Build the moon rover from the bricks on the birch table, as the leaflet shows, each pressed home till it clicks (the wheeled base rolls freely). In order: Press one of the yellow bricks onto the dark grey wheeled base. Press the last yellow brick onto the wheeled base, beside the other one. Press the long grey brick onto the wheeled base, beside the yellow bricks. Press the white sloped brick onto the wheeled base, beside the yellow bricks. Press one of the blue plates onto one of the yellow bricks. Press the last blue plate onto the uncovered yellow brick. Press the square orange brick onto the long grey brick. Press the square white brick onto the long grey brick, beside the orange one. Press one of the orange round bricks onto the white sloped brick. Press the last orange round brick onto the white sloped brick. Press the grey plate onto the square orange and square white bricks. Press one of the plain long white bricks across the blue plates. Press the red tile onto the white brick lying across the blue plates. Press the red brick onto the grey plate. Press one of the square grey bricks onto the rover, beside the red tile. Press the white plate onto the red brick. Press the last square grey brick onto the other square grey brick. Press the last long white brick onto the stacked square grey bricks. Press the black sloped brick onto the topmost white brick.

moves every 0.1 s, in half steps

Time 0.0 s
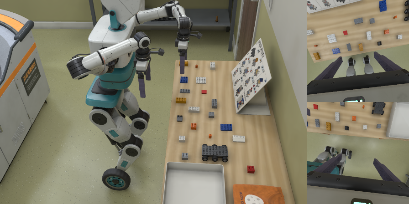C540 R477749582500600500484500401128e410693549 L527765651500600500484500401128e516712724

hold
B500500498
B500500492
B500500485
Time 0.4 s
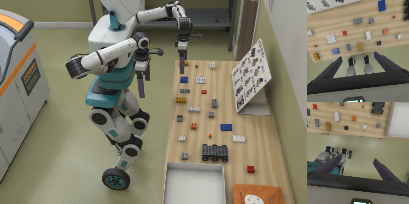C540 R475749581500600500482500402128e409693549 L527765650500600500483500401128e516712723

B500500477
B500500469
R498500500 L500500498 B500500462
B500500456
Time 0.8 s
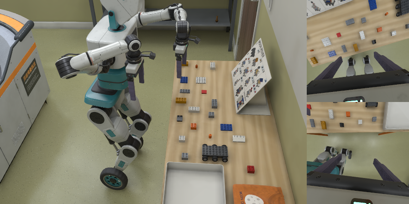C540 R465749576500600500473500404128e397693551 L524765639500600500473500404128e520712714

B500500449
B500500443
R498500498 L498500500 B500500438
B500500434
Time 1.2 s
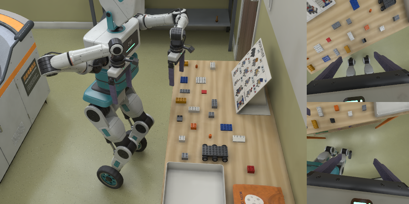C540 R446749569500600500456500410128e376694556 L515765621500600500456500410128e525712696

B500500429
B500500425
L500500498 B500500422
B500500420
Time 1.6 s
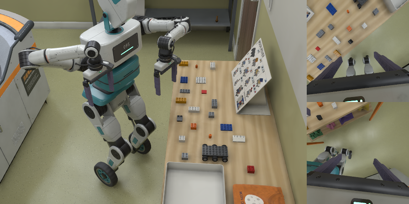C540 R421749566500600500436500423128e350694569 L500765600500600500437500423128e527712672

B500500418
B500500418
B500500418
B500500418
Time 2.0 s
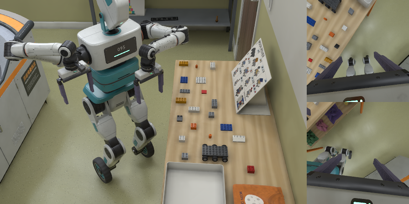C540 R393749569500600500419500441128e326694590 L478765582500600500419500441128e522712645

B500500419
B500500422
B500500425
B500500428
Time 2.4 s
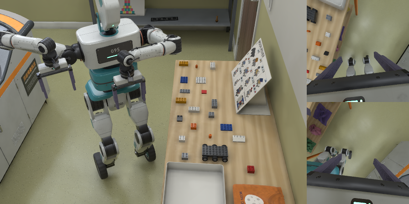C540 R369749578500600500407500462128e308694615 L455765571500600500408500462128e512712622

B500500431
B500500436
B500500442
B500500448
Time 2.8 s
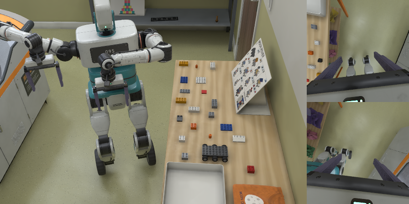C540 R351749590500600500402500480128e298694639 L434765567500600500402500480128e500712604

R502500500 L502500500 B500500454
B500500460
B500500467
B500500475
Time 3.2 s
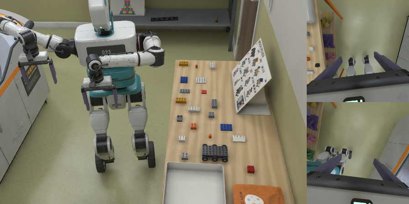C540 R342749598500600500400500492128e294694654 L422765566500600500400500491128e490712595

L502500500 B500500483
R502500498 B500500490
B502500497
B509500500
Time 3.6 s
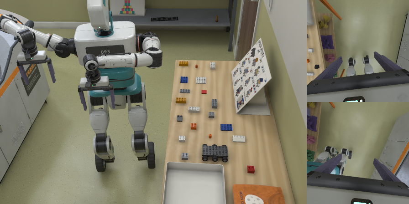C540 R340749600500600500400500494128e294693658 L419765565500600500400500494128e488712592

B521500500
B534500500
B544500501
B553500501
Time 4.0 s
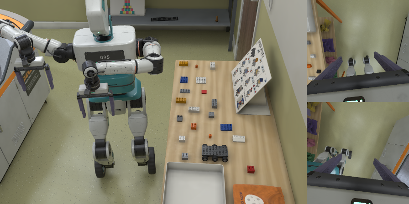C540 R341749584500600500400500494128e295693645 L420765549500600500400500494128e489712579

B559500500
B562500500
B563500500
B561500500
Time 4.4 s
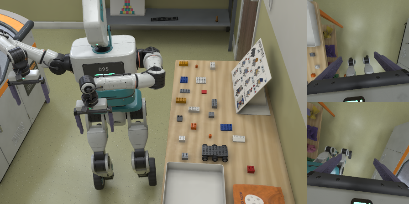C540 R343749556500600500400500494128e297693618 L422765522500600500400500494128e490712552

B557500500
B551500501
B542500501
B531500500
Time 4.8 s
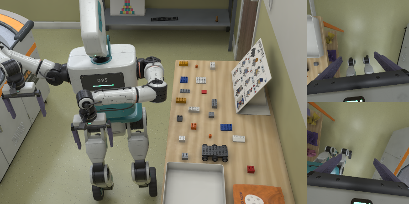C540 R345749534500600500400500494128e298693595 L424766500500600500400500493128e492712530

B519500500
B508500501
B501500504
B500500510
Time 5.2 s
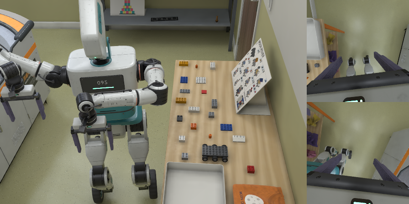C540 R345749531500600500400500493128e299693589 L425765498500600500400500493128e493712525

B502500519
B504500527
L502500498 B505500534
B505500541
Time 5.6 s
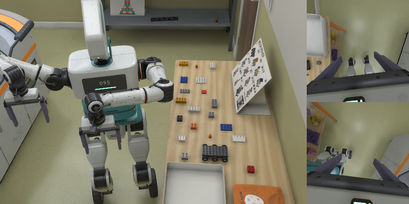C540 R353749523500600500401500484128e300693578 L435765496500600500401500484128e499712529

L502500500 B506500548
R502500498 L502500500 B507500554
B507501559
B507501564
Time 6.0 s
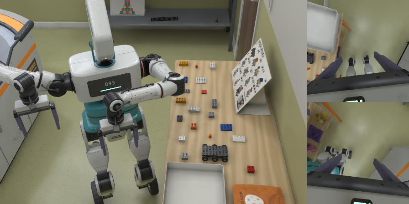C540 R369749509500600500405500467128e307693556 L454765497500600500406500467128e511712540

B508501569
B509500574
B509500577
B509501579
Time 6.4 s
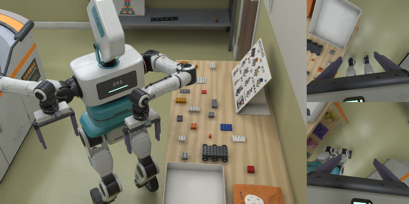C540 R393749495500600500415500447128e323693527 L479765503500600500416500447128e525712557

L502500502 B509501581
L502500502 B509501582
B509501582
R500500500 B509501581
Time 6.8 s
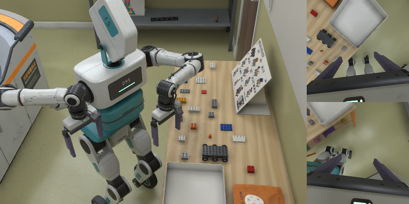C540 R423749487500600500431500427128e347693501 L504765516500600500432500427128e535712580

B509500580
B509500579
B509501576
B509501572
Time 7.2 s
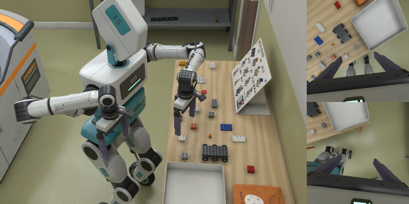C540 R453749486500600500450500413128e375693481 L525765534500600500451500413128e539712604

B508500568
B507500564
B506500559
B506501553
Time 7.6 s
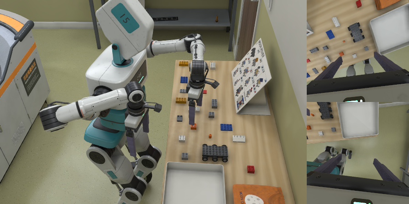C540 R476749491500600500468500405128e402693471 L537765551500600500468500405128e538712623

B506501546
L500500498 B505500539
B503500532
R498500498 B502500525
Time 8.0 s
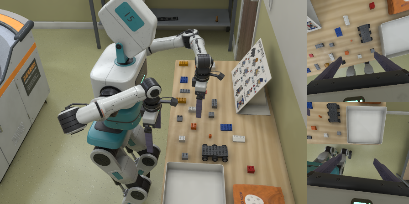C540 R489749496500600500479500402128e419693467 L543765562500600500479500402128e536712635

L498500500 B502500517
R498500500 L498500498 B502500509
hold
hold
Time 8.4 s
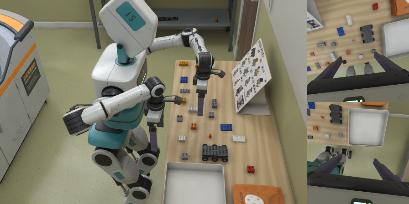C540 R492749497500600500481500402128e424693466 L544765564500600500481500402128e535712638

hold
hold
hold
L504500504
L507502513500500498500
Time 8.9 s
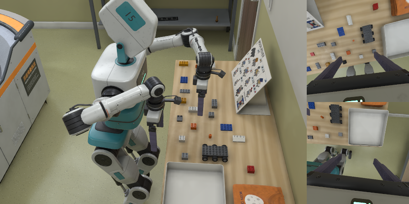C540 R491749497500600500481500402128e424693466 L545765565500600500481500402128e535712638

L512504523501498494500
L519504534499498492500
L526504544499498488500
L533506555499496486500
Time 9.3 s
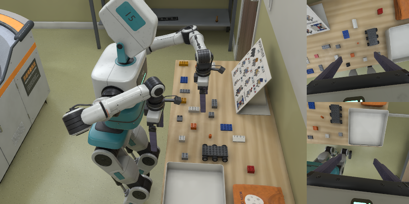C540 R491749497500600500481500402128e424693466 L549766573508600499483501401128e536713646

L539506564499496484500
L544506572500496482500
L549508583500496480500e489498581
L552508591500496480500
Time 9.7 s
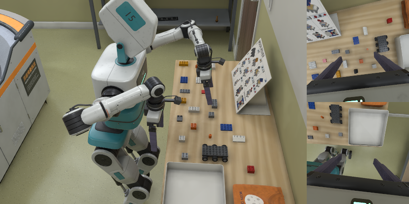C540 R491749497500600500481500402128e424693466 L560768590522597499486502401128e535713662

L556508595500494478500
L560510599500494476500
L561508604500494474500
L561508606500494474500
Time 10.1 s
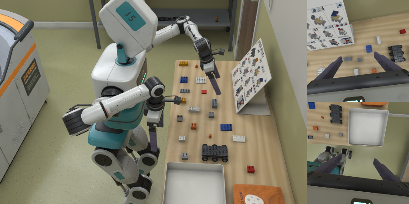C540 R492749497500600500481500402128e424693466 L573770612540592499491503400128e530717682

L561508606498494474500e450520590
L563508606498494474500
L561506606498494474500
L558508601500494476500
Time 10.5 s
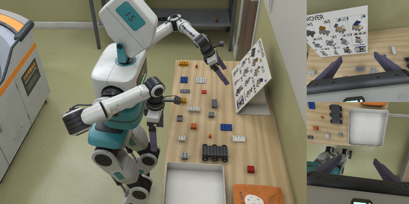C540 R491749497500600500481500402128e424693466 L587772635557582499496502400128e518723701

L556506597500494476500
L554504591498496476500
L549504587498496478500
L543504578498496480500
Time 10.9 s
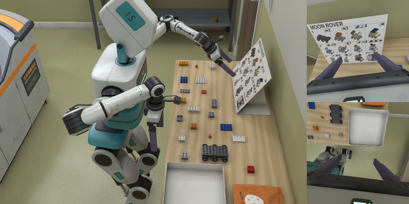C540 R491749497500600500481500402128e424693466 L599773655570571500499501400128e507729712

L538504568499496484500e464506523
L533504559499496486500
L528500549499498486500
L521502540499498490500
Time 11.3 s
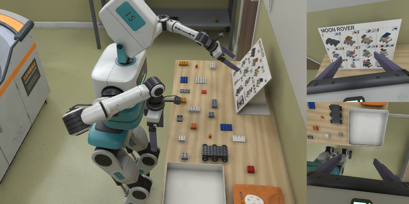C540 R491749497500600500481500402128e424693466 L606773667577564501501500400128e499731717

L514502525499498494500
L509500515500498496500
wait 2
L500500500
hold
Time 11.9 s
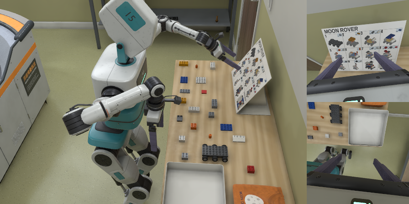C540 R491749497500600500481500402128e424693466 L607774669579562502502500400128e498732718

L498502500500500500460
L484508495499502506460
L469516489501502514460
L449524486502502522500
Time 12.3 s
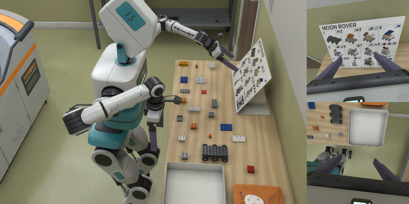C540 R491749497500600500481500402128e424693466 L603776668574567501501501400125e497732718

L432532478502504528500
L416540475502504528460
L404546470501504530460
L398548469501504530477
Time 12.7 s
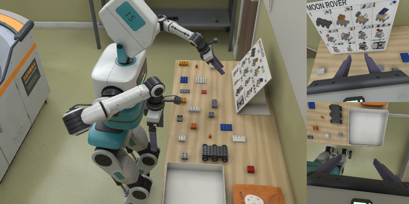C540 R491749497500600500481500402128e424693466 L583785662558581500498502400050e496732719

L396546469501504530500
L396546469501502532500
L396548467501502532500e502496498
L394548467501504530500e504496498
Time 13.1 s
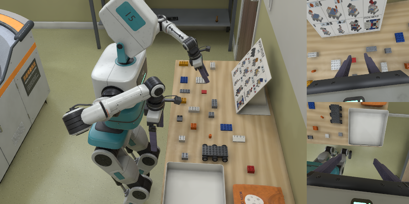C540 R492749497500600500481500402128e424693466 L561795656539592500495503400050e495732720

L394544467501504530500
L394546469499504532500
L398544469499504532500
L400544469499502532500
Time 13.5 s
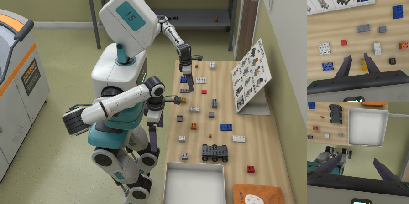C540 R491749497500600500481500402128e424693466 L538805649517599500491502400050e497733719

L406544470499502530500
L430546478500502524500
L455546488500502518500
L478540494499502512500
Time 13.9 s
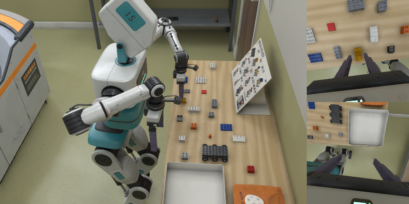C540 R491749497500600500481500402128e424693466 L524815645501600501490501401050e501735716

L494530497e506504497
L500518500e504498496
L502508500
L500504500
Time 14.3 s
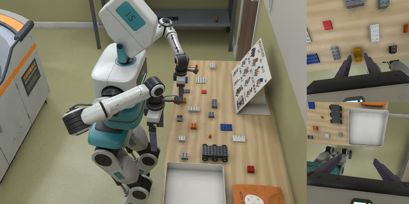C540 R491749497500600500481500402128e424693466 L524818645500600500490500401050e502736715

hold
L500500500
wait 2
L500506500
L500514500
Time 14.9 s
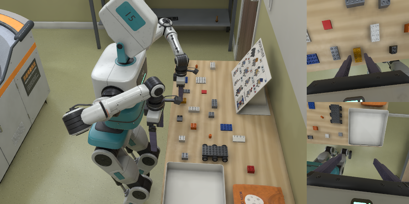C540 R491749497500600500481500402128e424693466 L524819645500600500490500401050e502736716

L502522500
L502526500
L500522500
L500514500
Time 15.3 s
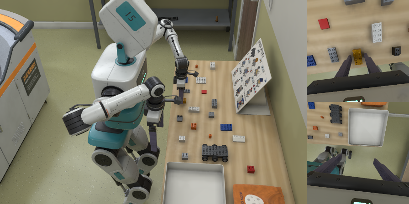C540 R491749497500600500481500402128e424693466 L524824645500600500490500401050e503737715

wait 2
L500500500
hold
L500500500500498500460
L500500500500498500460
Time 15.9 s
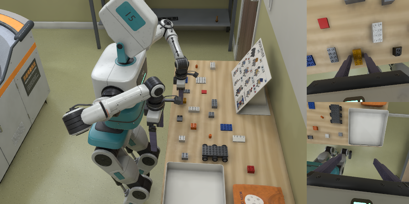C540 R491749497500600500481500402128e424693466 L524825645500600500490500400050e503738715

L500500500500500500460
hold
L500500500500500500460
L500500500500500500490
L500498500500500500490
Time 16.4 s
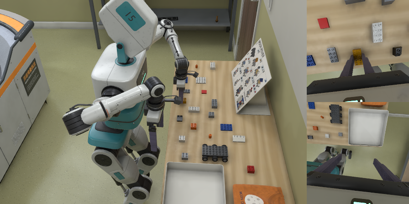C540 R491749497500600500481500402128e424693466 L524825645500600500490500400031e503738715

L500484500500500500490
L502468498
L507454489500498500500
L519448471500496500500
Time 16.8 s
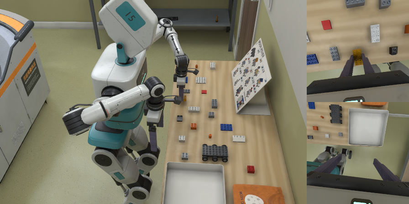C540 R491749497500600500481500402128e424693466 L525818644500600500491500400031e503736715

L537464443500494500500
L551484420500492500500e588490429
L558496411500492500500
L558498409500492500500
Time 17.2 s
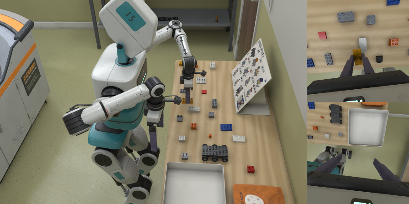C540 R492749497500600500481500402128e424693466 L535813629500600501496501400031e519734701

L558498409498492500500
L558498407498492498500
L558498409498492498500
L560500409498492498500e542496409
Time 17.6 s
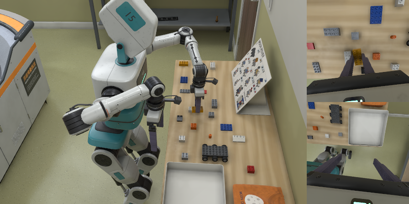C540 R491749497500600500481500402128e424693466 L547813608499600501503501400031e532735681

L560498409498492498500e532496408
L560498409498492498500
L560500409498492498500
L560500411498490498500
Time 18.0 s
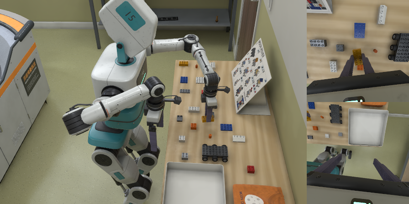C540 R491749497500600500481500402128e424693466 L559812588499600501509501400031e538735659

L556498414498490498500
L551498424498492496500
L541500441498494496500
L530500458498496498500
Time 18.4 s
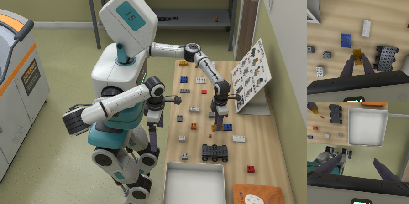C540 R491749497500600500481500402128e424693466 L569812571499600500515500401031e538737639

L518500479
hold
L502502500500500498500
hold
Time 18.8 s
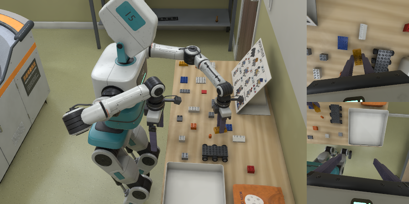C540 R491749497500600500481500402128e424693466 L572812568500600500516500401031e538737635

L500500500 B500500499
B500500489
B500500473
R498500498 L498500498 B500500456
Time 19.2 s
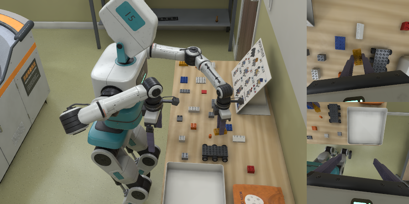C540 R488749495500600500477500403128e419693467 L571812564500600500512500401031e539737632

B500500444
L498500498 B500500440
R498500500 B500500445
B500500457
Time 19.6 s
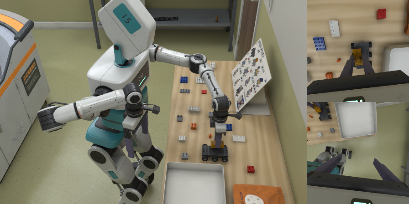C540 R470749487500600500461500408128e397694472 L563812541500600500495500400031e544737613

B500500474
R502500502 L502500502
R504500502
L502500502
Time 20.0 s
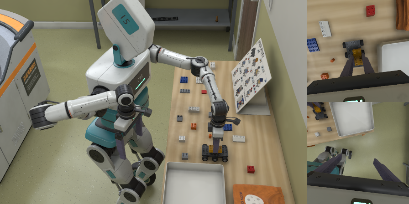C540 R465749486500600500457500410128e392693474 L561812535501600500491500400031e545737609

hold
hold
hold
L498500496
L497502492500502500500
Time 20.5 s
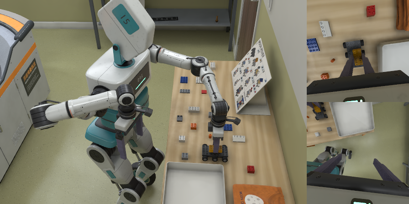C540 R466749486500600500457500410128e392693474 L561812535500600500491500400031e545737608

L497508494
L500512498
hold
hold
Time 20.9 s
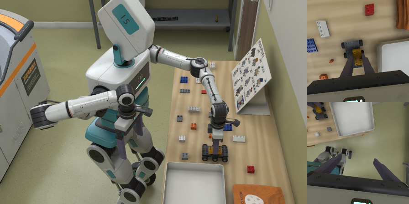C540 R466749486500600500457500410128e392693474 L561814534500600500490500401031e544738607

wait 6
L500502500
hold
hold
hold
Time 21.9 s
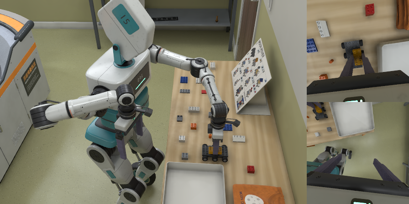C540 R466749486500600500457500410128e392693474 L561814534500600500490500401031e544739608

L500504502
L502508504500498500500
L502508504
L500506500
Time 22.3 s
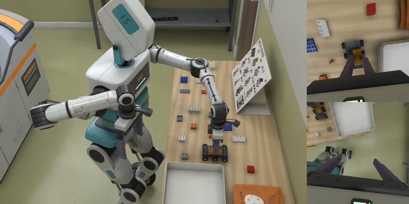C540 R466749486500600500457500410128e392693474 L561815535500600500491500400031e545739608

L500506498
L500504496
L500506498
L498512498
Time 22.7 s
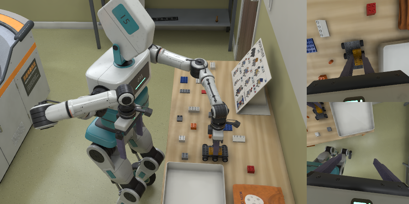C540 R465749486500600500457500410128e392693474 L561816535501600500491500400031e544740607

L498528500
L498544500500500502500
L498544500
L496538500
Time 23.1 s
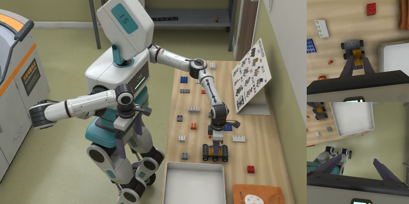C540 R465749487500600500457500410128e392693474 L561817535501600500491500400031e544741607

L496522500
L496504500
L496500500
hold
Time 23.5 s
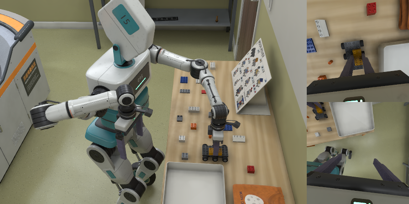C540 R466749486500600500457500410128e392693474 L561817535500600500491500400031e544740608

L498500500
hold
hold
hold
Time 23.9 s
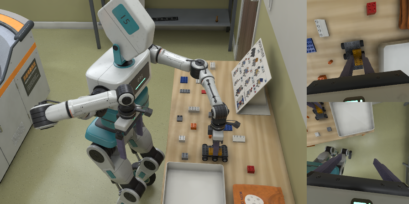C540 R466749486500600500457500410128e392693474 L561817535500600500491500400031e544741607

L500500500500500500540
L500500500500500500540
L500500500500500500540
L500500500500500500540
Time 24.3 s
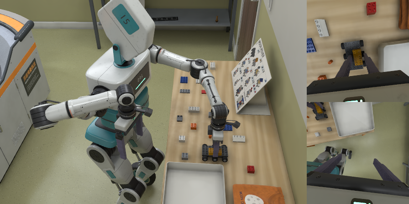C540 R466749486500600500457500410128e392693474 L561817535500600500491500400058e544740608

L500500500500500500535
hold
hold
hold
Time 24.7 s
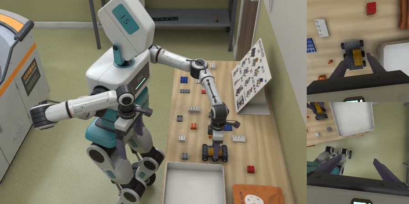C540 R466749486500600500457500410128e392693474 L561816535500600500491500400076e544740608

hold
hold
L500498500
L500484500
L500468502
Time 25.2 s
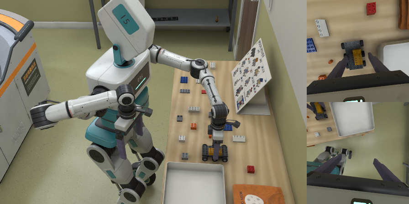C540 R466749486500600500457500410128e392693474 L561815535500600500491500400082e544740608

L499454514e510468519
L495448532500502500500
L490464565500506500500
L486486597500512502500
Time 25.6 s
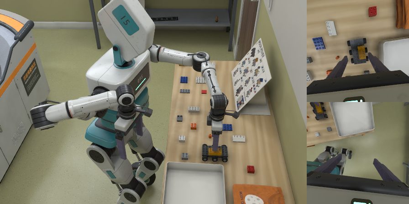C540 R465749486500600500457500410128e392694474 L560806542501600500489500401082e548734617

L484502617502520502500
L483504625502526502500
L481504627502528502500e505496625
L481504627502528502500e493494624
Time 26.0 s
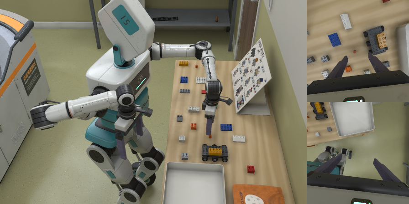C540 R466749486500600500457500410128e392693474 L557806569501600499472499404082e552733644

L481506627502528502500e482496621
L481506627502528502500
L483504627502528500500
L483504627502528500500
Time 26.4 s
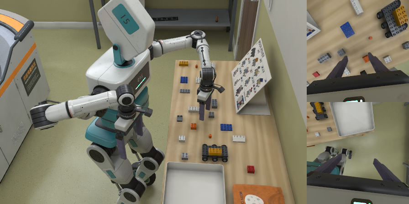C540 R466749486500600500457500410128e392693474 L553806596501600499452499412082e547733672

L481506627502528502500
L483506627502528502500
L483504629504528500500
L483502627504528500500
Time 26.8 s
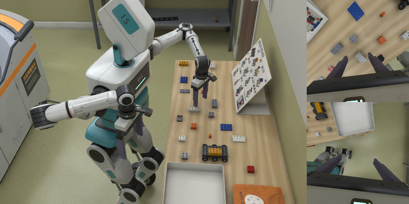C540 R466749486500600500457500410128e392693474 L550807624501600499435500424082e530734697

L481504627502528502500
L483504627502526502500
L483504627502526500500e378500560
L483504625502528500500e378504546
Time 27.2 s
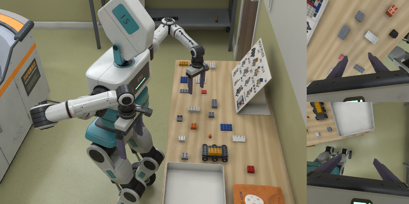C540 R466749486500600500457500410128e392693474 L546808652500600499421500439082e504734714

Re500502500 L481502625502528500500e383506532
L483502627502528500500e388502520
L483504627502528500500e403498510
L481504625502528500500e415498503
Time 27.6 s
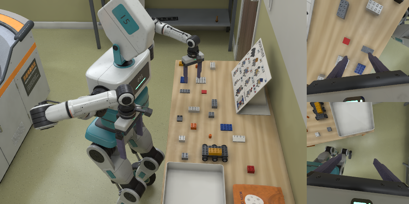C540 R466749486500600500457500410128e392693474 L542808679500600499410500457082e479734719

L483502625502528500500e430500498
L483502625502528500500
L483502625502528500500
L483502627502528500500e466496495
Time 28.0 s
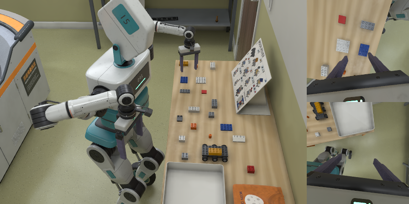C540 R466749486500600500457500410128e392693474 L539809707499600499403499477082e465733719

L483502627502528498500e476500498
L483504625502528498500e488504497
L486504615502528500500e502504500
L487508601502526500500
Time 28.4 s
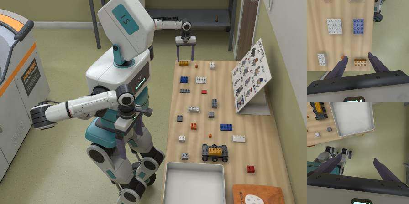C540 R466749486500600500457500410128e392693474 L535810734500600499400500498082e462734718

L492520574504522500500
L496530546504518500500
L500532522
L501528506
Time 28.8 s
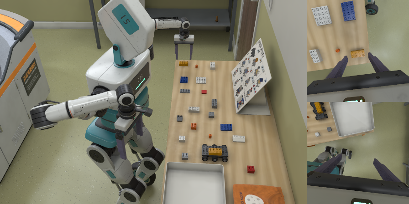C540 R466749486500600500457500410128e392694474 L534815745499600500401499510082e465735719

L502518500
L502510500
hold
hold
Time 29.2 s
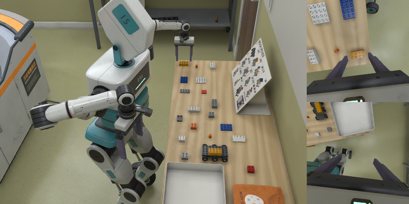C540 R466749486500600500457500410128e392693474 L534818746499600500401499510082e466736719

hold
L500508498
L498518496
L498524496
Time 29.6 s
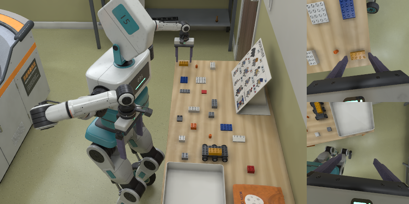C540 R466749486500600500457500410128e392693474 L534820745499600500401499510082e466736719

L500528498500498498500
L500524500
L500516500
L500508500
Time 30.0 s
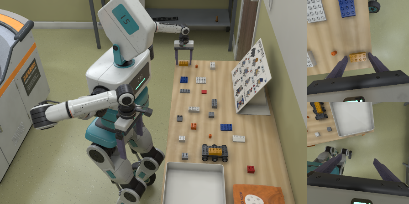C540 R466749486500600500457500410128e392693474 L534825745500600500400500510082e466737719

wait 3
L500500500500500500460
L500500500500500500460
L500500500500500500460
hold
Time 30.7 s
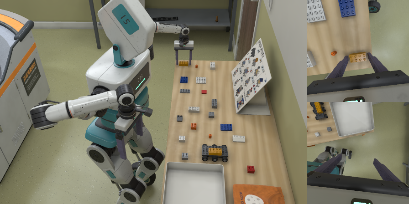C540 R466749486500600500457500410128e392693474 L534825745500600500400500510068e466737719

L500500500500500500460
L500500500500500500490
L500490500500500500490
L500476500500500500490
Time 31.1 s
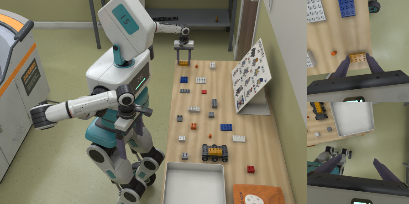C540 R466749486500600500457500410128e392693474 L534824745500600500400500510063e466737719

L501460492e492498499
L504448478
L508454453
L511472417
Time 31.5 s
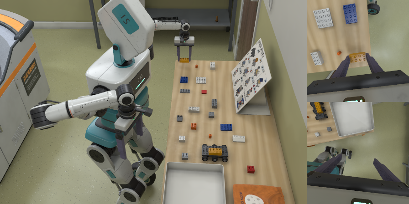C540 R466749486500600500457500410128e392693474 L535815739501600501400501509063e463735718

L515486391498500502500
L518492381e508502501
L518496379
L518496379
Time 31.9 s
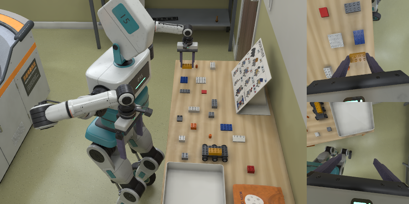C540 R466749486500600500457500410128e392693474 L538812715500600501400500509063e464734719

L519494377
L519494377e546504506
L516496379e560506503
L518494379e574502500
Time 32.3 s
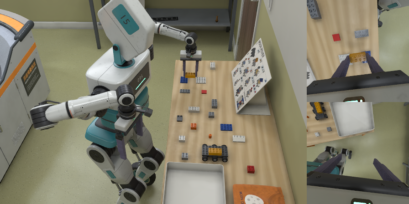C540 R466749486500600500457500410128e392694474 L541811688500600501400500509063e474734719

L519492377e587502495
L519494377e597504488
L518494379
L518494379
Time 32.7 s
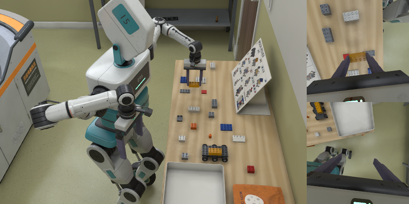C540 R466749486500600500457500410128e392693474 L545810661500600501400500510063e496734716

L518494379
L518494379
L518494379
L518494379
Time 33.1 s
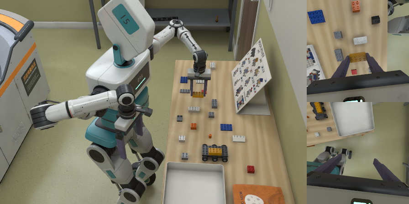C540 R466749486500600500457500410128e392693474 L549808634500600501400500509063e522734704

L518494379e600494410
L518494379e589492401
L518492379e575492396
L519492377e566494389
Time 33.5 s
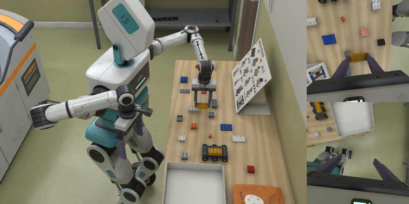C540 R466749486500600500457500410128e392693474 L553807608499600501400499509063e542732681

L518494379e554498386
L518494379e542496389
L518494379
L518492379
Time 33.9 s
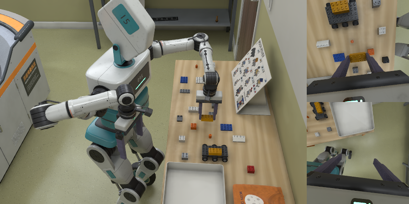C540 R466749486500600500457500410128e392693474 L556806581499600501400499509063e551732655

L518494379
L520494379
L520496385
L517500399e484502402
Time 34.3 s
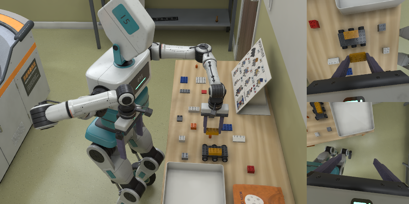C540 R466749486500600500457500410128e392693474 L560804555499600501400499509063e551733629

L512510425e484504424
L510522457e490506455
L508526481e494512479
L504522494
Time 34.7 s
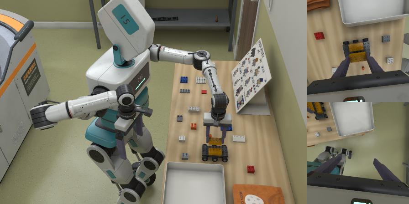C540 R466749486500600500457500410128e392693474 L561808543500600500400500509063e548734617

L502514500
hold
L500502500
hold
hold
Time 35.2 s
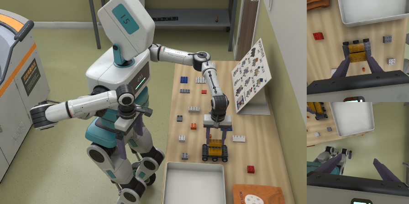C540 R466749486500600500457500410128e392693474 L561810543500600500400500509063e548735617

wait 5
L502508502
L502516502
L502520500
L500518498
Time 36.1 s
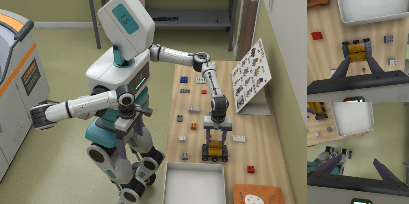C540 R466749486500600500457500410128e392693474 L562813543500600500400500509063e548737617

L500516498
L500514500
L500510500
L500508500
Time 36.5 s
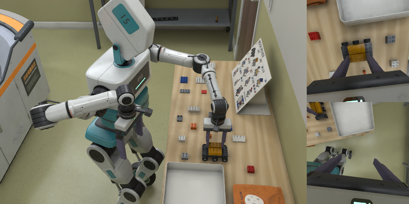C540 R466749486500600500457500410128e392693474 L561816543500600500400500509063e548739616

L500506498
L500504496
L498506498
L498510498
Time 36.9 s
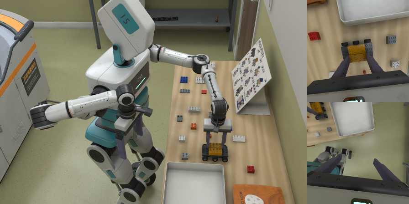C540 R465749486500600500457500410128e392693474 L562816543500600500400500509063e548739616

L500528500
L498544500
L496544500
L496538502
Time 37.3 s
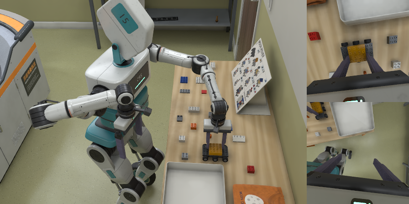C540 R465749487500600500457500410128e392693474 L562817543501600499400501509063e548740616

L496520502
L496502502
L498498502
hold
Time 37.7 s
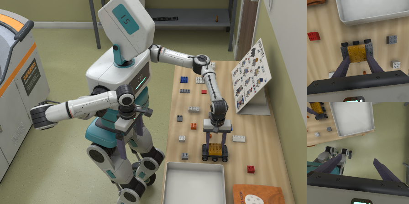C540 R466749486500600500457500410128e392693474 L562817543500600500400500510063e548740616

hold
hold
hold
hold
L500498500500500500520
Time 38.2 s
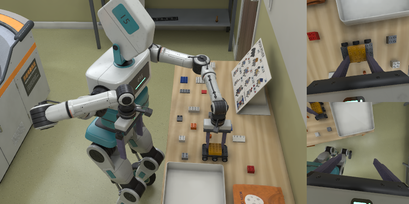C540 R466749486500600500457500410128e392693474 L562817543500600500400500509063e548740616

hold
hold
hold
hold
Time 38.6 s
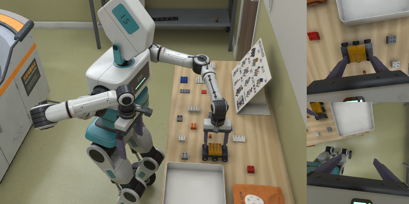C540 R466749486500600500457500410128e392693474 L562817543500600500400500509083e548740616

hold
L500498500
L500486500
L500470502e504478504
Re500500502 L501452510e505468512
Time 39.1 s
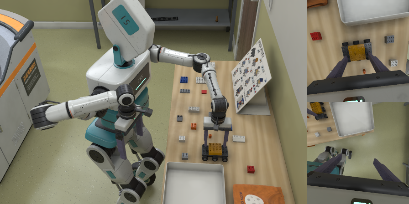C540 R466749486500600500457500410128e392694474 L562813543500600500400500510083e548737617

L504446526500496500500
L507462563500486500500
L510490597502472500500
L514502612500458500500e513496609
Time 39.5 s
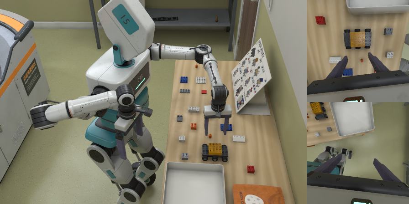C540 R466749486500600500457500410128e392693474 L564806559501600500400501494083e552733630

L514506616500448502500e507496611
L512506615502444502500e497500608
L512506613502442502500e487496603
L512510613502442502500
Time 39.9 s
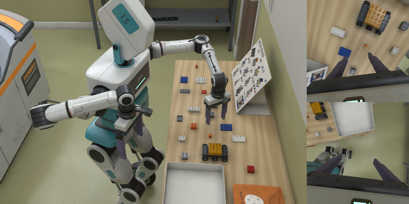C540 R466749486500600500457500410128e392693474 L567807584501600499412500453083e551732654

L512506613500442502500
L512506615500442502500
L512506613502442500500
L512506613502444500500
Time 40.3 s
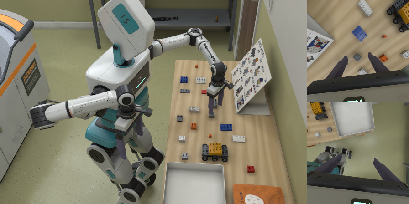C540 R466749486500600500457500410128e392693474 L570809609501600499440500420083e544733677

L512506613502444502500
L513508609502442502500
L512510597502444500500
L508520573502454500500
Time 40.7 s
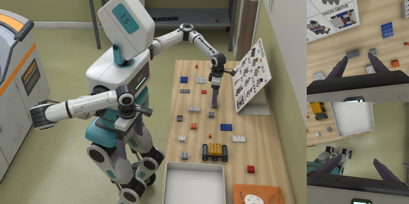C540 R466749486500600500457500410128e392693474 L573811631500600500479500402083e533734693

L504532547500468500500
L504534522500482500500
L501530508
L500518498
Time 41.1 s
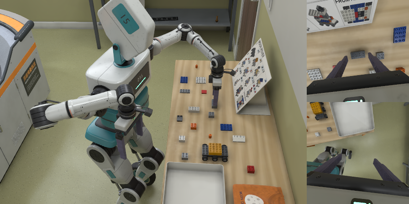C540 R466749486500600500457500410128e392693474 L573817636500600500491500400083e530736696

L500510498
hold
hold
L500500500
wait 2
L500508500e502494500
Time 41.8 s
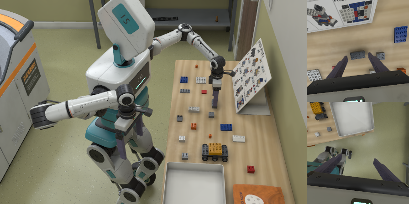C540 R466749486500600500457500410128e392693474 L573818635500600500490500400083e531736696

L500516500
L500522500
L500528500
L500524500
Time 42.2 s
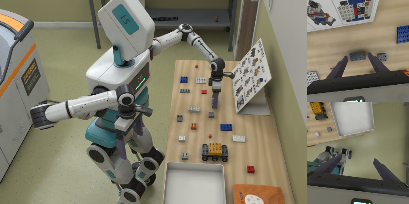C540 R466749486500600500457500410128e392693474 L573823636500600500490500400083e531736695

L500516500
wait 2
L500500500
hold
L500500500500500500460
L500500500500500500460
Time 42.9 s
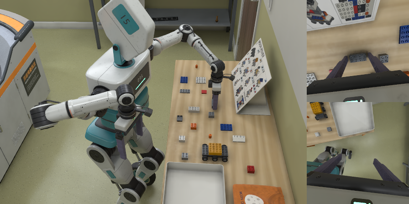C540 R466749486500600500457500410128e392693474 L573825636500600500490500400083e532737695

L500500500500500500460
hold
L500500500500500500460
L500500500500500500490
L500498500500500500490
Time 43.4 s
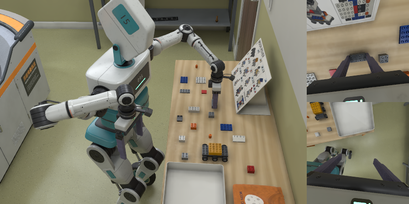C540 R466749486500600500457500410128e392693474 L573825636500600500490500400063e532737695

L500484500500500500490
L500468498
L499452486
L501446468
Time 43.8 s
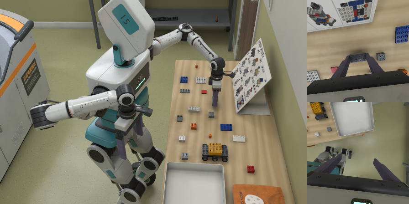C540 R466749486500600500457500410128e392693474 L573819634500600499490499400063e531736695

L502458434
L501476400
L502484382e561492417
L503486376e558490405
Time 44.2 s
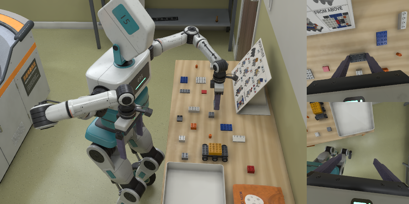C540 R466749486500600500457500410128e392693474 L573812615500600500490500400063e541734682

L503486374e551494398
L501488374e543498395
L503488376e534496390
L503486376
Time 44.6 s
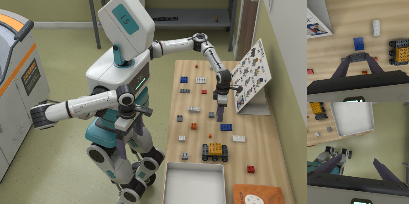C540 R466749486500600500457500410128e392693474 L573809587499600501490500400063e551733658

L503486374
L501486374
L501486374
L502488378
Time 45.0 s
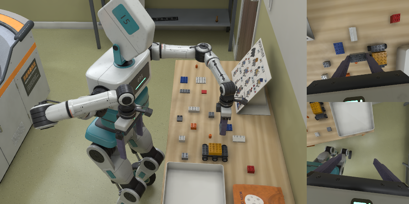C540 R466749486500600500457500410128e392693474 L573806560499600501490500400063e552733631

L503492390498498498500e476498384
L504500408e470498401
L503512440
L503524468
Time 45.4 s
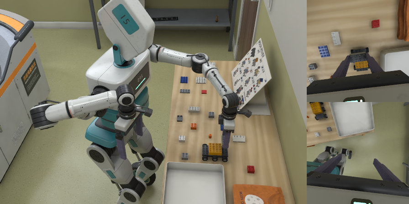C540 R465749486500600500457500410128e392693474 L573806540499600500491500400063e545734609

L505524488
L504518498
L502510502
hold
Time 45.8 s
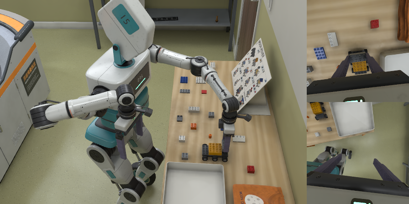C540 R466749486500600500457500410128e392693474 L573810538500600500491500400063e544736607

L500500500
hold
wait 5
L502508500
L502514498500502500500
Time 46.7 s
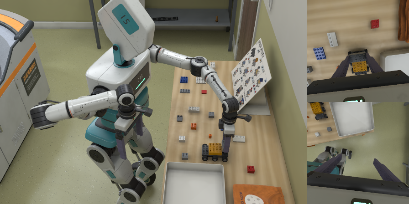C540 R466749486500600500457500410128e392693474 L574811538500600500491500400063e544737607

L500518498
L498518500
L498516502
L500514502
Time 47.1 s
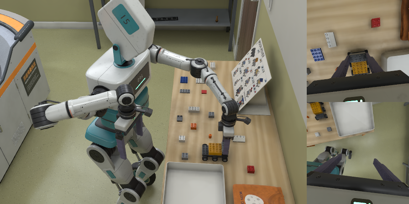C540 R466749486500600500457500410128e392693474 L573814538500600500490500400063e544739607

L500512500
L500508498
L498504498
L498504498
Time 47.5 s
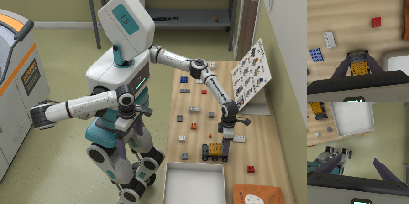C540 R466749486500600500457500410128e392693474 L573816538500600500490500400063e544740607

L500506498
L500510498
L498528498
L498544500
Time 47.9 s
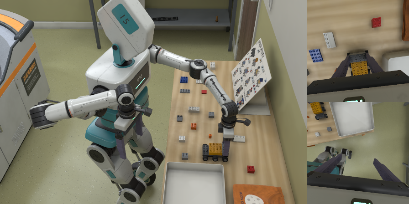C540 R465749487500600500457500410128e392693474 L574817538501600500490500400063e543740606

L496546500
L496538500
L496520500
L496502500
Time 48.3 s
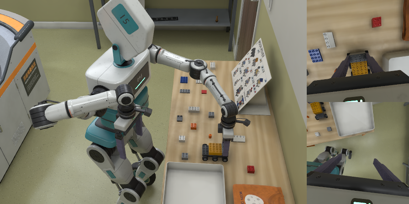C540 R465749486500600500457500410128e392693474 L574817538501600500490500400063e544741606

L498498500
hold
hold
hold
L500500500500500500520
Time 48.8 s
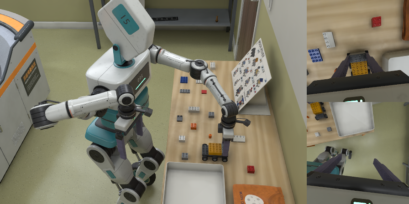C540 R466749486500600500457500410128e392693474 L573817538500600500490500400063e544741607

hold
hold
hold
L500496500
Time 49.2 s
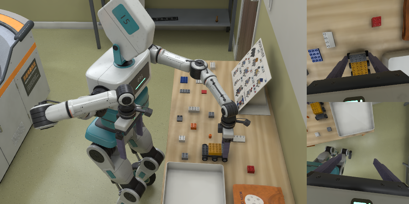C540 R466749486500600500457500410128e392693474 L573817538500600500490500400083e544741607

L500484500
L500470500e502480500
L502460502e504472498
L506456504500498500500
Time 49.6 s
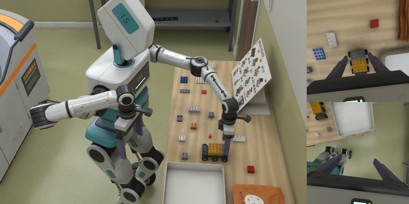C540 R465749486500600500457500410128e392693474 L574810538500600500490500400083e544737607

L515468517500484500500
L526480528500468500500
L529494535500452502500
L531502537500438502500
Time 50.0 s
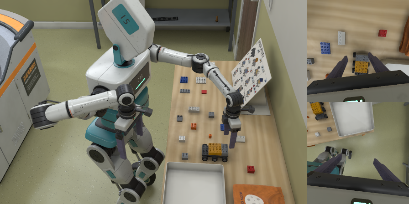C540 R466749486500600500457500410128e392693474 L579806544500600500519500402083e546734611

L531508537500432500500
L533508537500432500500e510498519
L533506535500434500500
L531504535500434500500
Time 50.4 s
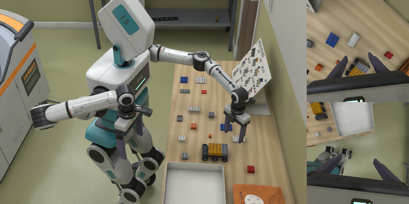C540 R466749486500600500457500410128e392694474 L586808552500600500565500424083e548735616

L531506537500434500500
L533508537502432500500
L531512535502432500500
L527516532500436500500
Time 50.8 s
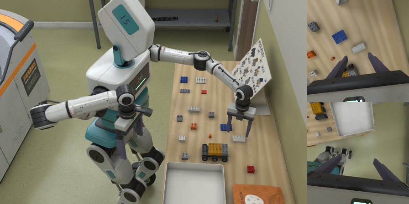C540 R466749486500600500457500410128e392693474 L593810560500600500594500466083e549736620

L524524528500446500500e501506514
L516530519500460500500
L509532509500478498500
L504528502
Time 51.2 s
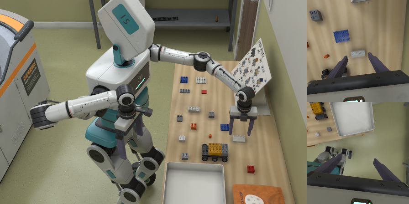C540 R466749486500600500457500410128e392693474 L596816563500600500600500491083e550739621

L502518500
L500510500
hold
hold
hold
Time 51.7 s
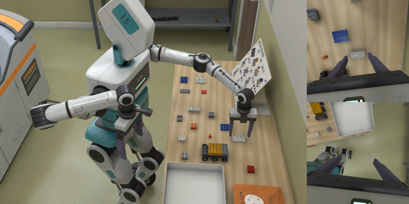C540 R466749486500600500457500410128e392693474 L596818563500600500600500490083e549740621

L500508500
L500516498
L500524498
L500526498
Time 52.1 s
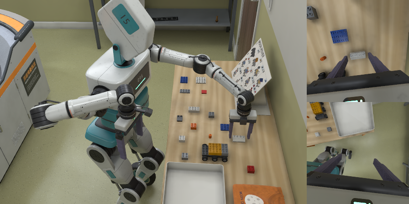C540 R466749486500600500457500410128e392693474 L596822563500600500600500490083e549742620

L500524498
L500516500
L500508500
L500502500
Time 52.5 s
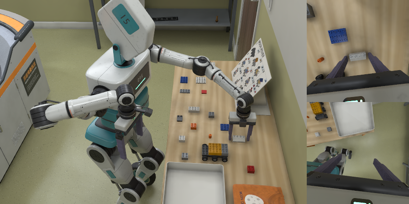C540 R466749486500600500457500410128e392693474 L596825563500600500600500490083e548744619

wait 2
L500500500500500500460
L500500500500500500460
L500500500500500500460
hold
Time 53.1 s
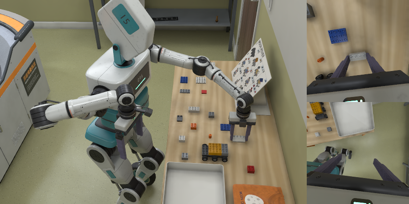C540 R466749486500600500457500410128e392693474 L596825563500600500600500490063e548744619

L500500500500500500460
L500500500500500500490
L500496500500500500490
L500484500500500500490
L500468500500502500500
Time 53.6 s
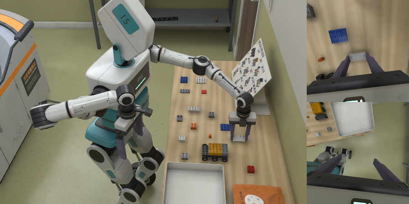C540 R466749486500600500457500410128e392693474 L596824563500600500600500490063e549743620

L496448498500516500500
L486434495500532502500
L463434483500550502500e507460515
L442448471500562500500e507462515
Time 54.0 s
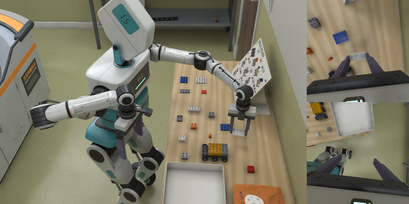C540 R466749486500600500457500410128e392693474 L592811561500600500595500468063e550736623

L427468466502566500500
L419484463502566502500
L415492459500566502500
L415494459500568502500
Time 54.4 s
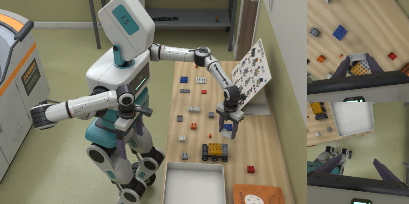C540 R466749486500600500457500410128e392693474 L575806553501600500567500426063e550733624

L415492459500568502500
L415494459500566502500e494494477
L417496459500566502500e492494471
L423502461500564500500e491500469
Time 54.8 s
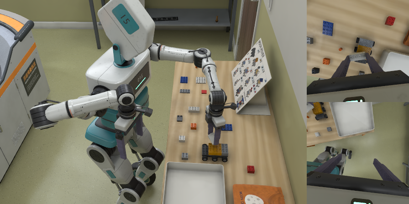C540 R466749486500600500457500410128e392693474 L557804544500600500521500402063e549732619

L444514471500554500500e492508477
L471524485500540502500e495512486
L490522495500520502500
L498518500500506500500
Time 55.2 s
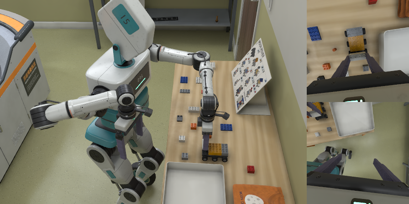C540 R466749486500600500457500410128e392693474 L549808540500600500490500400063e548734615

L500510500
hold
hold
L500500500
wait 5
L500508500
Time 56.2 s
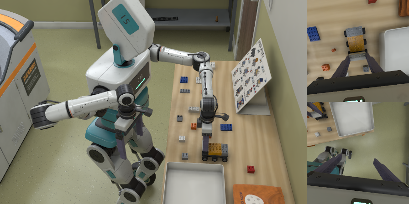C540 R466749486500600500457500410128e392693474 L549810540500600500490500400063e548735615

L500516500
L500520498
L502518498
L502516500
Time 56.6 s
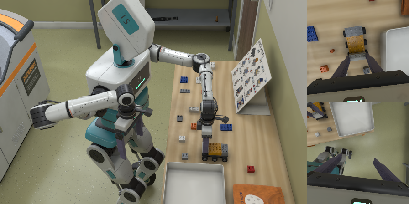C540 R466749486500600500457500410128e392693474 L549813540500600500490500400063e547737614

L502514500
L502510500
L500508500
L500506502
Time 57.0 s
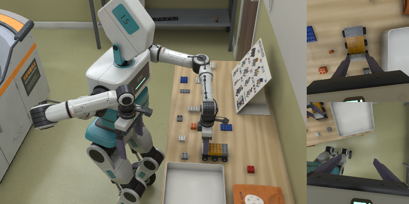C540 R466749486500600500457500410128e392693474 L549816540500600500490500400063e547738614

L500504502
L500504502
L500510502
L500528502
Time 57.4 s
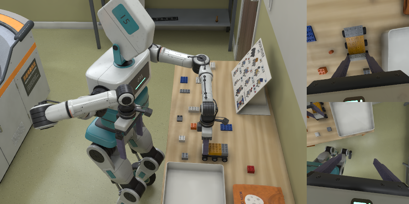C540 R465749486500600500457500410128e392693474 L549816540500600500490500400063e547738615

L500544502
L498544502
L498538502
L498520502
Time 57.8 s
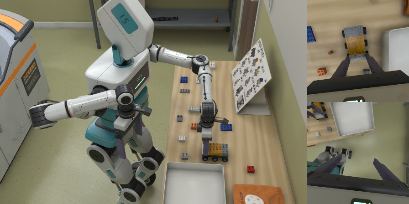C540 R465749487500600500457500410128e392693474 L549817540501600500490500400063e547739614

L496500502
L498496502
hold
hold
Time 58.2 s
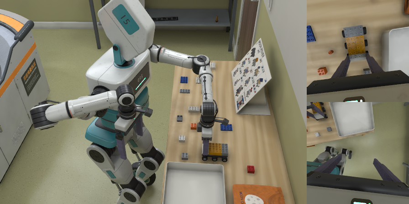C540 R466749486500600500457500410128e392693474 L549817540500600500490500400063e547739615

hold
hold
hold
hold
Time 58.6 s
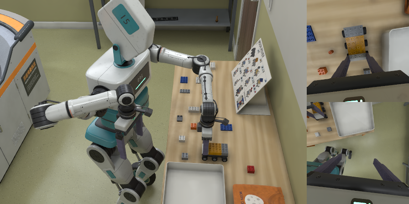C540 R466749486500600500457500410128e392693474 L549817540500600500490500400063e547739615

L500500500500500500516
hold
hold
hold
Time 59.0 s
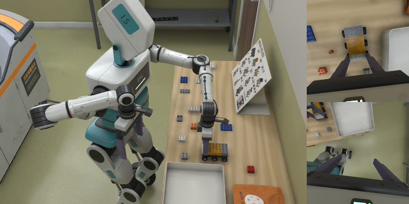C540 R466749486500600500457500410128e392693474 L549817540500600500490500400077e547739615

hold
hold
L500496500
L500484500e502484502
L502468500
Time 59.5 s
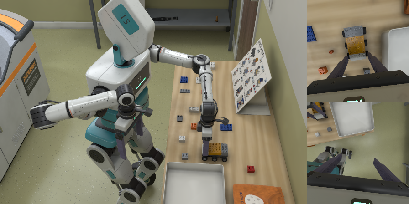C540 R466749486500600500457500410128e392694474 L549815540500600500490500400079e548738615

L507454509
L514448521500502500500
L528466543500516500500
L539490558500532500500
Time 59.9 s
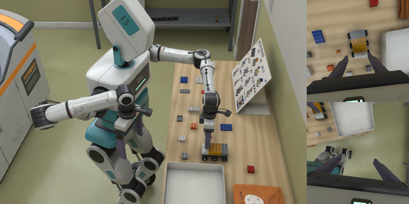C540 R465749486500600500457500410128e392694474 L553806545500600500485500401079e549733620

L545502564500548500500
L544506566502562500500e511498559
L544508566502566500500e509498557
L545508564500566500500e505500557
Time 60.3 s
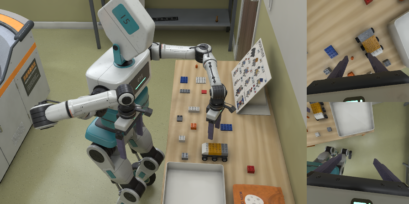C540 R466749486500600500457500410128e392693474 L563807559500600500445500416079e552733634

L544510566500568500500e503502554
L544506566502568500500
L544506566502568500500
L545506564500568500500
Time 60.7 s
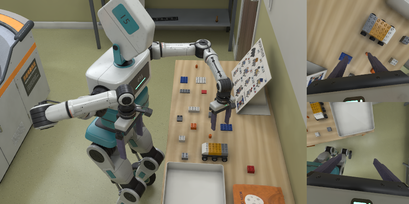C540 R466749486500600500457500410128e392693474 L573808574500600500411500454079e552734646

L545508564500568500500
L543510562500564498500
L536522551500554498500
L525534534502540500500
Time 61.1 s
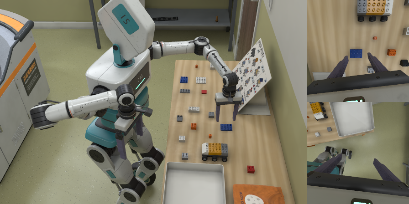C540 R466749486500600500457500410128e392693474 L582811586500600499400500499079e551736655

L513534517502522500500e500506502
L504528504
L500518500
L500510500
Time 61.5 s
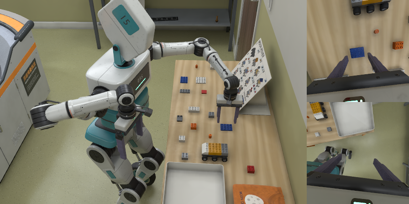C540 R466749486500600500457500410128e392694474 L583818589500600500400500509079e551737655

hold
hold
hold
L500508500
L502516502
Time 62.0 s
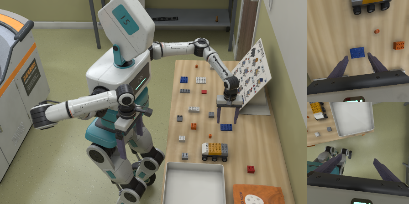C540 R466749486500600500457500410128e392694474 L583819589500600500400500509079e551738655

L502524502
L502528500
L500524500
L500516500
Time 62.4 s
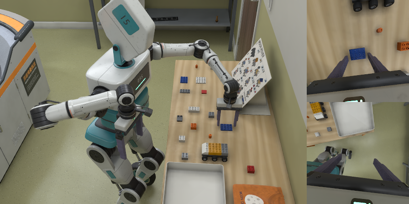C540 R466749486500600500457500410128e392694474 L584824589500600500400500509079e551741655

hold
hold
hold
L500500500500502500460
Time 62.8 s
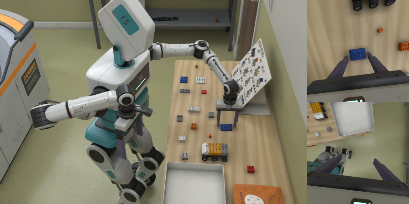C540 R466749486500600500457500410128e392694474 L584825589500600500400500509079e551741654

L500500500500502500460
L500500500500500500460
hold
L500500500500500500460
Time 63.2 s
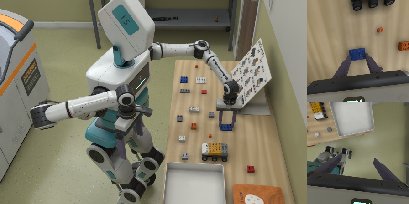C540 R466749486500600500457500410128e392694474 L584825589500600500400500510057e551741654

L500500500500500500490
L500492500500500500490
L500476500500500500490
L497458494
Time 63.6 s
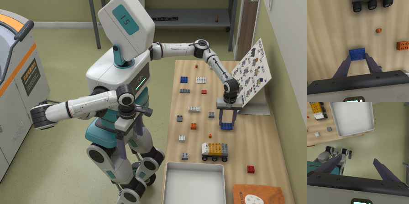C540 R466749486500600500457500410128e392694474 L584821589500600500400500510057e551740655

L491444483
L483446460
L472458433e508476451
L465470415
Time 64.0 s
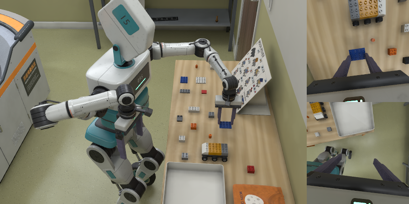C540 R466749486500600500457500410128e392694474 L579811578500600500400500510057e552735649

L464474411
L464478411
L462482408498500500500
L460486408
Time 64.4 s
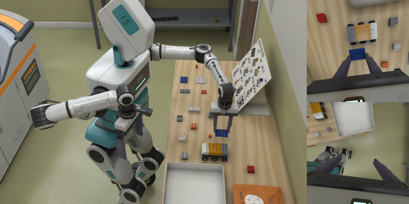C540 R466749486500600500457500410128e392694474 L570806558500600500400500510057e552734633

L462488408e487494417
L464490411e481492416
L465494415e477496420
L470504431e479504436
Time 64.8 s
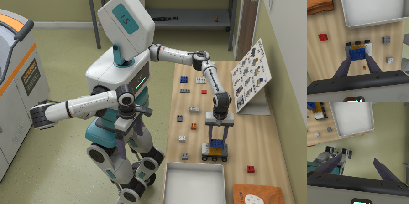C540 R465749486500600500457500410128e392693474 L562805539499600500400499510057e547733614

L482516456e485506461
L494524479e491510483
L499520492e497512492
L500512500
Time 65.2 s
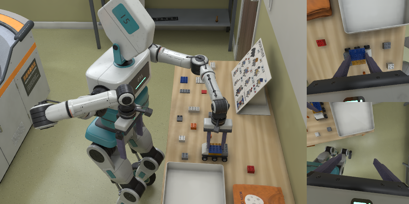C540 R466749486500600500457500410128e392693474 L560809535500600500400500510057e545735608

L500506500
hold
hold
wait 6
L500504502
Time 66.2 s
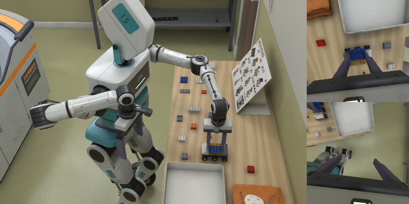C540 R466749486500600500457500410128e392693474 L560809535500600500400500510057e545735608

L500508502
L500510502
L500508500
L500506500
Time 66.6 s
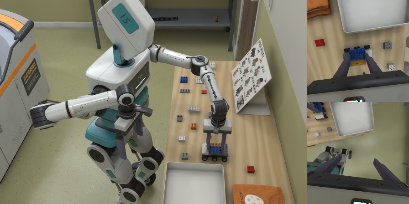C540 R466749486500600500457500410128e392693474 L560811535500600500400500510057e545736609

L500504498
L500506498
L500512498
L498530500
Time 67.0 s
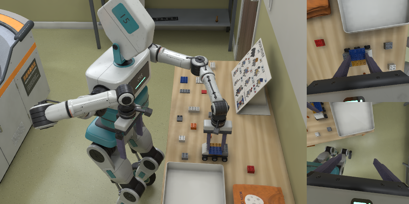C540 R465749486500600500457500410128e392693474 L561811535500600500400500510057e545737608

L498546500
L498546500
L498540500
L498520502
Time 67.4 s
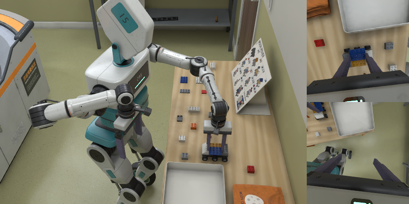C540 R465749487500600500457500410128e392693474 L561812535500600499400500510057e545738608

L498502502
L498496500
hold
hold
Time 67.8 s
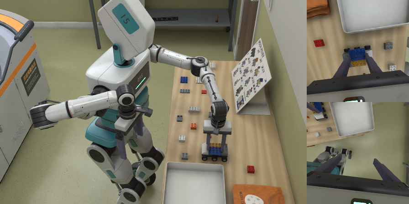C540 R466749486500600500457500410128e392693474 L560812535500600500400500510057e545737609

hold
L500500500500500500521
hold
hold
hold
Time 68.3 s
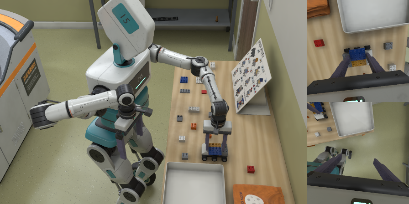C540 R466749486500600500457500410128e392693474 L560812535500600500400500510077e545737609

hold
hold
L500498500
L500484500
L500470504
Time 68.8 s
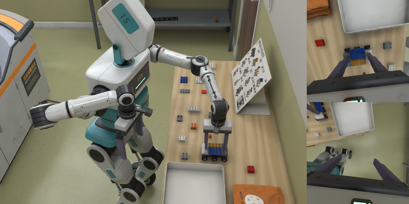C540 R466749486500600500457500410128e392693474 L560810535500600500400500510078e545737609

L496464524500494500500
Re500500502 L492466549500484500500e521474554
L487480581500476500500e529480587
L483496603502472500500e527492609
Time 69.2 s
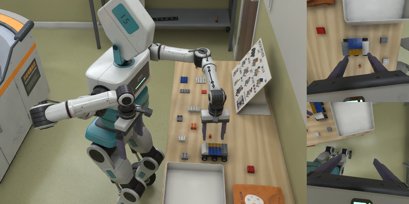C540 R466749486500600500457500410128e392693474 L558804549501600499400501496078e550732621

L480506615502470502500e518494616
L480508619502468502500
L478506621502468502500
L477504623502468502500
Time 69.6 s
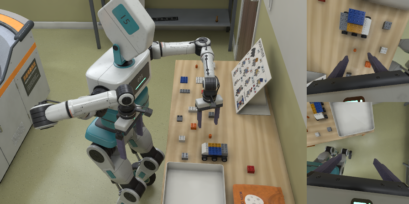C540 R466749486500600500457500410128e392693474 L554805574501600499404501473078e552731646

L477506623502468502500
L480506621502468502500
L480506621502468502500e460500615
L477506623502468502500e446498614
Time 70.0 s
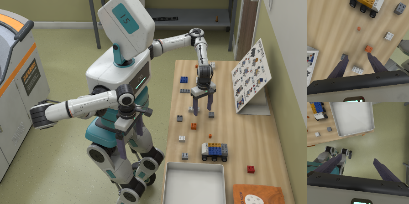C540 R466749486500600500457500410128e392693474 L550806601501600499413500451078e546732673

L477508623502468502500
L480508621502468502500
L480504619502468502500
L478504621502470500500
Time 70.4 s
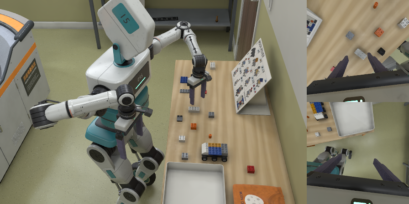C540 R466749486500600500457500410128e392693474 L546807627500600499427500431078e529733697

L480506621502470500500
L480506619502468502500e379508572
L480504619502468502500e372508559
L480504619502468500500e370512545
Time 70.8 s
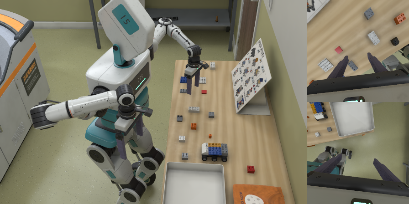C540 R466749486500600500457500410128e392693474 L542808653500600499446499416078e503734714

L480504619502470500500e377506532
L478506619502470500500e386502516
L478506621502468500500e393498507
L480506619502468500500e406500500
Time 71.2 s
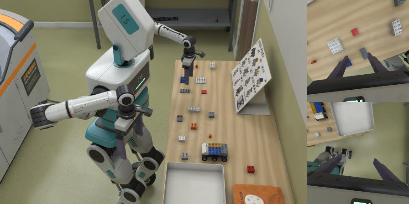C540 R466749486500600500457500410128e392693474 L537809680500600499467499406078e476735719

L480504611502468500500e422500495
L483508599502470500500e442500493
L488520575502476500500e468502493
L494532548502482500500
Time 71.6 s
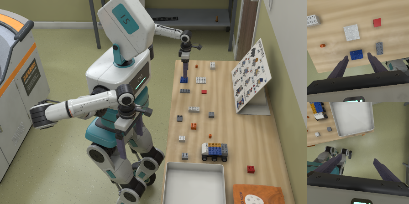C540 R465749486500600500457500410128e392693474 L534812699500600499487499401078e462735718

L496534522502490500500
L497528508
L500518500
L502510498
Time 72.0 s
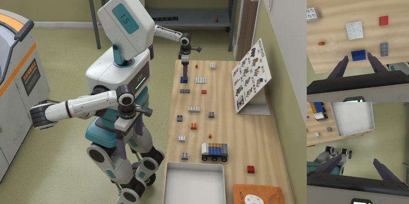C540 R466749486500600500457500410128e392693474 L534818700500600500490500401078e462735718

hold
L500500500
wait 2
L500508498
L500516498
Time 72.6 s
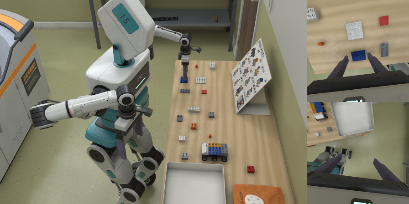C540 R466749486500600500457500410128e392693474 L534819700500600500490500401078e463735718

L500524498
L500528498
L500522498
L500514500e502506500
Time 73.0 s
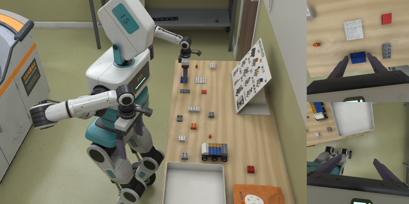C540 R466749486500600500457500410128e392693474 L534824700500600500490500401078e464735719

L500508500e498508500
hold
hold
hold
L500500500500500500460
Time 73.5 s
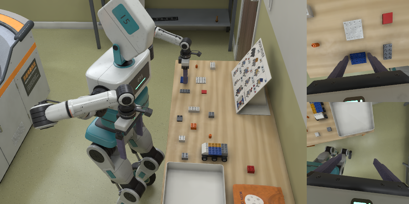C540 R466749486500600500457500410128e392693474 L534825700500600500490500401078e464736719

L500500500500500500460
L500500500500500500460
L500500500500500500460
L500500500500500500490
L500500500500500500490
L500496500500500500490
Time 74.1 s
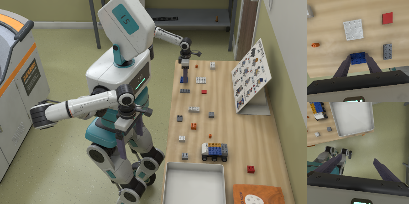C540 R466749486500600500457500410128e392693474 L534825700500600500490500401057e464736719

L500484500
L498470498
L501454486500506500500
L507446468500514502500
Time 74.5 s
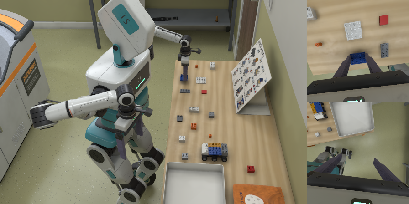C540 R466749486500600500457500410128e392693474 L534819699501600500488500401057e463735718

L514460433500524502500e534502505
L518478403500530500500e554504507
L522488387500532500500e580500505
L522492383498530502500e596500500
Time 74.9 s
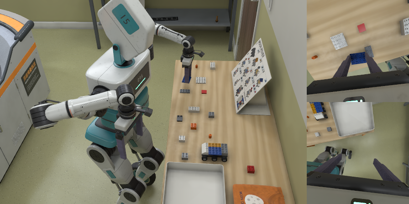C540 R466749486500600500457500410128e392693474 L537812680500600501468501405057e475735719

L522492383498530500500e603502493
L522492383498532500500e614496484
L522490383498532500500e619496472
L520490383498530500500
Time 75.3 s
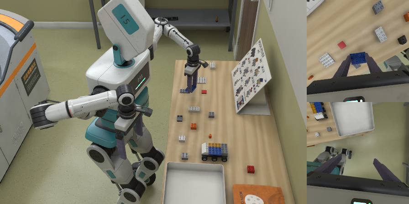C540 R466749486500600500457500410128e392693474 L542810654500600501446501416057e500735715

L522492383498530500500
L522492383498532500500
L522492383498532500500
L522490383498532500500e600488410
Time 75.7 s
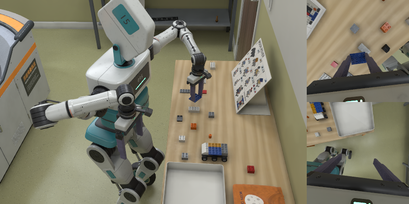C540 R466749486500600500457500410128e392693474 L546808628500600501428500431057e526734700

L522490383498530500500e591486401
L522490383498530500500e579486394
L522492383498532500500
L522490383498532500500
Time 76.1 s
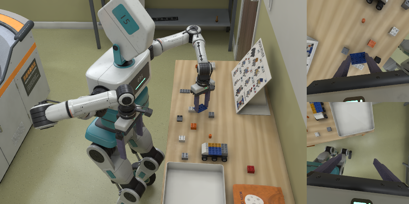C540 R466749486500600500457500410128e392693474 L551806603499600501414500450057e544731677

L522492383498532498500
L522492383498532498500
L522490383498530498500
L524490384498530500500e514492387
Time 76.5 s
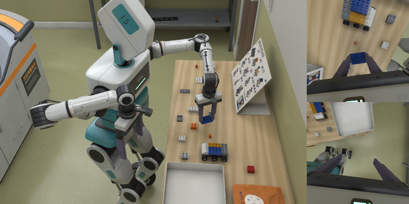C540 R466749486500600500457500410128e392693474 L555804577500600501404500471057e552731651

L524490386498532500500
L524490388498532498500
L521496395498530498500
L520502411498530498500
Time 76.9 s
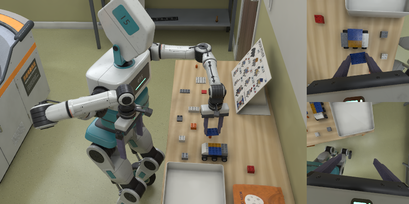C540 R466749486500600500457500410128e392693474 L559803552499600501400499495057e551731626

L515514441498526498500
L509524469498518498500
L505526488498510498500
L502518498
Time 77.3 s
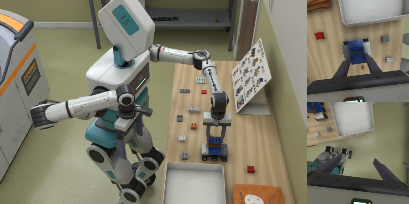C540 R466749486500600500457500410128e392693474 L561807543500600500400500510057e548734617

L502510502
hold
hold
hold
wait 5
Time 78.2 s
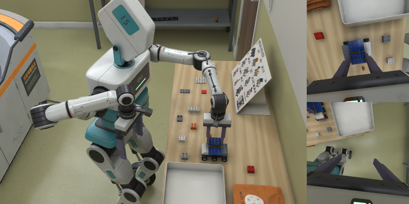C540 R466749486500600500457500410128e392693474 L561808543500600500400500510057e549734617

L500508500
L500516498
L500516498500502500500
L500510498e500496498
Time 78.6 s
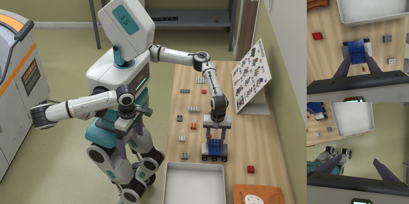C540 R466749486500600500457500410128e392693474 L561811543500600500401500510057e548736617

L500506498
L498504496
L500506498
L500510498
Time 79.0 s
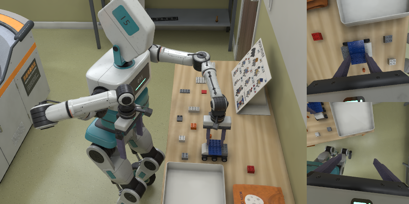C540 R465749486500600500457500410128e392694474 L561811543500600500401500510057e548735616

L500530500
L498546500
L498546500
L498540502
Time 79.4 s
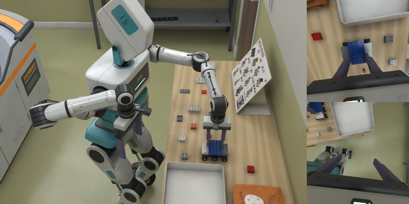C540 R465749487500600500457500410128e392694474 L561812543501600500401501510057e548736616

L498520502
L498502502
L500498500
hold
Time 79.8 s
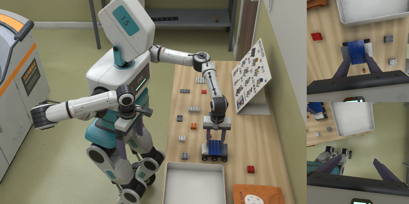C540 R466749486500600500457500410128e392694474 L561812543500600500401500510057e548736616

hold
L500498500
hold
hold
L500496500
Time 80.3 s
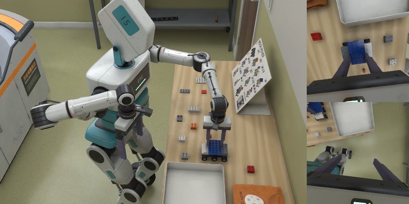C540 R466749486500600500457500410128e392694474 L561812543500600500401500510057e548736616

hold
hold
hold
L500500502500500500521
hold
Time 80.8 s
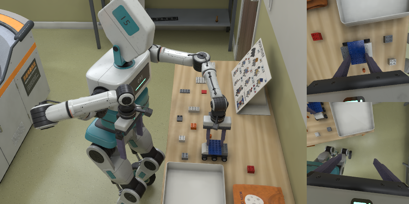C540 R466749486500600500457500410128e392694474 L561812543500600500401500510057e548736616

hold
hold
hold
hold
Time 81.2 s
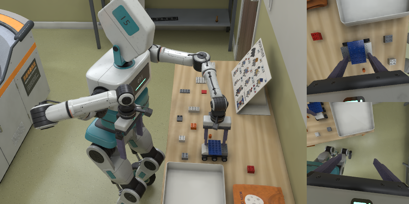C540 R466749486500600500457500410128e392694474 L561812543500600500401500510078e548736616

L502492500
L500476500
L493466511
L483466533
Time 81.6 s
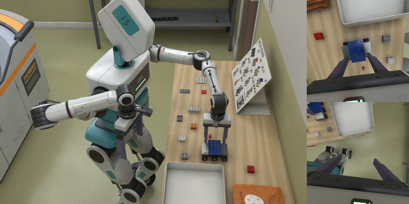C540 R466749486500600500457500410128e392694474 L560807544500600500401500511078e549734618

L473478554
L464496571
L459510579e511494579
L459514583
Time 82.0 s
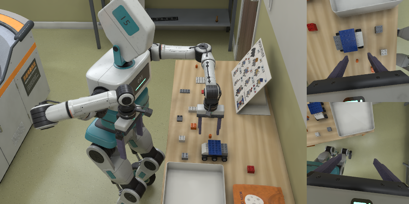C540 R466749486500600500457500410128e392694474 L554805558501600500401501510078e552731633

L459512583
L457512583
L457514581
L459516581
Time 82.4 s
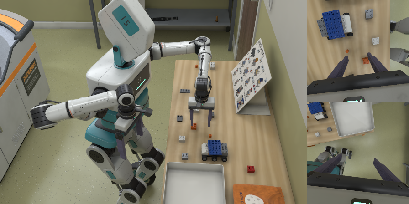C540 R466749486500600500457500410128e392694475 L545808576501600500401501510078e552732651

L464522571
L474532550
L483536529
L493534511
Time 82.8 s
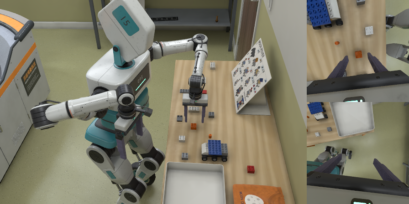C540 R466749486500600500457500410128e392694475 L539814588500600500401500511078e550735661

L500524502
L500514500e502498498
L500506500
hold
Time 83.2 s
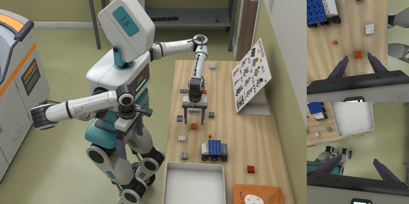C540 R466749486500600500457500410128e392694475 L539818588500600500401500510078e550736661

hold
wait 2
L500502500
Re500492496 L500506500500498500472e500494500
L500512502
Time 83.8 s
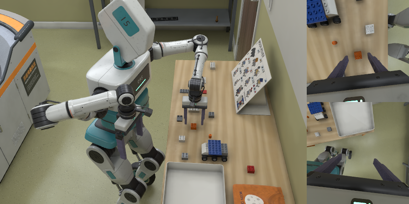C540 R466749486500600500457500410128e392694475 L539818588500600500400500510078e550736661

L498520502
L498528502
L500526502
L500520502
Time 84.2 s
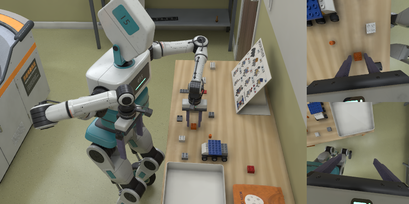C540 R466749486500600500457500410128e392693474 L538823589500600500400500510050e550738660

L500512500
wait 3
L500500500500500500460
L500500500500500500460
L500500500500500500460
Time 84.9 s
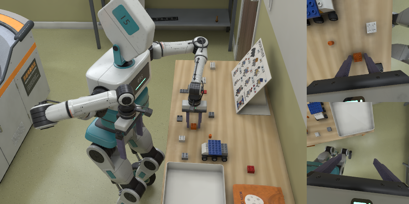C540 R466749486500600500457500410128e392693474 L538825589500600500400500510050e550739660

hold
hold
L500500500500500500469
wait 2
L500492500
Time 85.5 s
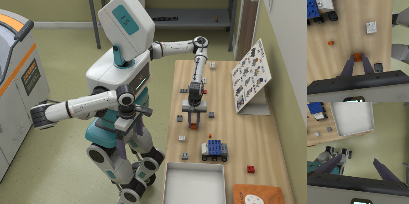C540 R466749486500600500457500410128e392693474 L538825589500600500400500510031e550739660

L500476500
L504458494500508500500
L511444485500524500500
L523442464500540500500
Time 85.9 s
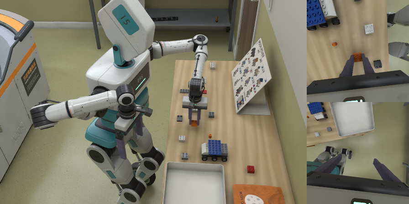C540 R466749486500600500457500410128e392693474 L540817587500600500402500518031e550735660

L542450435500556500500
L556460414500566500500e513480423
L558466407500568500500e509484414
L560474407498566498500e504490412
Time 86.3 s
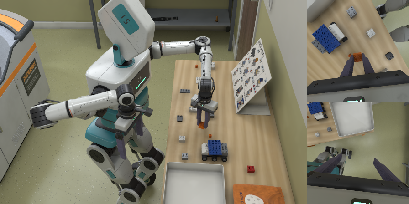C540 R466749486500600500457500410128e392693474 L550807570499600501420499560031e552730644

L562484405498566498500e498498409
Re500506502 L563488403498568498500e490502403
L563490403498568498500e483504398
L560492409498568498500e473508397
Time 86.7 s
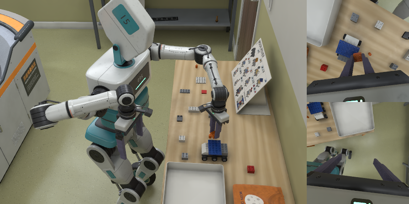C540 R466749486500600500457500410128e392693474 L563804549498600501460499592031e550731622

L557496417498568498500e465508399
L544508436498562496500e465512417
L528518460498548496500
L516528481498532496500
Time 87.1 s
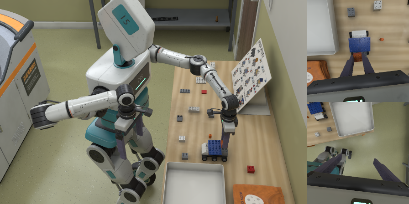C540 R465749486500600500457500410128e392693474 L571805535499600501504499600031e542733603

L508522495498514498500
L502516500
hold
hold
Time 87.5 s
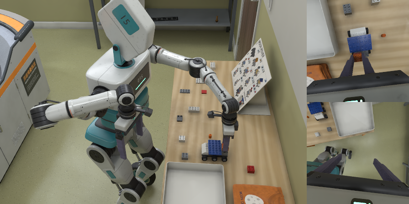C540 R466749486500600500457500410128e392693474 L572808534500600500510500600031e542735603

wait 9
L500502500
hold
hold
hold
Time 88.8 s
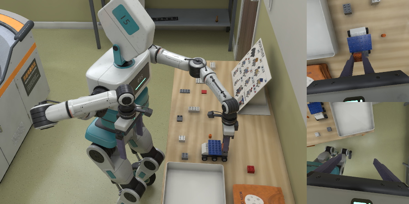C540 R466749486500600500457500410128e392693474 L572808534500600500510500600031e542735603

L500508500500498500500
L500516500
L500516500
L498512500
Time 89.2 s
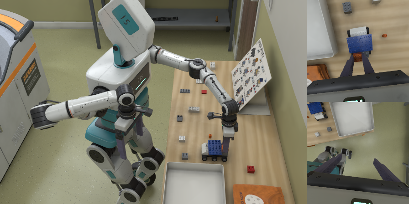C540 R466749486500600500457500410128e392693474 L572811534500600500509500600031e542737603

L498506498
L500504498
L500506498
L498510498
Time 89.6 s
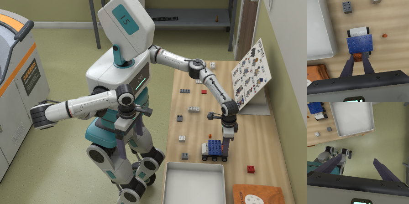C540 R465749486500600500457500410128e392693474 L572811534500600500509500600031e542737602

L498526498
L498538500
L498536500
L498532500
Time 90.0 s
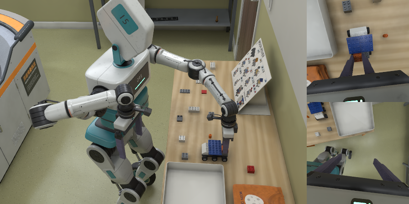C540 R465749487500600500457500410128e392693474 L572812534501600500509500600031e541738602

L498518500
L498504500
L498500500
hold
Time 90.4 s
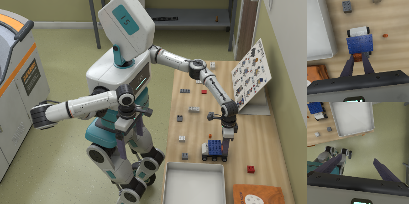C540 R466749486500600500457500410128e392694474 L572812534500600500509500600031e542738603

hold
hold
hold
hold
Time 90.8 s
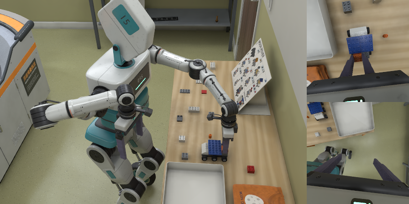C540 R466749486500600500457500410128e392693474 L572812534500600500509500600031e542738603

L500500500500500500520
hold
hold
hold
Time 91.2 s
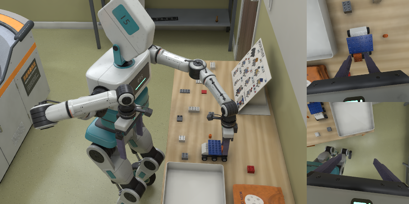C540 R466749486500600500457500410128e392693474 L572812534500600500509500600051e542738603

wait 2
L500498500
L500484500
L498468500
L490454505
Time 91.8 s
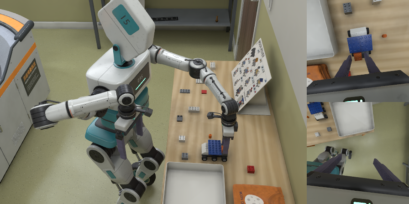C540 R466749486500600500457500410128e392693474 L572809534500600500509500600051e542736603

Re498500500 L479448514500496500500e516464529
L458464526500484500500e522466546
L438490539500468502500e527486561
L428504544500452502500e523494558
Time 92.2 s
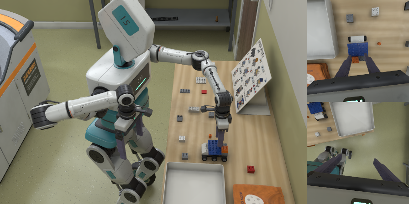C540 R465749486500600500457500410128e392693474 L563801540501600500496500600051e547730613

L428506542500438502500
L426510544502432502500
L428504542502432502500
L428508542502432502500
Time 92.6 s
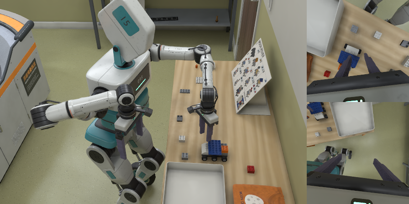C540 R466749486500600500457500410128e392694475 L547803549501600500450501587051e550729624

L428508542500432502500
L428508542500434502500
L430512542502434502500e504496522
L432522540502432502500e503498514
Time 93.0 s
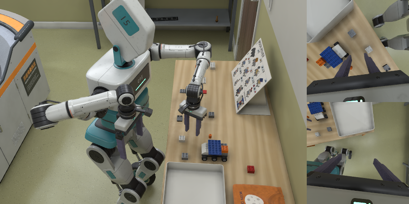C540 R466749486500600500457500410128e392693474 L532805559501600499414501552051e552728631

L437534535500434502500e501510508
L452544526500446502500e501520506
L468548517502460502500
L485540509502478502500
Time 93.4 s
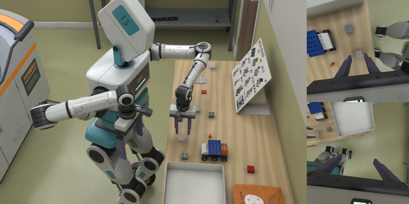C540 R466749486500600500457500410128e392694474 L522813565501600500401501513051e552732632

L496530502500492502500
L500520500
L500510500
L500504500
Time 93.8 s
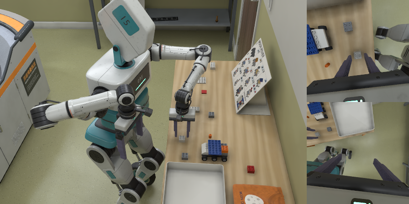C540 R466749486500600500457500410128e392694474 L521818565500600500400500509051e552735632

hold
hold
hold
L500506500
L502512500
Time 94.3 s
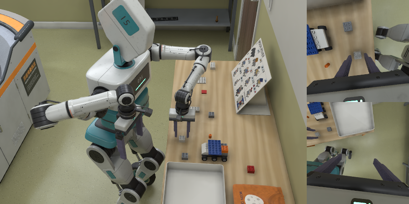C540 R466749486500600500457500410128e392694474 L521819565500600500400500510051e552735632

L500518500
L500520500
L500518500
L500512500
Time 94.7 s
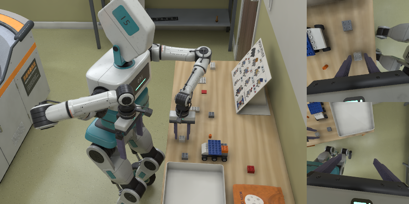C540 R466749486500600500457500410128e392694474 L521823565500600500400500510051e552737632

L500506500
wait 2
L500500500500500500460
L500500500500500500460
L500500500500500500460
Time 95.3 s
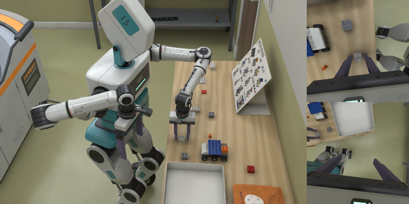C540 R466749486500600500457500410128e392694474 L521824565500600500400500510051e552738631

hold
L500500500500500500464
hold
L500498500
L500484500
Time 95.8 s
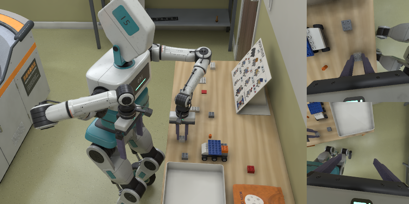C540 R466749486500600500457500410128e392694474 L521823565500600500400500510031e552738631

L502468500
L506448499
L515432493
L535424485
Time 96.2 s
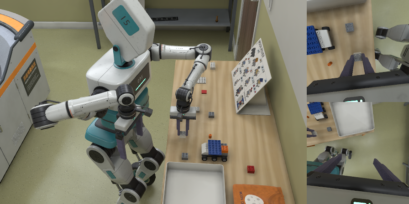C540 R466749486500600500457500410128e392694474 L523813565500600500400500510031e552732633

L556426477e498460500
L577446468e497470490
L592470462e497488484
L598486458e496498474
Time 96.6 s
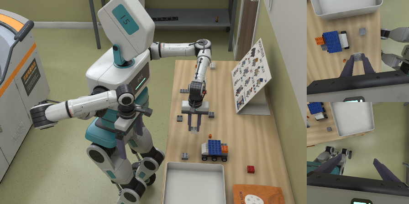C540 R465749486500600500457500410128e392693474 L538801558499600500400499510031e551727631

L598490456
L600492458
L600494458
L594498460498498496500
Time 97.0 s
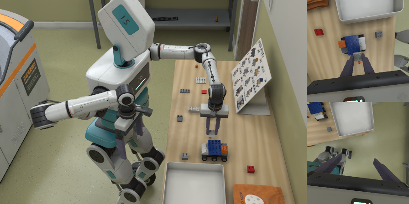C540 R466749486500600500457500410128e392693474 L560799548498600500400498510031e550728622

L583502465
L558514475
L531524485e492510473
L513524493e497504488
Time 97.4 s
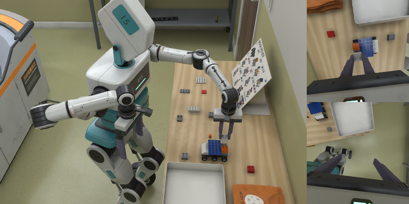C540 R466749486500600500457500410128e392693474 L573801543499600500400499509031e547730613

L504518498
L500510500500500500500
hold
L500502500
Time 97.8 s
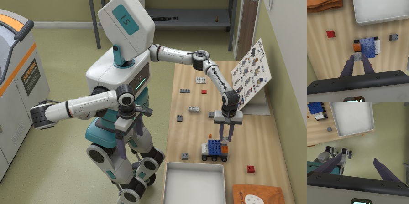C540 R466749486500600500457500410128e392693474 L573804543500600500400500509031e547731613

hold
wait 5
L498508500
L498514500
L500518500500498500500
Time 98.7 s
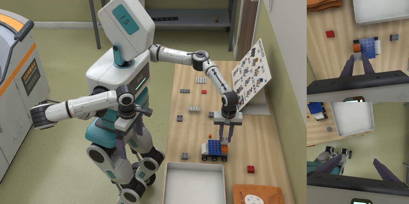C540 R466749486500600500457500410128e392693474 L573805542500600500400500509031e547732613

L500518498
L500516498
L500512498
L500510500
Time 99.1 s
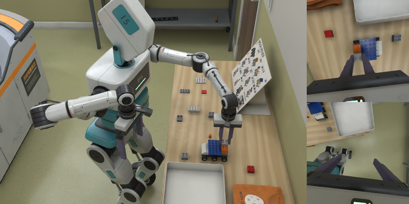C540 R466749486500600500457500410128e392693474 L573809542500600500400500508031e547734612

L498510500
L498508500
L500504498
L500506498
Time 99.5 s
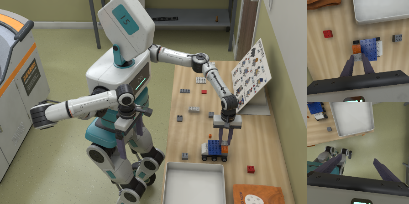C540 R465749486500600500457500410128e392693474 L573810542500600500400500508031e547735612

L500510498
L498524500
L498538500
L498534500
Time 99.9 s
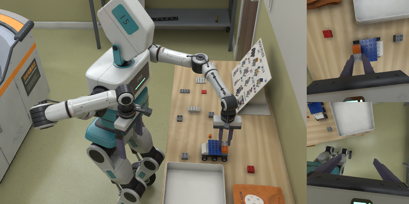C540 R465749486500600500457500410128e392693474 L573811542500600500400500508031e546735612

L498532500
L498518500
L498502500
L498500500
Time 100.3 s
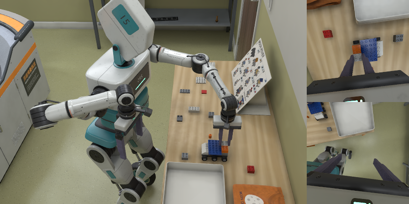C540 R465749486500600500457500410128e392693474 L573811542500600500400500508031e547735612

hold
hold
hold
hold
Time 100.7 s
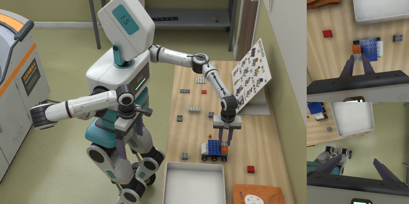C540 R466749486500600500457500410128e392693474 L573811542500600500400500508031e547735612

hold
L500498500500500500516
hold
hold
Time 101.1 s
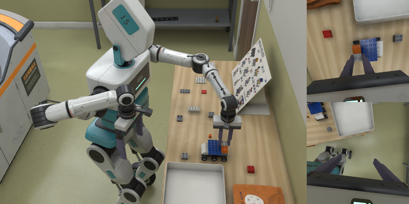C540 R466749486500600500457500410128e392693474 L573811542500600500400500508031e547735612

hold
L500500500
hold
L500498500
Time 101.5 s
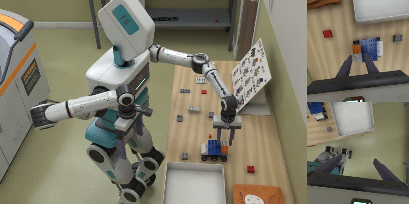C540 R466749486500600500457500410128e392693474 L573811542500600500400500508047e547735612

L500484500
L500470502
L498458518500494500500e508472521
L495454538500488500500e514464545
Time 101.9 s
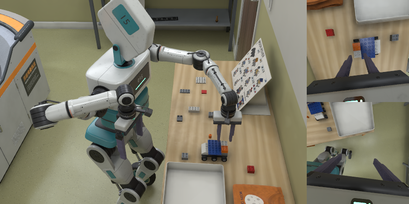C540 R466749486500600500457500410128e392693474 L573803545500600500400500505047e547732614

L494472572500480500500
L489494601500474502500
L488504617500472502500
L488506621502474502500
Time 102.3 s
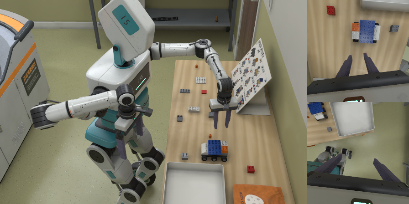C540 R466749486500600500457500410128e392694474 L570802567501600499401500486047e552729637

L487508623502474502500e494494622
L487508623502472502500
L485506623502472502500
L487506625502472502500
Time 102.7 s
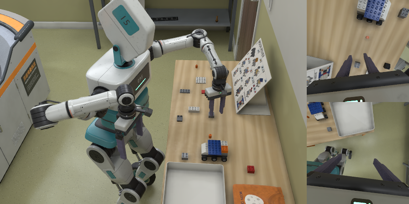C540 R466749486500600500457500410128e392694474 L568803593500600499406500466047e549728663

L487508625502472502500
L487508623502474500500
L487506623502474500500e437502601
L487506623500472502500
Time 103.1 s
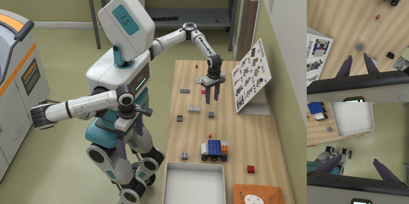C540 R466749486500600500457500410128e392694474 L566804621501600499415500448047e538730687

L488508621500472502500
L488508621502474500500
L488506621502474500500
L485506623502472502500
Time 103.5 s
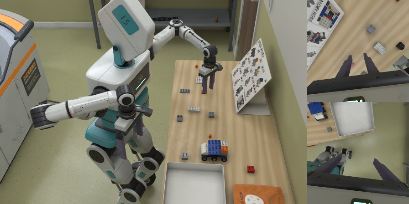C540 R466749486500600500457500410128e392693474 L563806647500600499428500431047e519733706

L485506623502472502500
L488506621502474500500
L488506621502474500500
L487506623502472500500e422514523
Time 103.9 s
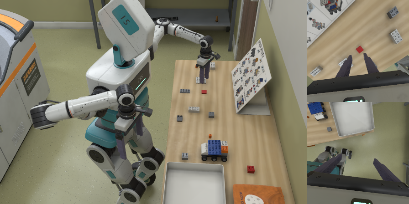C540 R466749486500600500457500410128e392693474 L560807674500600499443499418047e500736715

L487506623502472500500
L488506621502474500500
L488506621502474500500
L488506621502472500500e459510505
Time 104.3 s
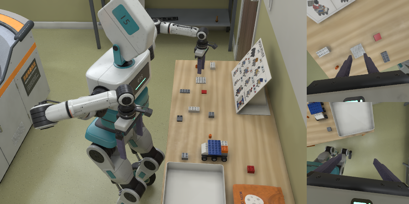C540 R466749486500600500457500410128e392693474 L558808701500600499461499408047e486738719

L488506621502472500500
L488508619502474500500
L488508613502474500500
L491508602502474498500
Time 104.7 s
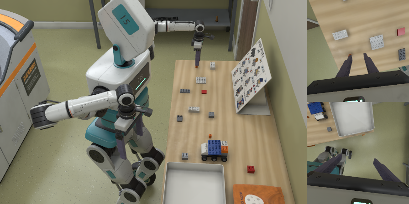C540 R466749486500600500457500410128e392693474 L555810727500600499481499402047e481738719

L493520576502478498500
L496532548502484500500e504510498
L500534522502490500500e504510498
L502528504
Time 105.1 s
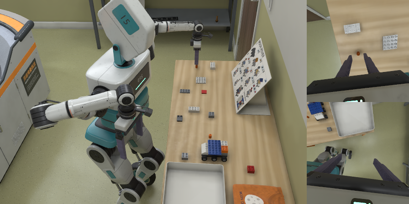C540 R466749486500600500457500410128e392693474 L555816736500600499492499400047e482740719

L500518498
L502510498
L500504500
hold
hold
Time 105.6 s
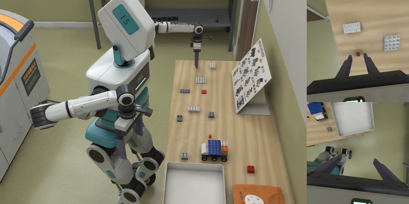C540 R466749486500600500457500410128e392693474 L555818736500600500492500400047e482740719

hold
L500508498500500500488
L498516498
L498522498
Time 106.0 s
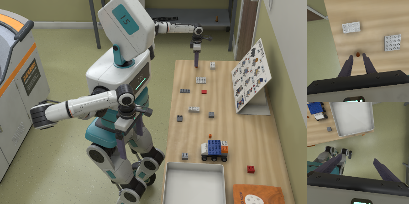C540 R466749486500600500457500410128e392693474 L554820736500600500492500400035e482740719

L498524498
L500520500
L500514500
hold
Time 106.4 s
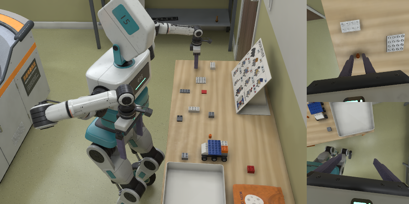C540 R466749486500600500457500410128e392693474 L554824735500600500492500400035e483740719

L500502498
hold
hold
L500500502500500500466
hold
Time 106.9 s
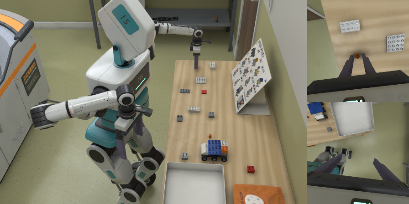C540 R466749486500600500457500410128e392693474 L554825735500600500492500400035e483740719

hold
hold
hold
hold
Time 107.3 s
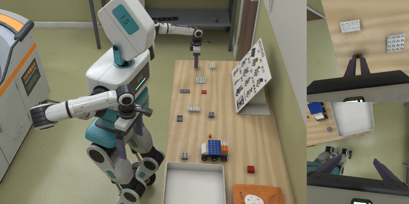C540 R466749486500600500457500410128e392693474 L554825735500600500492500400015e483740719

L500498500
L500484500
L500468496
L499454484
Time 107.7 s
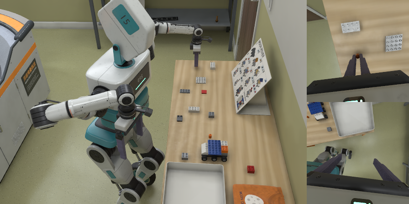C540 R466749486500600500457500410128e392693474 L554821735500600500492500400015e482740719

L499448468
L498460434e486502501
L498480402e488502501
L500490386e498502500
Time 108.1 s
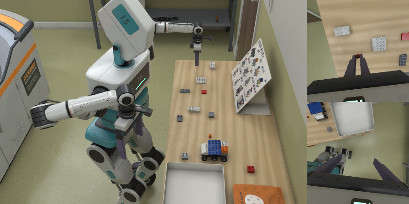C540 R466749486500600500457500410128e392693474 L554813721501600501492501400015e479739719

L498492379e510504499
L499492377
L499494377
L499494377
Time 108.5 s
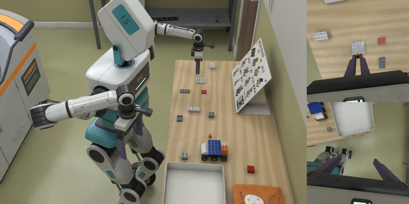C540 R466749486500600500457500410128e392693474 L553811695501600501492501400015e482739719

L499494377
L499492377e559496491
L499492377e572498484
L499492377
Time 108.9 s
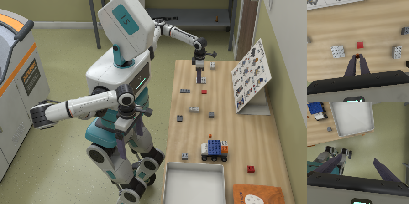C540 R466749486500600500457500410128e392693474 L553809668500600501492501400015e495737717

L498492379
L498494379
L498492379
L498492379
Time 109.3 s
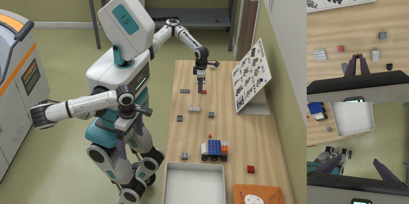C540 R466749486500600500457500410128e392693474 L552807642500600501492501400015e516734707

L498492379
L498492379e592480416
L498492379e584480407
L498492379e575482400
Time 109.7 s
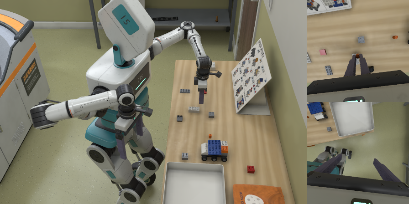C540 R466749486500600500457500410128e392693474 L551806615500600501492501400015e537730688

L498492379e566488391
L498492379e554488390
L498492379
L498492379
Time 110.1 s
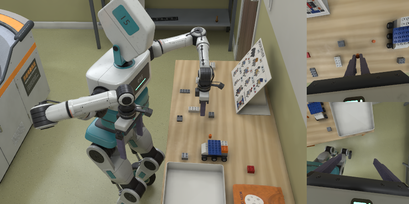C540 R466749486500600500457500410128e392694474 L550804589500600501492501400015e549727663

L498492379
L498492379
L500492380e502494382
L500496380
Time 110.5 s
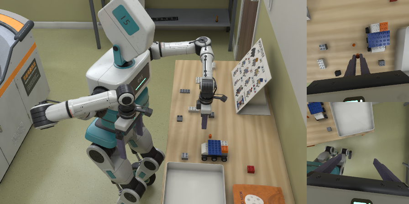C540 R466749486500600500457500410128e392693474 L549802562499600501492501400015e552726636

L500498382
L501502394
L502506410
L501516440
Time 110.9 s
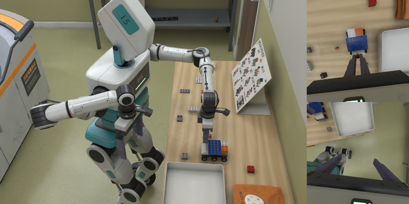C540 R466749486500600500457500410128e392693474 L548802539499600501492501400015e547729613

L503526468
L505526488
L504518498
L502510502
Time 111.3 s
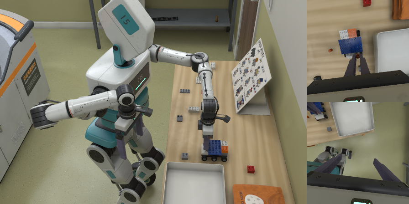C540 R466749486500600500457500410128e392693474 L549807534500600500492500400015e545732609

hold
L500500500
hold
L500500500
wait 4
L500508500e498496496
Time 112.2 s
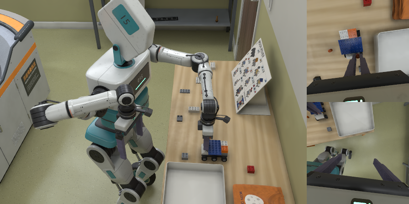C540 R466749486500600500457500410128e392693474 L549808534500600500492500400015e545732609

L498516500
L500514498
L502508498
L500506498
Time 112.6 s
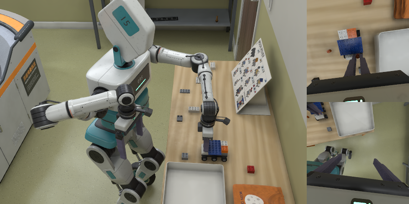C540 R466749486500600500457500410128e392694475 L549811534500600500492500400015e545732608

L498506498
L500506498
L500508498
L500516500
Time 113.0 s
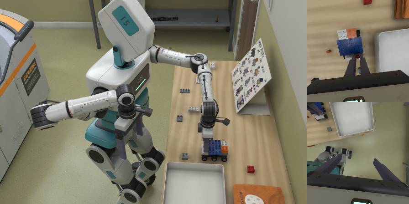C540 R465749486500600500457500410128e392694475 L549811534500600500492500400015e545733608

L498522500
L498520500
hold
L500510500
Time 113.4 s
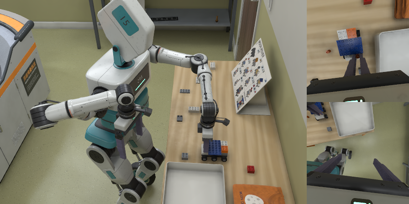C540 R465749486500600500457500410128e392694475 L549812534501600500492500400015e545733608

L498502500
L500500500
L500498500
hold
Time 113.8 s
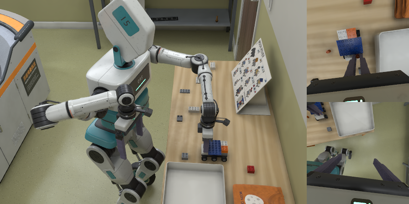C540 R466749486500600500457500410128e392694475 L549812534500600500492500400015e545733608

hold
L500500500
L500500500500500500520
hold
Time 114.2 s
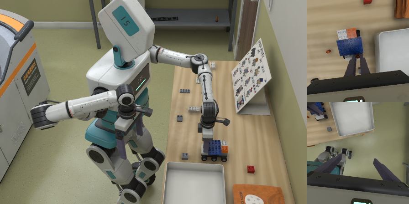C540 R466749486500600500457500410128e392694475 L549812534500600500492500400015e545733608

hold
hold
L500498500
L500484500
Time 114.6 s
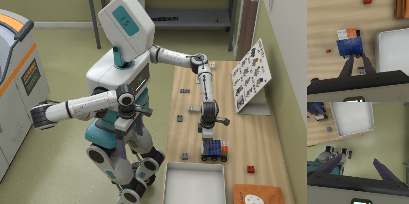C540 R466749486500600500457500410128e392694475 L549811534500600500492500400035e545733608

L500468502
L503456514
L507452531
L517470560
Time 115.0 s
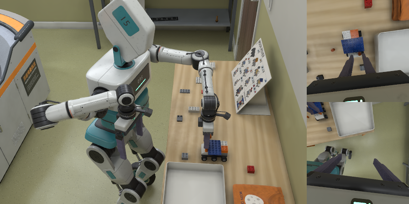C540 R466749486500600500457500410128e392694475 L550803537500600500492500400035e546729612

L523494584e525490580
L524510594e522494592
L524514594
L522522592
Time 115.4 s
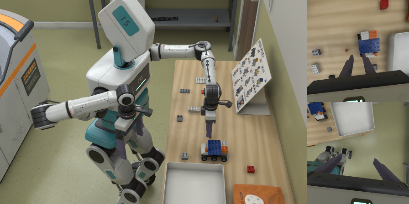C540 R466749486500600500457500410128e392694475 L555803557501600499492499400035e551728632

L519536582
L513550555
L506556527
L501546508
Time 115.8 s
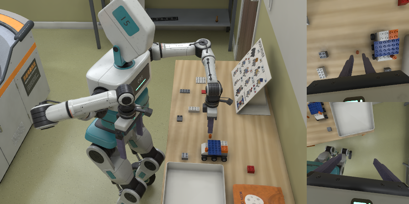C540 R466749486500600500457500410128e392694475 L558813569500600500491500400035e552733643

L502532502e500510498
L500518498e500504498
L500508498e500502498
L500504500e500502498
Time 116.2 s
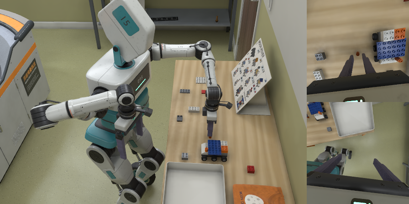C540 R466749486500600500457500410128e392694475 L558818569500600500492500400035e553735643

Le500500500
hold
hold
L500508500
L500516500
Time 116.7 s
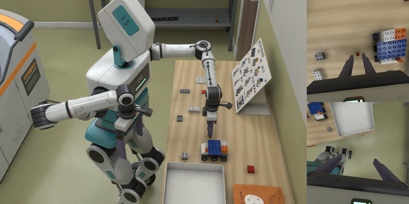C540 R466749486500600500457500410128e392694474 L558819569500600500492500400035e553735642

L500522500
L500524498
L500522498
L500516500
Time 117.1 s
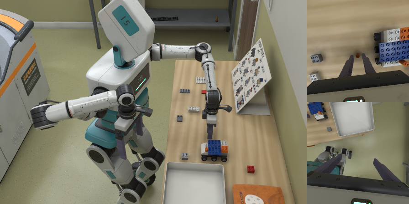C540 R466749486500600500457500410128e392694474 L558824569500600500492500400035e552738642

hold
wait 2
L500500500500500500466
hold
hold
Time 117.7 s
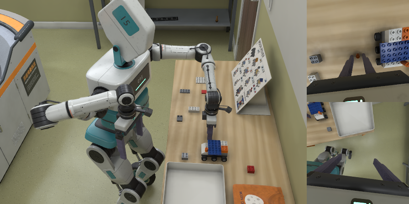C540 R466749486500600500457500410128e392694474 L558825569500600500492500400035e552738642

hold
hold
hold
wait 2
L500492500
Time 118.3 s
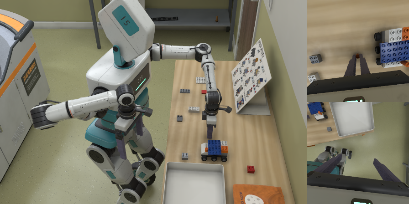C540 R466749486500600500457500410128e392694474 L558824569500600500492500400015e552738642

L500476500
L500456498
L500438498e500466504
L497426492e498456496
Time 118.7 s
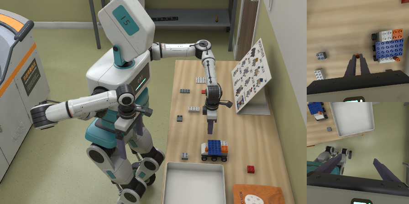C540 R466749486500600500457500410128e392694474 L558813569500600500492500400015e553734643

L492422481
L485438461
L479462438
L472488423
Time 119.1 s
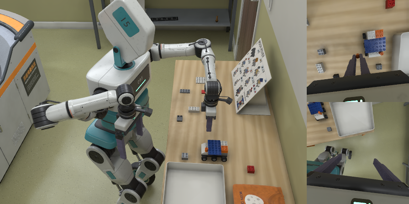C540 R466749486500600500457500410128e392695475 L554802559500600500492500400015e552727635

L471500419
L476510434
L485522459
L494526479
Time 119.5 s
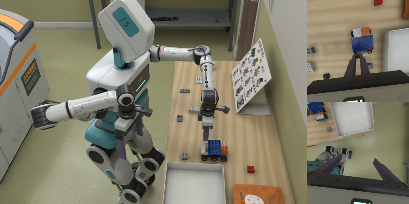C540 R466749486500600500457500410128e392695475 L549805546500600501492501400015e549729621

L499522492e499504492
L500514498
hold
L500502502
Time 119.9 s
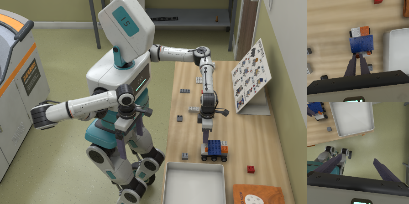C540 R466749486500600500457500410128e392694475 L549808546500600500492500400015e549730620

hold
hold
hold
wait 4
Re500490496 L500508500e500496500
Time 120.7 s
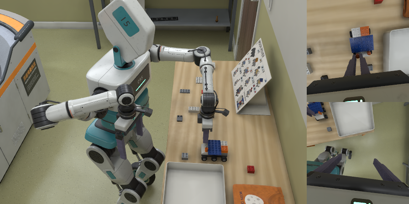C540 R466749486500600500457500410128e392694475 L549808546500600500492500400015e549730620

L500516500
L502516500
L502514500
L502506500
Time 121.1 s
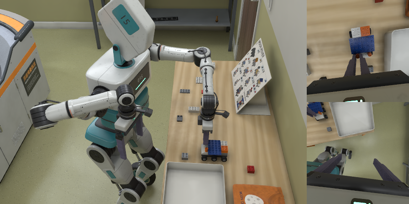C540 R466749486500600500457500410128e392693474 L550811546500600500492500400015e549731620

L500504502
L500504502
L500508502
L500516502
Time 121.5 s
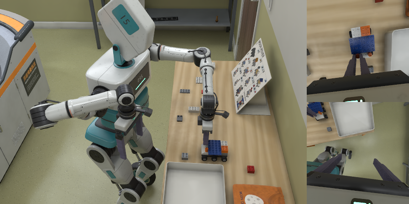C540 R465749486500600500457500410128e392693474 L550812546500600500492500400015e549731620

L500522502
L498520502
L498518502
L498510502
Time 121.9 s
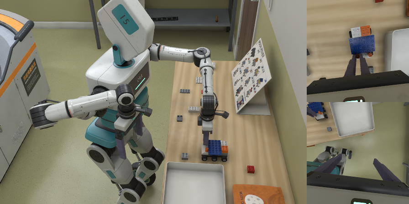C540 R465749486500600500457500410128e392693474 L550812546501600500492500400015e549732620

L498500502
hold
L500498500
hold
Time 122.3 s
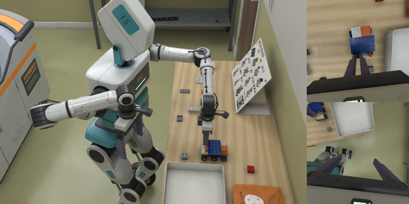C540 R466749486500600500457500410128e392693474 L550812546500600500492500400015e549732620

hold
L500500500500500500536
hold
hold
hold
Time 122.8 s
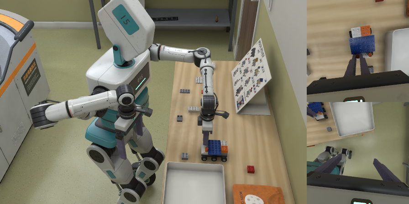C540 R466749486500600500457500410128e392693474 L550812546500600500492500400015e549732620

hold
hold
L500496500
L500484500
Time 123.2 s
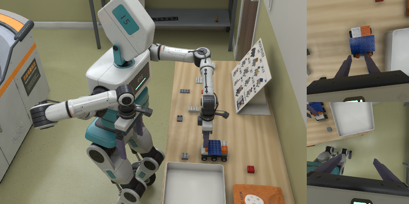C540 R466749486500600500457500410128e392693474 L550811546500600500492500400051e549732620

L500470502
L501454514
L503448530
L504468567e510472567
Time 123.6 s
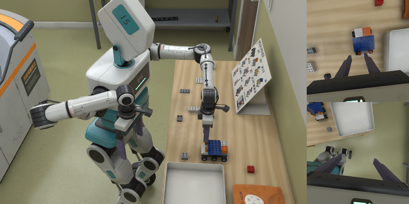C540 R466749486500600500457500410128e392693474 L550803549500600500492500400051e550727624

L504494599
L502506617
L499510622
L497510624
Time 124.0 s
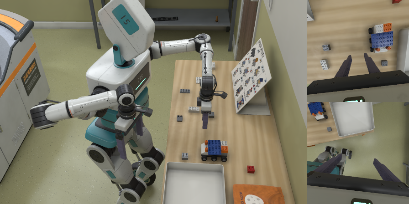C540 R466749486500600500457500410128e392693474 L551802573500600499492499400051e552726648

L493510624e476500618
L489512626
L487510625
L483510623
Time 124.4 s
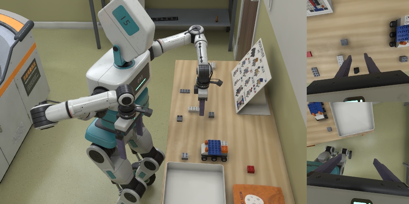C540 R466749486500600500457500410128e392694474 L549804600500600499492499400051e545727675

L481510623
L477510623502502500500
L473510622
L471512622
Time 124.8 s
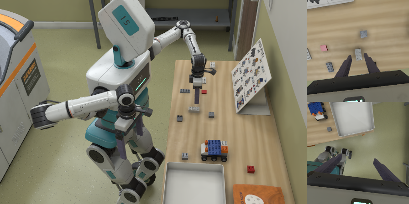C540 R466749486500600500457500410128e392694474 L545806627501600499491499400051e526732700

L469512622
L465510621
L462510617
L462510609
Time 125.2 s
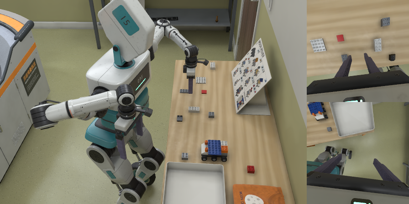C540 R466749486500600500457500410128e392694474 L537809653500600499491499400051e496738716

L466512597e378518518
L474524570
L484534543
L492534523
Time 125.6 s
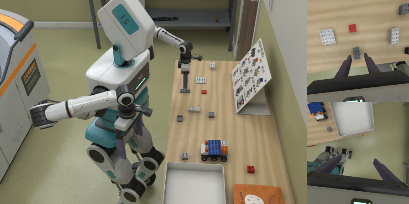C540 R465749486500600500457500410128e392693474 L532814669500600499491499400051e476740719

L497528508
L500520500
L502510498
hold
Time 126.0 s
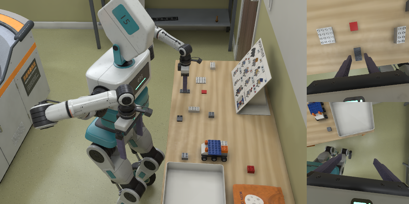C540 R466749486500600500457500410128e392693474 L531818670500600500491500400051e476739719

hold
hold
L500510500
L498520500
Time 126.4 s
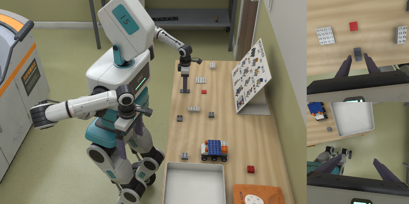C540 R466749486500600500457500410128e392693474 L532820670500600500491500400051e476739719

L498528498
L500530498
L502526500e508506499
L500518500500502500500
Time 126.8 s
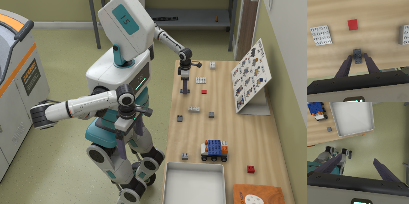C540 R466749486500600500457500410128e392693474 L532825670500600500491500400051e478739719

L500508500
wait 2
L500500500500500500460
L500500500500500500460
L500500500500500500460
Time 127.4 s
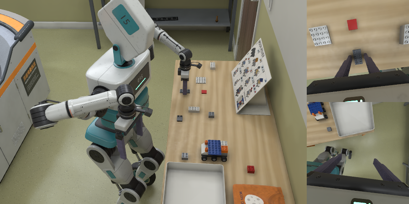C540 R466749486500600500457500410128e392693474 L531826670500600500490500401040e479739719

L500500500500500500460
hold
hold
L500498500
L500486500
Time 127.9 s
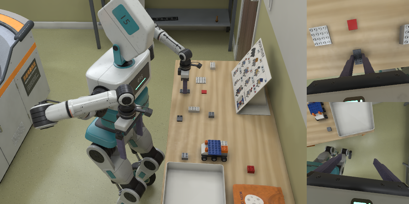C540 R466749486500600500457500410128e392693474 L532826670500600500490500401031e479739719

L500468498
L503452486500508500500
L509446469500518500500
L521458438500526502500
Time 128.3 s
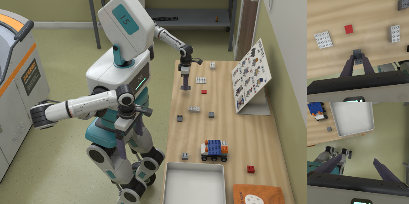C540 R465749486500600500457500410128e392693474 L533815665500600500481500402031e480739719

L532476406500534502500
L538484389500536500500
L538486383498536500500
L536486383498536500500
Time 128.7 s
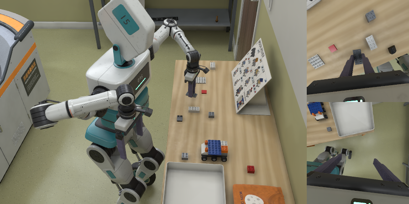C540 R466749486500600500457500410128e392693474 L541812640500600501455500411031e509735711

L538486381498538500500e628474417
L538486381498538500500e614470407
L538486381498536500500
L538486383498536500500
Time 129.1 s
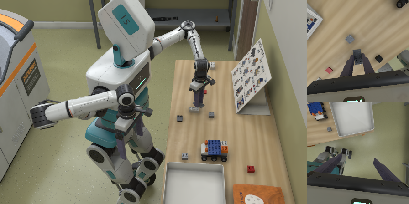C540 R466749486500600500457500410128e392693474 L549809614499600501432500427031e535729690

L538486381498536498500
L538486381498536498500
L538486381498538500500e546486388
L538486381498538500500e534486388
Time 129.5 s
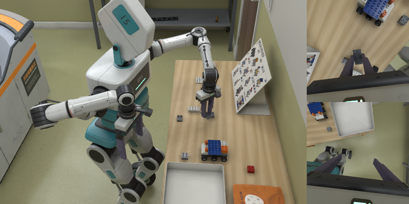C540 R466749486500600500457500410128e392693474 L557806588499600501414499449031e549726665

L538486383498536498500
L540486383498536498500
L540486383498536498500
L540486383498536498500
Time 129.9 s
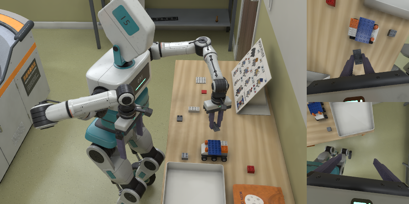C540 R466749486500600500457500410128e392693475 L564802562499600501404499474031e552726638

L540488385498538498500
L537492397498538498500e478508388
L531498414498534498500e470504403
L523512444498528496500e475510436
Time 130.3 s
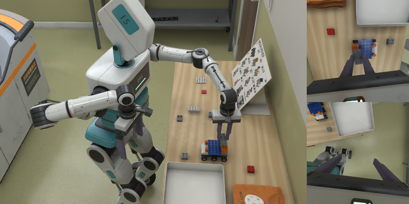C540 R465749486500600500457500410128e392693474 L570801541499600501400499500031e547728613

L515524471498522496500
L511522489498512498500
L504518498
L502510500
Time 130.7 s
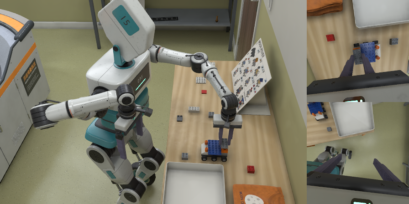C540 R466749486500600500457500410128e392694475 L572806538500600500400500508031e545731608

L502504502
hold
hold
L500500500
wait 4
L500504500500502500500
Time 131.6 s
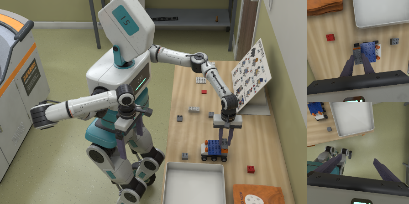C540 R466749486500600500457500410128e392694474 L572806538500600500400500508031e545731608

L500508498
L500510498
L500508500
L500506500
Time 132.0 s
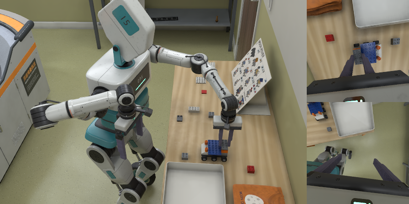C540 R466749486500600500457500410128e392694474 L572808538500600500400500509031e545732608

L500504498
L500506498
L500512498
L498526498
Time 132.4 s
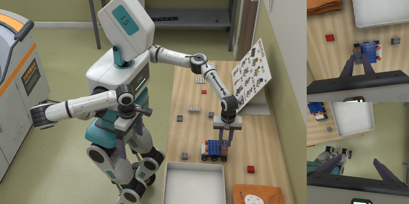C540 R465749486500600500457500410128e392694474 L572808538501600500400501509031e544733607

L498542500
L498544500
L498532500
L498514500
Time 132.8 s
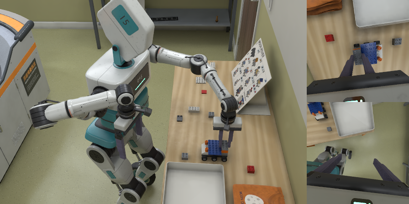C540 R465749486500600500457500410128e392694474 L572809538501600499400501509031e544734607

L498498500
L498494500
hold
hold
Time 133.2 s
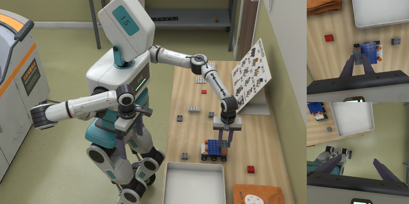C540 R465749486500600500457500410128e392694475 L572809538500600500400500509031e545734608

hold
hold
hold
L500498500500500500519
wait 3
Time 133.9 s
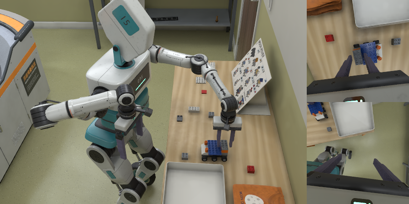C540 R466749486500600500457500410128e392694475 L572808538500600500400500509050e545733608

hold
hold
L500494500
L500478500
L501464512
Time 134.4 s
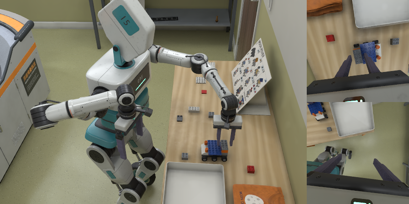C540 R466749486500600500457500410128e392694475 L572805538500600500400500509050e545732608

L501456530e515470535
L503466558e525472564
L504486589e528478597
L504504613
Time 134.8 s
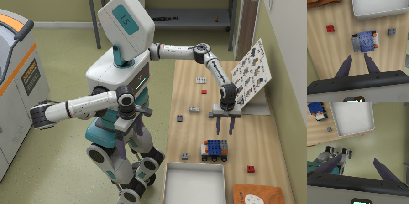C540 R466749486500600500457500410128e392693474 L573800553501600500400501509050e550727622

L506506621
L505506625
L505508625e498500614
L505508625502502502500e486496615
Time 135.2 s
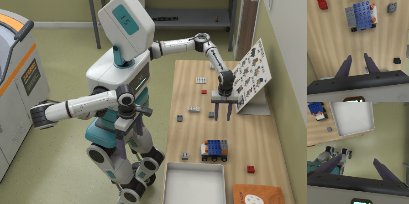C540 R466749486500600500457500410128e392693474 L575801580501600499400501509050e552727649

L505506627
L505508627
L507506625
L505508625
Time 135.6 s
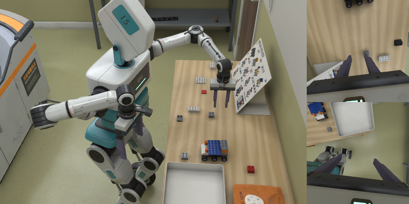C540 R466749486500600500457500410128e392693474 L576803608500600499400500510050e546728673

L505508625e450504588
L505508625
L505506623
L505508625
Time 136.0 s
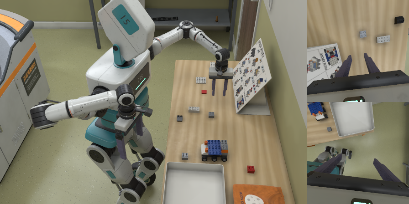C540 R466749486500600500457500410128e392693474 L578804635500600499400500510050e533730693

L505508625
L505508625
L507506625
L505506625
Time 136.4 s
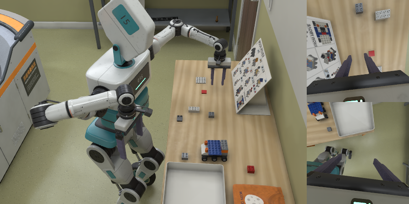C540 R466749486500600500457500410128e392693474 L579806663500600499400500510050e520733705

L505508623
L505508623
L507508625
L505508625
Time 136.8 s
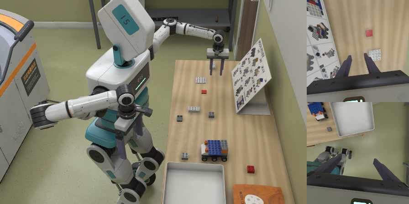C540 R466749486500600500457500410128e392693474 L581808690500600499400500510050e510734711

L505506623
L505506623
L507508625
L508508619
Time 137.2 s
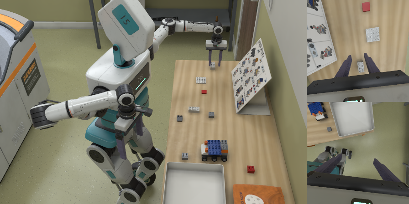C540 R466749486500600500457500410128e392693474 L582809718499600499400499509050e508735712

L507508609
L507516587
L505528559
L503534532
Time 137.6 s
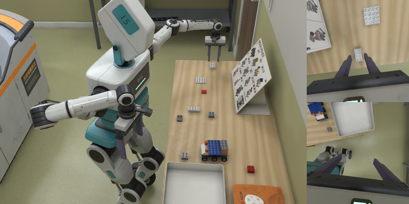C540 R466749486500600500457500410128e392693474 L583814734500600499400500510050e513735709

L503532514
L502524504
L502514498
L500506498
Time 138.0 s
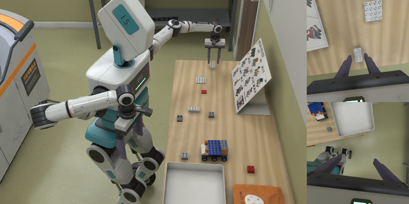C540 R466749486500600500457500410128e392693474 L583818735500600500400500510050e515736708

hold
hold
hold
L500508500
L498516500
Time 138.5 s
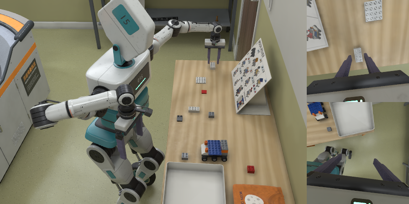C540 R466749486500600500457500410128e392693474 L583819735500600500400500510050e515736708

L496524500
L496526500
L500522500
L500516500
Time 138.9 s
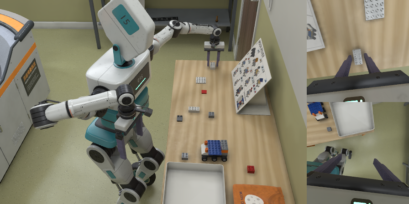C540 R466749486500600500457500410128e392693474 L583824735500600500400500510050e516736708

hold
L500502500
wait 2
L500500500500500500460
L500500500500500500460
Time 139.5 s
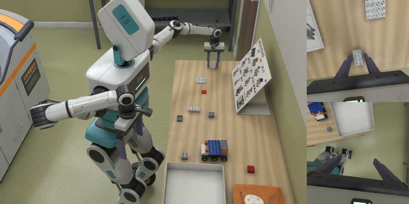C540 R466749486500600500457500410128e392693474 L583825735500600500400500510050e516737707

L500500500500500500460
L500500500500500500460
L500500500500500500490
L500500500500500500490
L500492500500500500490
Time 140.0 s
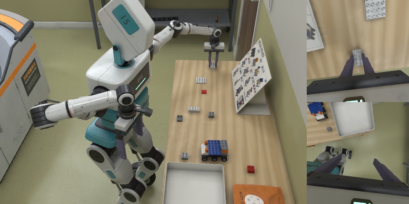C540 R466749486500600500457500410128e392693474 L583825735500600500400500510031e516737707

L500476500
L499460492500498500500
L498446478500490500500
L494450451500482500500
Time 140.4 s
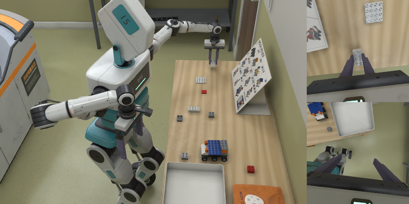C540 R466749486500600500457500410128e392693474 L583817733500600500400500506031e512735710

L491468417500478500500
L489484391500474502500
L486490378498472502500
L485490372498472502500
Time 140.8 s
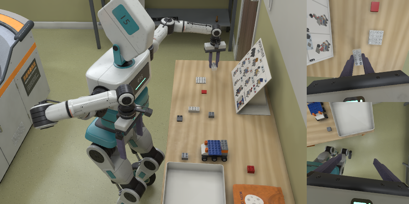C540 R466749486500600500457500410128e392693474 L580812711500600501401501487031e505734713

L485490370498474502500
L485490370498474502500
L487492370496472502500
L487492370498472502500
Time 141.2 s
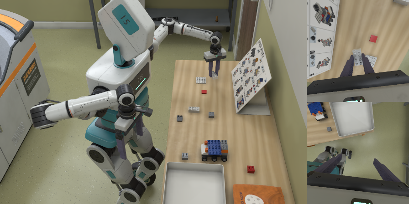C540 R466749486500600500457500410128e392693474 L577809683501600501405501467031e508734712

L485490370498472502500
L485490370498472500500
L485490372498472502500
Re500500500 L487490372498472502500e564496457
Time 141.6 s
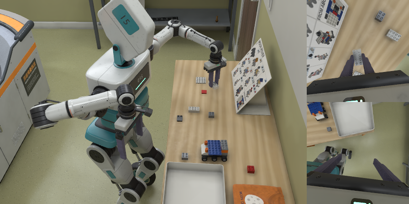C540 R465749486500600500457500410128e392693474 L573807655500600501414501448031e518735706

L487490372498472500500
L487488372500472500500
L485492372500474502500
L487490372498474500500
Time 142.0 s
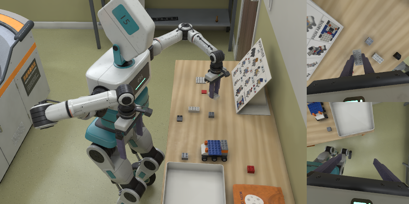C540 R466749486500600500457500410128e392693474 L570805627500600501427501432031e534734692

Re502500500 L487488372498472500500e562492415
L487488374498472500500e558488407
L487488372498472500500e551490402
L487490372498472500500
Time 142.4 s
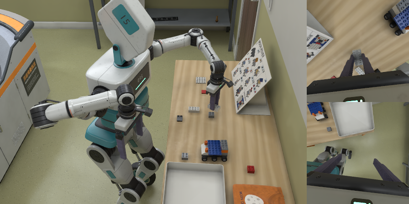C540 R466749486500600500457500410128e392693474 L567802599500600501443500418031e547732671

L487490374498472500500
L487488372498472500500
L487488372498474500500
L487490374498474498500e506494380
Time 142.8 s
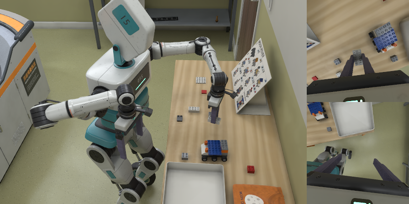C540 R466749486500600500457500410128e392693474 L563800571499600501461500408031e552732645

L487490372498472498500e494488379
L488492381498472498500
L491496397498474500500
L495506423498476498500
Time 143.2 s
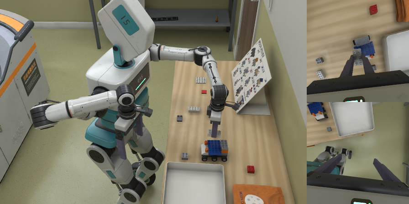C540 R466749486500600500457500410128e392693474 L560798546499600501481501402031e549731619

L498520456498480498500
L502526480498488498500
L503522494
L500514500
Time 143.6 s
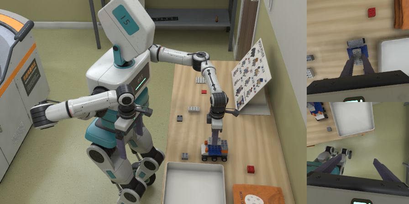C540 R466749486500600500457500410128e392693474 L559803539500600500491500400031e547733613

hold
hold
L502500500
hold
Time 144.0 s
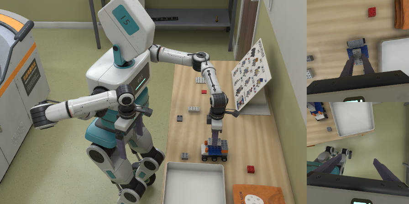C540 R466749486500600500457500410128e392693474 L560803539500600500491500400031e547734613

hold
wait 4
L500508500500494500500
L500516498500490500500
L502518498
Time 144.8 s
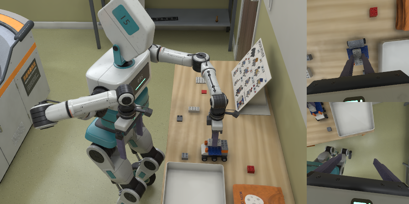C540 R466749486500600500457500410128e392693474 L559805539500600500494500400031e547735613

L502518498
L502516500
L502514500
L502510500
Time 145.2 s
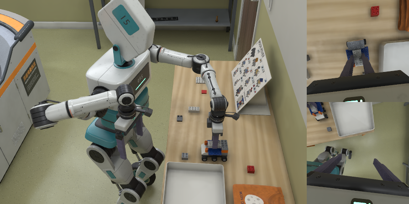C540 R466749486500600500457500410128e392693474 L560809539500600500495500400031e547737613

L500508500
L500506500
L500504502
L500506502
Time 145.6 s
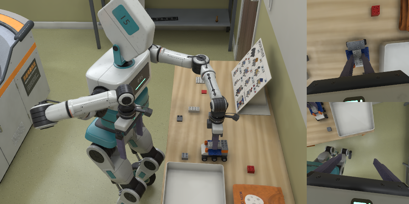C540 R465749486500600500457500410128e392693474 L560810539500600500495500400031e547737613

L500510502
L500528502e498508498
L500544500e497514494
L498546502
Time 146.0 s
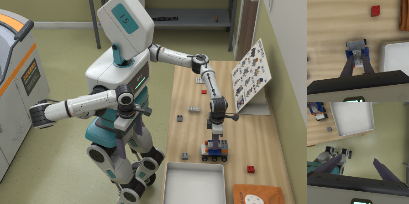C540 R465748487500600500457500410128e392693474 L560811539501600500495500400031e547737612

L498538502
L498520502
L498502502
L498498502
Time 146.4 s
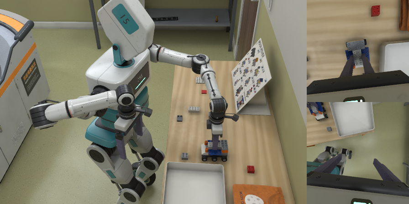C540 R466749486500600500457500410128e392693474 L560811539501600500495500400031e547737613

hold
L500498500
hold
hold
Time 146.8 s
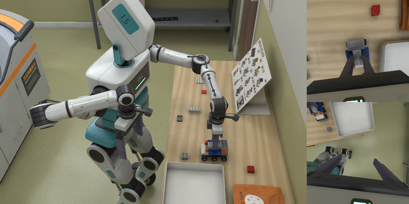C540 R466749486500600500457500410128e392693474 L560811539500600500495500400031e547737613

hold
L500500500500500500520
hold
hold
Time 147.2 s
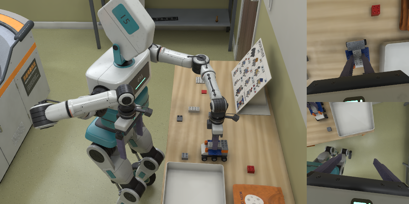C540 R466749486500600500457500410128e392693474 L560811539500600500495500400036e547737613

hold
L500496500
L500484500
L500468502
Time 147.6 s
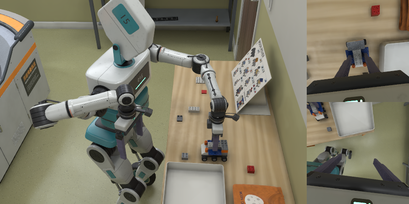C540 R466749486500600500457500410128e392693474 L560809539500600500495500400051e547736613

L499454512
L499448530
L500468566
L500492598e523490600
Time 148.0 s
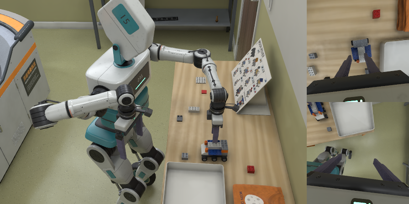C540 R465749486500600500457500410128e392693474 L560800546501600500495500400051e550732621

L500506616e518494616
L499510624500502502500e509502623
L499512628e499508624
L499514628502502502500e486504621
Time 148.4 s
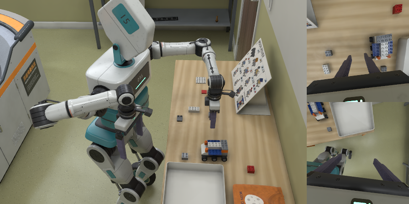C540 R466749486500600500457500410128e392692474 L561801573501600499494499400051e552732648

L499514628
L499512628
L499512628502502502500
L499514628
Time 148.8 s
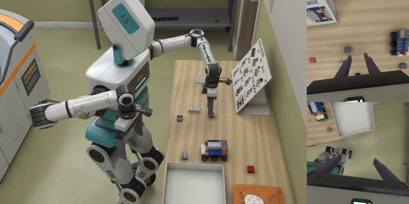C540 R466749486500600500457500410128e392693474 L561804601500600499493499400051e545733675

L499512626502502500500
L499512626
L499512626
L501512627
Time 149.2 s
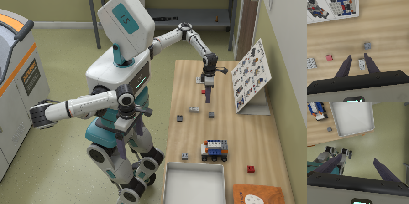C540 R466749486500600500457500410128e392693474 L561807629500600499492499400051e529734697

L501510627502502500500
L499510626
L500512616e422502545
L499514600502502500500e435504533
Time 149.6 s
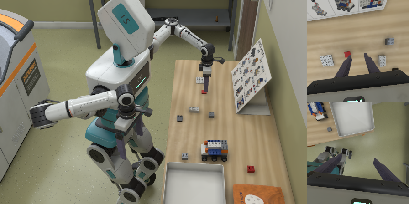C540 R466749486500600500457500410128e392693474 L561809656500600499491499400051e510734711

L500524574e458504518
L500532546e479500510
L500534522e496500504
L499528506e504500498
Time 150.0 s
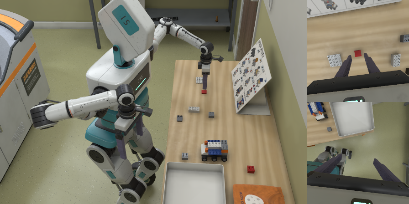C540 R466749486500600500457500410128e392693474 L561815667500600500490500401051e504734714

L500520500e506502499
L500510500500500500500e504502498
L500504500e502500500
Le502500500
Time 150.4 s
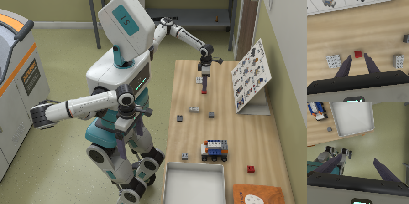C540 R466749486500600500457500410128e392693474 L561818667500600500490500401051e504734714

hold
hold
L500508498
L500518498
L500528498
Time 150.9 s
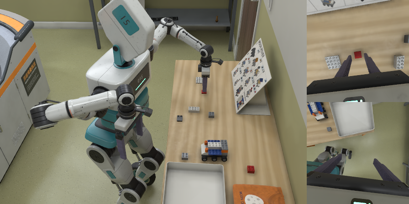C540 R466749486500600500457500410128e392693474 L561820667500600500490500401051e505734713

L498532500
L500528500
L500520500
hold
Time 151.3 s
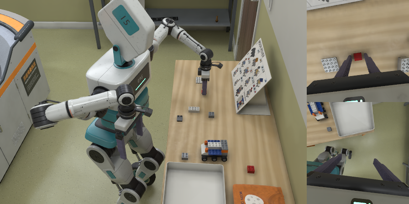C540 R466749486500600500457500410128e392693474 L561826667500600500490500401051e507735713

hold
hold
L502500500500500500460
L502500500500500500460
L500500500500500500460
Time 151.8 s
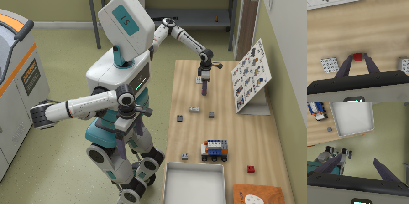C540 R466749486500600500457500410128e392693474 L561826667500600500490500400040e507735713

L498500500500500500460
hold
L500500500
L500492500
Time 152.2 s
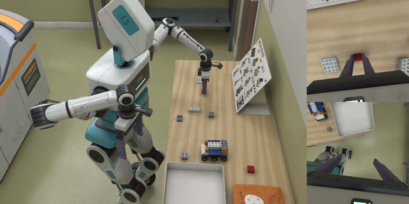C540 R466749486500600500457500410128e392693474 L561826667500600500490500400031e507735713

L500476500
L501460492
L502446478
L502450452
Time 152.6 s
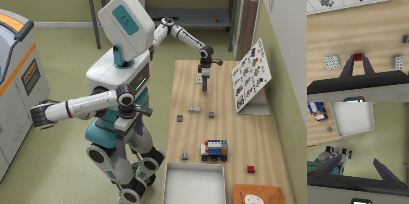C540 R466749486500600500457500410128e392693474 L561818665500600500490500400031e506734713

L503466416500498500500
L503478394e573504464
L504484386e582498453
L504486386e583496443
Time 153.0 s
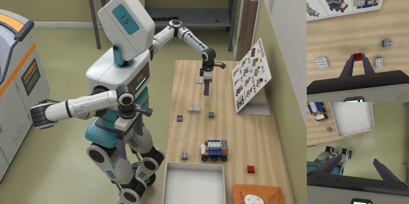C540 R466749486500600500457500410128e392693474 L562812644500600501491501400031e520735705

L504486388e582496435
L504484388498498500500
L504484386
L504486386
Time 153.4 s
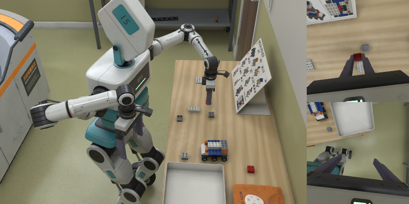C540 R466749486500600500457500410128e392693474 L562809619500600500492500400031e537734689

L504486386
L504486388500498500500
L504484388e543488399
L504484386
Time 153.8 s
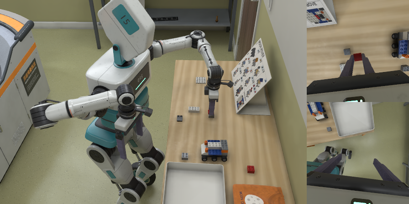C540 R466749486500600500457500410128e392693474 L563805594500600501493501400031e548733667

L504484386
L504486388498498500500
L504486388
Re500500502 L504484386e501490394
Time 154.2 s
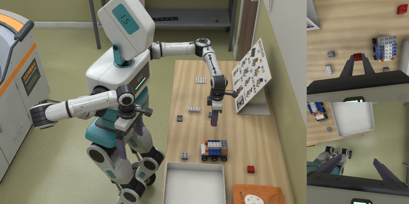C540 R466749486500600500457500410128e392693474 L563802569499600501494501400031e553732642

L506484386e491486391
L505486392
L504492402498498498500
L505502424
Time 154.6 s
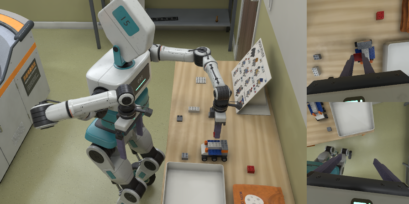C540 R466749486500600500457500410128e392694475 L563799545499600501495501400031e549731618

L504516454
L504522478
L503522494
L502516500
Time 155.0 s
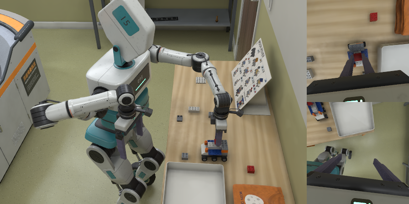C540 R466749486500600500457500410128e392694475 L564803539500600500495500400031e546733612

hold
hold
hold
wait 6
L500506500
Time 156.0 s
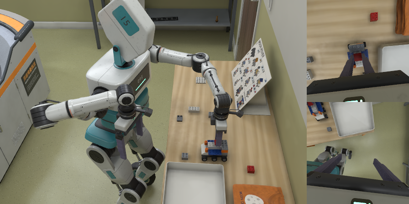C540 R466749486500600500457500410128e392694475 L564804539500600500495500400031e547734612

L502510500
L502510500
L500508500
L500506498
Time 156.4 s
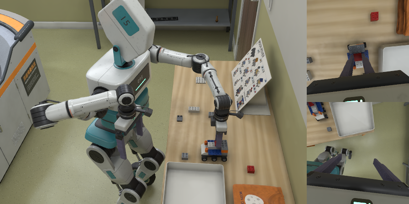C540 R466749486500600500457500410128e392694475 L564806539500600500495500400031e546735612

L500504498
L500506498
L498510498
L498524498
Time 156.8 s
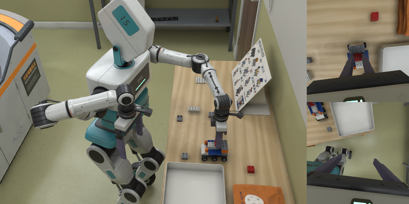C540 R465749486500600500457500410128e392694475 L564806539500600500495500400031e546735611

L498536500
L500532500
L500528500
L500516500
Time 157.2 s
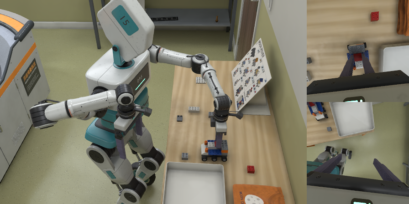C540 R465749486500600500457500410128e392694475 L564807539501600500495500400031e546736611

L500502500
L500500500
hold
L498500500
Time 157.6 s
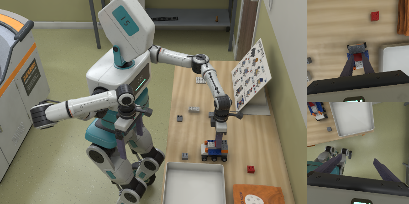C540 R465749486500600500457500410128e392694475 L564807539500600500495500400031e547736612

hold
hold
hold
R500500500500500500460 L500500500500500500519
R500500500500500500460
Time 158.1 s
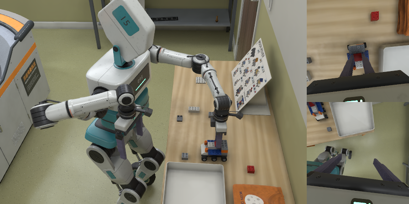C540 R466749486500600500457500410128e392694475 L564807539500600500495500400031e547736612

R500500500500500500460
hold
hold
R500500500500500500460
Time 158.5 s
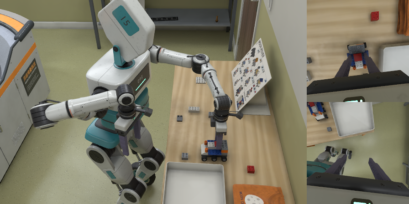C540 R466749486500600500457500410078e392694475 L564807539500600500495500400050e547736612

R500500500500500500462
hold
hold
hold
L500496500
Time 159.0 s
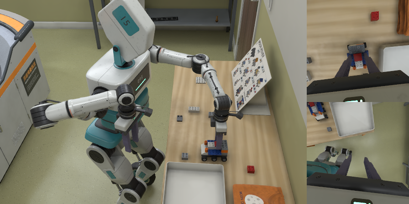C540 R466749486500600500457500410050e392694475 L564807539500600500495500400050e547736612

R500488500 L500484500
R500476500 L500470502500496500500
R500470500 L494458520500482500500
R500470500 L487454537500466500500e514472545
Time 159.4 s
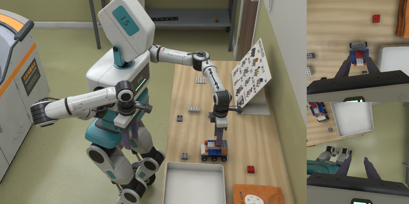C540 R466744486500600500457500410050e392692476 L563800542501600500504500400050e547733614

R500470502 L486460541500458502500e514474545
R500472502 L489470533500460502500e509480535
R500484500 L494484520500474500500
hold
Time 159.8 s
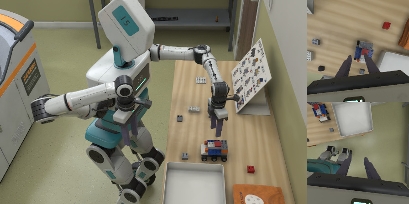C540 R465739486500600500457500410050e393689478 L561794548501600500528499404050e550729622

R500498498
hold
hold
R500500498500502498500
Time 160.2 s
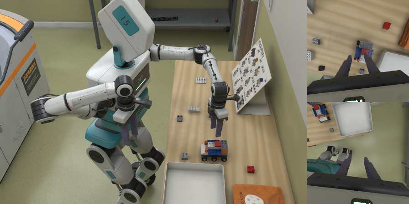C540 R466739486500600500457500410050e393689478 L561794548500600500528500404050e550728622

R503500490502506496500
R504498478505514492500
R505496466507522491500
R506496456511528487500
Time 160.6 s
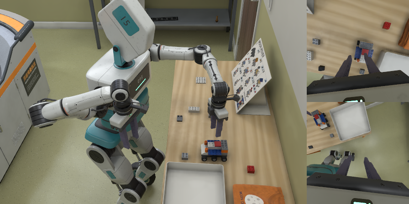C540 R466738481507600504446507416050e391693476 L561794548500600500528500404050e550728622

R509500447513534483500e477542484
R507504436515540483500e477548484
R508512430519544484500e482560478
R511522425523548484500
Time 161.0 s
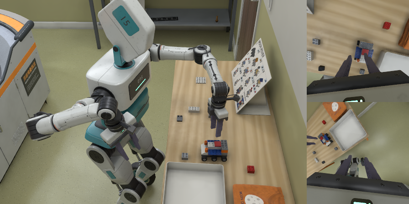C540 R468740466523596514425526439050e386705472 L561794548500600500528500404050e550729622

R513534419527550486500
R517548419531550491500e507578470
R525562424533550495500e523586466
R534576433534548501500e535584467
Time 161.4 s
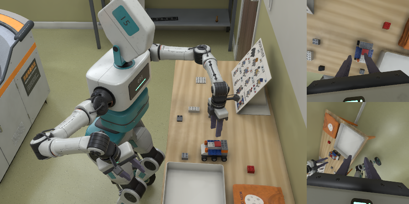C540 R472751449537589526412542480050e388722465 L561794548500600500528500404050e550728622

R547586444534546505500e547578470
R558592457533542511500e563574471 Le498500500
R569594470531538517500e576564474 Le498498500
R580590483524532522500e586548479
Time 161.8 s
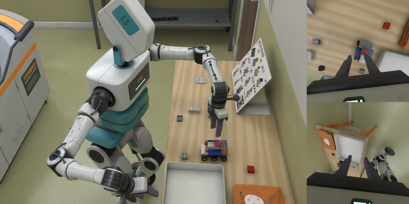C540 R486771441538585536408534517050e401739459 L561794548500600500528500404050e550728622

R585586493518530526500e594538484
R586576501512526529500e597520490
R584562503505524531500e605506495
R582546503497522530500e600496503
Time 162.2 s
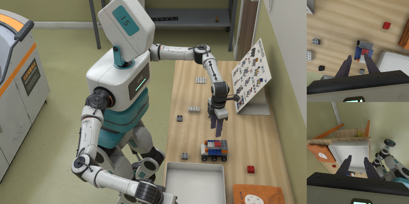C540 R504786441526589538408511537050e423744456 L561794548501600500528500404050e550728622

R576534503489522529500e594486508
R566520498483520529500e587472514
R557506493480520524500e579468515
R549492488476520520500e569466516
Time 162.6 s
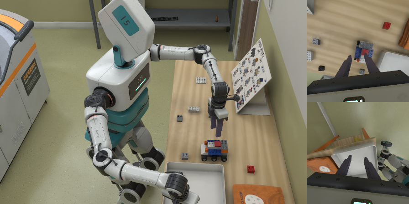C540 R518790440511596525414497550050e444739458 L561794548500600500528500404050e550728622

R542484484474518518500e560462521 Le500500498
R536476481475516514500e550460520
R528474480477514510500e543464518
R522474482481512508500
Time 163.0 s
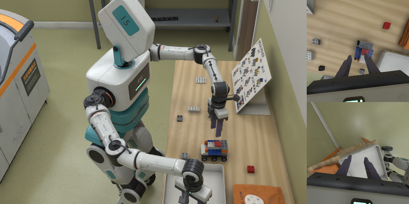C540 R525785436502600507420498561050e456731463 L561794548500600500528500404050e550728622

R515476485483510507500
R509484491488506503500
R504490494494504501500
hold
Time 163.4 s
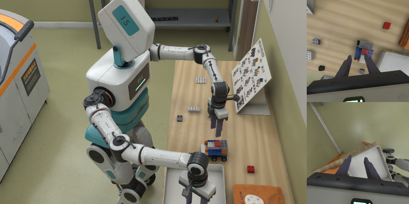C540 R527781434500600500423500564050e460728465 L561794548500600500528500404050e550728622

hold
hold
B500500505
B500500515
B500500528
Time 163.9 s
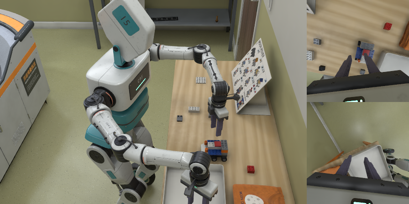C540 R530782435500600500422500563050e462728465 L562794550500600500530500404050e549728624

R504500502 B500500541
L502500502 B500500552
R502500502 B500500561
R502500502 L500500502 B500500568
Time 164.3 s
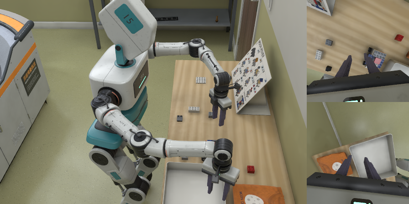C540 R553782451500600500414500550050e482728471 L568794569500600500544500410050e543728641

B500500572
L500500502 B500500574
B500500573
B500500570
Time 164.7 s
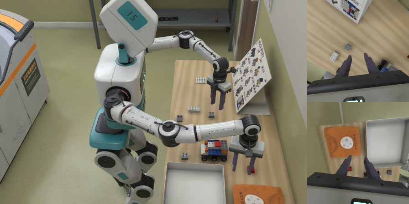C540 R582782481500600500404500530050e508728484 L569794599500600500563500422050e530728663

B500500565
B500500557
L500500498 B500500547
R498500498 B500500536
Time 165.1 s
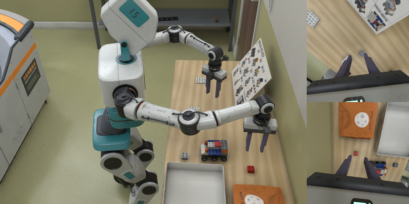C540 R599782508500600500401500512050e526728498 L566794622500600500575499434050e516728679

B500500523
R500500496 L500500498 B500500510
R500500496 L500500496
hold
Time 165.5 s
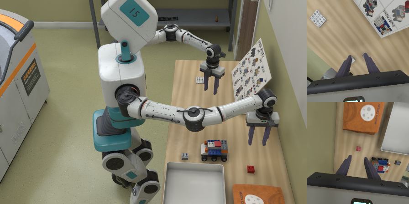C540 R602782515500600500400500508050e530728502 L565794627500600500578500438050e512728681

hold
hold
R500516500 L500500500
R498534498
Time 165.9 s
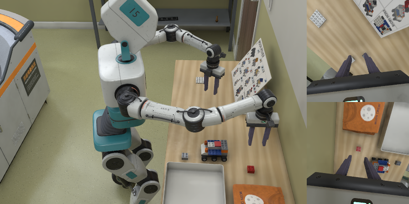C540 R602783514500600500400500508050e530728501 L565794627500600500578500438050e512728681

R498550496
R498560496
R498566496500502500500
R498566496
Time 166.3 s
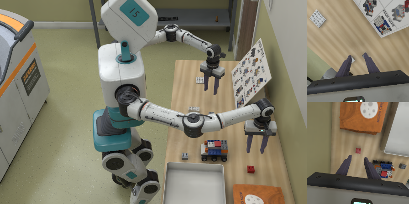C540 R602795514500600500400500509050e529734499 L565794627500600500578500438050e512728681

R498564498
R498564496
R498564496
R498562496
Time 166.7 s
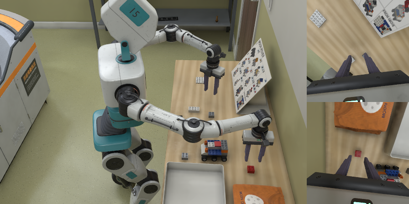C540 R602810513500600500400500509050e528740498 L565794627500600500578500438050e512728681

R498548498
R500532500
R502518500
R500510500
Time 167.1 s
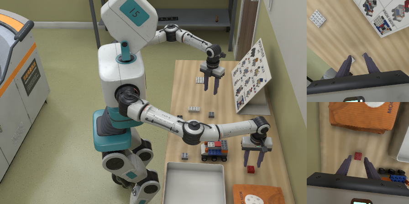C540 R601818513500600500400500509050e528744499 L565794627500600500578500438050e512728681

hold
hold
hold
R500508500500502500500
R500516498
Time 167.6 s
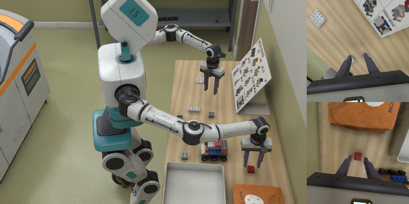C540 R601819512500600500400500509050e528744499 L565794627500600500578500438050e512728681

R500522498
R500524500
R498522500
R500516500
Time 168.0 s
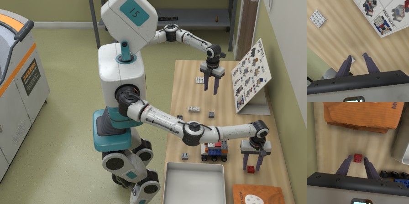C540 R601824512500600500400500510050e528746499 L565794627500600500578500438050e512728681

hold
hold
R500500500
hold
R500500500500502500460
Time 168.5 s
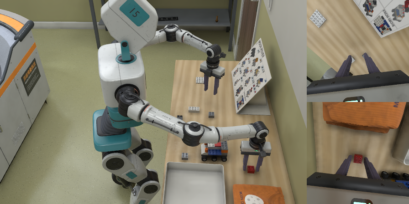C540 R601825512500600500400500510050e528747500 L565794627500600500578500438050e512728681

R500500500500502500460
R500500500500500500460
hold
R500500500500500500460
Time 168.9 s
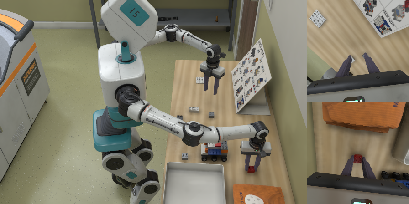C540 R601825512500600500401500510031e528747500 L565794627500600500578500438050e512728681

R500500500500500500490
R500498500500500500490
R500484500500500500490
R498466500
R494446503
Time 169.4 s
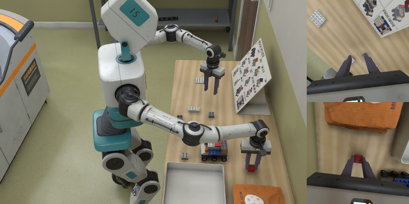C540 R601821512500600500401500510030e528745499 L565794627500600500578500438050e512728681

R487434511500498500500
R476426522
R463428533502498502500
R450440542502496502500
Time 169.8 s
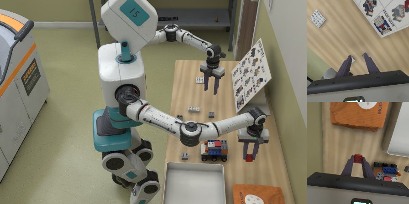C540 R596806517501600500400501509030e525739493 L565794627500600500578500438050e512728681

R441454551
R435470557500498502500
R431482560500498502500
R430492562
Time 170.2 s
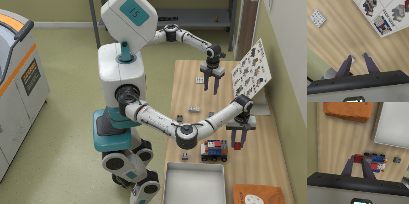C540 R583798529501600500400501507030e521737487 L565794627500600500578500438050e512728681

R435498559502498502500
R452510540
R474522522502498502500
R489526511
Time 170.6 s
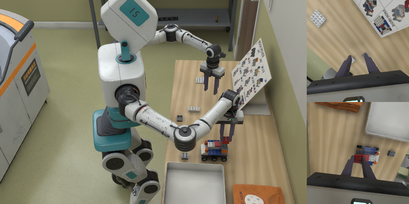C540 R572800538500600500400500506030e519738485 L565794627500600500578500438050e512728681

R498520504
R500510500
hold
hold
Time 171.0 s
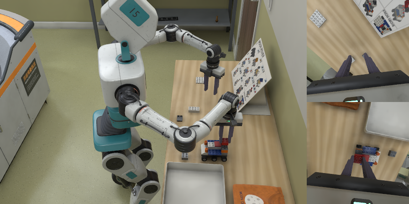C540 R572802539500600500400500505030e519740485 L565794627500600500578500438050e512728681

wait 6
R500504500
R500508500
R500510500498500500500
R498510500
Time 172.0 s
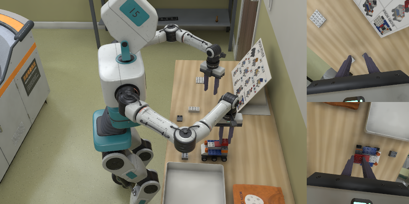C540 R572804538500600500400500505030e519740485 L565794627500600500578500438050e512728681

R498508502
R500504502
R500506502
R500510502
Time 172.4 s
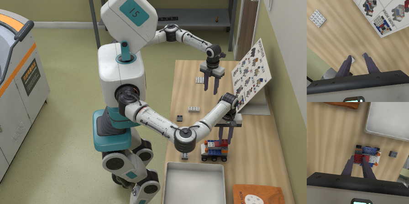C540 R572805539500600499400500505030e519740485 L565794627500600500578500438050e512728681

R500524502
R500538500
R498534500
R496532500
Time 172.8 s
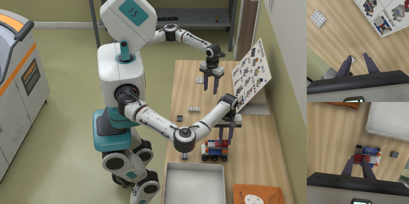C540 R572805539501600499400501505030e519741485 L564794627501600500578499438050e512728681

R496518500
R496502500
R498500502
hold
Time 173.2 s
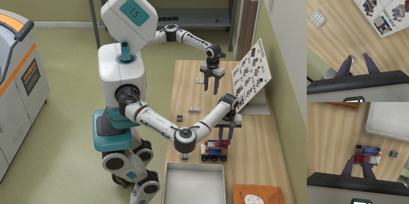C540 R572805539500600499400500505030e519741485 L565795627500600500578500438050e512728681

R500498502
hold
hold
hold
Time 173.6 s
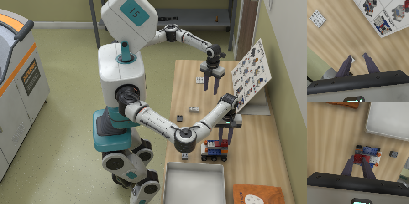C540 R572805539500600500400500505030e519741485 L565794627500600500578500438050e512728681

R500498498500500500516
hold
R500500500
hold
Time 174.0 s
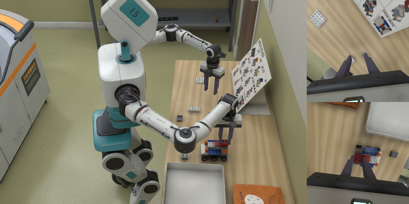C540 R572805539500600500400500505043e519741485 L565794627500600500578500438050e512728681

hold
hold
R500492500e498492498 L501506494500494500500
R500476500e500482498 L501516484500484500500
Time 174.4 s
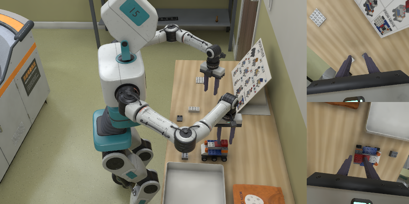C540 R572804539500600500400500505046e519740485 L565795626500600500580500440050e512728681

R502458496 L502530472500470500500
R505440492 L503542460500458500500
R507426489502506500500 L504548452500454500500
R510424483500514500500 L502550450500452500500
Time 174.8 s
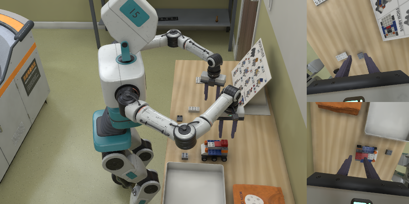C540 R573790537501600500400500509046e519735485 L565805617500600500595500468050e515733674

R512432483500518500500 L504552456500456500500e509520461
R509446487500520500500 L503554466498466500500
R505466490500516500500 L502548478498478500500
R502486496 L501538492
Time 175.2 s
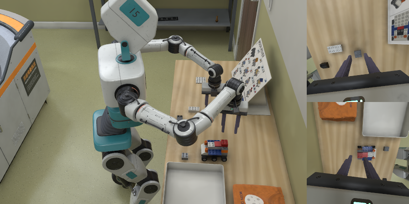C540 R575780534501600500402500521046e520730485 L566815611499600500600501490050e516738667

L500524498
L500514500
L500506500
hold
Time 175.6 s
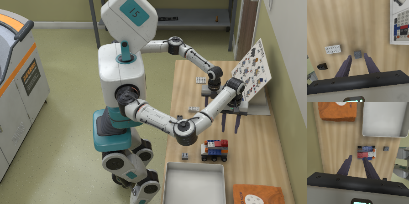C540 R575780534501600500402500521046e520730486 L566818611499600500599501490050e516741666

hold
L500508502500500498500
L500516502
L500524500
L502526500
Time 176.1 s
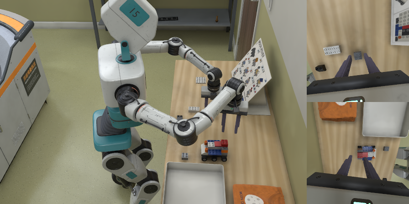C540 R575780534501600500402500521046e520730486 L566821611500600500600500490050e516742666

L500524500
L500516500
L500508500
hold
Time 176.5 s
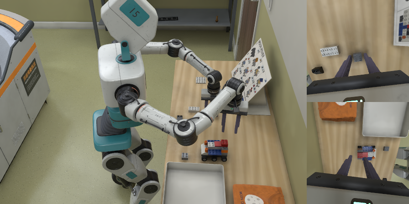C540 R575780534501600500402500521046e520730486 L566825611500600500600500490050e516744666

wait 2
L500500500500500500460
L500500500500500500460
L500500500500500500460
hold
L500500500500500500460
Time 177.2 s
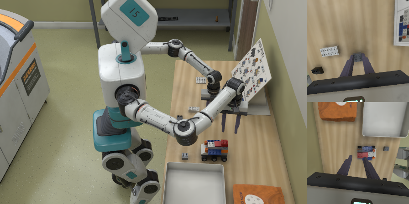C540 R575780534501600500402500521046e520730486 L566825611500600500599500490031e516744666

hold
L500492500
L500476500
L500464498500508500500
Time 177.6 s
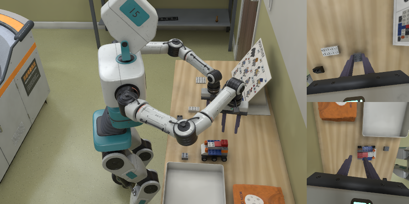C540 R575780534500600500402500521046e520730486 L566823611500600500599500490031e516743666

L500458496500522500500
L501456494500538500500e504472496
L501456494500552502500e503470494
L501456492500560502500
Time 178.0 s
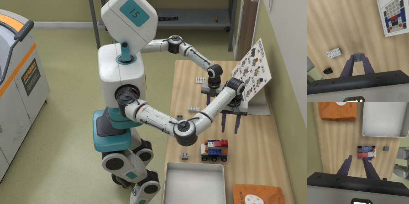C540 R575780534500600500402500521046e520731486 L566813610500600500593500464031e516738666

L503454492500562500500
L501456492502562500500
L501454492502562500500
L501456492500556500500
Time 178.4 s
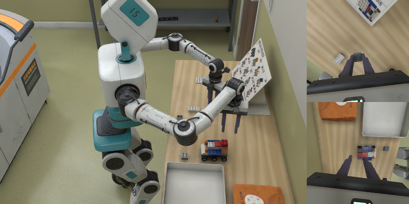C540 R575780534500600500402500521046e520730486 L566803608500600500566500425031e517733665

L501456494500546500500
L500466496500530500500
hold
hold
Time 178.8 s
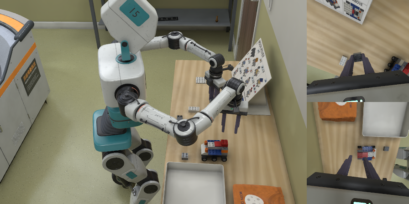C540 R575780534501600500402500521046e520730486 L566796607500600500547500412031e517730664

hold
L500500500500500500500
B500500499
B500500492
B500500480
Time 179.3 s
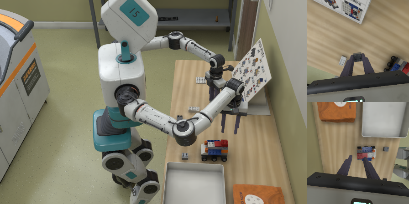C540 R574780532500600500403500522046e519730485 L567796605500600500545500411031e517730663

L500500498 B500500465
R498500496 B500500452
L500500498 B500500442
L500500498 B500500434
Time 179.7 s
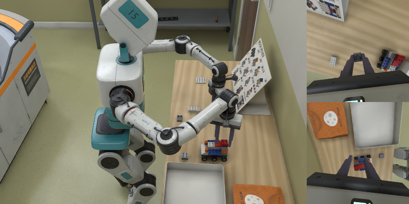C540 R563780511501600500407501537046e503730475 L567796585500600500531500405031e526730651

R500500500 B500500429
B500500428
B500500429
B500500433
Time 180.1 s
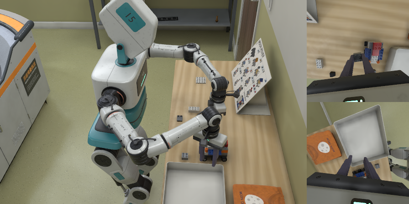C540 R542780486501600500417501556046e476730463 L562797557500600500510500400031e537730630

B500500441
B500500451
B500500463
R502500502 B500500476
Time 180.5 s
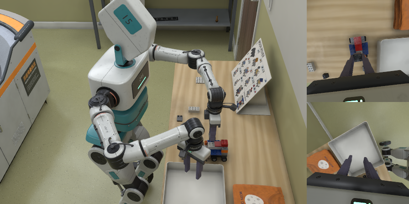C540 R526780473501600500426501567046e455730459 L556796540500600500496500400031e541730615

L502500502
R502500502500500502500
hold
hold
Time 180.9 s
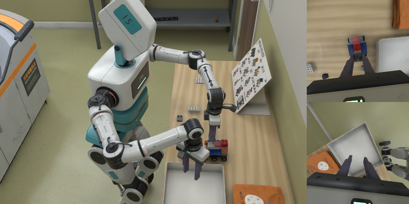C540 R526780472500600500426500568046e454730459 L556796540500600500495500400031e542730613

hold
hold
L500500502
hold
hold
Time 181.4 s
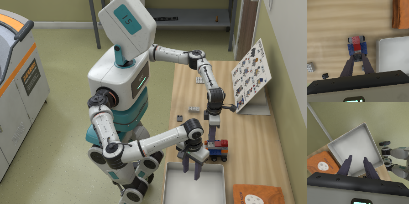C540 R526780472500600500426500568046e454730459 L556796540500600500495500400031e542730614

hold
L500508500
L500518500
L500522500
L500520498
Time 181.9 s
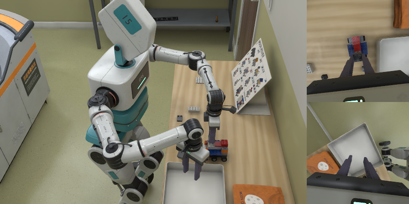C540 R526780472500600500426500568046e454730459 L556799540500600500495500400031e542732613

L500518498
L500516500
L500510500
hold
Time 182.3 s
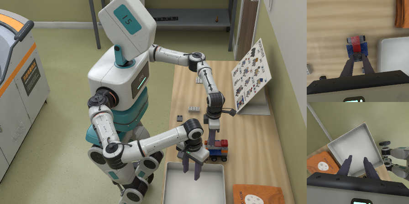C540 R526780472500600500426500568046e454730459 L556803539500600500495500400031e542734613

hold
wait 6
L500506500
L500510500
L500510500
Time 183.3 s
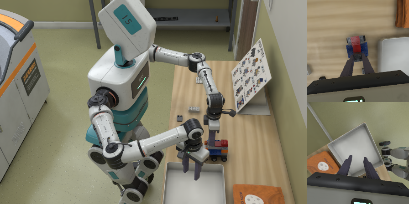C540 R526780472500600500426500568046e454730459 L556804539500600500495500400031e542735613

L502508500
L500506498
L500504496
L500506498
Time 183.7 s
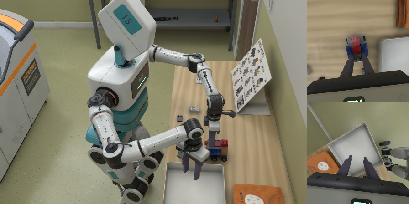C540 R525780472500600500426500568046e454730459 L556805539500600500495500400031e542735613

L500510498
L500524500
L498538500
L498534500
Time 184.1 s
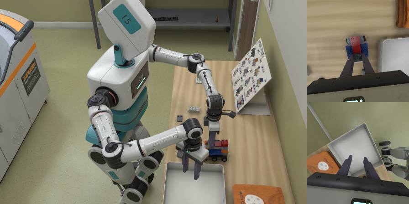C540 R525780473500600500426500568046e454730459 L556806539501600500495500400031e542736613

L498532500
L500518500
L500504500
L500500500
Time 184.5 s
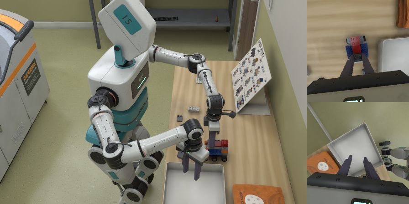C540 R525780472500600500427500568046e454730459 L556806539500600500495500400031e542736613

hold
L498500500
hold
hold
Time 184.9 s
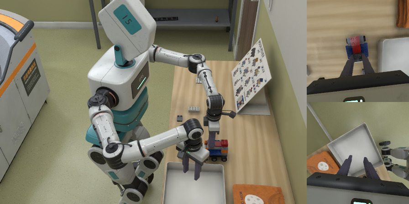C540 R525780472500600500426500568046e454730459 L556806539500600500495500400031e542736613

hold
L500500500500500502540
L500500500500500502540
L500500500500500500540
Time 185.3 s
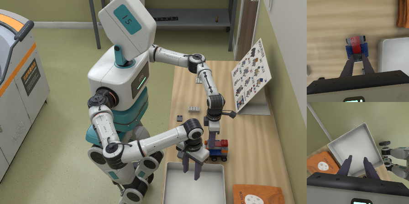C540 R526780472500600500426500568046e454730459 L556806539500600500495500400036e542736613

L500500500500500500540
L500500500500500500535
hold
L500500500
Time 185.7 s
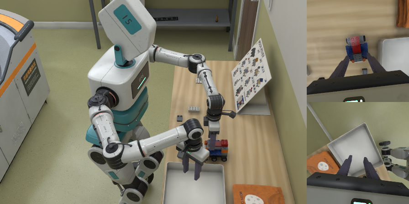C540 R525780472500600500426500568046e454730459 L556806539500600500495500400071e542736613

hold
hold
hold
L500498500
L500484500
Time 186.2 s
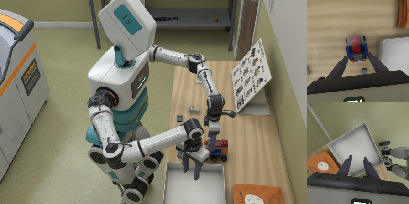C540 R526780472500600500426500568046e454730459 L556805539500600500495500400082e542736613

L500468502
L501454512e505470514
L499450530e511466531
L500468564e521478564
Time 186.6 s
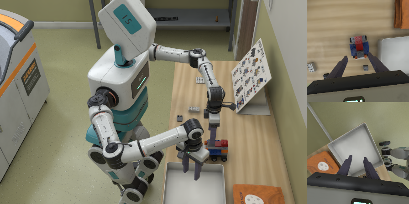C540 R525780472500600500426500568046e454730459 L556796544500600499495499400082e543730617

L502494597
L502508615
L502508619502502502500
L500512618502502502500
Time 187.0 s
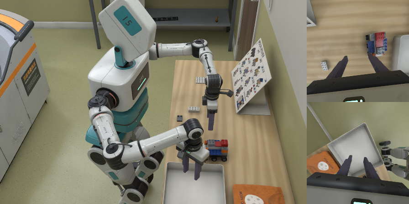C540 R525780472500600500426500568046e454731459 L557797569500600499494499400082e548731640

L500514616e496504614
L500514618
L500514618502502500500
L500516618
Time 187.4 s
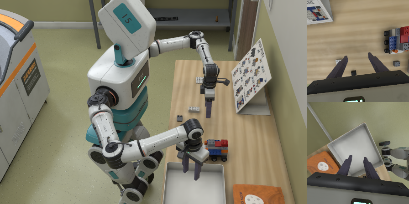C540 R525780472500600500427500568046e454730459 L557800594501600499493499400082e546732666

L502512617
L500512616502502502500
L500512616
L502512617
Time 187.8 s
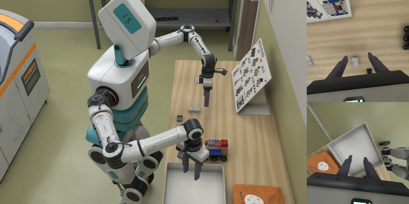C540 R526780472500600500426500568046e454730459 L558802620500600499492499400082e535734689

L502512617
L500512616
L500510616502502500500
L500510616
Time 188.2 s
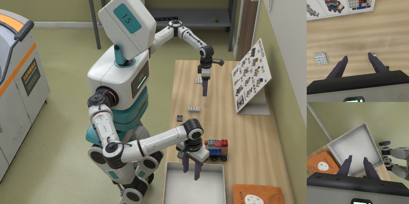C540 R525780472500600500426500568046e454730459 L558805645500600499491499400082e518735706

L500512616
L502512615
L502512615e429502534
L502512617e433504526
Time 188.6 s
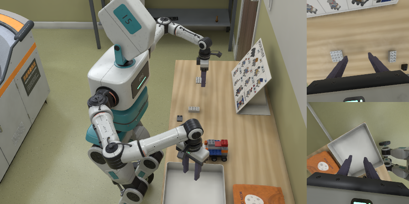C540 R525780472500600500426500568046e454730459 L559807671500600499491499400082e501734716

Re502504498 L500512616502502500500e440506521
L501512610
L502514598
L500524574
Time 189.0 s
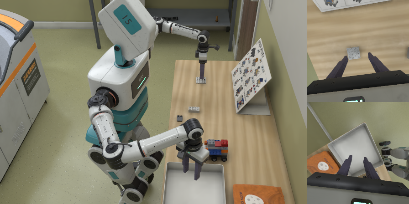C540 R526780472500600500426500568046e454731459 L559811694500600500490499400082e490735720

L500534546
L500534522
L499528506
L500518500
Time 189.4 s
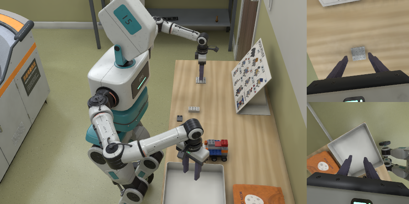C540 R525780472500600500426500568046e454731459 L559817698500600500490500400082e489735720

L502510498
hold
hold
hold
L498510498
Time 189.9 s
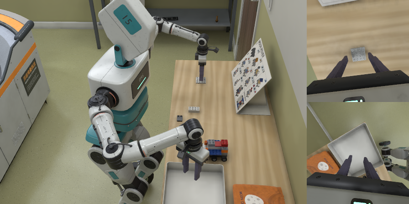C540 R525780472500600500426500568046e454731459 L559818698500600500490500400082e489735720

L498522496
L501530494
L500532498
L500528500
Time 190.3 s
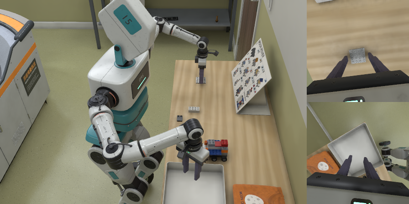C540 R526780472500600500426500568046e454731459 L559824697500600500490500400082e491735720

L500518500
L500508500
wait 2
L500500500500500500460
L500500500500500500460
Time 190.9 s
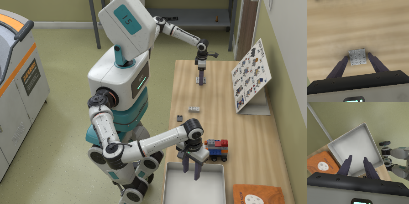C540 R526780472500600500426500568046e454731459 L559826697500600500490500400082e492735719

L500500500500500500460
hold
L500500500500500500460
L500500500500500500460
L500498500500500500490
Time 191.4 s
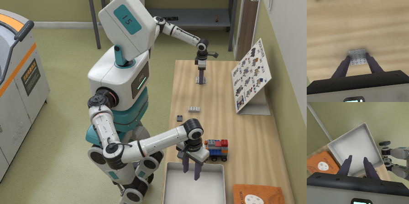C540 R525780472500600500426500568046e454731459 L559827697500600500490500400063e492735719

L500484500500500500490
L500468498500500500490
L501452486
L503446468
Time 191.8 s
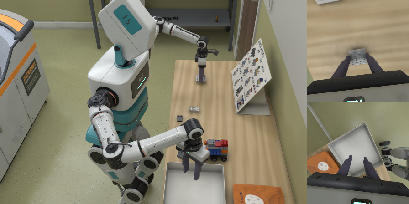C540 R525780472500600500426500568046e454731459 L559820696500600500490500400063e490734720

L506456434
L510472403
L512482387
L512484383498498500500
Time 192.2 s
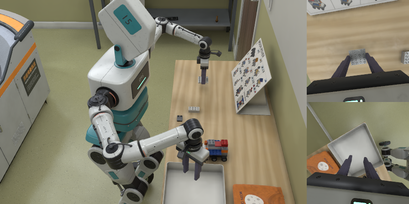C540 R526780472500600500426500568046e454731459 L561813677500600501491501400063e498735717

L510484380
L510484380e578500463
L510484380e582496453
L512484383e583496445
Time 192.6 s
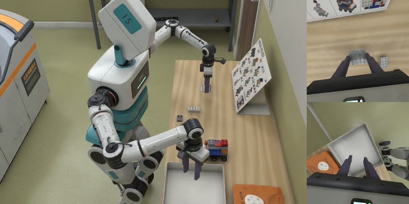C540 R526780472500600500426500568046e454730459 L563809651500600500492500400063e515735708

L510484382498498500500e580498437
L512482383e576496428
L512482381e573494418
L510484382e568490411
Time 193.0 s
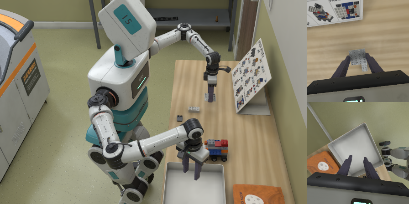C540 R526780472500600500426500568046e454730459 L565805625500600500493500400063e532734692

L510484382
L510482382498498500500
L510484382
L512484381
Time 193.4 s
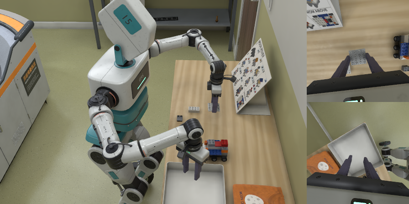C540 R526780472500600500426500568046e454730459 L567802599499600500494500400063e544733670

L512484381
L512484383e520486385
L512482383
L512482381498498498500
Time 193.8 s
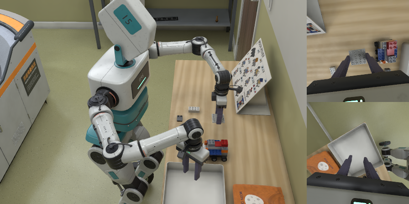C540 R526780472500600500426500568046e454730459 L569798573499600500494500400063e548731644

L512484381
L512484385
L511488395
L512494411
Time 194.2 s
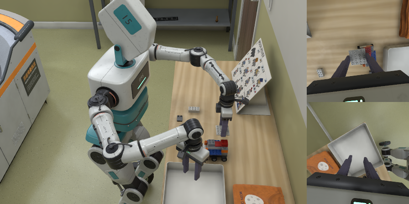C540 R526780472500600500426500568046e454730459 L571795547499600500495500400063e543730617

L509510439
L507522466
L507522489
L504518498
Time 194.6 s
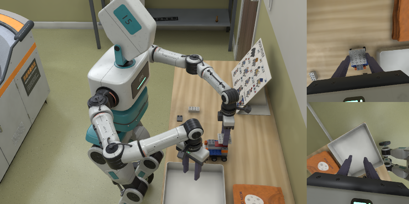C540 R526780472500600500426500568046e454730459 L572798538500600500494500400063e538732606

L502510500500498500500
hold
hold
L500500502
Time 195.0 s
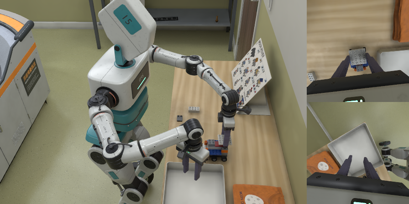C540 R525780472500600500426500568046e454730459 L572799538500600500495500400063e538733605

hold
hold
hold
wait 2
L500506498
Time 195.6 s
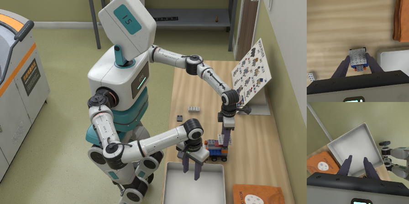C540 R525780472500600500426500568046e454730459 L572799539500600500495500400063e538733606

L502512498
L502512500
L500508500
L500504502
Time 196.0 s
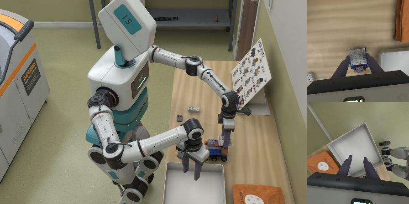C540 R525780472500600500426500568046e454730459 L572802538500600500495500400063e538734605

L500504502
L500506502
L500510502
Re500502500 L500524502e500504500
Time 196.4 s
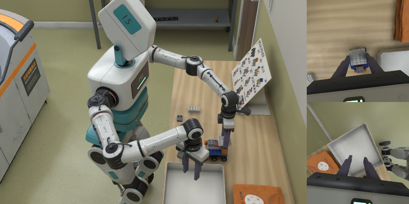C540 R525780472500600500426500568046e454730459 L572802538500600499495499400063e538735606

L500538500
L500534500
L500532500
L500518500
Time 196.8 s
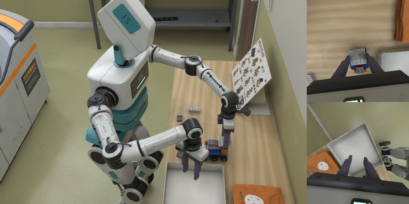C540 R525780472500600500426500568046e454731459 L572803538500600500495500400063e538734605

L498502502
L498500502
hold
hold
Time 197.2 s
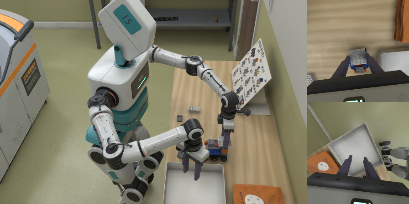C540 R525780472500600500426500568046e454731459 L572803538500600500495500400063e538734606

L500498500
hold
hold
hold
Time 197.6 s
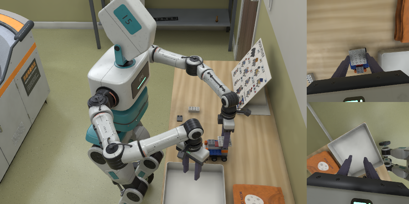C540 R526780472500600500426500568046e454731459 L572803539500600500495500400063e538734606

hold
L500500500500500500515
hold
hold
hold
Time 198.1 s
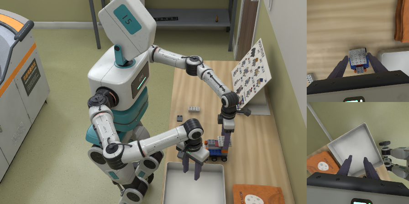C540 R526780472500600500426500568046e454731459 L572802539500600500495500400078e538734606

hold
hold
L500492500
L500476500
L490462499
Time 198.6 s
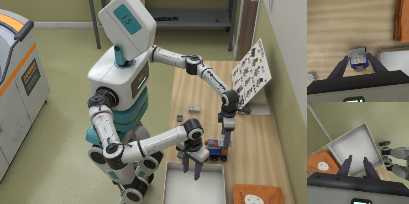C540 R526780472500600500426500568046e454731459 L572799539500600500495500400078e538733606

L472454498
L444466495500502500500
L414488493e512484525
L390504491500502500500
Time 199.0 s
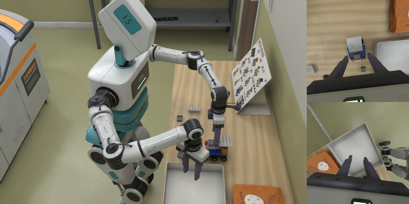C540 R525780472500600500426500568046e454731459 L557794537501600500494500400078e540729610

L376510491
L372512489500502502500
L372516489502504502500
L394536491
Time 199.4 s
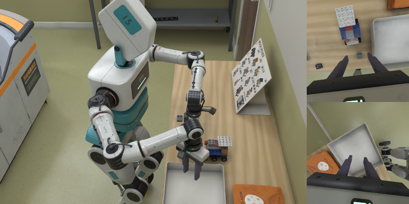C540 R525780472500600500426500568046e454731459 L530797536501600500492500400078e540729611

L432568494500502502500e495532486
L466582497e497536490
L486576499500502502500
L496558498
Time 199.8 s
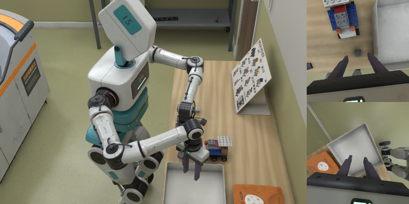C540 R526780472500600500426500568046e454731459 L523813535500600500491500400078e539737608

L500538498
L500526500
L500514500
L500506500
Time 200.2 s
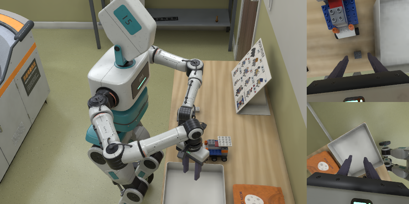C540 R526780472500600500426500568046e454731459 L523818535500600500491500400078e539740608

hold
hold
L502508500500500500472
L502518500
L500526500
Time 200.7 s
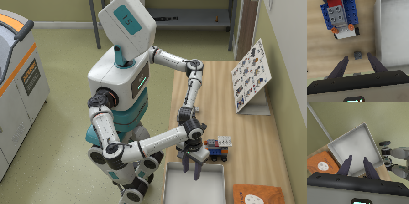C540 R525780472500600500426500568046e454731459 L523820535500600500491500400072e539742608

L500526498
L500522498
L500516500
hold
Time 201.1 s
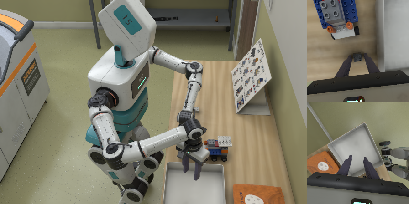C540 R526780472500600500426500568046e454731459 L523825535500600500491500400050e538744607

hold
L500500500
hold
L500500500500502500460
L500500500500502500460
L500500500500500500460
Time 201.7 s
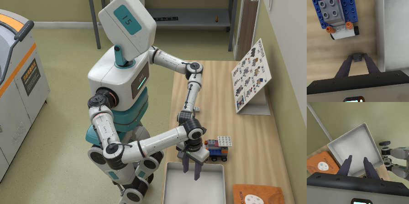C540 R525780472500600500426500568046e454731459 L523825535500600500490500400050e538744607

hold
L500500500500500500469
hold
L500498500
L500486500
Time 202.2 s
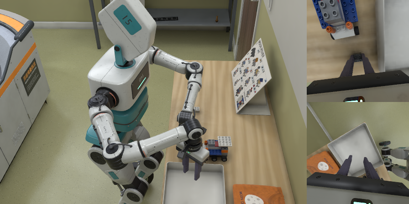C540 R525780472500600500426500568046e454731459 L523825535500600500490500400031e538744607

L500468500
L500446500e504464500
L502428500500498500500
L502410502
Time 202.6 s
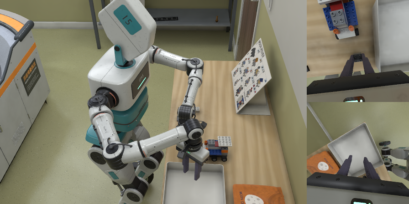C540 R525780472500600500426500568046e454731459 L524814535501600500491500400031e539738608

L508402503500498502500
L534414505
L563436509502496500500
L587462512
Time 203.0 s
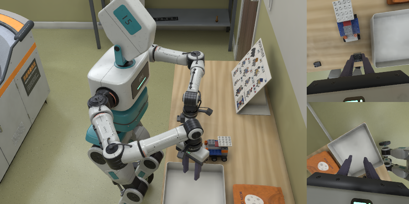C540 R525780472500600500426500568046e454731459 L531795536500600500493500400031e540729611

L599482515500498500500e507486515
L599494515
L589502514500498498500
L561514509500498498500
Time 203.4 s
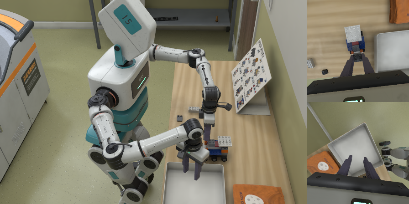C540 R526780472500600500426500568046e454731459 L551793539499600500494500400031e542728613

L534524505500498498500
L512524501
L502518500
L500510500
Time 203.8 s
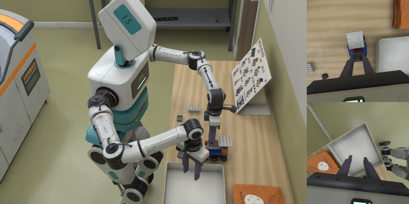C540 R525780472500600500426500568046e454731459 L556798539500600500495500400031e542731613

hold
hold
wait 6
L500504500
L502508500
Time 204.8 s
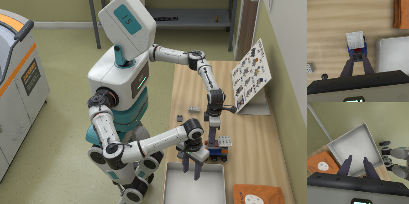C540 R525780472500600500426500568046e454731459 L556798539500600500495500400031e542731613

L502510500
L500508498
L500506498
L500504498
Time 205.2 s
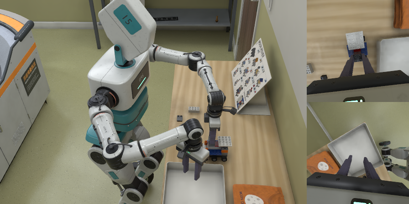C540 R525780472500600500426500568046e454731459 L556800539500600500495500400031e542732613

L498506498
L498510498
L498524498
L498538500
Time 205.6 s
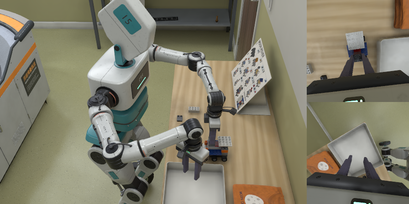C540 R525780472500600500426500568046e454731459 L556801539500600500495500400031e542733613

L498534500
L500532500
L500518500
L498502500
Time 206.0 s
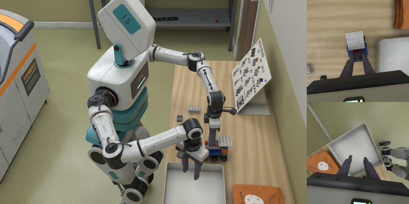C540 R525780472500600500426500568046e454731459 L556801539500600500495500400031e542733613

L498500500
hold
hold
hold
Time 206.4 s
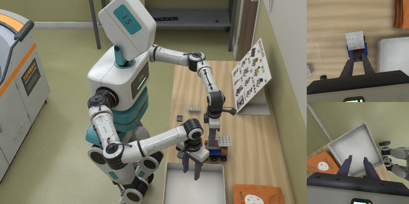C540 R525780472500600500426500568046e454731459 L556801539500600500495500400031e542733613

L500500500500500500520
hold
hold
hold
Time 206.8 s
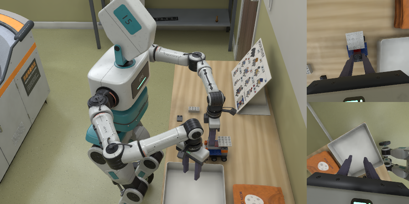C540 R526780472500600500426500568046e454731459 L556801539500600500495500400043e542733613

hold
hold
L500496500
L500484500
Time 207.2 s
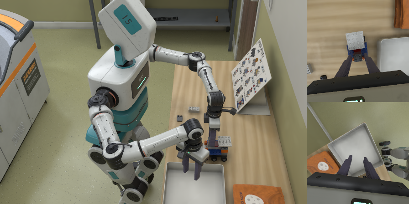C540 R526780472500600500426500568046e454731459 L556800539500600500495500400051e542733613

L500468500
L499454512e503468512
L495450530
L489470561
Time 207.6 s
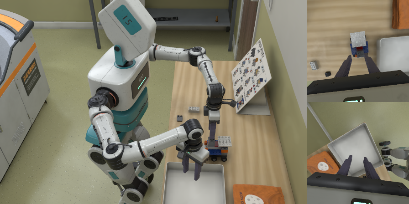C540 R525780472500600500426500568046e454731459 L555791544501600500495500400051e543727616

L484496589
L481514603500502502500
L481518605
L481522603502502502500e507510601
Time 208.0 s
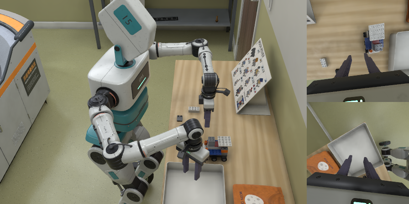C540 R526780472500600500426500568046e454731459 L552793566501600499494499400051e548729639

L481526601e499510600
L479530601502502502500e492510596
L479532603
L481530601502502500500
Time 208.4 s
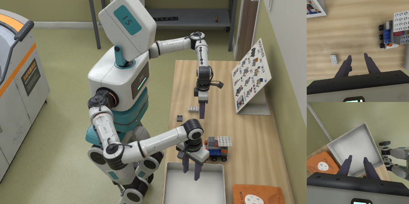C540 R526780472500600500426500568046e454731459 L548799588500600499493499400051e547731661

L481530601502502500500
L481532601502502502500
L481532601502502502500
L481530599
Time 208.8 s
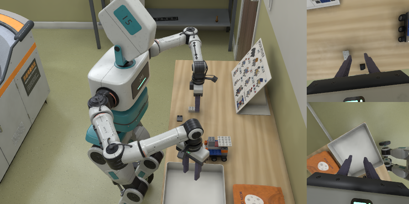C540 R526780472500600500426500568046e454731459 L544806610500600499491499400051e539735683

L482530591502502500500e445506580
L486538569e455506556
L492542542
L496538520
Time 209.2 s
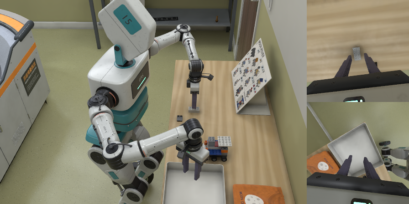C540 R525780472500600500426500568046e454731459 L542815623500600500491500400051e529737696

L499530506500502500500
L500520500
L500510500
hold
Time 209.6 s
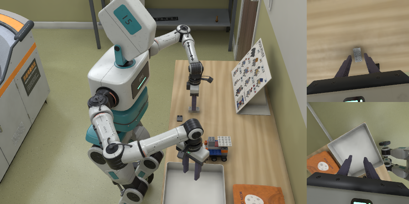C540 R525780472500600500426500568046e454731459 L542818623500600500490500401051e528739697

hold
hold
L502508500
L502516500
L502524500
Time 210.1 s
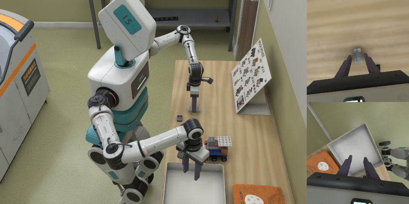C540 R525780472500600500426500568046e454731459 L542821623500600500490500401051e528739696

L502526500
L500522500
L500516500
hold
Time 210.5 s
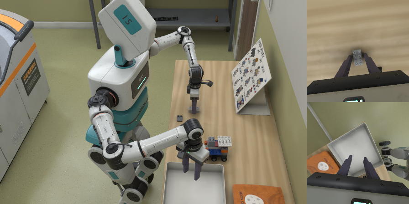C540 R525780472500600500426500568046e454731459 L542825623500600500490500401051e529741696

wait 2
L500500500500500500460
L500500500500500500460
L500500500500500500460
hold
L500500500500500500460
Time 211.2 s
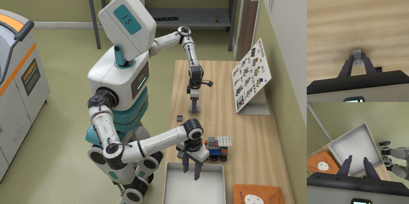C540 R525780472500600500426500568046e454731459 L542825623500600500490500401031e529741696

L500500500500500500469
hold
hold
L500492500
L500478500
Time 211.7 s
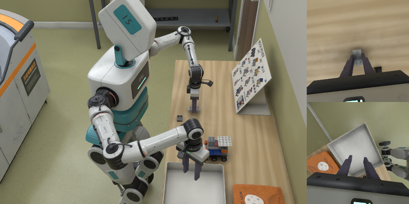C540 R526780472500600500426500568046e454731459 L542824623500600500490500401031e529741696

L501458494500506500500
L503442484500516500500
L508440458502528500500e531478467
L512448425502540502500e556476431
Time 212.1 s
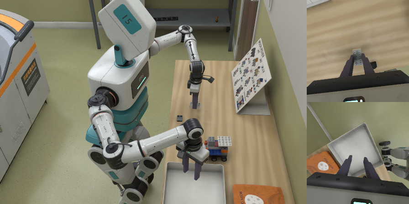C540 R525780472500600500426500568046e454731459 L543812617500600500474500403031e531737693

L518454403502548500500
L519458397500550500500
L517458397498548500500
L519460395498548500500
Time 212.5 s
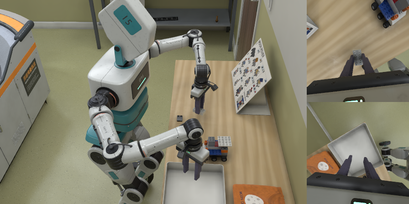C540 R525780472500600500426500568046e454731459 L547802594500600501440500420031e544733672

L519460395498550500500
L519460395498548500500
L519460395498548498500e513476399
L519464395498548498500e505476396
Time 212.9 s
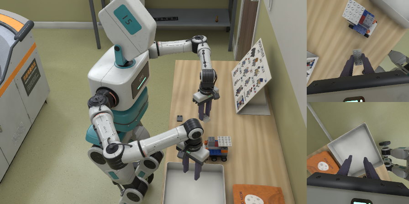C540 R526780472500600500426500568046e454731459 L550793571499600501415500447031e548729649

L519470395498548498500e497482393
L519476393498550498500
L519484395498550498500
L518490403498548498500
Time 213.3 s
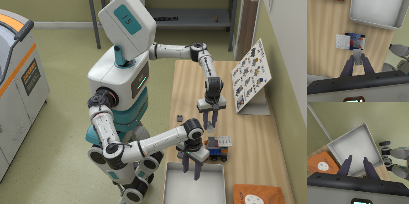C540 R525780472500600500426500568046e454731459 L554789548499600501402499482031e545727625

L516502425498542498500
L512518455498534498500
L508526481498522498500
L504522494498510498500
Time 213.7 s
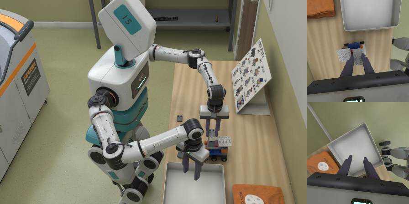C540 R526780472500600500426500568046e454731459 L556792539500600500400500504031e541729613

L500514498
hold
L502502502
hold
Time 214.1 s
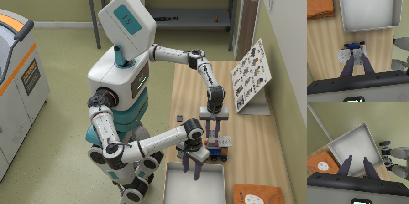C540 R526780472500600500426500568046e454731459 L556793539500600500400500505031e542730613

hold
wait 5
L500504500
L500510500500498500500
L500510500
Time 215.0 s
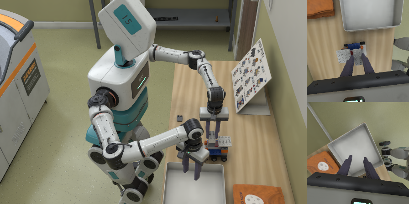C540 R525780472500600500426500568046e454731459 L556795539500600500400500504031e542730613

L500508500
hold
L500504502
L500506502
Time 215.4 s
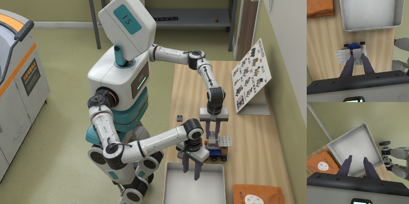C540 R525780472500600500426500568046e454731459 L556795539500600500400500504031e542731613

L500510502
L500524502
L500538500e500514500
L500536500e500512500
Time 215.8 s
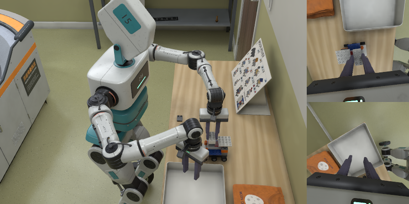C540 R525779473500600500426500568046e454730459 L556796539501600499400501504031e542731613

L500532502e500510498
Re498504500 L500518502
L500504502
L500500502
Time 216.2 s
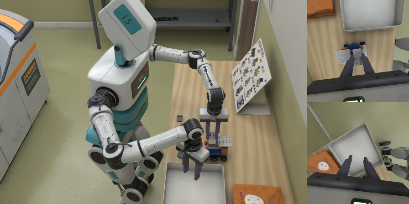C540 R526780472500600500426500568046e454730459 L556796539500600499400501504031e542730614

hold
hold
hold
L500500500502500502520
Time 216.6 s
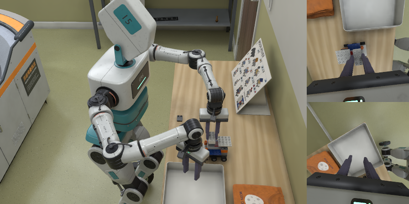C540 R525780472500600500426500568046e454730459 L556796539500600500400500504031e542730614

hold
hold
hold
L500496500
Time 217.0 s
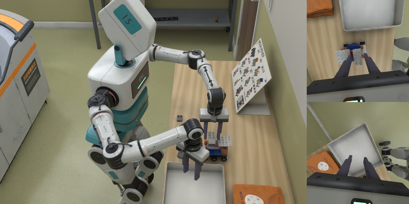C540 R526780472500600500426500568046e454730459 L556796539500600500400499504051e542730613

L500484500
L500468502
L493454509
L486450525
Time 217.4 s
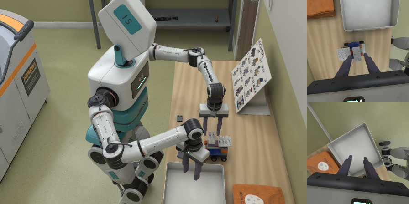C540 R525780472500600500426500568046e454730459 L555788541500600500400500504051e542727614

L469470558
L452496586500500500500
L447510598500502500500
L445516600
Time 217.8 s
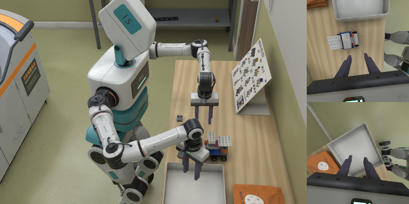C540 R526780472500600500426500568046e454730459 L545787559501600499400501505051e547726632

L443526598502502502500e508510593
L446538596
L448546592502502502500
L448550592502504502500
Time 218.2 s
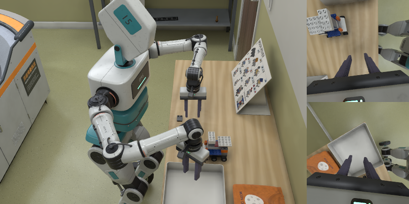C540 R526780472500600500426500568046e454731459 L534795580501600499400501506051e548729652

L448552590
L448552590502502502500
L451552584502502502500
L457550577502502502500
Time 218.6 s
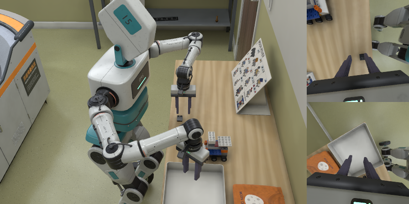C540 R525780472500600500426500568046e454731459 L523807599501600500400501508051e544736669

L469548556e480518550
L479548534500502502500
L491540515
L497530506
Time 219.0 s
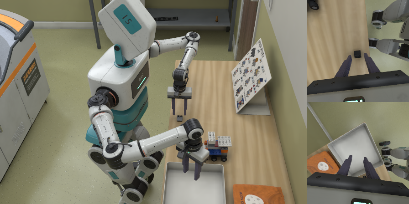C540 R525780472500600500426500568046e454730459 L520816606500600499400500509051e541740678

L500518500502500500500
L500510500
hold
hold
hold
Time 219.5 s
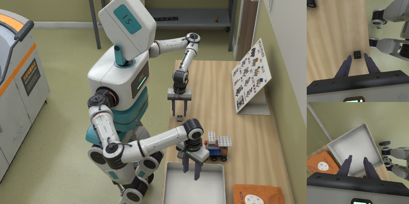C540 R525780472500600500426500568046e454730459 L520818606500600500400500509051e541742677

L502508500
L502518500
L502524500500502500500
L500526500
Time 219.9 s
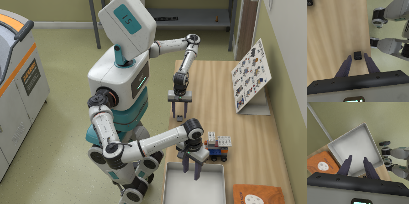C540 R526780472500600500426500568046e454730459 L520822606500600500401500510051e541743677

L500522500
L500516500
L500508500
hold
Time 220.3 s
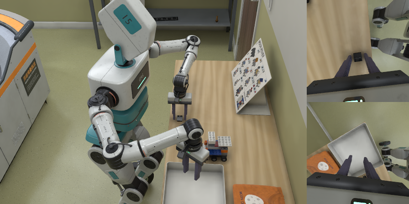C540 R525780472500600500426500568046e454730459 L520825606500600500401500510051e541745677

hold
L500500500500500500460
L500500500500500500460
L500500500500500500460
hold
L500500500500500500469
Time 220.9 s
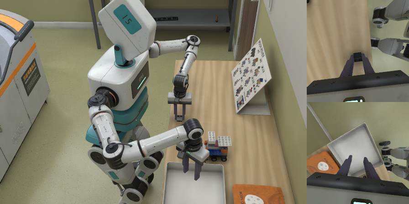C540 R525780472500600500426500568046e454730459 L520825606500600500401500510031e541745677

hold
L500492500
L500476500
L502458496500506500500
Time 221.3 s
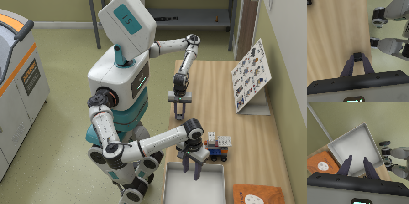C540 R526780472500600500426500568046e454730459 L520821606500600500401500511031e541744677

L507442487500520500500
L517434467500534500500
L533434441500546500500e525458444
L545434422500554500500
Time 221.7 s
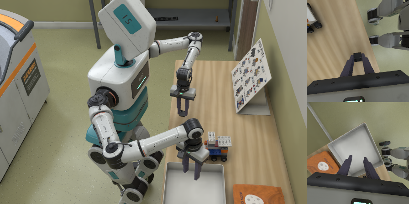C540 R525780472500600500426500568046e454730459 L525807596500600500408500538031e544737671

L550434410500556500500
L552434406500556500500
L552434406500556498500
L552438404498556498500
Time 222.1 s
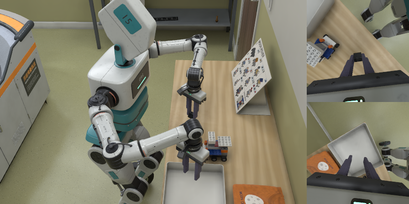C540 R526780472500600500426500568046e454730459 L536792575499600501432499573031e548729651

L555446400498556498500
L559460397498556498500
L561472393498556498500
L559484399498556498500e479488400
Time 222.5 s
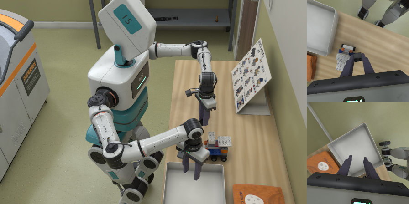C540 R526780472500600500426500568046e454730459 L548784553498600501469498595031e546726629

L552492410496556498500e475494412
L540504431496550498500e478502434
L526520460498540496500
L516526481498526496500
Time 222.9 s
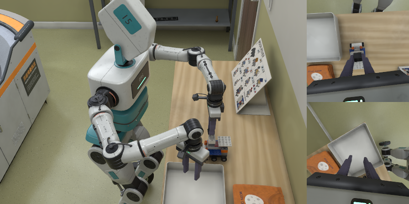C540 R525780472500600500426500568046e454730459 L555786540500600501502499600031e541725613

L508524495498512498500
L502516498
L500508500
hold
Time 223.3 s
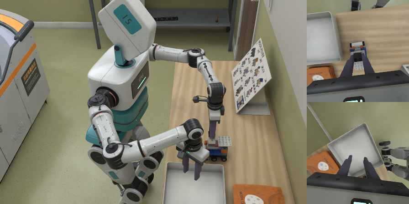C540 R525780472500600500426500568046e454730459 L555789539500600500505500600031e541727613

hold
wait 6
L502504500
L502508500500498500500
L502510500
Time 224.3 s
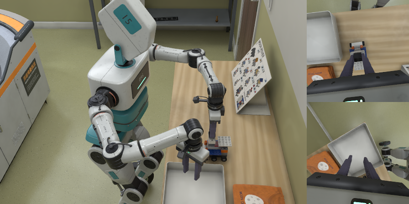C540 R525780472500600500426500568046e454730459 L556789539500600500505500600031e541728613

L502508500
L500506498
L500504498
L498506498
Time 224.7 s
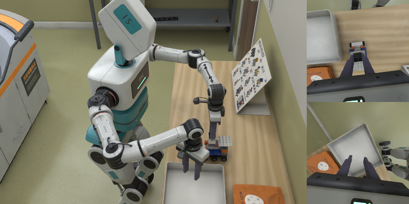C540 R525780472500600500426500568046e454730459 L556790539500600500504500600031e541728613

L498512498
L498524498
L500538500
L500534500
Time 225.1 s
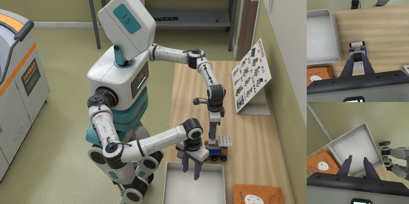C540 R525780472500600500426500568046e454730459 L556791539501600500504500600031e541729613

L500532500
L500518500
L500504500
L500500500
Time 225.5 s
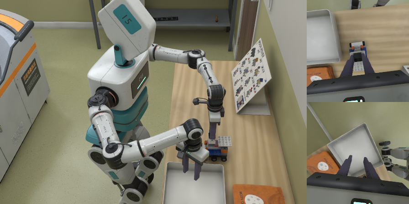C540 R525780472500600500426500568046e454731459 L556791539500600500505500600031e542729613

hold
hold
hold
hold
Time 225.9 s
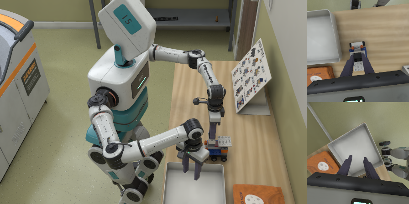C540 R525780472500600500426500568046e454730459 L556791539500600500505500600031e542729613

L500500500500500500516
hold
hold
hold
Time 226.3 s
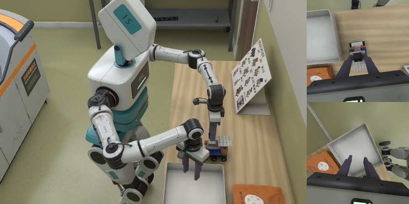C540 R526780472500600500426500568046e454730459 L556791539500600500505500600047e542729613

L500496500
L500484500
L498468500
L492450505e498466502
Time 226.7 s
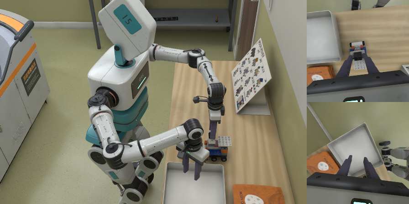C540 R526780472500600500426500568046e454730459 L556788539500600500504500600047e541728613

L483440515
L459442537
L433452556
L422460566
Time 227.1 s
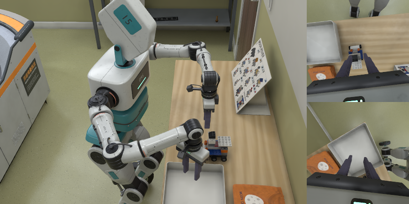C540 R526780472500600500426500568046e454731459 L547776547501600500505500600047e544721621

L420464567e511480559
L424470564e507482553
L433478556e505488541
L452498540e504498526
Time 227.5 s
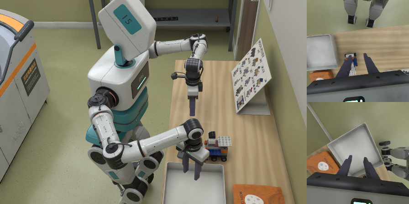C540 R525780472500600500426500568046e454730459 L531769560501600499504501600047e546717633

L472516522e503506514
L489520507
L498516502
hold
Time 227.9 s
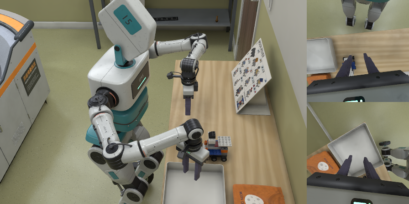C540 R525780472500600500426500568046e454731459 L528772563501600500505500600047e546719635

hold
hold
hold
hold
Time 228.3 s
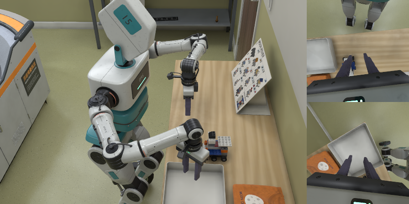C540 R526780472500600500426500568046e454731459 L528772563500600500504500600047e546719635

hold
hold
hold
hold
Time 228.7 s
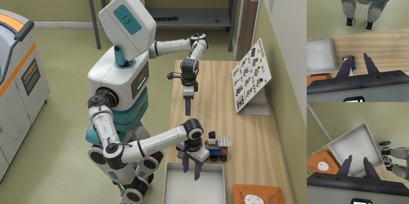C540 R526780472500600500426500568046e454731459 L528773563500600500504500600047e546719635

done
